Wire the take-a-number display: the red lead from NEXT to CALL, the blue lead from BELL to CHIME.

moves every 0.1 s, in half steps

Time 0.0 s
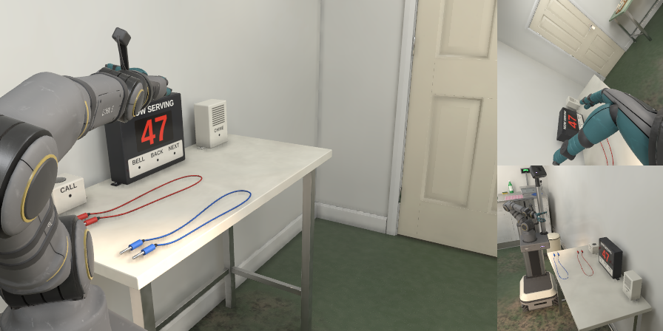C519 R448532466445488582575536556081t513490603i518589604m503590605e449531334

R502500500
B501499502
B503496506
B506492513
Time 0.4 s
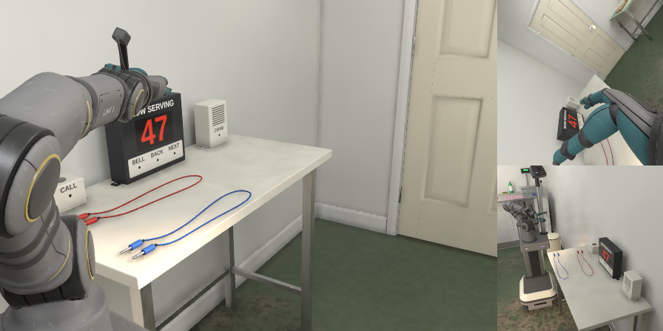C519 R447532466444488582574536556081t513490603i518589604m503590605e450531335

B510487521
B513483529
B516479535
B520475542
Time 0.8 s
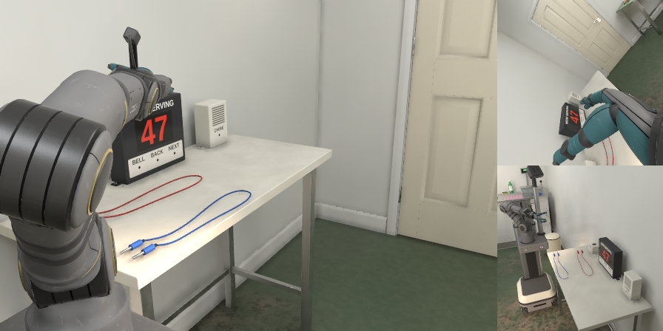C519 R448532468438488578570536561081t513490603i518589604m503590605e460531337

B523471548
B526468555
B529465560
B532462566
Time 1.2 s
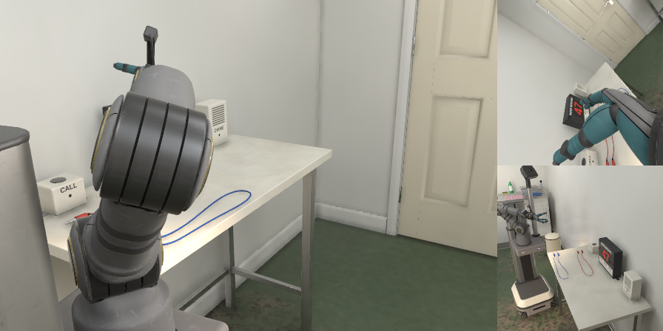C519 R449532471426488566559536572081t513490603i518589604m503590605e480531343

B534458571
B537456576
B539454579
B541452583
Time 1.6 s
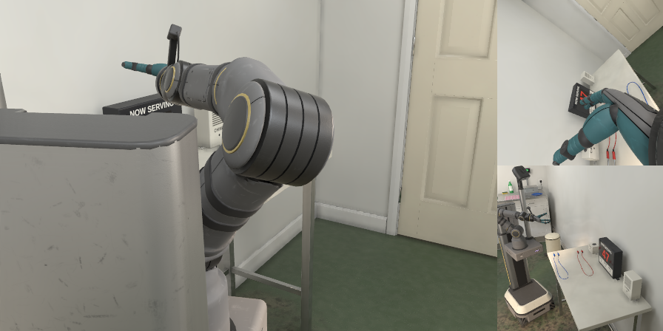C519 R450532476414488549542536583081t513490603i518589604m503590605e506531357

B542451586
B544449589
B545448590
B546447592
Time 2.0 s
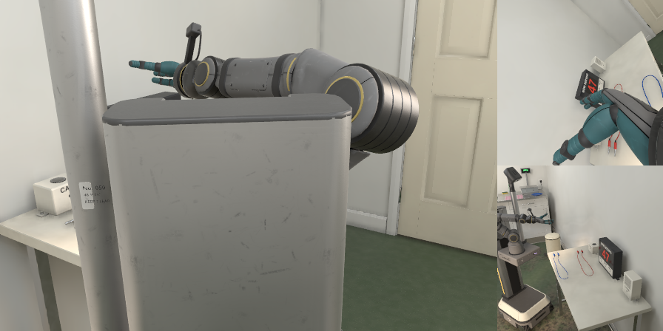C519 R449532482404488527521536591081t513490603i518589604m503590605e532530379

B546447593
B546447593
B546447592
B546448592
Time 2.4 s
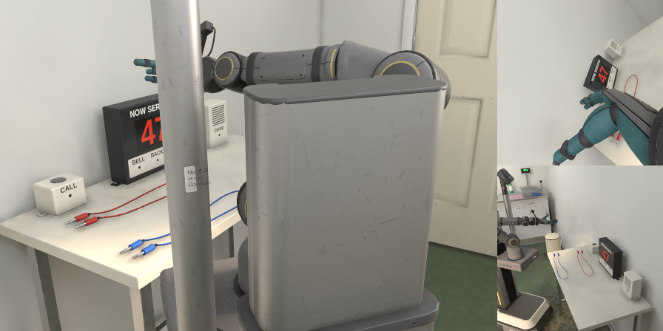C519 R447532487401488505500536593081t513490603i518589604m503590605e554531409

B545449590
B543450588
B542451585
B540453583
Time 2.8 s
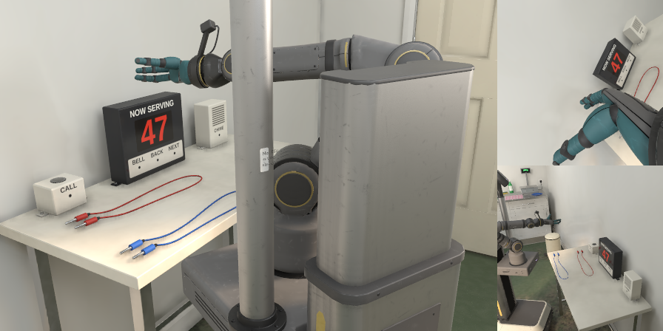C519 R444532492403488478475536590081t513490603i518589604m503590605e566531442

B539455579
B536457574
B534459569
B531462564
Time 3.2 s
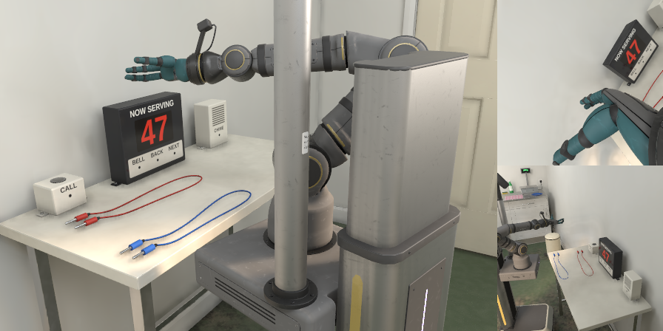C519 R440532495410488459457536583081t513490603i518589604m503590605e570531472

B528466559
B525469553
B522472547
B519476540
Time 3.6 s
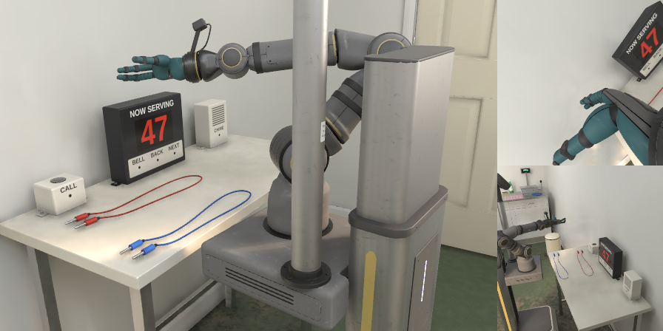C519 R437532497416488447447536576081t513490603i518589604m503590605e569531494

B516480533
B512485526
B509488519
B505493512
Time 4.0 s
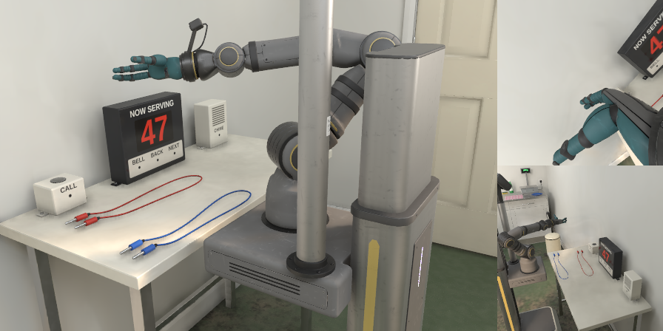C519 R435532498421488441441536572081t513490603i518589604m503590605e567531505

hold
hold
hold
hold
hold
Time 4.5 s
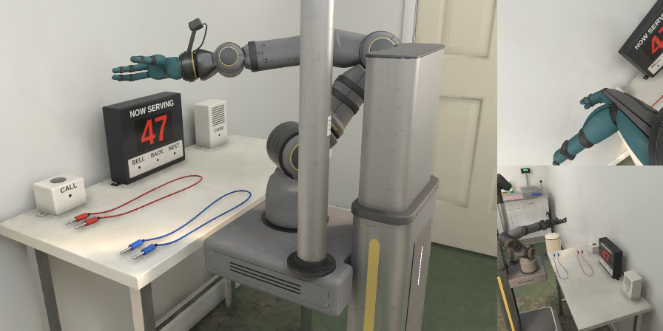C519 R435532498421488440440536572081t513490603i518589604m503590605e567531506

hold
R495504503502500499500
R490508506510502494500
R482516508517504490500
R475524510524504485500
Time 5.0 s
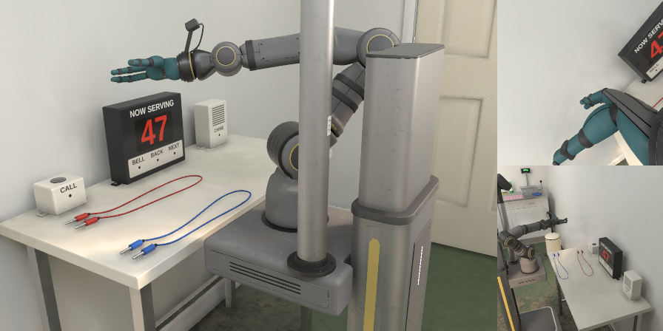C519 R433534498420495441443534575081t513490603i518589604m503590605e565529505

R468534513529504482500
R461542515534502477500e453456466
R456550518539500474500e441452457
R452560519542498471500e428450456
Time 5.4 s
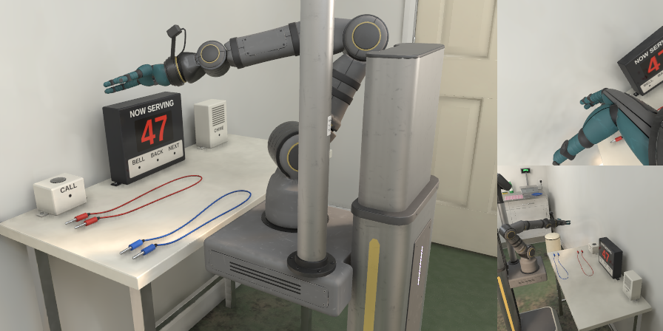C519 R427542501420518443447525581081t513490603i518589604m503590605e557522499

R448570520544494470500e417452459
R445580522545490468500e406456465
R443590523543486467500e396462469
R445598524541482467500e388468477
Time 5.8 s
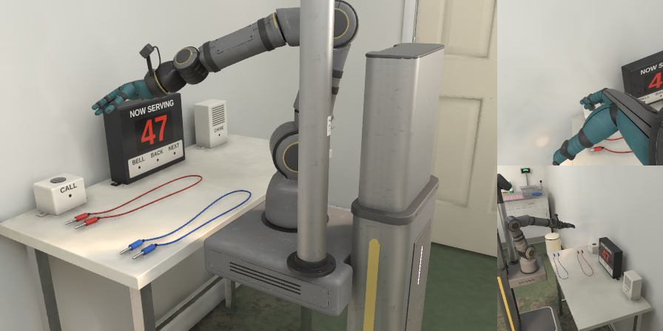C519 R417558504430548447446513583081t513490603i518589604m503590605e542514493

R446604526537478468500e382478486
R448608529534476471500e380486496
R449610531528474476500
R453612532526474479500
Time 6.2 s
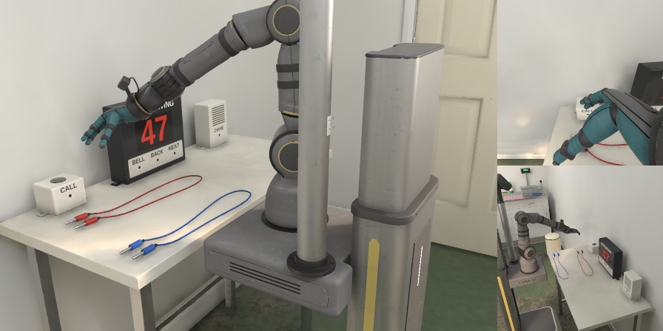C519 R409578509448569449436508576081t513490603i518589604m503590605e521511491

R459610533522474485500
R463606534519478488500e400524529
R469600536516480492500e413528537
R473592535514484495500e424532541
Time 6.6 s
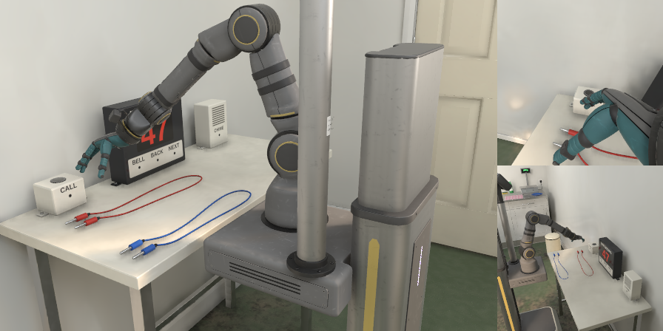C519 R403597515460578451426505567081t513490603i518589604m503590605e502514496

R480582532513486497500e435532538
R483572529511488498500e446532534
R488560526508490500500e458528531
R490548522506494501500e467524525
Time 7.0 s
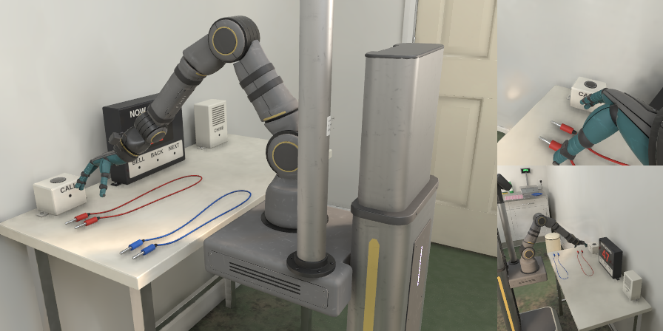C519 R400610520465581453422502562081t513490603i518589604m503590605e492520502

R496534517506496501500e477516517
R498520510e487510509
hold
hold
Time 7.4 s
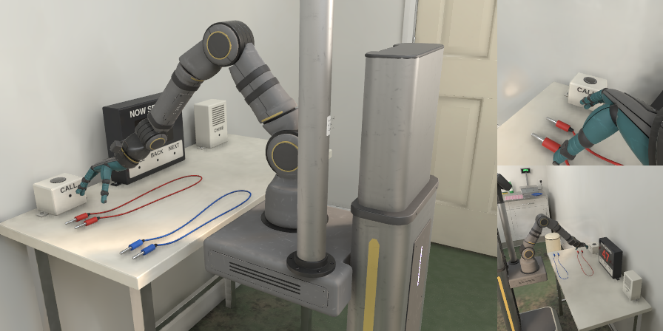C519 R399614522465582455421500561081t513490603i518589604m503590605e489522505

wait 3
Rm500498500
Ri498500500m500483498
Ri496500500m500460486
Ri496500500m501453466
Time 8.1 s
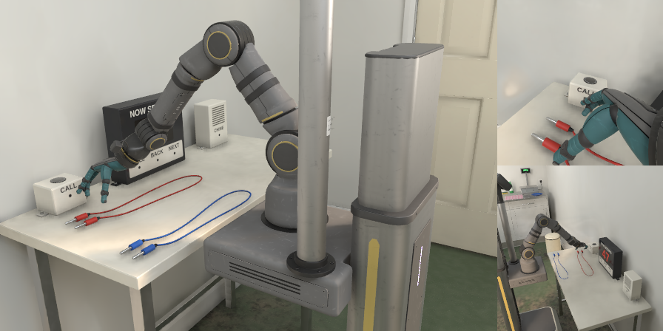C519 R399613522465582455421500561071t513490603i515589604m503559597e489522505

Ri497500500m502467462
Rm501487473
hold
Rm500500496
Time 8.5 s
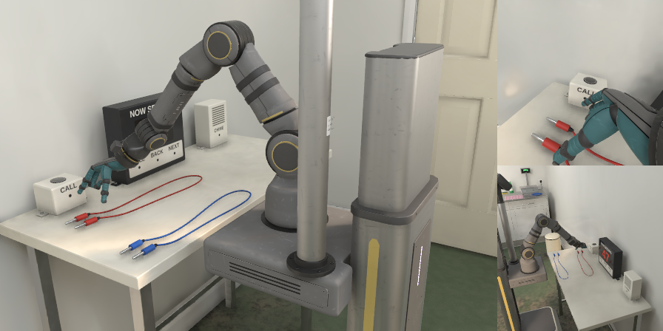C519 R399613522465582455421500561060t513490603i513589604m505537563e489522505

Rt500501500i500499500
R498502501t500506501i500494501
R492504498t500511501i500489501
R489508495t500515501i500485501
R487510495t500513500i500487500
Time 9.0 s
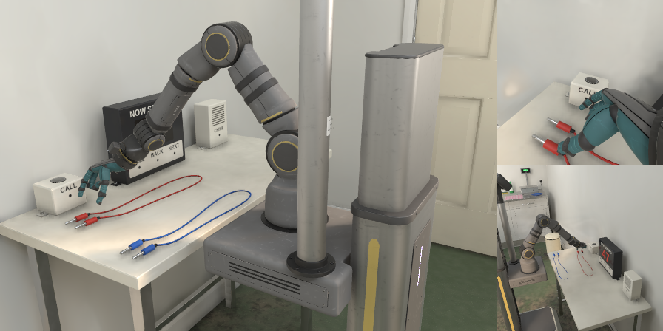C519 R398614521465582455421500561040t513503605i513575605m505537563e488523505

R487510495t500512500i500488500
R489510495t500513500i500488500
R489512495t500512500i500488500
R491514496t500509500i500495500
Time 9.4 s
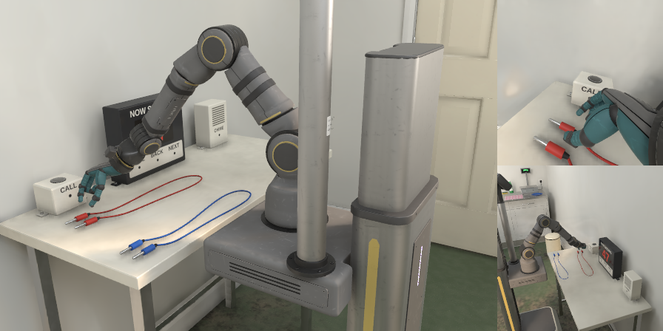C519 R396617520465582455421500561019t513517605i513560605m505537563e486524505

R488514497t500502500i500496500
R490512498t500503500
R492514498t500502499i500495499m500500499
R493514496t499500500i500499500m501500500
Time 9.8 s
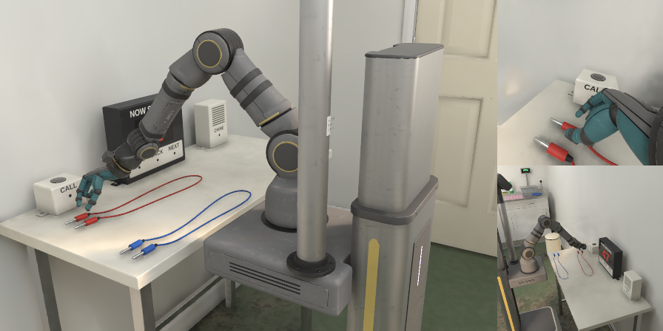C519 R394619519465582455421500561014t513521604i513557605m505537562e483526505

R493514496t500503500i500498500
R494514499t500507499i500494499m500500498
R496516501t500501500i499501500m499500500
R498518501t499500500i500501500
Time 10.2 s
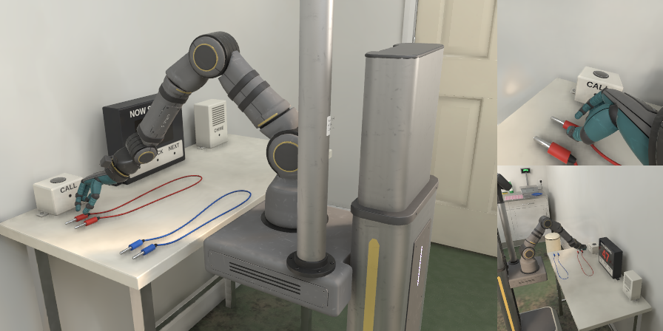C519 R393622519465582455421500561010t513524604i513555605m505537562e481528505

R498522500t500503501i500497501m500500501
R500526500t500504500i500497500
R500522500t500505500i500495500
Rt500505500i500494500
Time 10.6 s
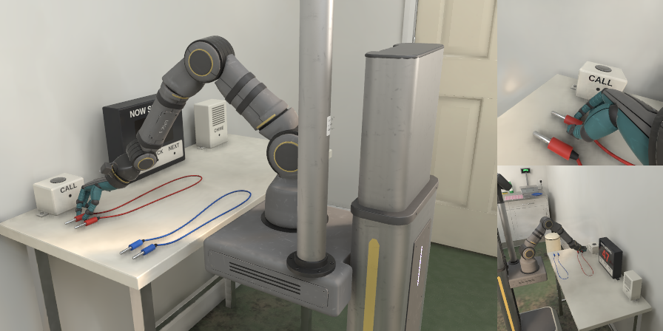C519 R393626519465582455421500561005t514527605i513552605m505537562e478530504

hold
Rt499502499i500498499
Rt499507497i501493497m500500499
Rt500512495i502488495m500500497
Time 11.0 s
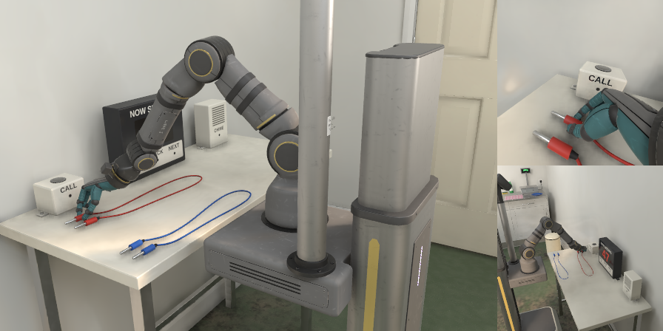C519 R393626519465582455421499561004t514527605i513550605m505537562e478530504

Rt500514495i502487495
Rm500500497
Rm500500497
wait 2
R507482504500502498500m500500497
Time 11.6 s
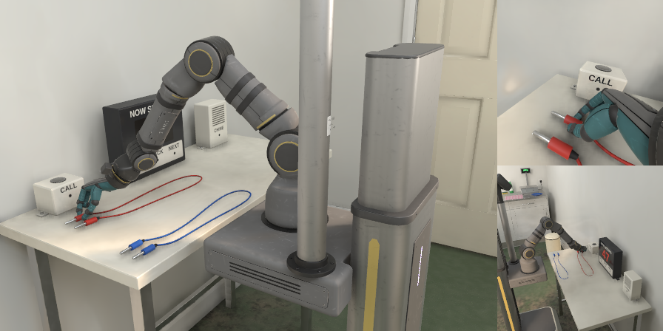C519 R393626519465582455421500561002t514528604i513549605m505537557e478530504

R516458510500504498500
R533436525500516500500t500511497i502490497
R550432541498530500500t500507498i501494498m500500498
R564440559498540500500t500505499i501495499
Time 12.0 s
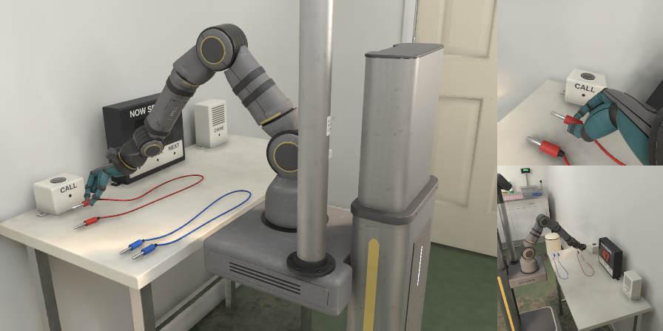C519 R399616523460582459428500570003t513528604i513550605m505537554e485524503

R570448568500542500500t500506498i501494498
R577458580500542500500t500508498i501492498
R580466585500542500500t500509497i501491497
R583472592500544500500t501510497i501490496
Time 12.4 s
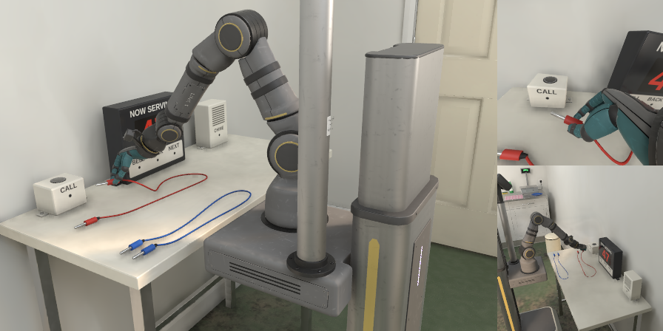C519 R412608538450582470449500586003t513528604i513550605m505537553e495517499

R582478594500544500500t501512496i502488495m500501499
R582484596500542500500t501513496
R581490598500542500500i502488496
R578494601500542500500t501509497i501492497
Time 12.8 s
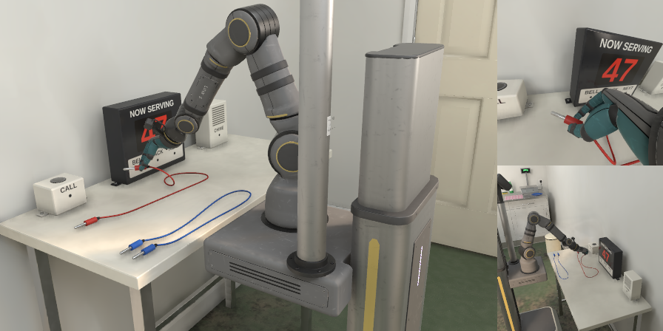C519 R424606553445581482470500595003t513528604i513550605m505538553e501515498

R578496601500542500500t501507498i501493498e492502498
R575500605500542500500t501509497i501492497e476508496
R574504604500542500500t501505499i501495499e462514497
R567508605500544500500t501506498i501494498m500499501e450522502
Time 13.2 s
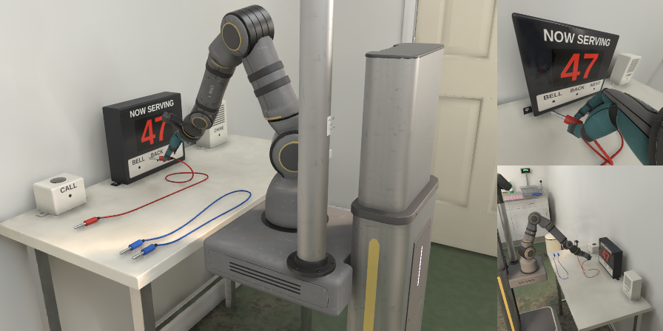C519 R438606571442581497495501600003t513528604i513550605m505538552e498516498

R565510606502544500500t501507498i501492498e446526510
R558514607502544500500t501509497i502491497e440534518
R553518603502544500500t500507498i501492498m500501500e437542524
R541524601500544500500t501509497i501491497e433550529
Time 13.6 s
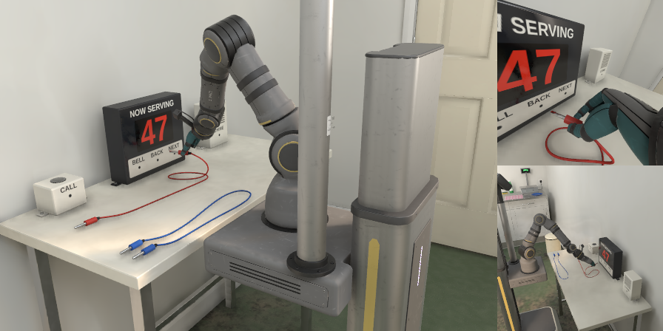C519 R450608592443581514525500597003t514528604i513550605m506538553e489521501

R531528594500544498500t501510497i501490496e438554534
R514532588500542500500t501511497i502488496e442558537
R500534576500538500500t501513496i502487495
R485534560502526500500
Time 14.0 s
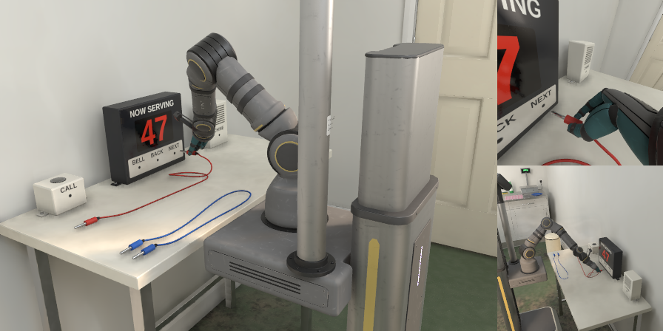C519 R452614608448581527548501588003t514529604i513550605m506538553e479530508

R479528542502514500500
R482520522t501510496i502490496
R491508510500502500500t501506498i501494498
Rt501505499i501495499
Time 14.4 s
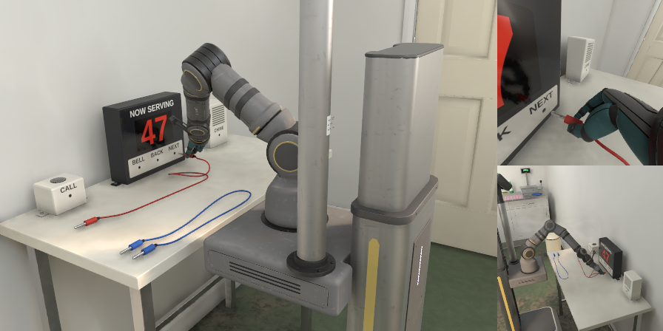C519 R450618612450581530551500586003t514528604i513550605m506538553e476536512

Rt500505499m500499501
hold
hold
hold
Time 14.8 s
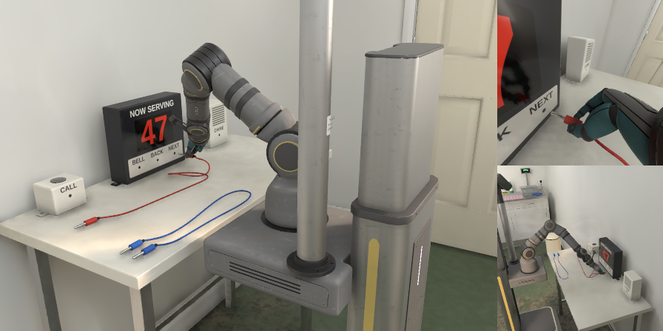C519 R450617612450581530551500586003t514528604i513551606m506537554e476536512

R491498502t501509497i501491497
R481498504500502500500t501510497i501490496
R476498506t501510497i502489496m500501499
R477500511
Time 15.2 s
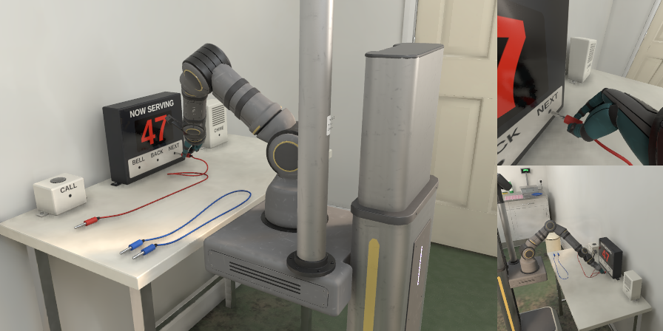C519 R447617613450581530552500586003t514528604i513550605m506538553e476536512

R481500512
R478500513i501490497
R479500511
R479500509
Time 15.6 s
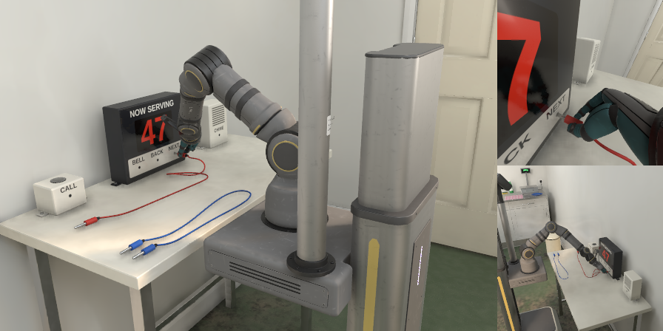C519 R443617615450581530552500585003t514528604i513550605m506538553e476537515

R484500506
Rt501512496i502487495
Rt502515495i503485494
R496500501501500502500t502517494i503483493
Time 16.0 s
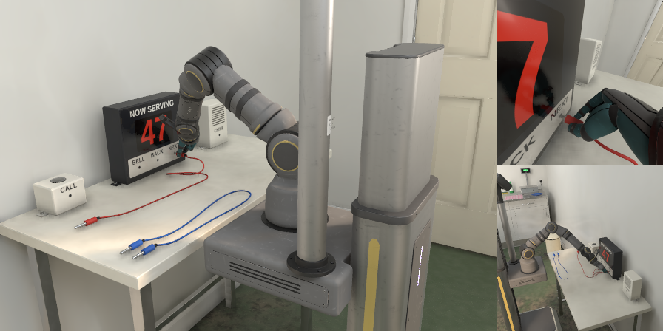C519 R442617615450581531552500585002t514529604i513550605m506538553e476538516

Rt502519493i503481492
Rt503520492i504479491
Rt502521491i501477489
R494500499500498500500t503521491
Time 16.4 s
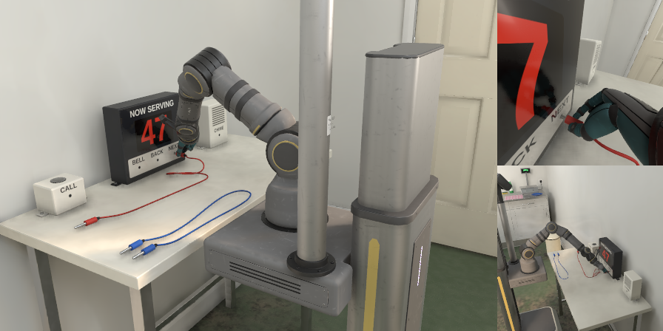C519 R442617615449580531552500585001t513530604i515550605m506538553e476538516

R498500500
Rt504520492i502483493
Rt503515495i501490496m500498503
Rt501498501i499505501m499498519
Rt500476503i500520503m498513542
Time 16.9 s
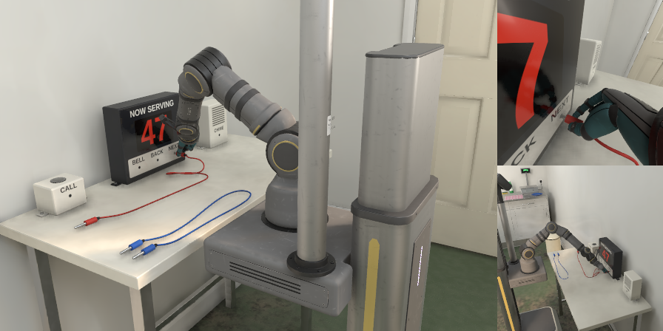C519 R442617615450581531552500585001t513530604i516552606m505535559e476538516

Rt499467501i502530501m499540546
Rt499466498i504525499m501547531
Rt499478496i503515497m500545515
Ri502511497m501523503
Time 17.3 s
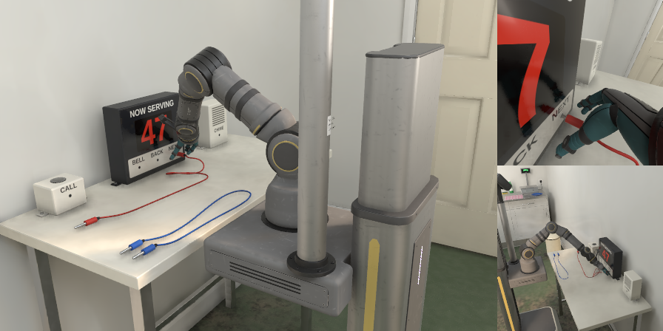C519 R442617615449581531552500585067t513497605i519580607m505573605e476538516

Rm501511500
Rt500503501i500502499m501497500
R502500499501500502500t500510501i500493500m500490499
R504502499503500505500t500511501i500489500m500490499
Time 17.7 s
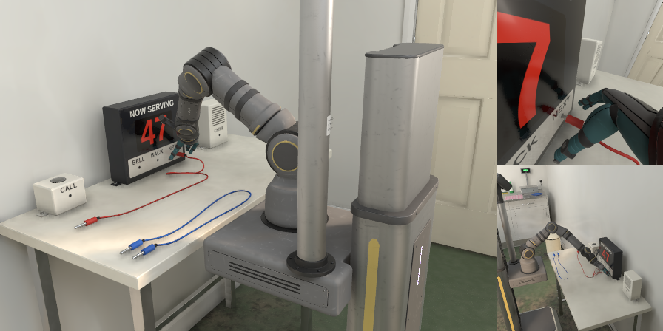C519 R441617615449580531552500585076t513494605i520583606m505583606e476538515

R505502497503502505500t500512500m500489500
R505502497504502507500t500510499i500492499m500488500
R507502498504502507500t500511500i500489500m500488500
R507502498504500507500t500512500i500488500m500488500
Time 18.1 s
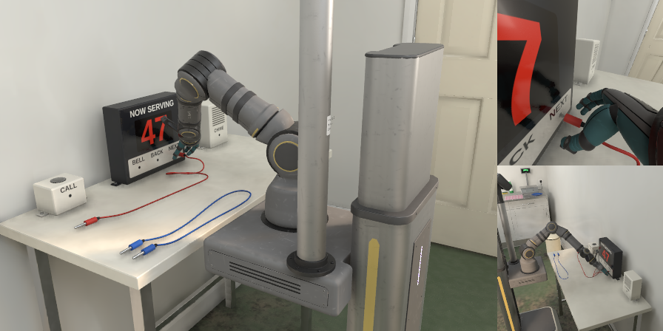C519 R442618615446578533553500585049t513508604i520570605m505569605e473540512

R504500499504500507500t500512500i500488500m500493500
R504500499504500507500i500495500m500495500
R504502499504500507500t500503500i500496500m500496500
R507502498504502507500t500503500i500495500m500495500
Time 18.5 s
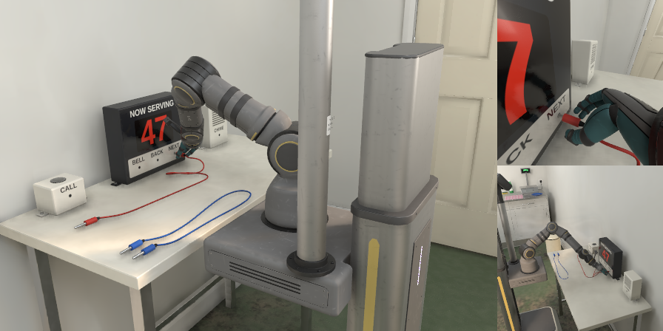C519 R443618614443574535553500585029t512519604i520560605m505560605e470543510

R507502498504502507500t500503500i500495500m500495500e479526478
R505500497504502507500t500504500i500495500m500495500
Rt500505500i500495500m500495500
Rt500505500i500495500m500495500
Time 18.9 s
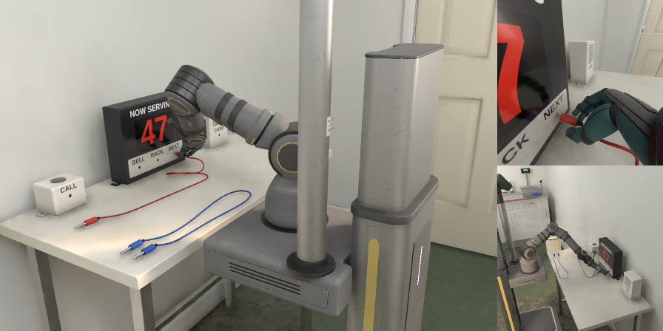C519 R444618614440571538553500585018t513523605i520554606m505554605e466547506

Rt500504500i500494500m500495500
Rt500505500i500494500m500495500
Rt500505500i500500499m500495500
Rt500501500m500494500
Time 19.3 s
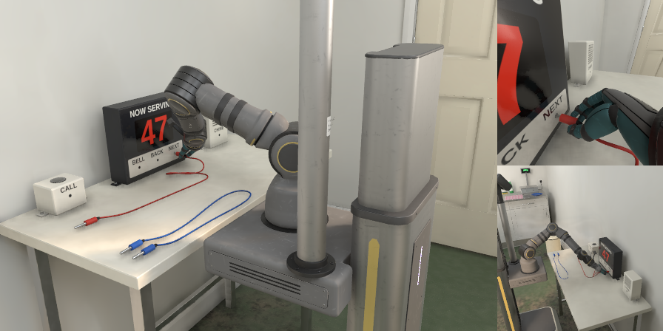C519 R444618614440571538554500584010t513527605i520550606m505549606e466547506

Rt501506498i499494498m500497498
Rt502517493i498487496m499492495
Rt503523490i498485495m499490493
Rt502522491m499491495
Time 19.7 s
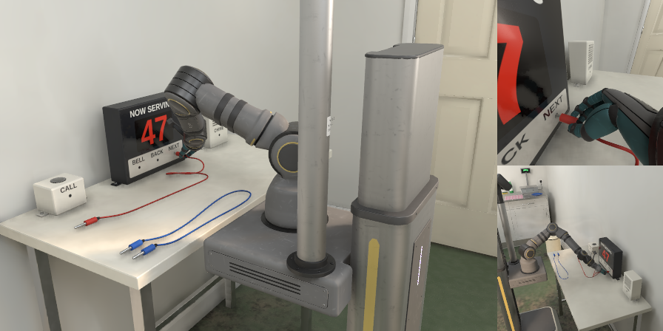C519 R444618614440571538554500584005t513529604i521550605m505545604e466547506

R493500502t502523490i496485494
R489500503t503525488i495483493m500493497
R482500506t503528486i495482492m500493496
R478500507t504529485i496480492m500492496
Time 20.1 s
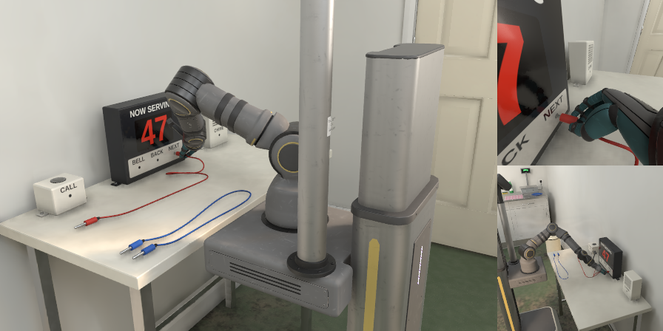C519 R444618614441571538554500584004t513530604i518550606m504543603e466547507

R475500508
R477502509i500480492m500492496
R477502509
R477502509
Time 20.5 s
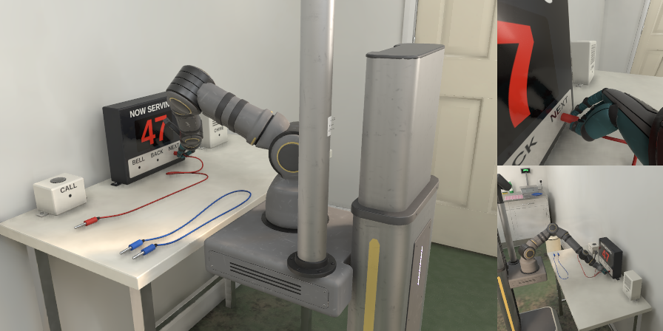C519 R441618615441571538554500584001t512532603i521552607m503540601e467547508

R480500507
R480500507
hold
hold
R482500506
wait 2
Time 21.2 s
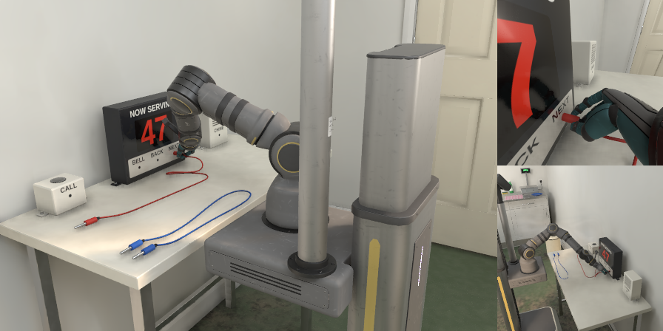C519 R441618616441571539555500584001t511533603i521552606m502540602e467547508

R486500505
R493500504
R498500501
R504498499
hold
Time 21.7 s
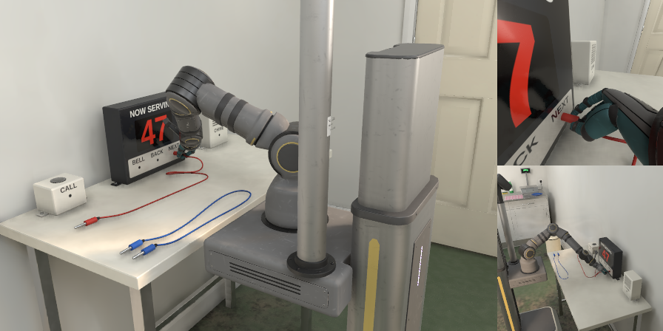C519 R441618615441571538554500584001t512533603i521552607m502540602e467547508

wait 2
Ri495478491
R500498502t503517492i497486494m502499498
R500496502t501498499i498500498m503513502
R502492500t500497501i498498499m502510503
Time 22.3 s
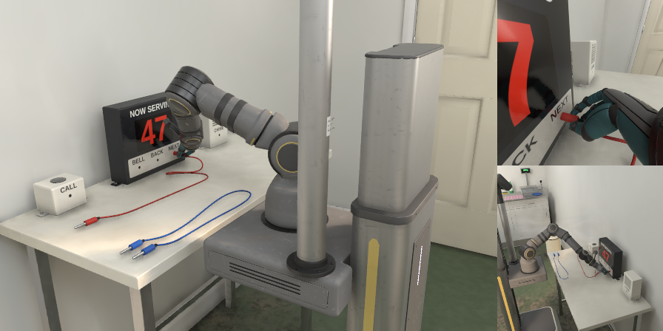C519 R441618615440571538554500584003t513532603i522553606m504543602e467547508

R506478499t500490502i498503499m501514503
R509466496t500484501i499509499m502519502
R517452490t500483500i499514499m502522500
R524446485t500489500i500510500m501511500
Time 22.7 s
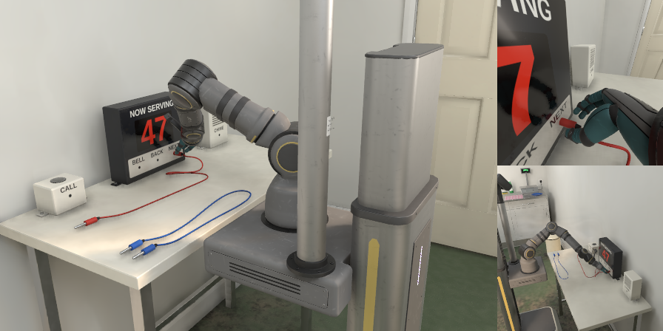C519 R442614615440571538554500584027t513520604i520559605m505561605e469543507

R529448484t500496500m500502500
R524458485m499497500
R514476491
hold
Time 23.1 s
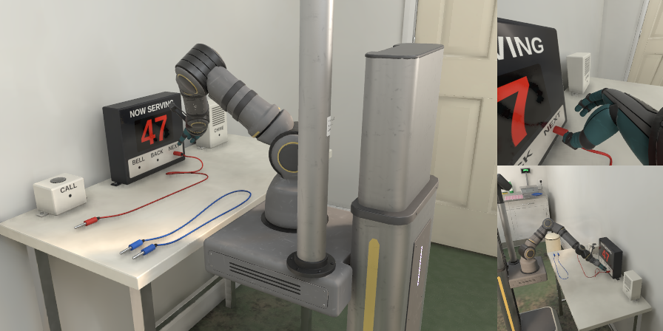C519 R447606612440571538554500584041t513513604i520566605m505567605e474535504

Rm500499500
hold
hold
R500498500
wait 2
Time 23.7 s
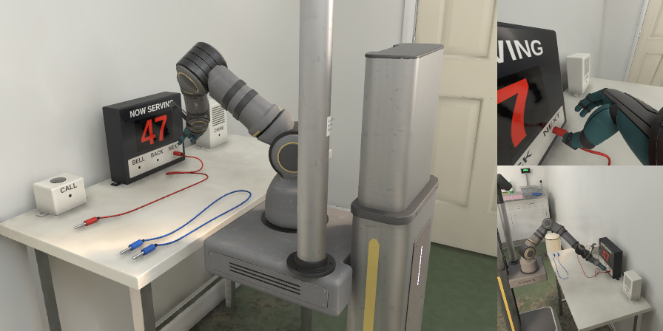C519 R447605612440571538554500584040t513513604i520566605m505566605e474535504

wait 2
Rt500498501i499503501m500496499
Rt500490501i498511501m499483490
Rt500483500i495518500m499473473
Rt500481498i495519498m500478465
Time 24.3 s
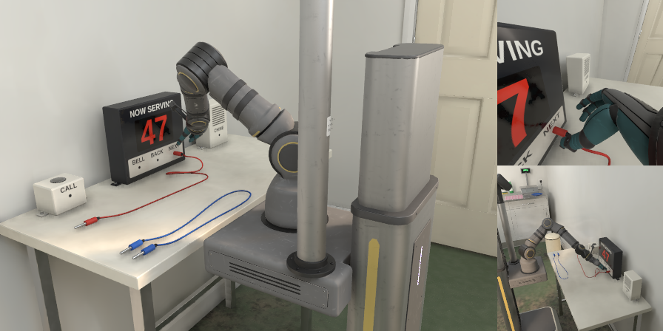C519 R447605612440571538554500584046t513504605i518577606m504547593e474535504

Rt500486498i495512498m501489473
Rm501499486
Rm501499493
Rt500499500
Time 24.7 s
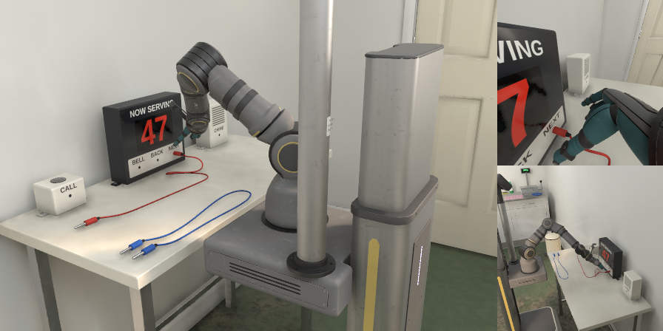C519 R447605612440571538554500584060t513490603i513589604m505537565e474535504

Rm500499497
R499498498500498500500t500507501i500492501
R492494482500490500500t500512501i500486501
R481488460499480498500t500512501i500484501
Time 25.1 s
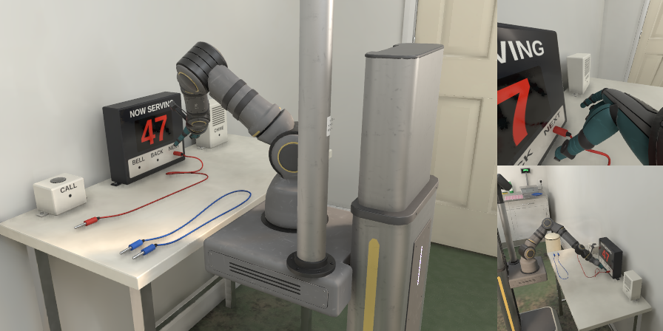C519 R447605611440571537552500585050t513496605i513581605m505536562e474534503

R471482433499470496500t500512500i500486500
R463480415497462495500t500511500i500486500
R458482403497458495500t500512500i500489500
R454486400497456495500t500511500i500495500
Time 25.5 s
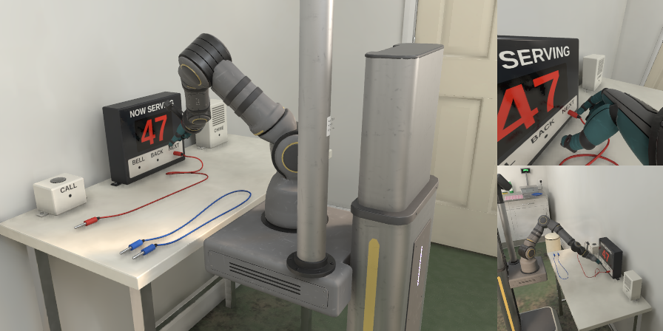C519 R440602597436573523533500594027t513510605i513563605m505536562e477529495

R453490398499456496500t500505500
R453492398499454496500t500501500i500496500
R453496398499454496500t500501500i500498500
R453498398499456496500t500502500
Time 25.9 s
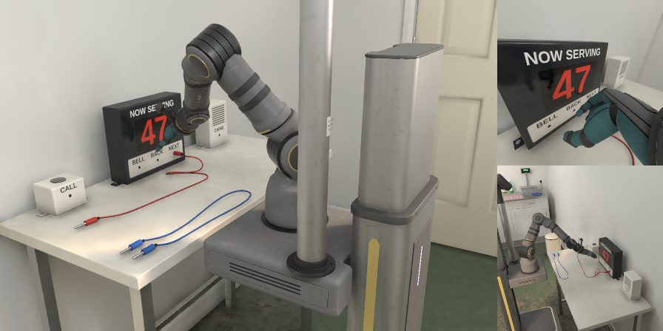C519 R433600581434575507510499599020t513515605i513560605m505536562e483524487

R453502398499456494500t500508499i500494499m500500499
R453504398499456494500t500503500i499500500m500500501
R452508400499454494500t500504499i500497499m500501500
R452510400499454496500t500499500i500503500m500500501
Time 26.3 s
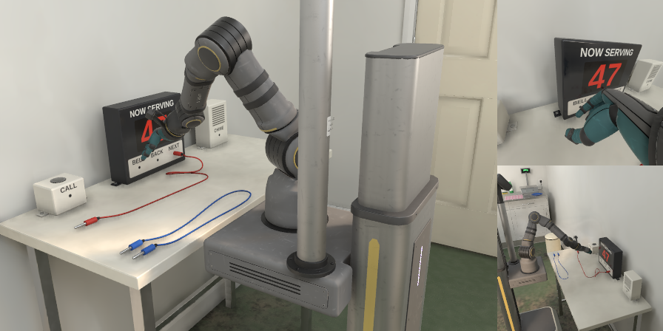C519 R425601562437577490483500599014t513520604i513558605m505536562e487521482

R454512402501454496500
R455516405501456496500i500502501
R455518407501456496500
R456524409501456494500
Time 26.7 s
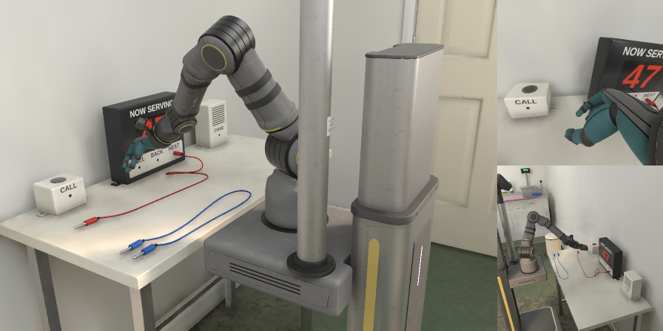C519 R417603544444579474457500590016t513520604i513560605m505536563e489521480

R458528412503454495500
R459532416503456497500
R461538423503456497500
R465540432503460497500
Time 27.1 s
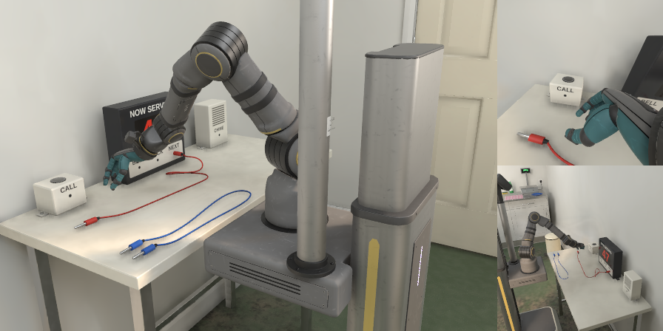C519 R410608527456581462434500575016t513520604i513560605m505536563e485524477

R475542449501468496500
R482534463500480498500
R490522481500490500500
hold
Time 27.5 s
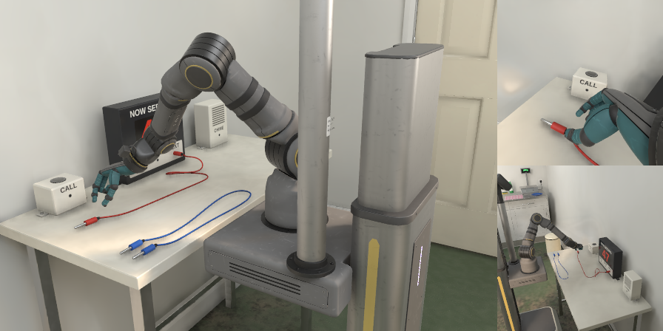C519 R405616517465582455421500562016t513520604i513560605m505536563e480529476

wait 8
R501498502
hold
hold
hold
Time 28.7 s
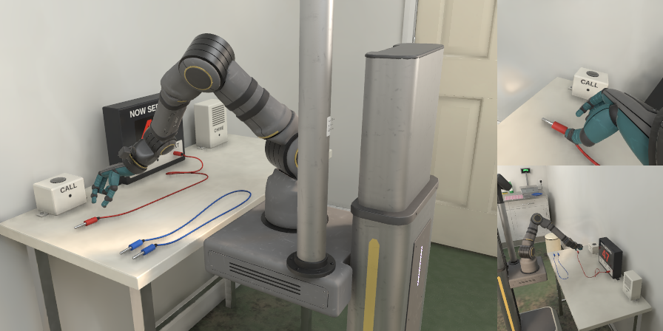C519 R405616517465582455421500562016t513520604i513560605m505536563e479529476

R489512487t500501500i500499500e489512487
R478524474t500505499i500495499m500500499
R473540469t500501500i500498500m500501500
R479544478500502500500t500504499i500496499m500500499
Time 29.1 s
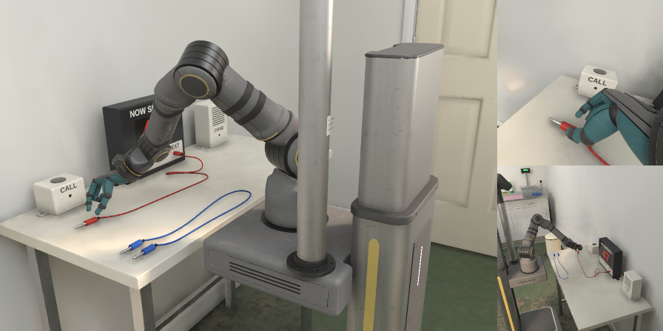C519 R402620513465582455421500561012t513522604i513557605m505537562e477532474

R490542489t500500501i500499500m500500501
R497536497t500503500i500496500
R500522502t500503501
R500510502t500504500i500496500
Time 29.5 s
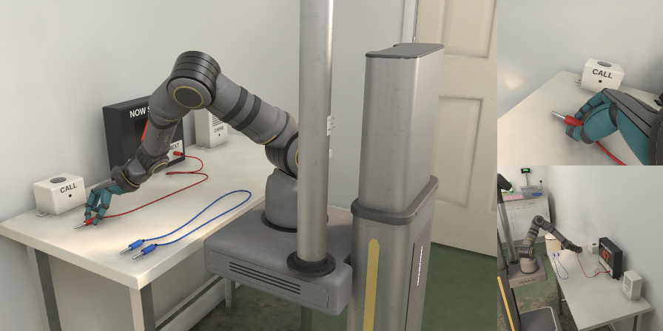C519 R401626512464582455422500562009t514524604i513554605m505536563e473536472

Rt499504500i500496500
Rt498505500i500496500
Rt498505500i500496500
R500506500498500500500i500495500
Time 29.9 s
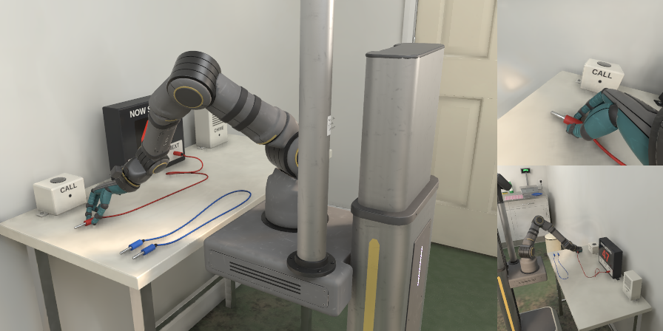C519 R401626513464582455422500562004t514527605i513551606m505536563e473536472

R500506500t499505498i501495498m500500499
Rt499510496i501491496m500500497
Rt500515495i502487495
Rm500500497
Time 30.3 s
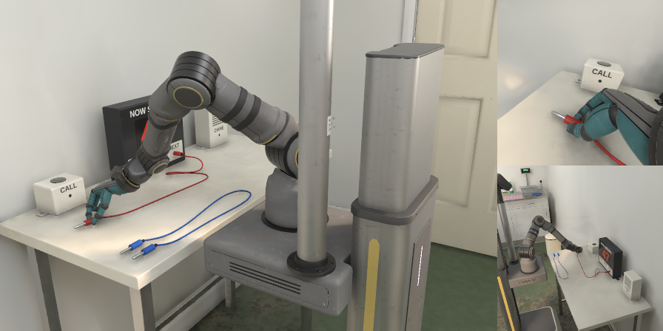C519 R401626513464582455422500562002t515528604i513549605m505537560e473536473

Rm500500497
R500502498
R500490500500504500500
R500474500500512500500m500500497
R499464504500524500500
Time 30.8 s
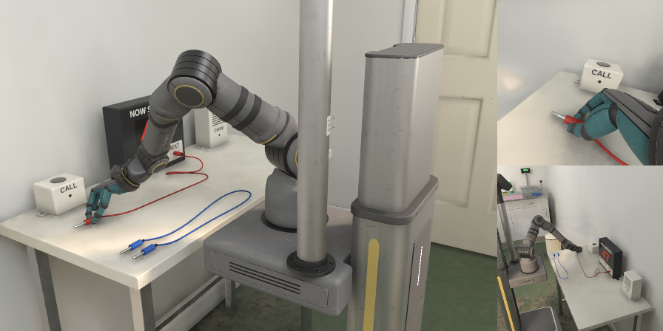C519 R400624512463582456423500564002t514529605i513550605m506537557e474535472

R501464506500534500500t500509497i502491497
R502472509500540500500t500505498i501495498m500500498
R500476508500544500500m500501498
R500482510500544500500m500501499
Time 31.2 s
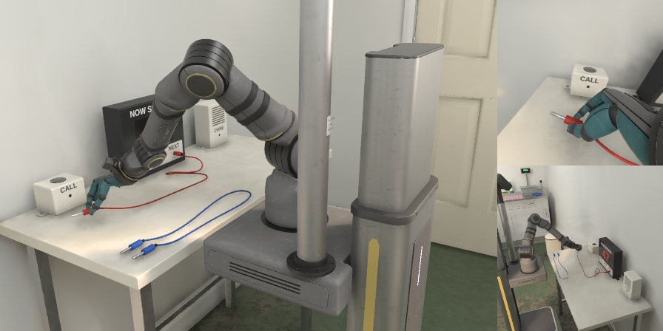C519 R400619514455582464437500578003t514528604i514550605m506537555e480530469

R500484510500546500500
R500488510500544500500
R498490510500544502500
R497492512500544502500
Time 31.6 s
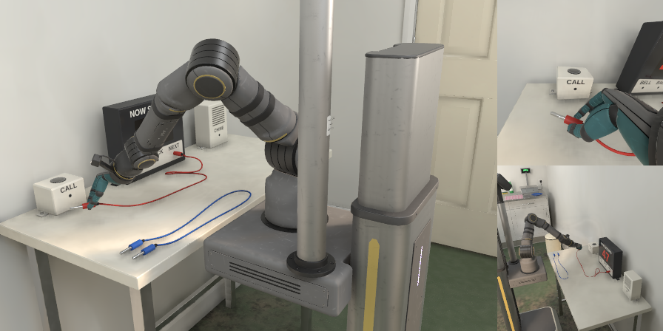C519 R400617516446582479463500593003t514528604i513550605m506538554e483531463

R495494511500544500500
R495494511500546500500m500500501
R495496511500544500500e495510495
R495498511500544500500e490506506
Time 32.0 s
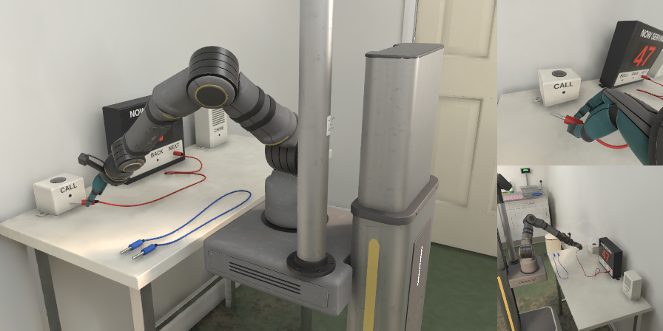C519 R399616518442582494490500600003t514528604i513550605m506538555e483533459

R494498515500544502500e486502517
R493500513500546502500e481506520
R493502513500546500500e476510521
R491502512502544500500e472514524
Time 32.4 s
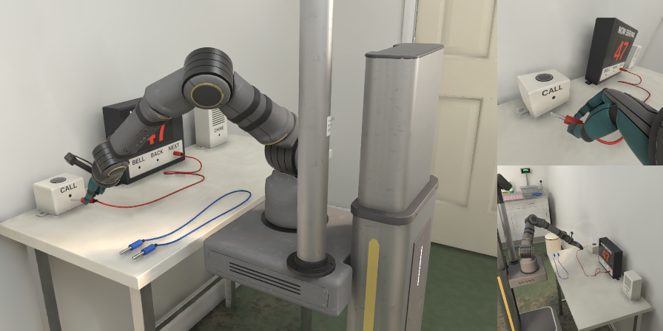C519 R398616520442581508514501599003t513528604i513550605m506538555e480534462

R491504512500544500500e469516525
R491504512500542500500e467520527
R491506512500540500500e466524529
R489506512500532500500e469526525
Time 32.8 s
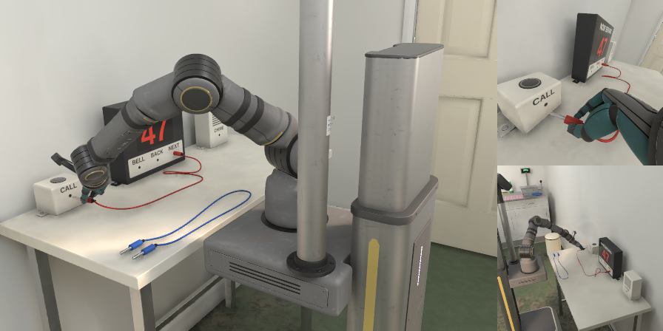C519 R396616523446581523540500592003t513528604i513550605m506538555e475537467

R489506510500524500500t502506499e474522521
R492504506500514500500e485514513
hold
hold
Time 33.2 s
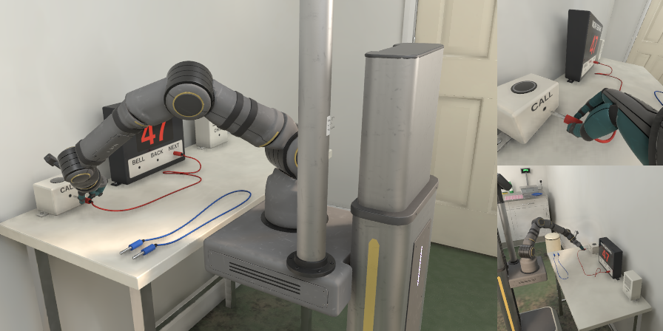C519 R395617524450581531553500585003t515528605i513550605m506538555e471540470

hold
hold
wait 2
R492500506499500498500t501509497i501491497m500500499
R485500513497500497500t501510497
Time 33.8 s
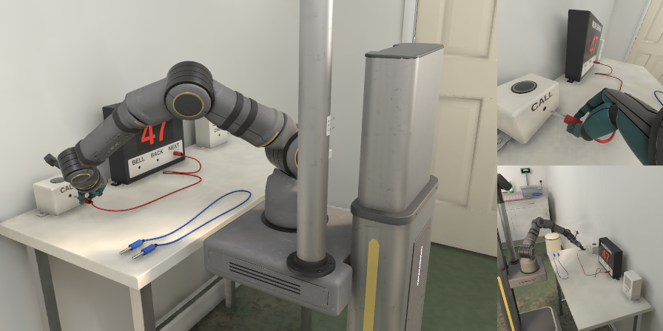C519 R394617524450581531552500585003t515528605i513550605m506538555e471540470

R479500518495500495500i502490497m500500498e485510529
R479498518e485508529
R480498516e485510527
R480498516i501490497e486510523
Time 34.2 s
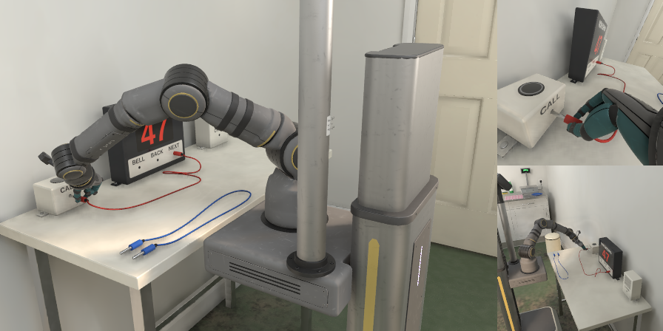C519 R391617527452583529553500585003t515529605i514550605m506538553e468542475

R480500516e489512522
R480500514e489512520
R485500511t501511496i501489496e492510515
Rt503513495i502487495
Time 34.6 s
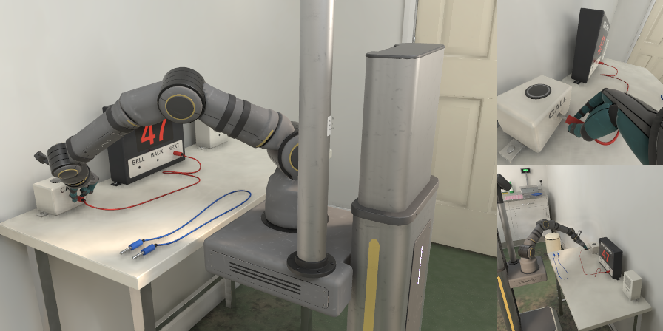C519 R388618529453583529553500585002t512529604i513550605m506538553e466544478

Rt505515495i503484494
Rt504517494i503482493
Rt504519492i503481491
Rt504521491i504479490
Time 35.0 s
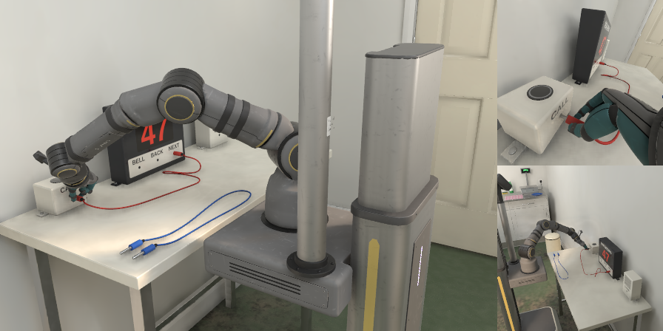C519 R387618529452583529552500585002t513529604i513550605m506538553e466544479

Rt504521491i502478490
hold
Rt504522491
Rt504518493i502482493
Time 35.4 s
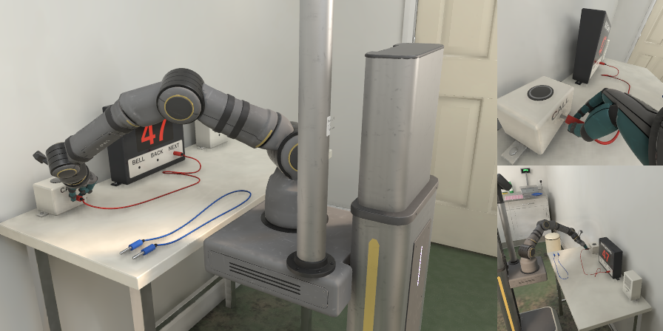C519 R387618529452583529552500585002t513529604i514549605m506538553e466544479

Rt504515494i502487495
Rt504509497i501494498m500499503
Rt502492502i501512502m499498519
Rt500475503i503527502m498516544
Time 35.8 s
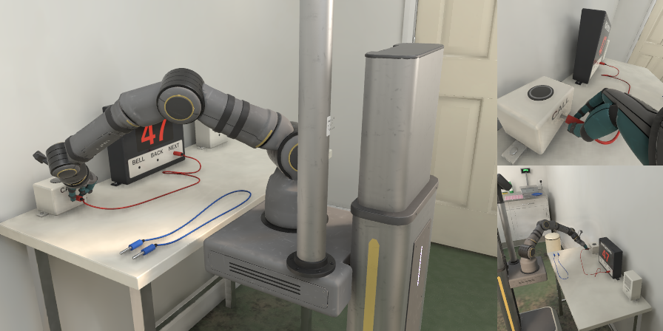C519 R387618529452583529552500585003t514528604i513552606m505535559e466544479

Rt499468500i506535499m498542547
Rt498469497i505526497m500552530
Ri504514497m500544515
Rm502521501
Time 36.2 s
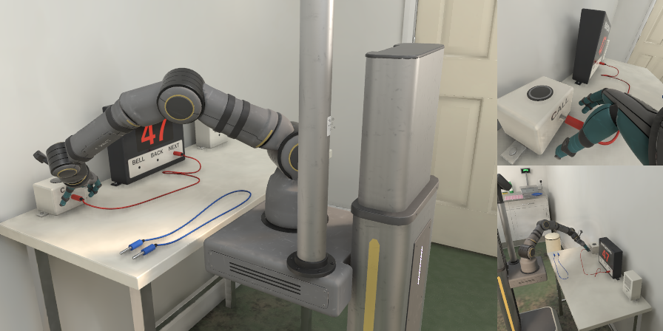C519 R387618529452583529552500585079t513493604i519587605m504582606e466545479

Rm501508499
hold
Rt500507501i500497501m500496500
R502500499503500505500t500513501i500491501m500489500
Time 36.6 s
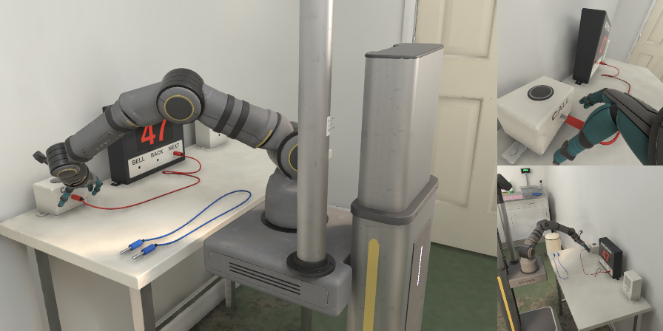C519 R387618529452583529552500585081t513492604i520588605m505588605e466545479

R505500497504500507500t500514501i500488501m500487500
R507500496506500510500t500511500i500489500m500488500
R507500498506500510500t500511499i500490499m500488500
R507500498506500508500t500512500i500490500m500488500
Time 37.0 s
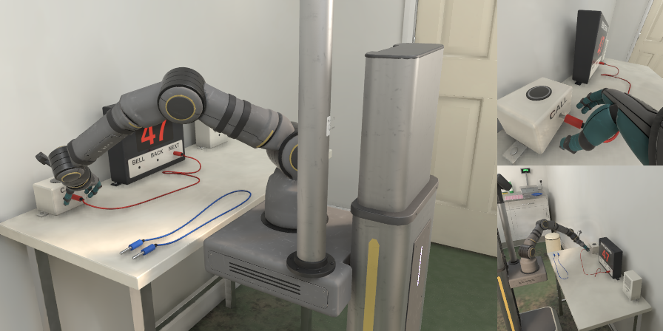C519 R388618529448579532552500585053t513508605i520573605m505572605e467544476

R505502497504500507500t500512500i500489500m500488500
R505500497504502507500t500504500i500488500m500493500
R507502498506502510500t500503500i500495500m500495500
R507502498506500510500t500503500i500496500m500497500
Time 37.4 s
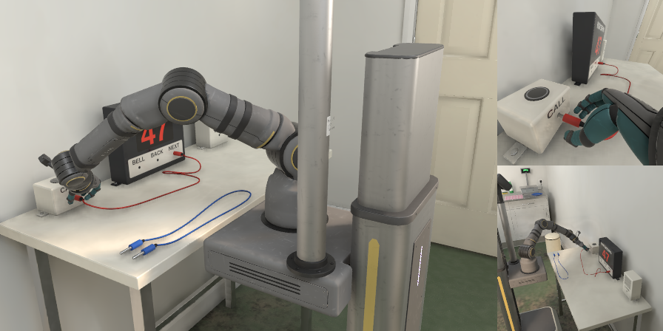C519 R388618528445576535553500585032t513517604i520561605m505561605e468544474

R507502498506500510500i500495500m500495500
R507500498504500507500t500504500m500495500
R505500497504502507500t500504500i500494500m500495500
R502500499503500505500t500505500i500494500m500495500
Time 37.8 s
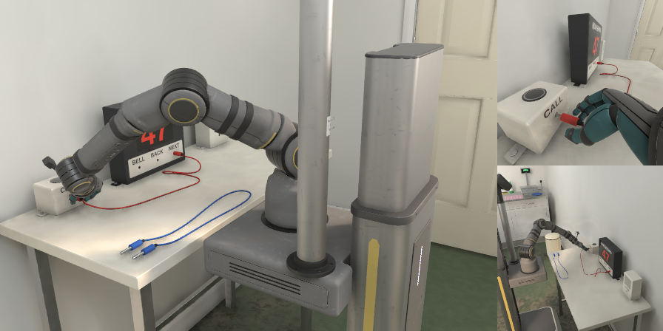C519 R389618527441572537553500585022t513521605i520556606m505555605e468544471

R502500500t500505500i500494500m500495500
Rt500505500m500495500
Rt500505500i500500499m500495500
Rt500505500m500495500
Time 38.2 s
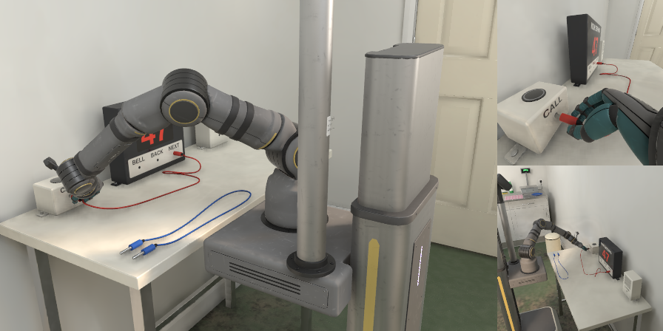C519 R389618527440571538553500585011t513527605i520552606m505550605e469544471

Rt500505500m500495500
Rt500502499i500498500m500498499
Rt501514495i499492498m500493496
Rt503525488i498487495m499488492
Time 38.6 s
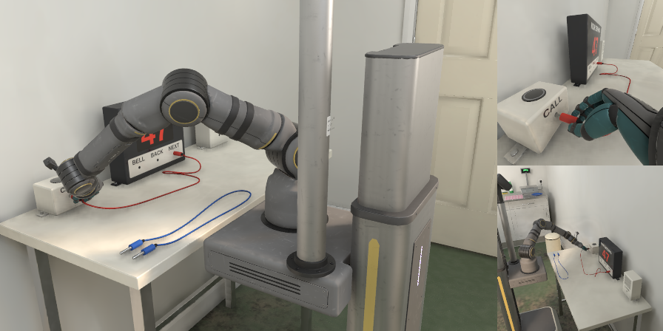C519 R389618527440571538553500585007t513530604i520551605m505547605e469544471

R500498502t504530484i497485494m499485491
R495498505t503524489i498487495m500491495
R489498510t502518492i498488496m500495498
R485498513t502519492i498487496
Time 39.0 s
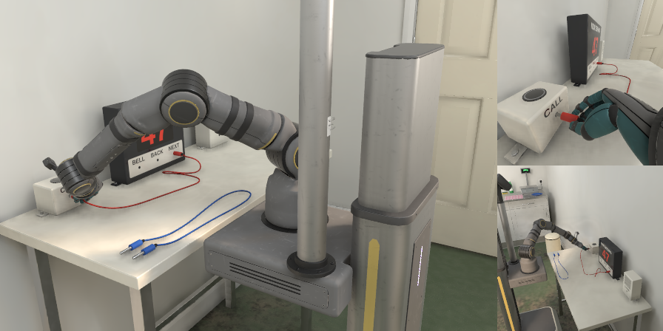C519 R389618527440571538553500585002t513533603i520553605m504542603e468544471

R480500514t503522489i497485495m500493496
R477500517t504525487i498483494m500492496
R473500518t504527486i498482493m500492495
R471500520
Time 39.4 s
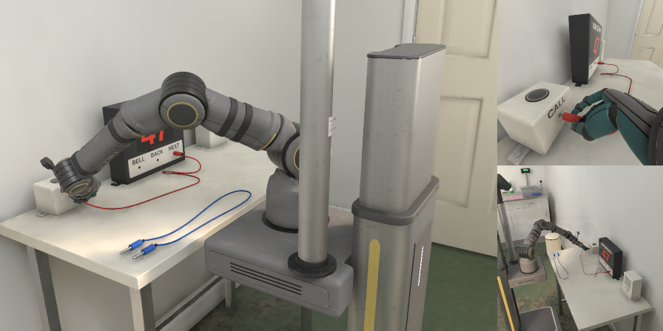C519 R387618528440571538554500584000t510534603i522553605m503539601e467545472

R472500520m501495497
Rm501494497
R485498513
hold
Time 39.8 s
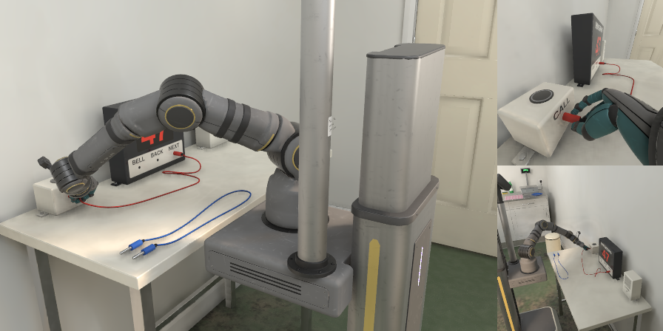C519 R386618529440571538554500584000t510534603i522552605m503539601e466547473

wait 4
R492498508
R494498507
R500498502
R502498499
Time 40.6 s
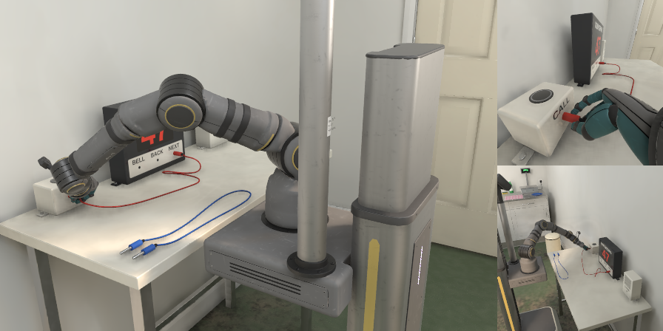C519 R386618529440570538554500584000t510534603i523553605m502539602e466546473

R502498499
hold
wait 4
R502496500
hold
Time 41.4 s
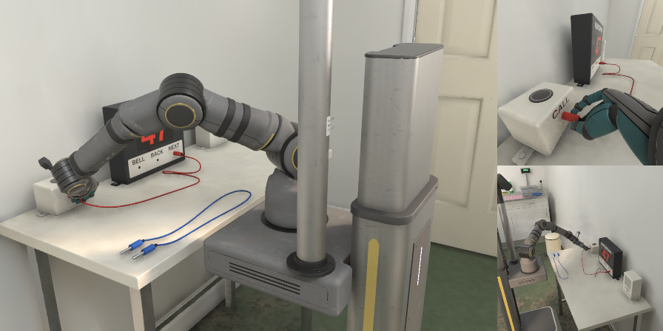C519 R386618528440570538553500585000t511534603i523553606m502539602e467546473

hold
R500496500
Rt504516492i496488496m502500499
R500494500t502497500i497499499m503514503
R504490499t501495502i497497500m502511503
R511476498t501487502i498501500m501515503
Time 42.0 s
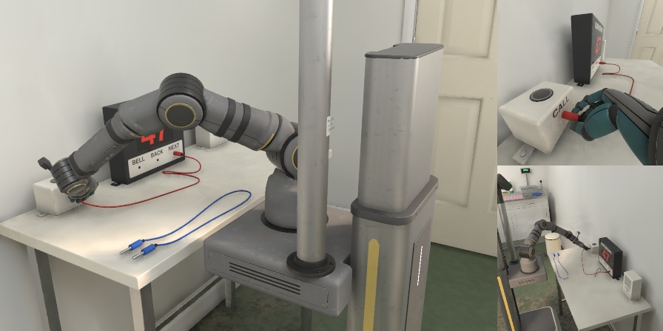C519 R386618528440571538553500585006t513532603i522557606m504545603e467546472

R520460495t500483501i499506499m502521502
R538446480t500484500i499511498m502524499e538450480
R558444465i499509499m501513499e554440474
R572442456i499504500m500502500e566432473
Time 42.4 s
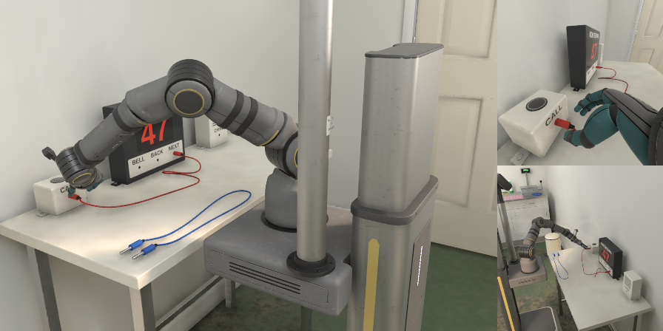C519 R392610525440570537553500585040t513515604i520565605m506570604e473538470

R577444455
R565454462m500496500
R548466471m500498500
R528480486
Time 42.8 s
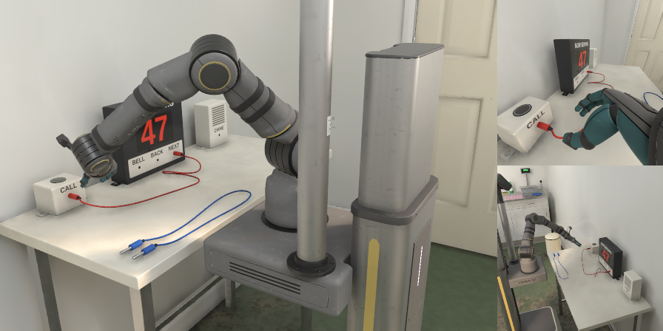C519 R403602517440570537553500585040t513513604i520566605m506566605e484528468

R514490495
hold
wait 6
R500500502
R499500504
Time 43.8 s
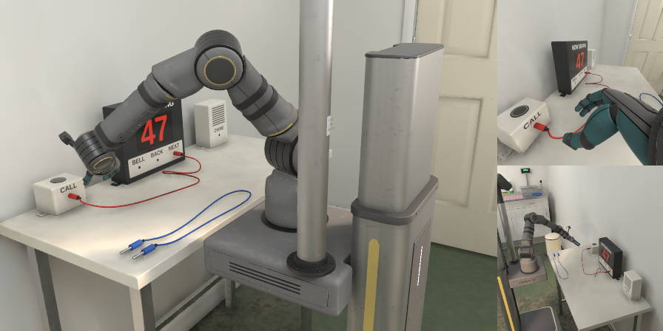C519 R405601516440571538553500585040t513513604i520566605m506566605e485526468

hold
hold
hold
B500499500
B500492500
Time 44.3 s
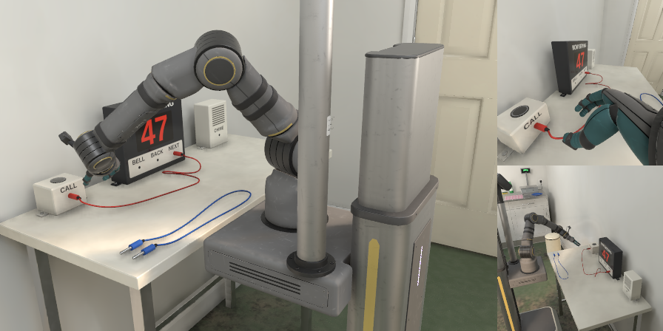C519 R405601517440571538553500585040t513513604i520566605m506566605e485526468

B500479500
B499463500
B499450501
B499440501
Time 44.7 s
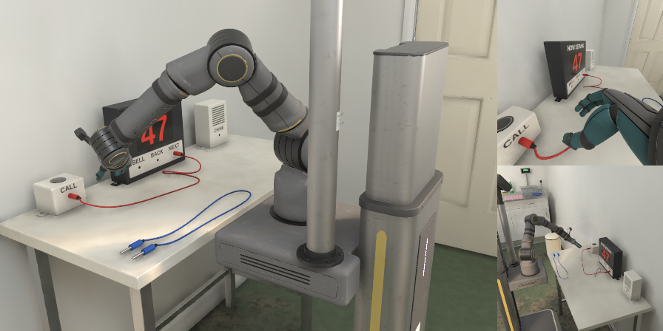C519 R412601527440571538553500585040t513513604i520566605m506566605e493526478

B500436501
B499436500
R500500500 B499440500
B499449500
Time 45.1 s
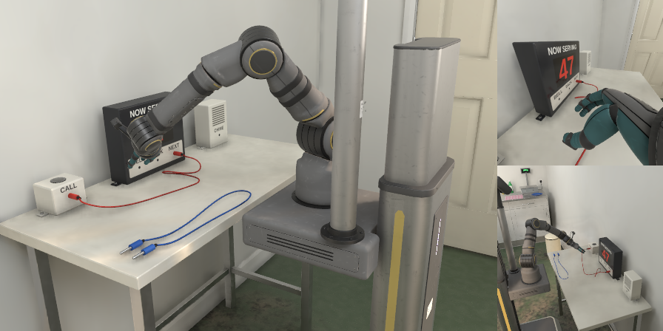C519 R426601548440571537553500585040t513513604i520566605m506566605e506526499

B500462500
B500478500
hold
hold
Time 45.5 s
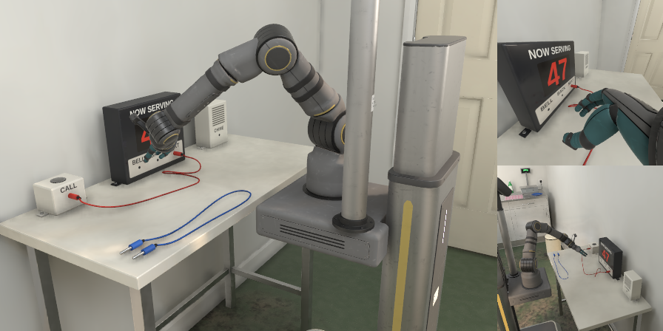C519 R432601557440571537553500585040t513513604i520566605m506566605e513526508

hold
hold
hold
Ri500501500
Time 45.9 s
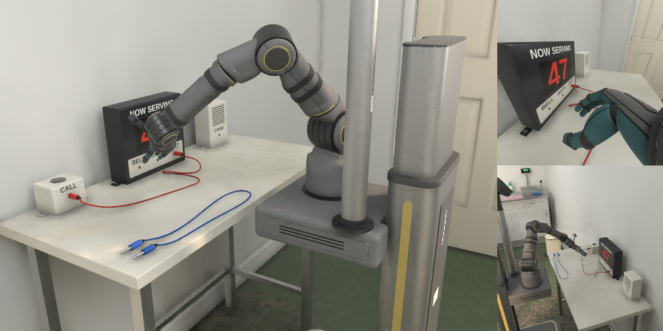C519 R432601556440571537553500585040t513513604i520566605m506566605e512526508

Rt500495501i499506501m499491496
Rt500487501i496514501m499479485
Rt500481500i495519499m499474469
Rt500482498i494516497m500481467
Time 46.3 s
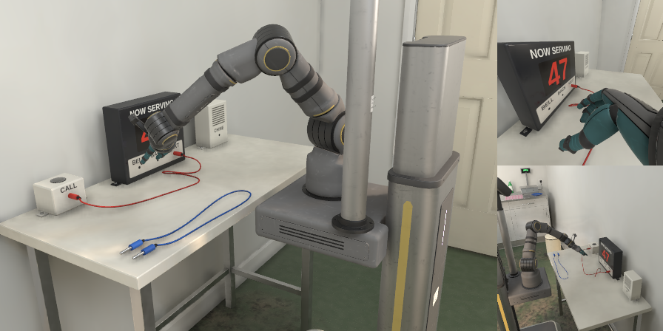C519 R432601556440571538553500585049t512501605i517580606m504545588e512526508

Ri497509498m501492475
Ri498504499
Rm500500494
Rm500500498
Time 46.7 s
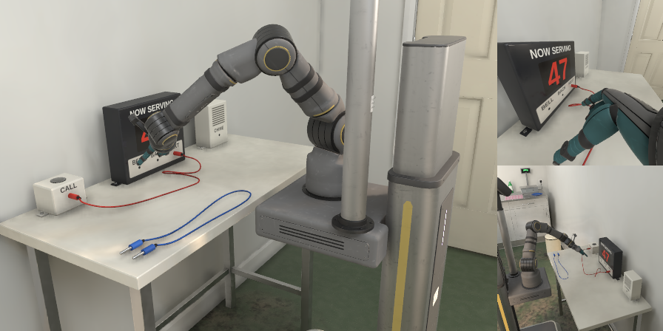C519 R432601556440571538553500585061t512490603i513589604m505537563e512526508

R501498496500496500500t500509501i499495501
R504496483498488500500t501515501i500490501
R506492466499476498500t500515501i500489501
R508490449497466495500t500512500i500488500
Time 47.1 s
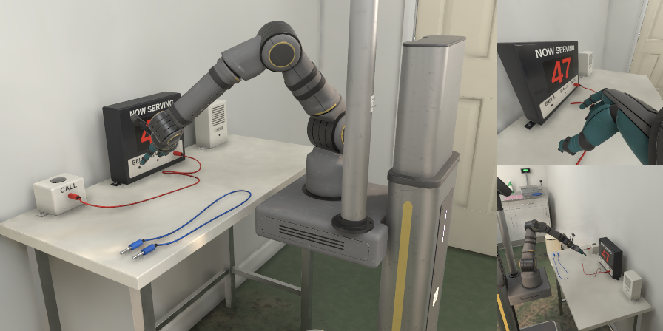C519 R432600553438571533548500588043t513503605i513579605m505537563e515525508

R509490438499458496500t500512500i500487500
R510492433497456495500t500513500i500488500
R511496431499454496500i500488500
R509500428499454496500t500502500i500497500m500500499
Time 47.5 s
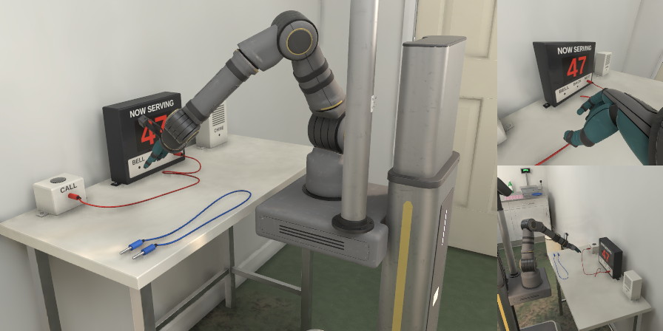C519 R434599539433573513519500598020t513517605i513563605m505537563e523519510

R508502426499454496500t500497500i500499500m500499500
R507504428499454494500t500502500i500497500m500499500
R509506428499454494500t500505499i500494499m500500499
R509508430499454494500t500502500i500499500m500501500
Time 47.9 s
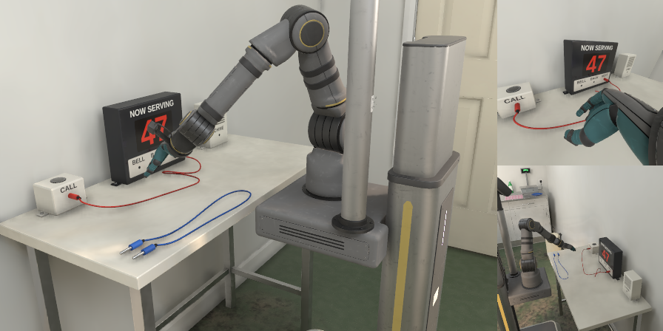C519 R435600525435576495491499600016t513519604i513559605m505536562e528516512

R509510430499454496500t500503500i500498500
R507512430499454494500t501507499i501493499m500500499
R507514430501454494500t500502500i500499500m500500501
R506516432501454494500t500498500m500500501
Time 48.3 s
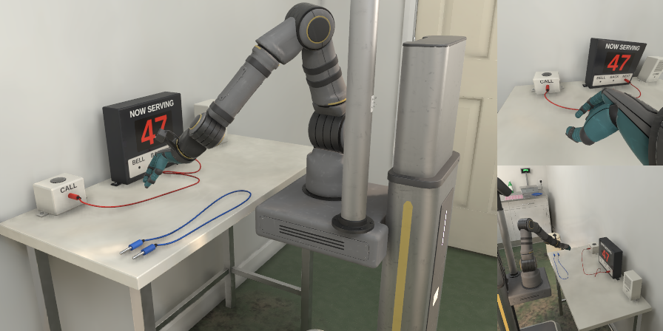C519 R437602514440578480467500595011t513523604i513556605m505537562e531515514

R506518432501454496500m500500501
R506520434501454496500
R505524435501454496500e498504483
R504526439503454497500
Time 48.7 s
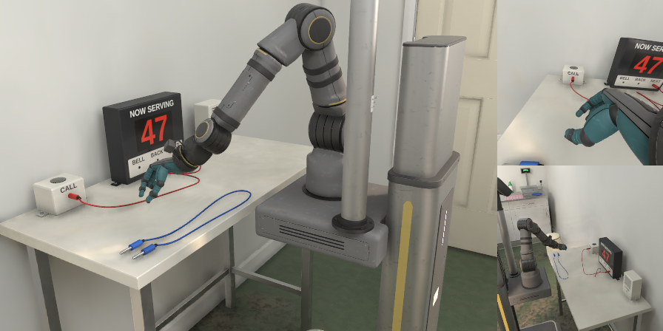C519 R438606499452580463439500580016t513519604i513559605m505537563e532515513

R503530443503454497500
R504534448503456497500
R505536454503460497500
R503536462503468497500
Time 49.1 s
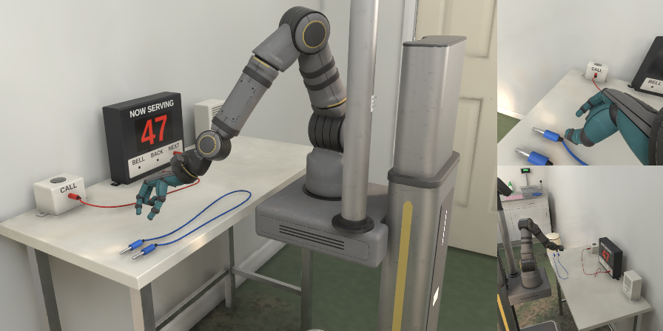C519 R439613490464581454421500561016t513519604i513559605m505537563e528517510

R502528476500480498500
R501516488
R501504496500496500500
hold
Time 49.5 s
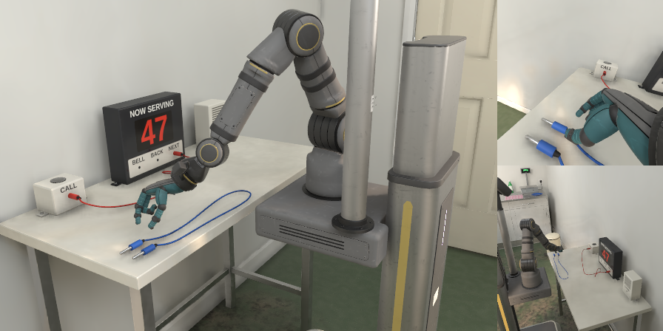C519 R440616487468582452417500556016t513519604i513559605m505537563e525518510

hold
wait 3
R492506492t500502500i500499500
R482516481t500506499i500495499m500500499
R478528474t500502500i500499500
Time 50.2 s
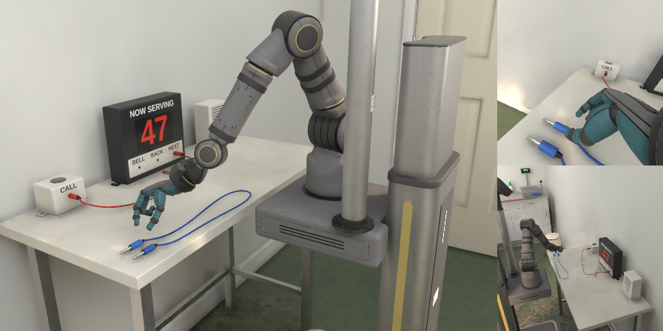C519 R438617485468582453417500556013t513521604i513558605m505537562e524519508

R478534474t500506499i500495499m500500499
R485536484t500498501i500501501m500500501
R492532492t500500501i500500501m500500501
R498528500t500503501i500497501
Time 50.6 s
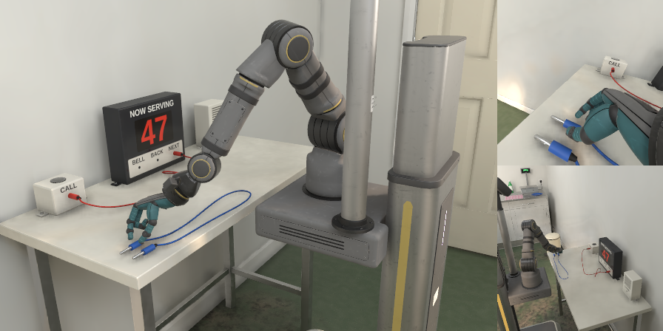C519 R435623482468582453417500556011t513523605i513557605m505536562e519524504

R500522500t500505500i500495500
R501516502t500506500i500494500
Rt499506500i500494500
Rt499506500i501494500
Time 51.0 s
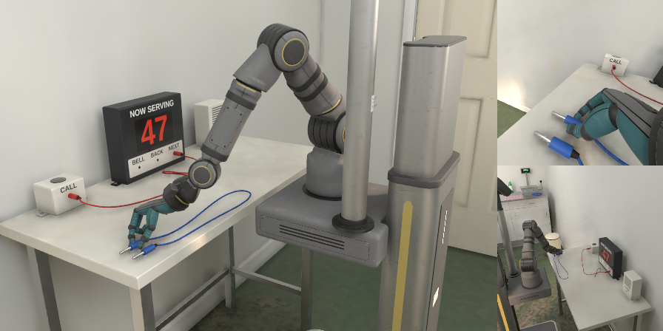C519 R435626482467582452417500556004t514527605i513551606m505537562e517525504

Rt499504498i501496498
Rt499509496i501491496m500500498
Rt499514494i502486494m500500497
Rt499515495
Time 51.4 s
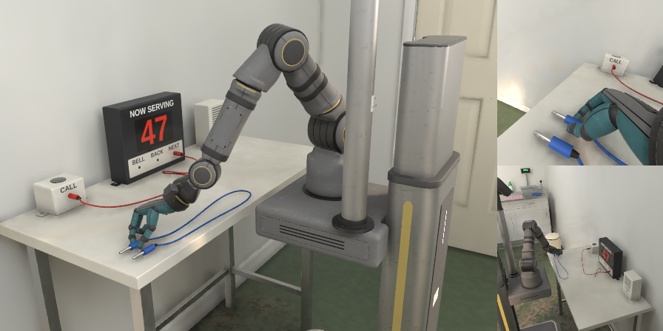C519 R435626482467582452417500556002t515528604i514550605m505537561e517525504

Rm500500497
hold
Rm500500497
hold
R500500502
R501480506m500500498
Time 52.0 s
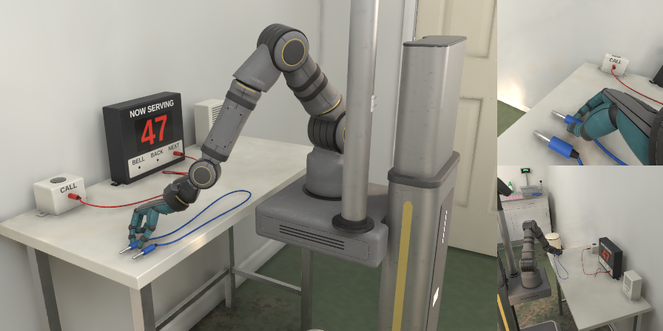C519 R435626482468582452417500556002t515529604i514550605m505537557e517525504

R503456515500504500500
R505436532500518500500t500512496i501489496m500500498
R509432547500532500500t500508498i500493498m500500498
R512440562498540500500t501507498m500501498
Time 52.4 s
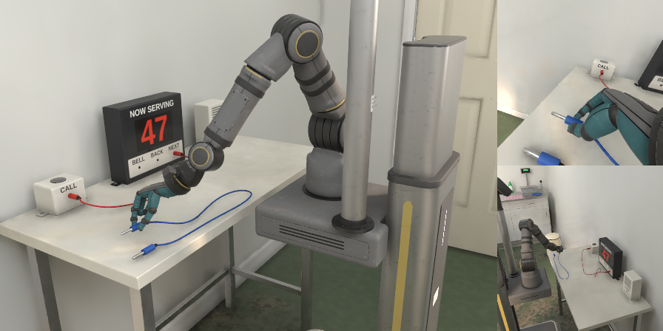C519 R436616487462582457424500565003t513528605i513550605m506537554e524521505

R511450573498544500500t501509497i501492497
R512460585500546500500t501510497i502490497
R511468589500546500500t501511496i502489496
R512476595500546500500t501513496i502488496
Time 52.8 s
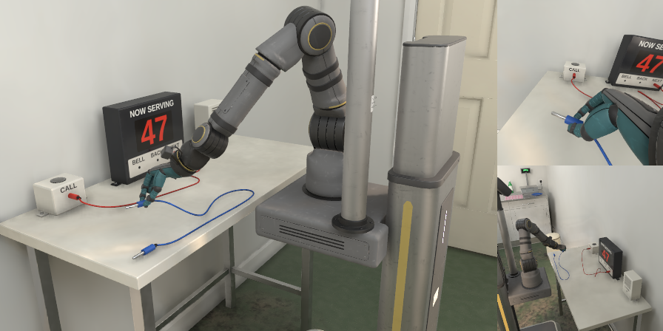C519 R438609502452582468445500583003t513529604i513550605m506538553e531517507

R511482599500544500500t501514495i502486495
R510486603500544500500t501510497i501490497e503496515
R508490605500544500500t501506498i501494498
R506494604500546500500m500500501
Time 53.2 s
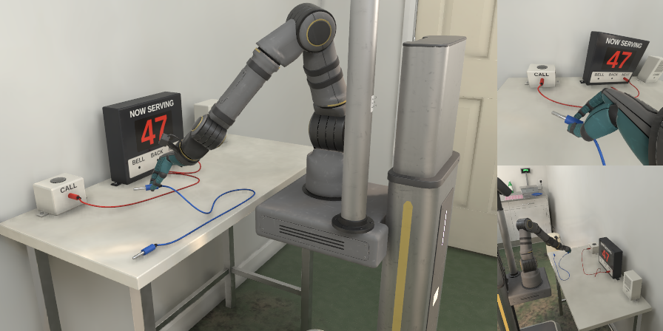C519 R439606520445581481469501595003t514528604i513550605m506538553e532516511

R503498608502546500500t501507498i501493498
R503502608502546500500t500507498
R501504607500544500500
R497508606500544500500
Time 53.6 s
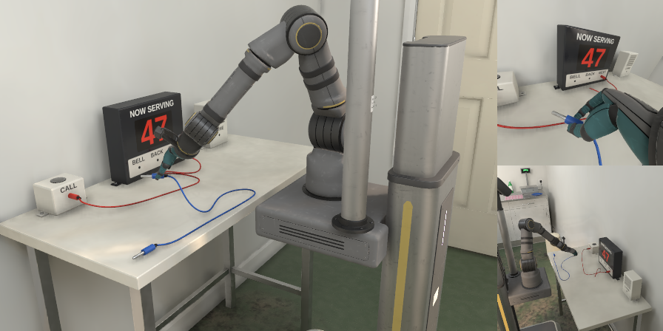C519 R439606537442581496493500600003t514528604i513550605m506538554e528517511

R493512607500544500500
R489516606502544500500
R485518603500544500500
R480520600500544500500e431544498
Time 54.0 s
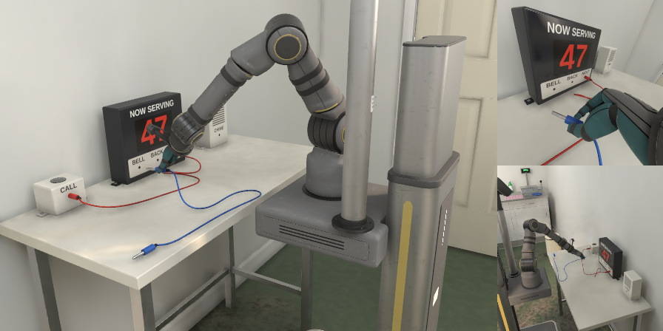C519 R437609558444581513523500597003t514528604i513550605m506538554e519521510

R475524595500546502500
R469528587501544502500
R463532575502540500500t501508498i501492498
R463532561500526500500t501509497i501490497
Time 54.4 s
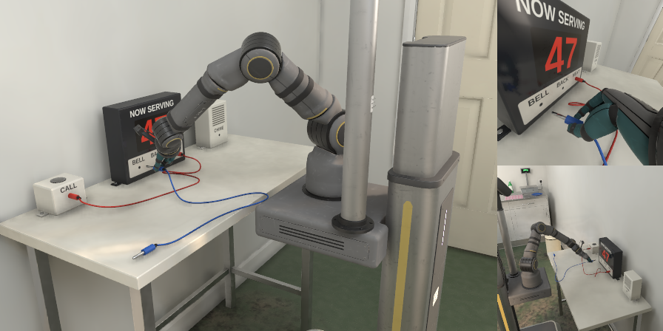C519 R432614572448581527545500589003t514528604i513550606m506538554e505531512

R467528543500514500500t501511497i502489496m500500499
R479516526t501512496i502488495
Rt501511497i502490496
Rt501507498i501494498
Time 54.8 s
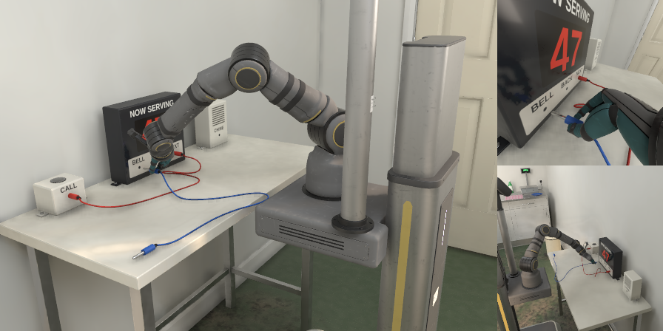C519 R428618578450581530551500586003t514528604i513550605m506538553e499536515

Rm500500501
hold
hold
hold
R491498504498502500500t501510497i502490497
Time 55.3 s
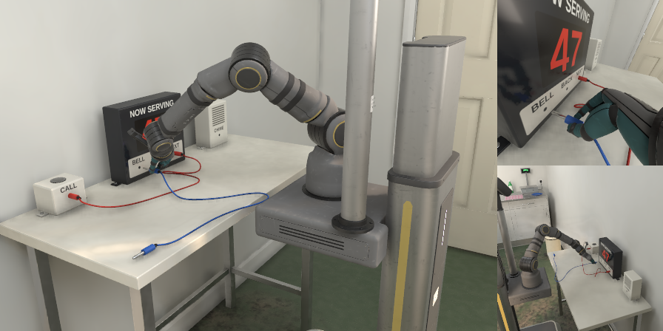C519 R428618578450581530551500586003t514528604i513550605m506538554e499536515

R482498508498504500500
R477498511t501511497i501489497m500500499
R478498513
R480498514
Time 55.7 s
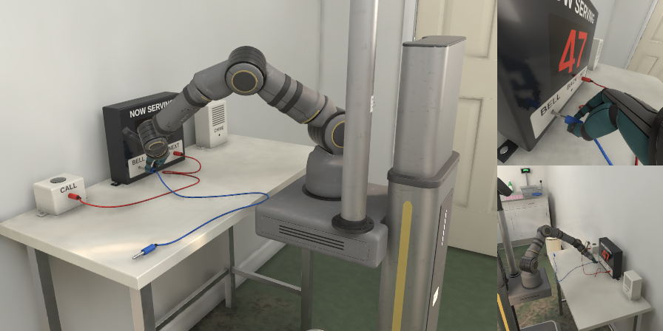C519 R424617579450581530552500585003t514529605i513550606m506538553e497538517

R480500516i502489496e489510522
R480500514
R480500514
R486500509500500500500t502512496i502488496
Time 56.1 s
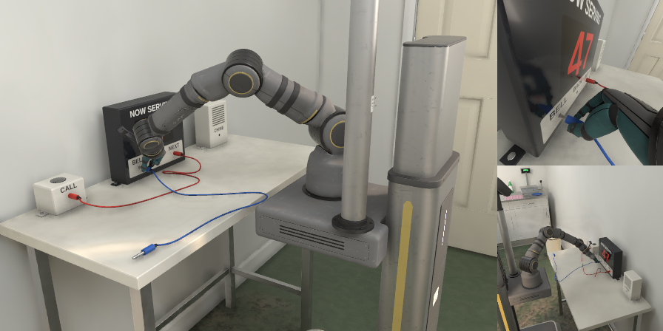C519 R421617581450582530552500585002t514529605i513550605m506538553e495540520

Rt502514495i502486495
R497500503t502516494i503484494
Rt503518493i504481492
Rt503520492i504479491
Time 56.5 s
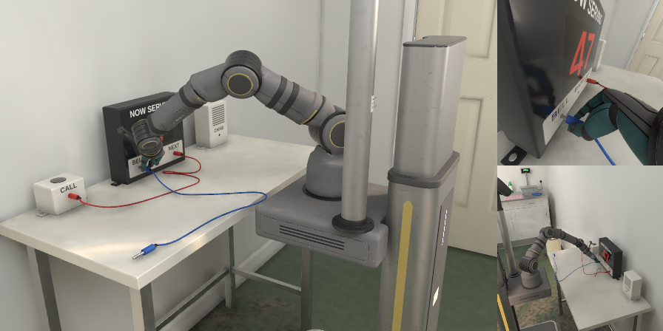C519 R420618582451582530552500585002t513530604i513550605m506538553e495541521

Rt503522491i504477490
hold
hold
Rt503519492i503480491
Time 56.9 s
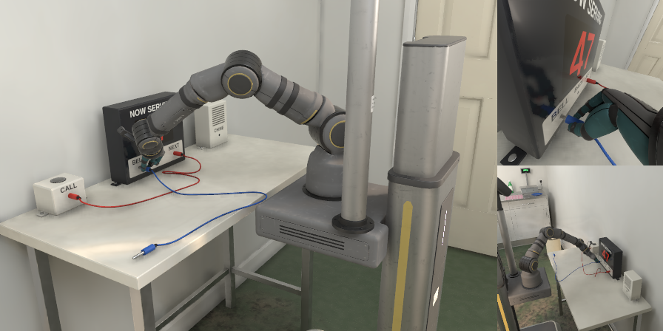C519 R420618582451582530553500585002t513530604i514550606m506538553e495541521

Rt502508498i501494499m500497508
Rt501489502i501514502m498505533
Rt499469501i504532500m497532549
Rt499466500i504534498m498548540
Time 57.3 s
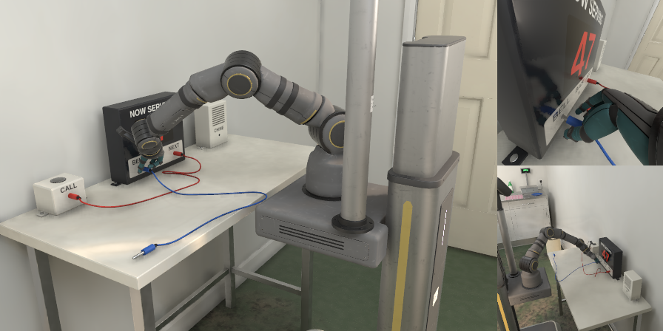C519 R420617582451581530552500585034t513512607i516572608m503545590e495541521

Rt499471497i505523497m501547520
Rt500484497i503512497m502532508
Ri502504499m502514500
Ri501502499
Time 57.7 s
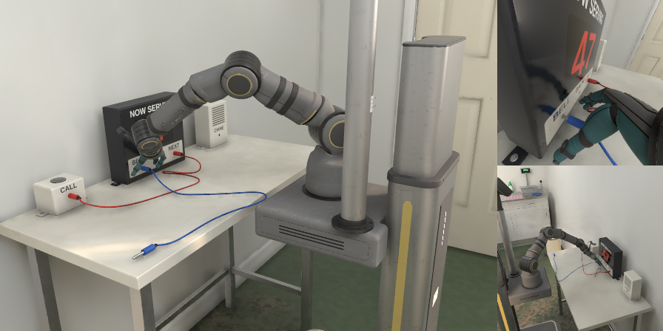C519 R420618582451582530552500585081t513490604i520589604m505588605e494541521

Rt500501500i500499500m501500500
Rt500507501i500491501m500492500
R504500499503500505500t500512501i500486501m500488500
R505500497504500507500t500514501i500486501m500489500
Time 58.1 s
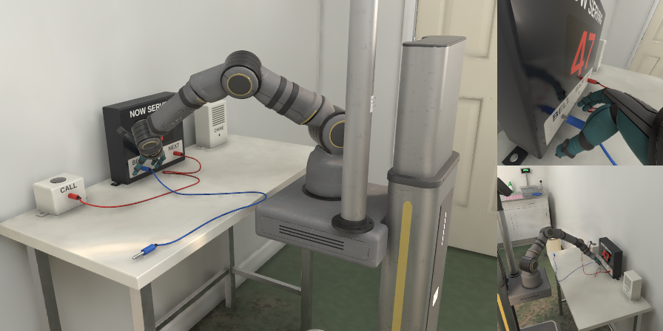C519 R420618582450581531552500585066t513499605i520577605m505579605e495541521

R507500496504500507500t500512500i500488500m500488500
R507500498504500507500t500511500i500489500m500488500
R507502498504502507500t500512500i500489500m500488500
R507500498504502509500t500512500i500493500m500489500
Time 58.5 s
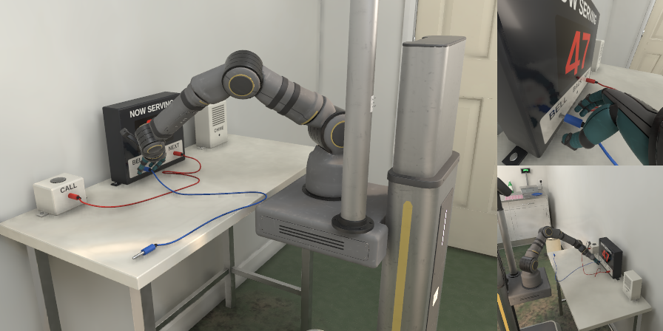C519 R421618581447578533552500585041t513511605i520565606m505566606e495541518

R507500498504502509500i500495500m500495500
R507500498504500507500t500503500i500496500m500496500
R507502498506500508500t500502499m500497499
R507502498506500508500t501511497i500493499m500493498
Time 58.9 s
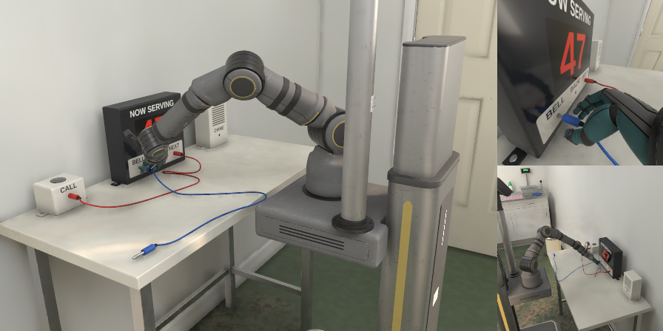C519 R422618580442573536553500585026t513520604i520558605m505559605e496541515

R507502498504500507500t500504500i500495500m500495500
R506500499503500505500t499502501i500495500m500496501
Rt499500501i500496500m500497501
R502500500t500503500i500495500m500495500
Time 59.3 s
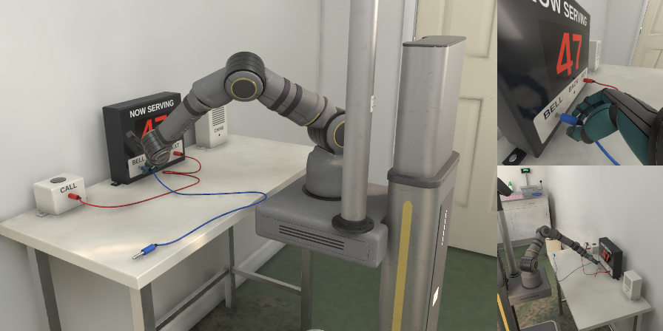C519 R423618580440571537553500585016t513524604i520552605m505553605e496541513

Rt500505500i500495500m500494500
Ri500500499m500495500
Rt500504500i500501500m500495500
Rt500506498i499495498m500497498
Rt501516494i498488497m499492496
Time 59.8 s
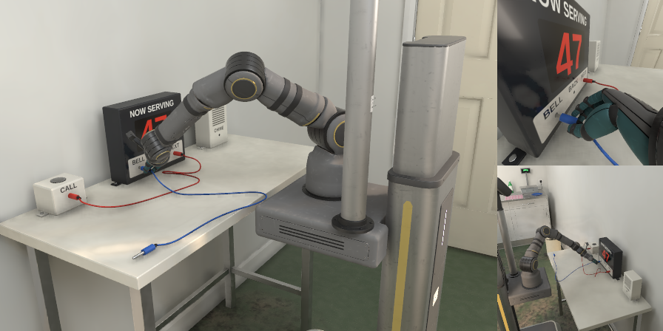C519 R423618580440571537553500585010t513528605i520552605m505549606e496541513

Rt502522491i498486496m499489494
Ri498488496
R497500503i498487495
R490500506t502522490i497486495
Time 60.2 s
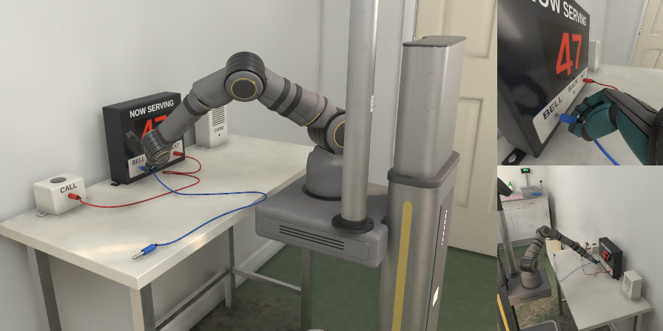C519 R423618580440571537553500585006t513529604i521550606m505546604e496541513

R486500507t503525488i497485494m500490495
R481500510t504528486i496483493m499489494
R479500511t504529485i496482492m499488493
R474502512
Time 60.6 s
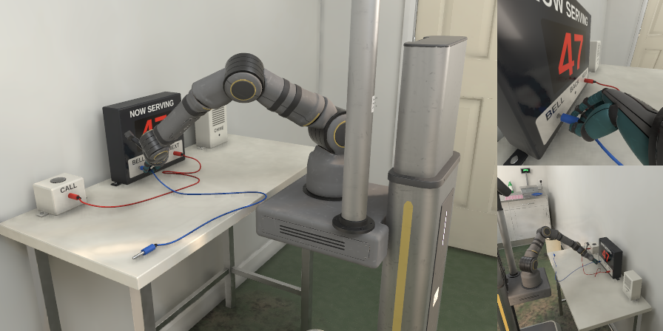C519 R421618581441571538553500585004t512531604i520550606m503544604e495542514

R474502512m501490495
R476502513t505527486i496480491m501493496
R481500510
hold
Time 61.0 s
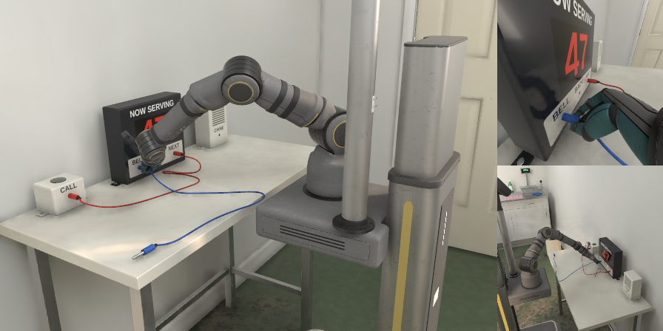C519 R419618582441571538554500584001t512533603i514552606m503541602e494544516

Ri503480493m502493496
R487498511
hold
Rt503526487i499478491m499496499
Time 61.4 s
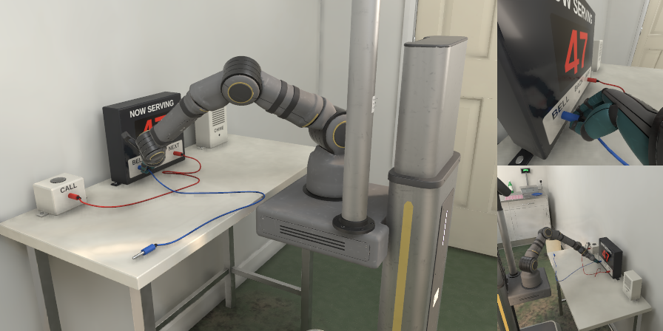C519 R419619582441572537553500585000t514533603i518552607m505537599e494544516

R485494511501500502500
hold
Rt504527486m499496499
hold
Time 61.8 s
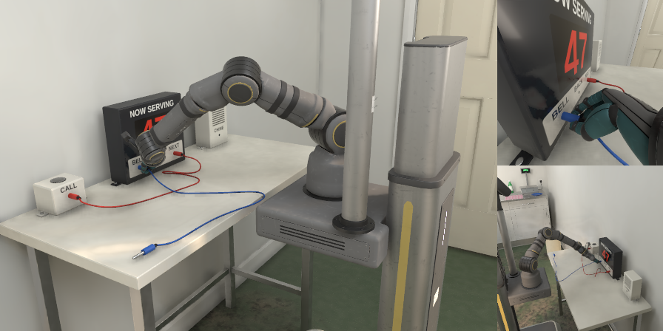C519 R420619582441571538554500584000t513532603i521552607m505536600e494544516

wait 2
R488496507
R492496506
R498498501
R502498499
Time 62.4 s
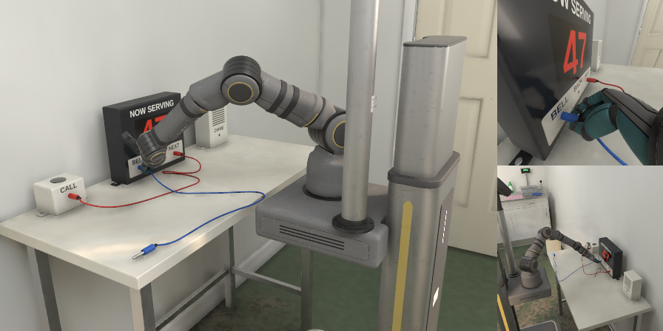C519 R420619582441571538554500584000t514532603i521552607m505536601e494544515

R504498499t503529485i495478491
hold
Rm499495497
hold
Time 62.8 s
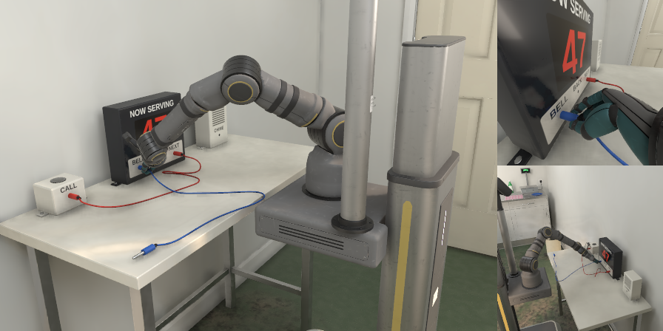C519 R420619581440571538554500584000t514533603i522552607m505537601e494543515

hold
Ri494476490m500494496
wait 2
R504494501
hold
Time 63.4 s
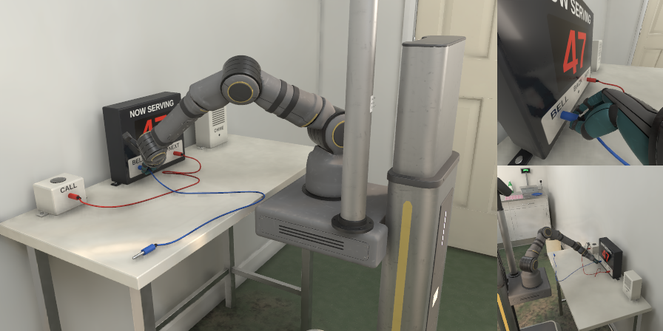C519 R420619581440571538553500585000t514534603i519553607m504536601e495543515

hold
hold
R503494503t502518492i498484494m501501499
R503492503t500498499i501499498m500515503
R504488501t499497501i500496498m501512504
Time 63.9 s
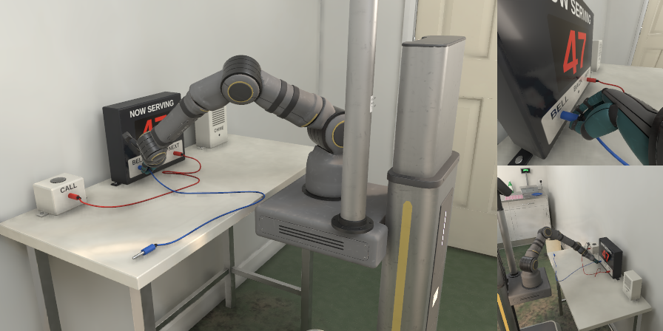C519 R420619581440571538553500585000t514533603i519553607m504538601e495543515

R508476500t499490501i501501498m501516504e510486492
R512466495t499485501i500508499m501519503
R517452490t500480500i500515499m501524500
R524446485t500488500i500511500m500513500
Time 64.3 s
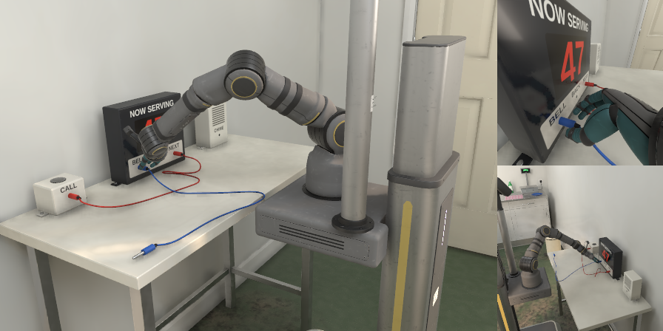C519 R422614580440571538553500585032t513517605i520561605m506563606e497539514

R526446486t500495500m500503499
R524458487m500497500
R514476493t500501500
R507490498
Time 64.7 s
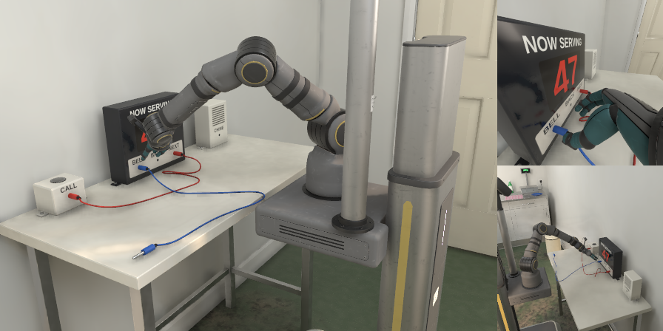C519 R426606578440571538553500585041t513512604i520566605m506566605e503533513

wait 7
R500500502
hold
hold
hold
Rt500499500i500501500m500499500
Rt500495501i499507501m499492497
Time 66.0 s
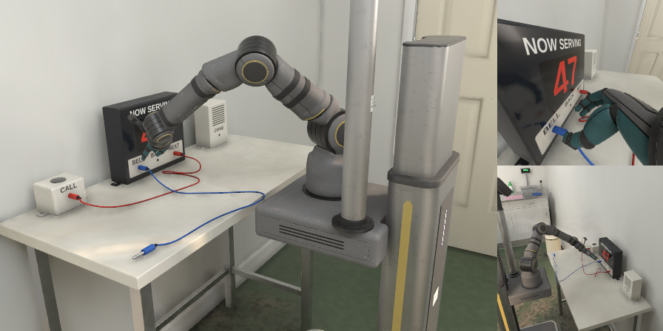C519 R426606578440571538553500585040t513513604i520566605m506566605e503533513

Rt500486501i496515501m499478483
Rt500481499i495519499m499473467
Rt500483498i494515498m500482464
Rt500489498i498509498
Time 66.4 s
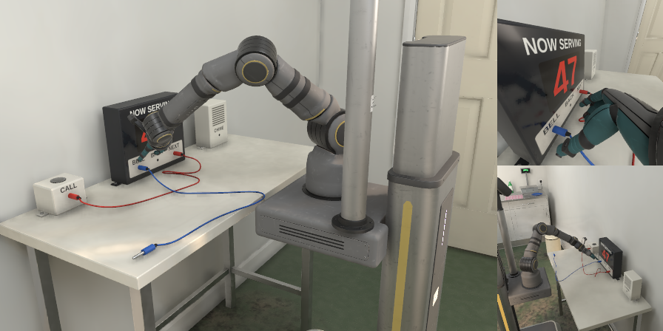C519 R426606578440571538553500585054t513495604i515586605m504538574e503533513

Ri498503499m501498492
Rm500499496
Ri499500500
R504496491500494500500t500505501i499495501
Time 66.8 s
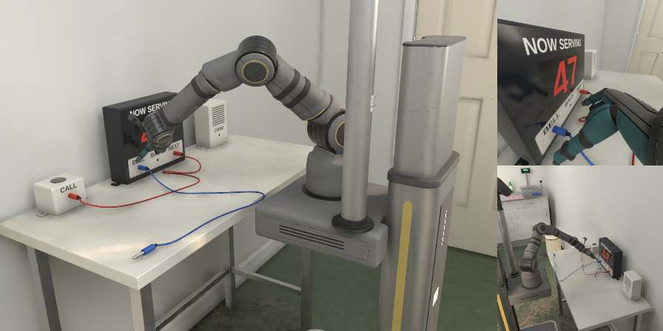C519 R426606578440571538553500585060t513490603i513589604m505536563e503533513

R509490473498486500500t500511501i499490501
R515484448499474498500t500512501i500488501
R520480427499466498500t500512500i500487500
R524480409499458496500t500511500i500488500e569454480
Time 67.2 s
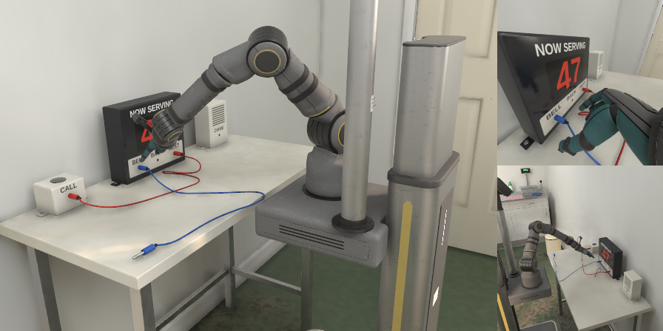C519 R428603568436572527539500592038t513504605i513573605m505536562e509528511

R526482399497454495500t500512500i500488500e573454487
R525486397498454493500t500512500i500489500e573458495
R525490397498454493500t500509500i500495500
R525494397499454494500t500499500i500498500
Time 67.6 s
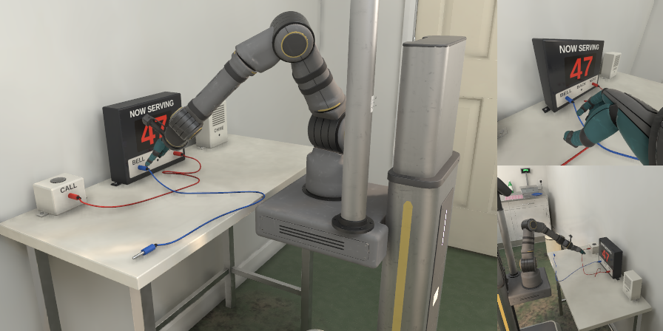C519 R432601549434574508512500599020t513517605i513562605m505536562e522520510

R525496397499454496500t500501499i500494499
R525498399499454496500t500501500i500498500
R525500399499454496500t500502500i500498500
R525504399499454494500t501507499i501494499m500500499
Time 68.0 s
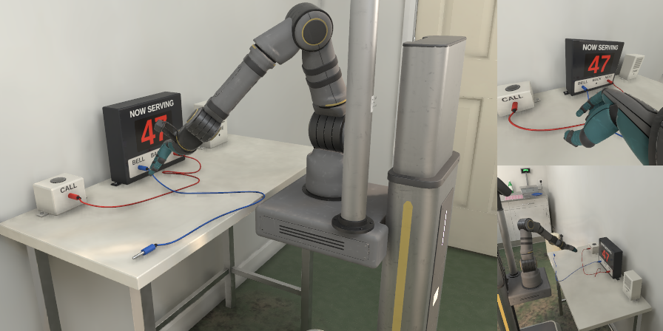C519 R437601530436576490484500599018t513517604i513560605m505536562e531515513

R523506398501454494500t500501500i500499500m500501500
R522510400501454494500t500505499i500495499
R522512402501454496500t499499501i499503501
R521516404501454496500
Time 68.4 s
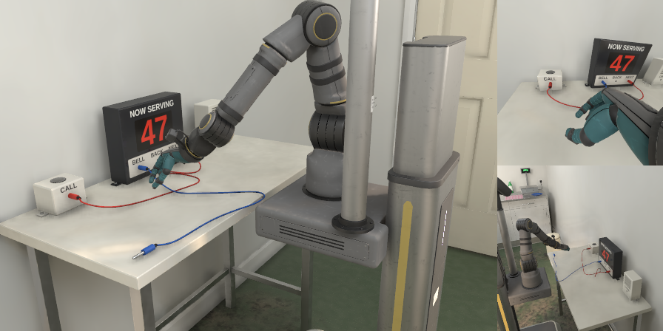C519 R441603511444578473457499590015t513520604i513558605m505537562e535514516

R521520406501454494500
R518522410501452494500i500501500
R517526412503452495500
R515532419503454497500
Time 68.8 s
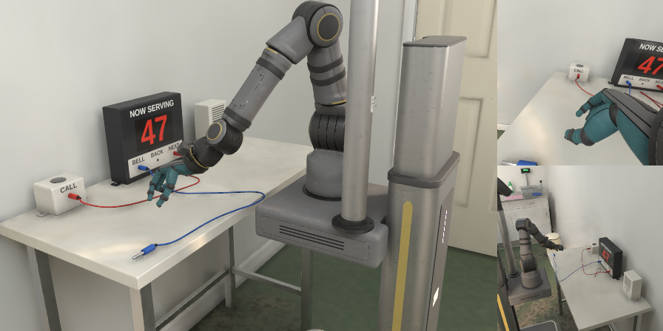C519 R444606496454580462436500576017t512519605i513560606m505537562e536514514

R516538424503456497500
R513542437501462496500
R512540451501470496500
R508532467500482498500
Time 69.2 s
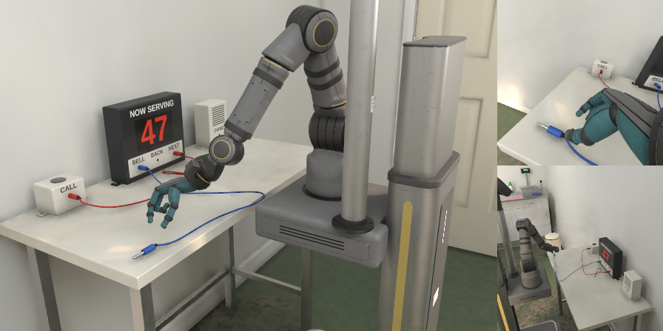C519 R447614483467582453418500558017t512519605i513560606m505537562e532516509

R504516484500490500500
hold
hold
hold
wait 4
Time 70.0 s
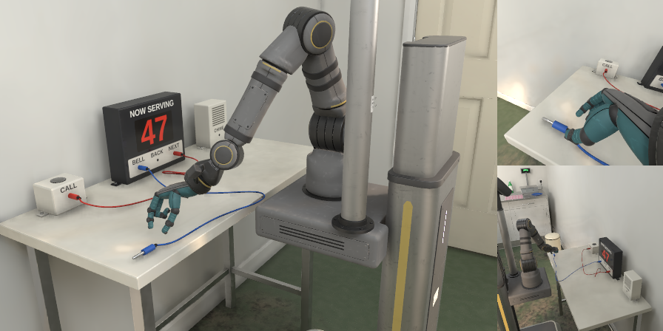C519 R448616481468582452417500555017t512519605i513560606m505537562e531517508

hold
hold
R499498504
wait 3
R490506489t500503500i500499500e495510478
R480516479500502500500t500502500i500498500
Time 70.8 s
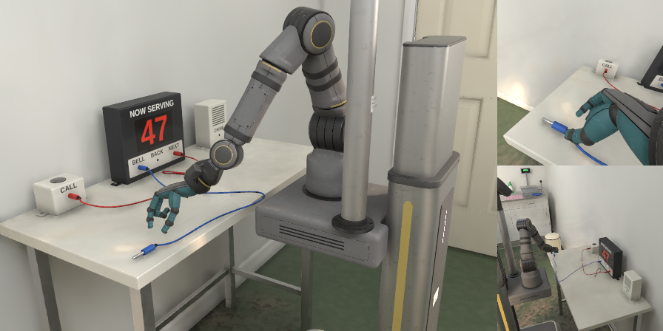C519 R448616482468582452417500555017t512519605i513560606m505537562e530517508

R476528472
R477534476
R485536484
R492532492t500504500i500496500
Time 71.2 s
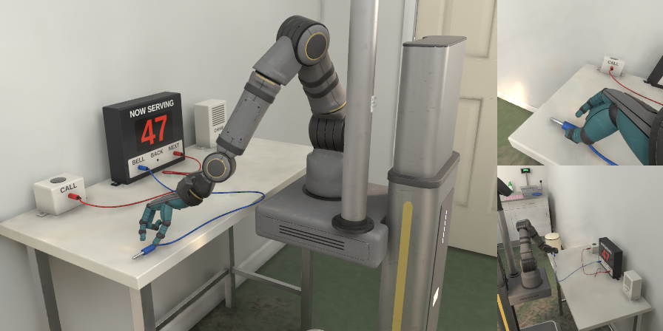C519 R443622476468582453417500556014t513521605i513558606m505537562e526522500

R498528500t500507500i500494500
R500524502i500494500
Rt500507500i500494500
R500506500t500506500i501494500
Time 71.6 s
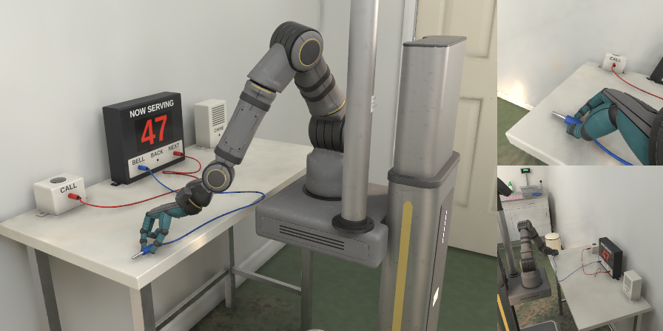C519 R443626476468582452417500556005t514527605i513552606m505537562e523524499

Rt499507499i500497499
Rt499506498i501494498
Rt499511496i501489496m500500498
Rt500515494i503484494m500500497
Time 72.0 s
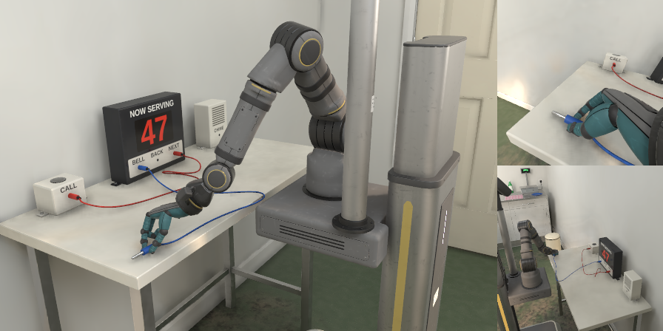C519 R443626476468582452417500556003t514529605i513551606m505537562e523524499

hold
Rm500500497
R500504502
hold
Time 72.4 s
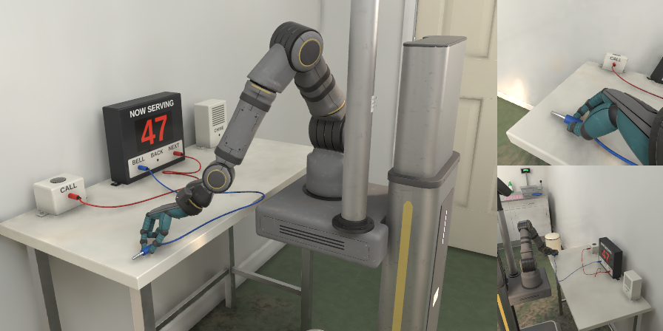C519 R443626476468582452417500556002t515530605i515550606m505537558e523524499

Rm500500497
R499500504
R499480514500502500500
R501458531500506500500m500500498
R501438562500516500500t500512496i500487495m500500498
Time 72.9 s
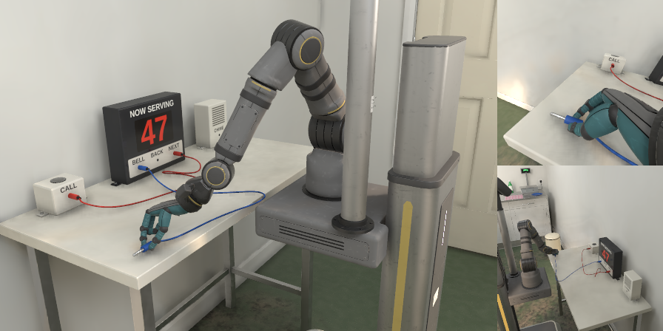C519 R443623478467582453418500557002t513530604i515550606m505537555e525523500

R504436594500526500500t501508498i499491497m500500498
R505446616500534500500t502506499i500492498
R506456629500536500500t502509497i502491497
R509466634500534500500t502511497i502490497
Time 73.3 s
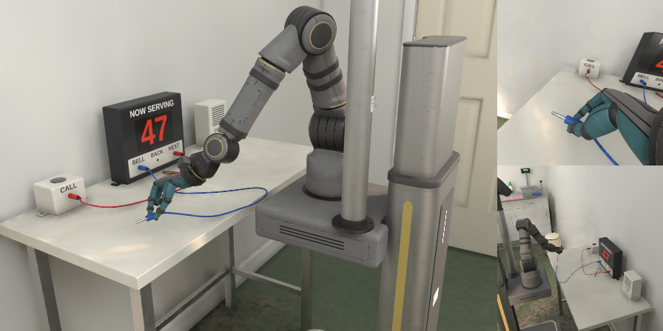C519 R443613496459582459429500571003t514528605i513550606m505537553e532516509

R508472636500532500500t501512496i502489496
R510478636500530500500t501513496i501487496
R513482635500530500500t501509497i501491497
R515484635500530500500t501508498i501493498
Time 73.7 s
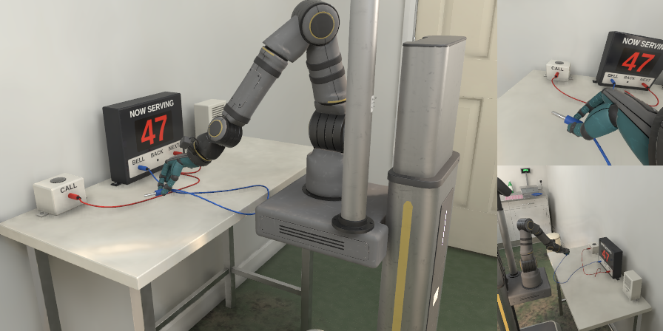C519 R445609517453582466442500581002t514529605i513550606m505537553e535513519

R518486636500530500500m500500501
R519488634502528500500
R523492633502528500500
R525494634502528500500
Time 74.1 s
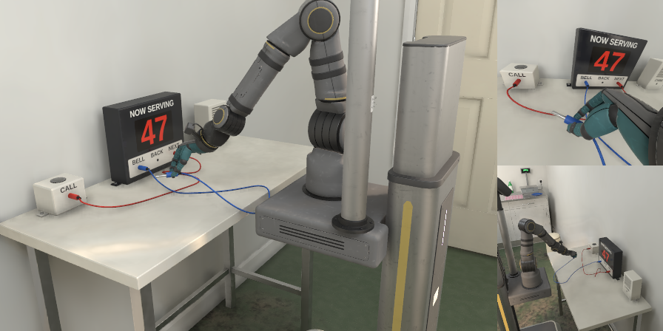C519 R448607541448582475457500590003t514528605i513550606m505537554e538512526

R527494634500528500500
R529494635500528500500
R532496631500528500500
R536498630500528500500
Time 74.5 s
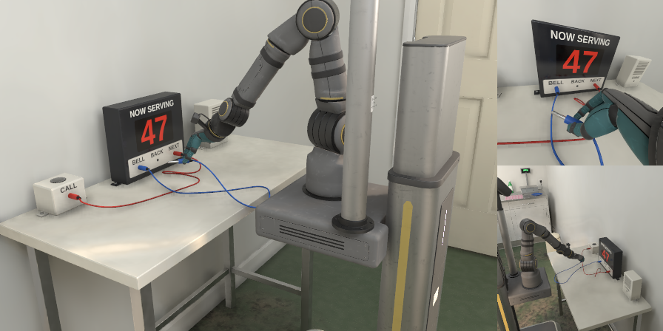C519 R453605567444582485475500597003t514528605i513550606m505537554e538512529

R538500631500528500500
R541502629500528500500
R543504630502528500500
R545506628502528500500
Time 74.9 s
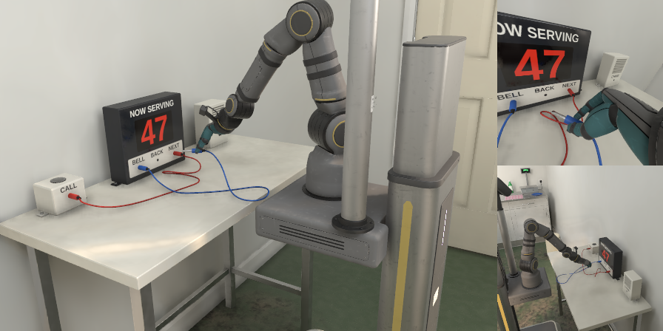C519 R460605590442581495491500600003t514528605i513550606m505537554e533513531

R547506629500528500500
R549506627500530500500
R553508628500530500500
R554510626502530500500
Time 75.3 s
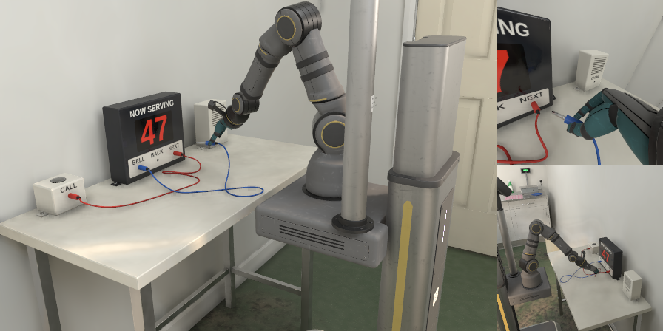C519 R469607613442581505509500600003t514528605i513550606m505537554e527515538

R554512626501530502500m500500501
R554514624500532502500t501509497i501491497
R554516624500534500500t501511497i501490497m500501500
R550520623500534500500t501512496i502489496m500501499
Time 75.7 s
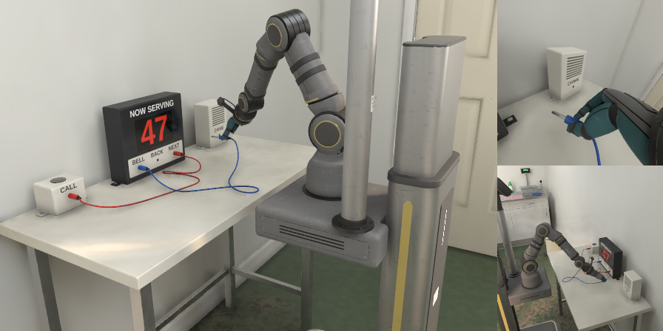C519 R478609635443581516527501596002t514529605i513550606m505537554e522520549

R546522624502536500500t501513495i502487495
R535528620502538500500t501514495i502486495m500500499
R521532610502538500500t501515495
R500532584502528500500
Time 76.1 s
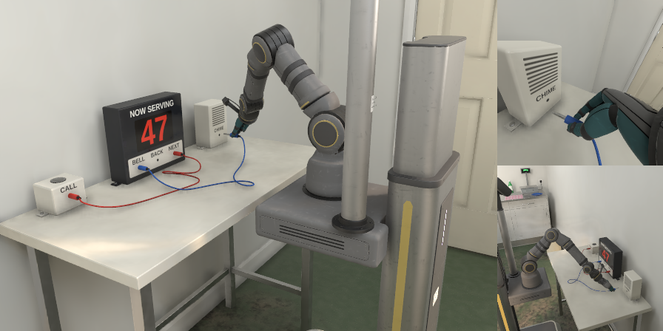C519 R485614657448581528548501588002t514529605i513550606m505538553e512531558

R488528559502516500500
R484516531
Rt501513496i502487496
Rt500508497i501491497
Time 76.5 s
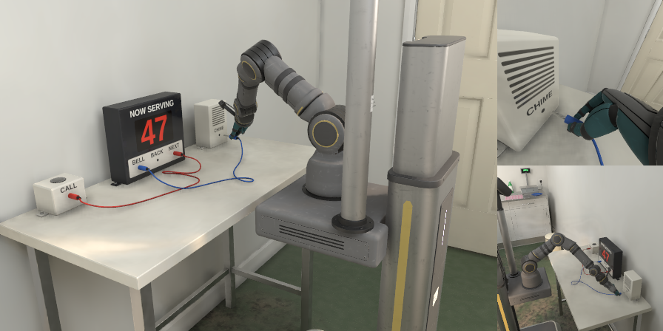C519 R483618665450581532554500584002t514529605i513550606m505538553e507539562

Rt500507498i501493498
Rm500500501
hold
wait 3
R502500499
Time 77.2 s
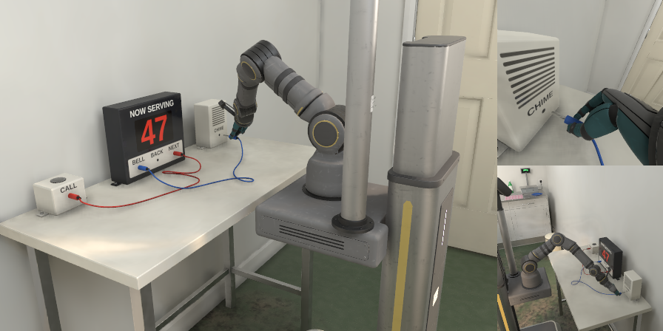C519 R483618665450581532554500584003t514528605i513550606m505538554e506539562

hold
hold
hold
R491498504497498495500t501510497i502491497m500499501
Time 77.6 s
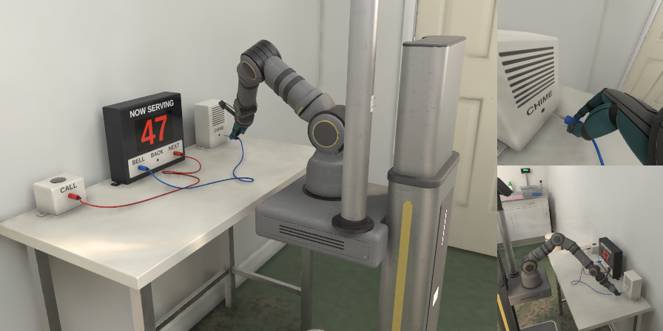C519 R483618664450581532554500584003t514528605i513550606m505538554e506539562

R482496508494496492500t501512496i502489496m500499500
R475496510494496490500m500500499
R477496511
R479498511t501512496
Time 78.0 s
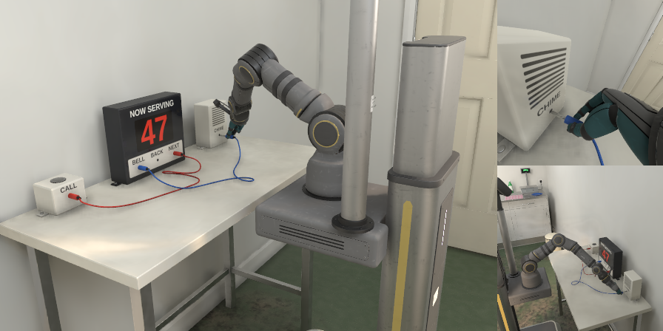C519 R479617666454584529552500585002t514529605i513550606m505537553e505541562

R480498514
R478500513e499514512
R478500513e500512510
Re500508508
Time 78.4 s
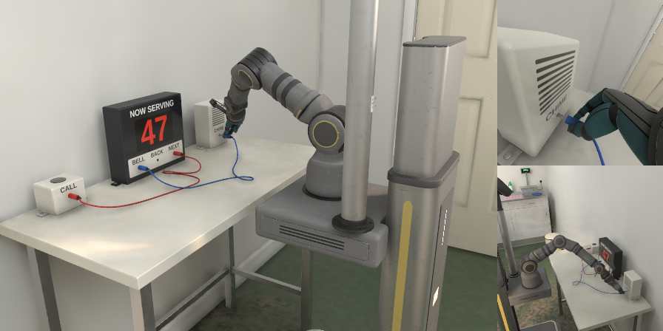C519 R477617668454584529553500585002t513529605i513550606m505538553e504544563

Rt502514495i502486495
Rt503516494i503484494
R496500501t503519493i503482493
Rt503520492i503480491
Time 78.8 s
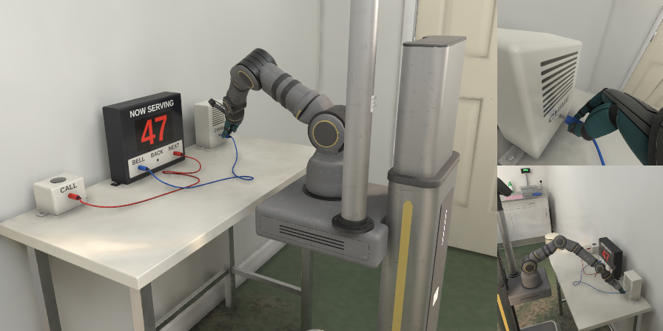C519 R476617668454584529553500585002t513529605i513550606m505538553e504544564

Rt503522491i504478490
Rt504523490i504477489
Ri501477489
hold
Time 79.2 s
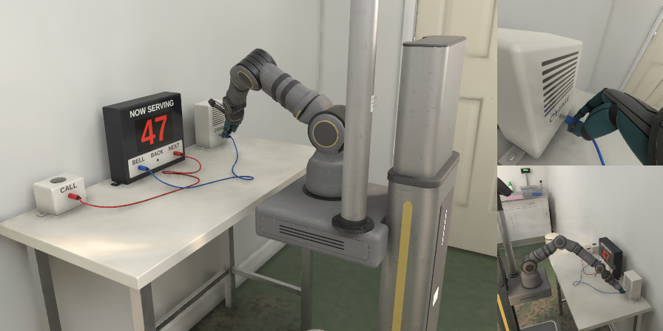C519 R475617668454584529553500585001t514529605i513549605m505537553e504545564

hold
Rt503520492i503482493
Rt502515495i502490497m500498504
Rt500495502i501509502m499500524
Rt499472502i502523502m499520545
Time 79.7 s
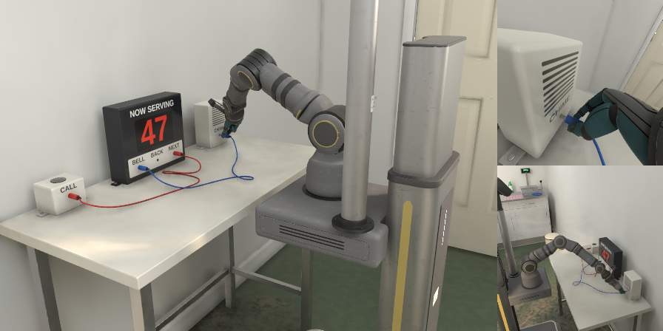C519 R475617668454584529553500585001t514529605i514552606m505534561e504544564

Rt498464499i503535499m499550545
Rt500471498i505527498m501552527
Rt500482496i505517496m501540510
Ri503507498
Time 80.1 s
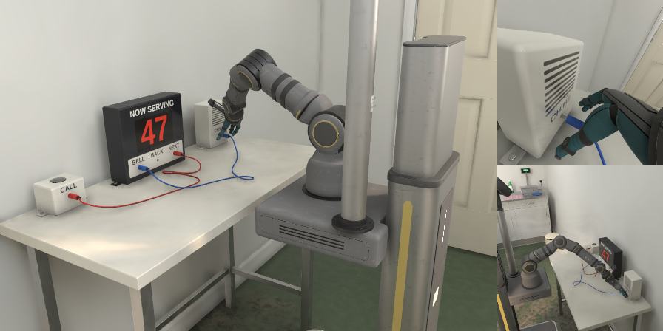C519 R475617668454584529553500585074t513496605i518584606m505581606e504545564

hold
Rm500501500
hold
Rt500508501i500496501m500496500
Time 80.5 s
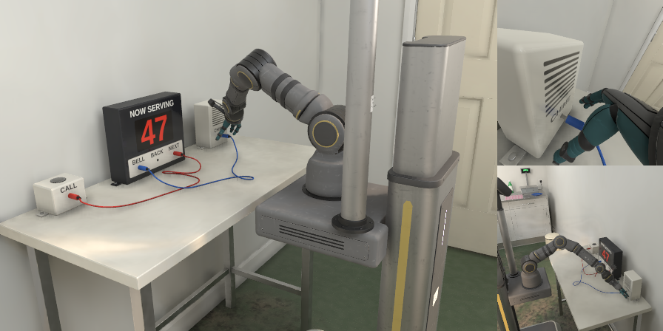C519 R475617668453584529553500585081t513490603i520589604m505590605e504545564

R504500499501500504500t500514501i500491501m500490500
R505500497504500507500t500515501i500487501m500488500
R507500496506500510500t500513500i500488500m500488500
R507500496506500510500t500513500i500489500m500488500
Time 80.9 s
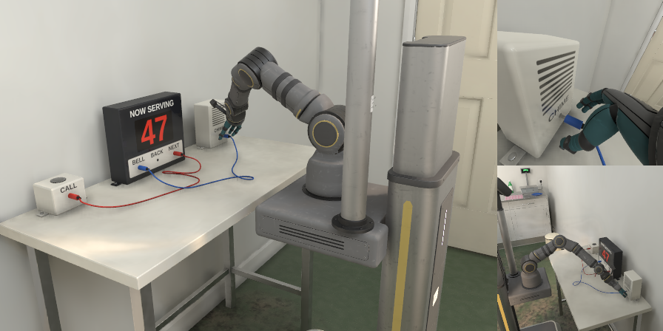C519 R476617668450581531552500585055t513508604i520574606m505576605e504544564

R507500496506500510500t500514500i500490500m500488500
R507502498506500510500t500507500i500489500m500488500
R507502496506500510500t500504500i500489500m500489500
R507502498506500510500t500503500i500494500m500495500
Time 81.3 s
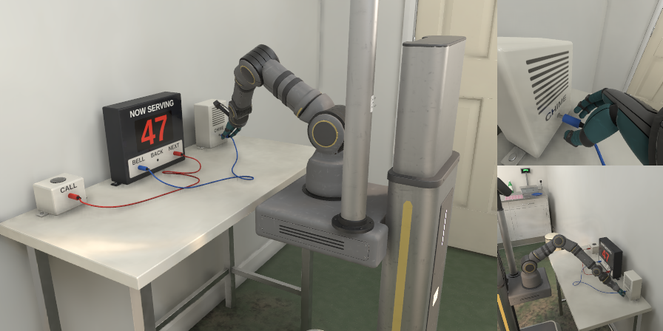C519 R477618667445577534553500585031t513517605i520561606m505561605e506542564

R509500496506500510500i500496500m500496500
R507502496506500510500t500503500i500495500m500495500
R505502495506500510500t500504500i500494500
R505502497504500507500t500504500i500493500m501495500
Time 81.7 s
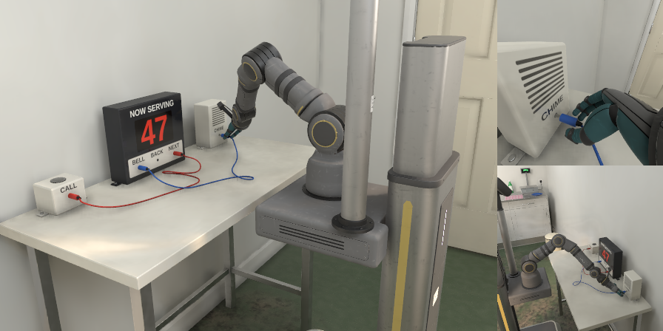C519 R478618667441572536553500585022t513521605i520555606m505556605e507540564

R502500499503500505500t500505500i500493500m501495500
Rt500505500i500493500m500495500
Rt500504500i500493500m500494500
Rt500505500i500498499m500494500
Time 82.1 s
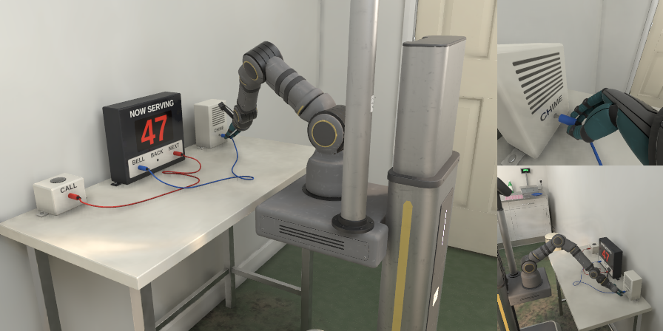C519 R478618667440571537553500585011t513526605i520549607m506550606e508540564

Rt500503500m500494500
Rt500500499m500494500
Rt500510497i499491498m499496498
Rt502521492i497486495m499491494
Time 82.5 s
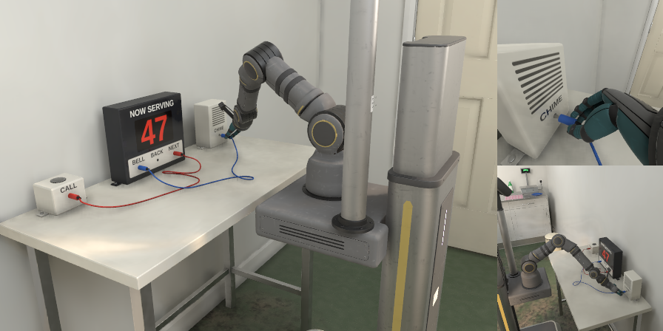C519 R478618667440571537553500585007t513527604i521548606m505546606e508540564

Rt503530486i496482493m499487491
Rt504531485i496481492
R493500502
R488500505i497479491m500489494
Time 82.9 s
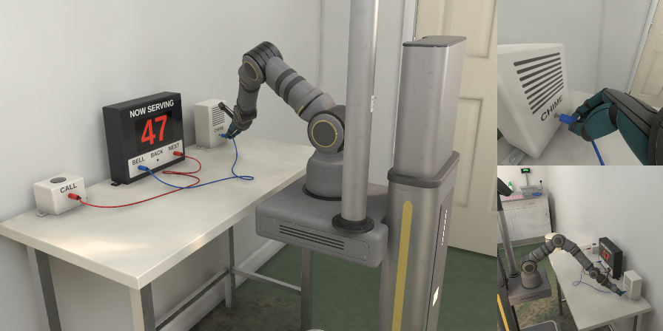C519 R478618667440571537553500585003t514531604i517551607m504543604e508540564

R484500508
R479500511i498477490
R474498512
R470498513t501529485m498489493
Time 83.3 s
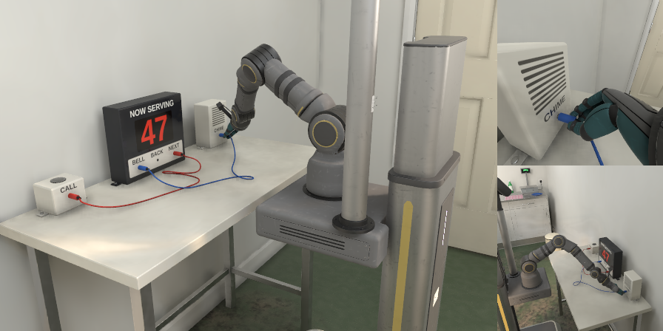C519 R476618668440571537553500585003t516530604i521550607m506542604e506542564

R472498514
R476498513
R477498511
hold
hold
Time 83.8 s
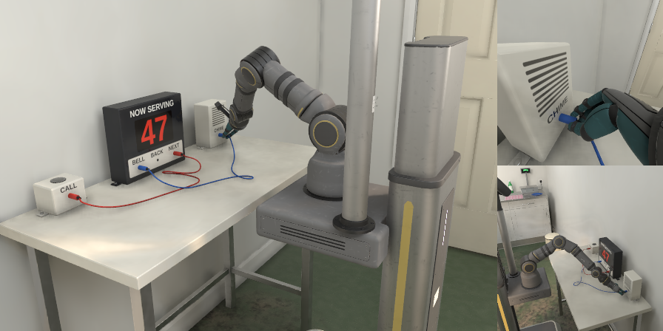C519 R475618668441572537553500585003t514530604i520549607m505542603e505543565

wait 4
R484498506
R488498505
R498498501
R502498499
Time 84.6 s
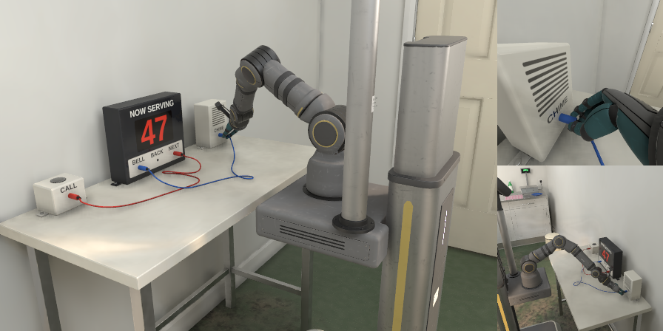C519 R476618668440571537553500585003t514530604i521550607m505542603e506542565

R504498499
hold
hold
hold
hold
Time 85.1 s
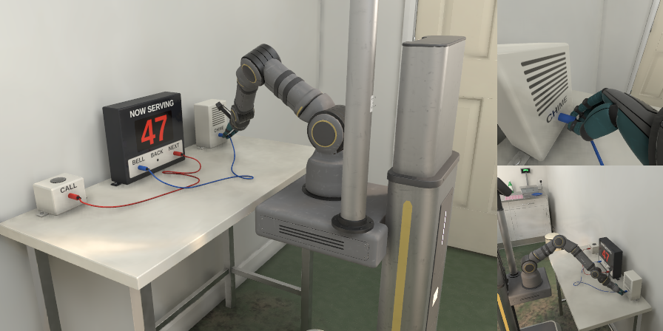C519 R476618668440571537553500585003t515530604i521550607m505542604e507542565

hold
R504496501
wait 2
Ri495478491m499489493
R503496503t500520491i497486494m500496496
R504494501t498501499i499501498m500510500
R506490501t497500500i499498498m500506501
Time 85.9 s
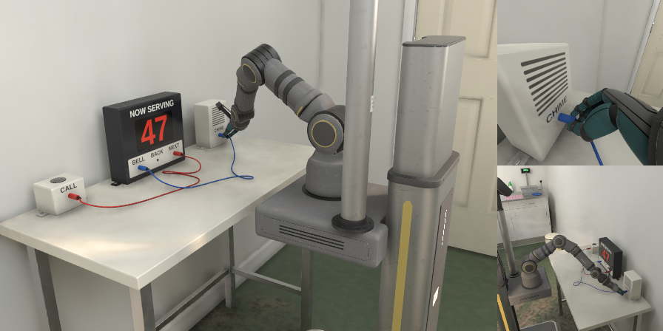C519 R476618668440571537552500585008t515529604i521551606m505547604e507542565

R509476498t497494501i499504499m500511502
R516462492t498488500i500512499m500513501
R529444482t499482500i500516500m500516500
R543432473t500488500m500511500
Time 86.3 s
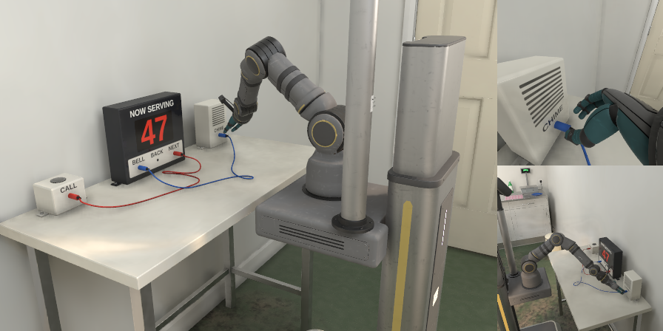C519 R478612667440571537553500585030t512518604i520560605m505560605e509537563

R556428466t500495500i500505500
R558430463
R551442467
R539454476
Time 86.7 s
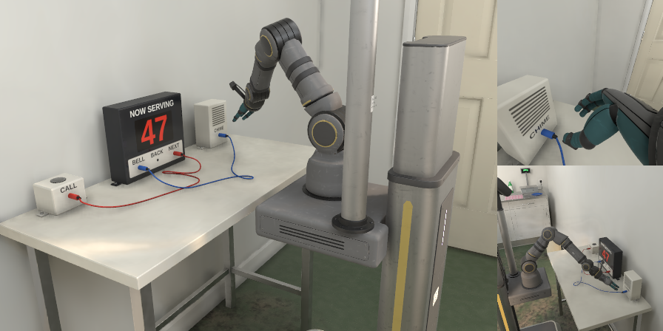C519 R489599660440571537552500585040t512513604i520565605m505566606e519525556

R522472487
hold
hold
hold
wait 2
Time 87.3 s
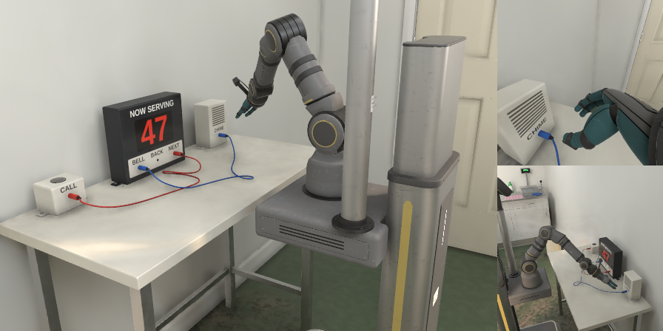C519 R491596659440571537552500585040t512513604i520565605m505566606e522522554

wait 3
R498502501
R496502501
hold
hold
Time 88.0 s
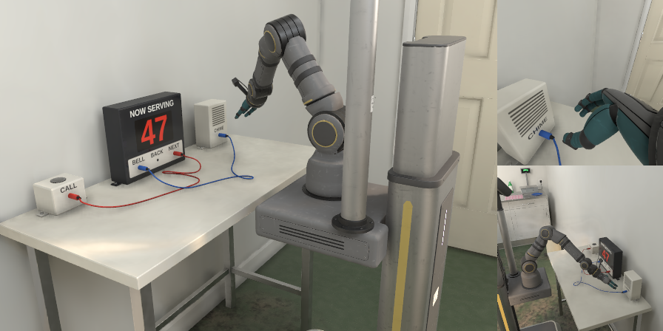C519 R490597659440571537552500585040t512513604i520565605m505566606e521523554

hold
hold
hold
hold
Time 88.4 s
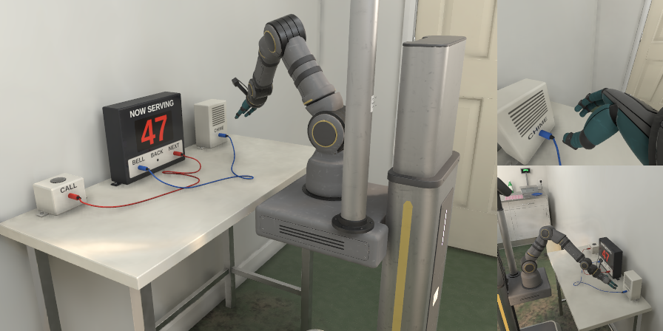C519 R490597659440571537552500585040t512513604i520565605m505566606e521523554

hold
hold
hold
hold
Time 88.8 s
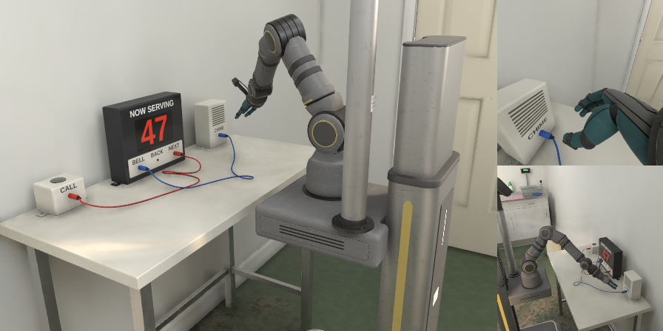C519 R490597659440571537552500585040t512513604i520565605m505566606e521523554

done
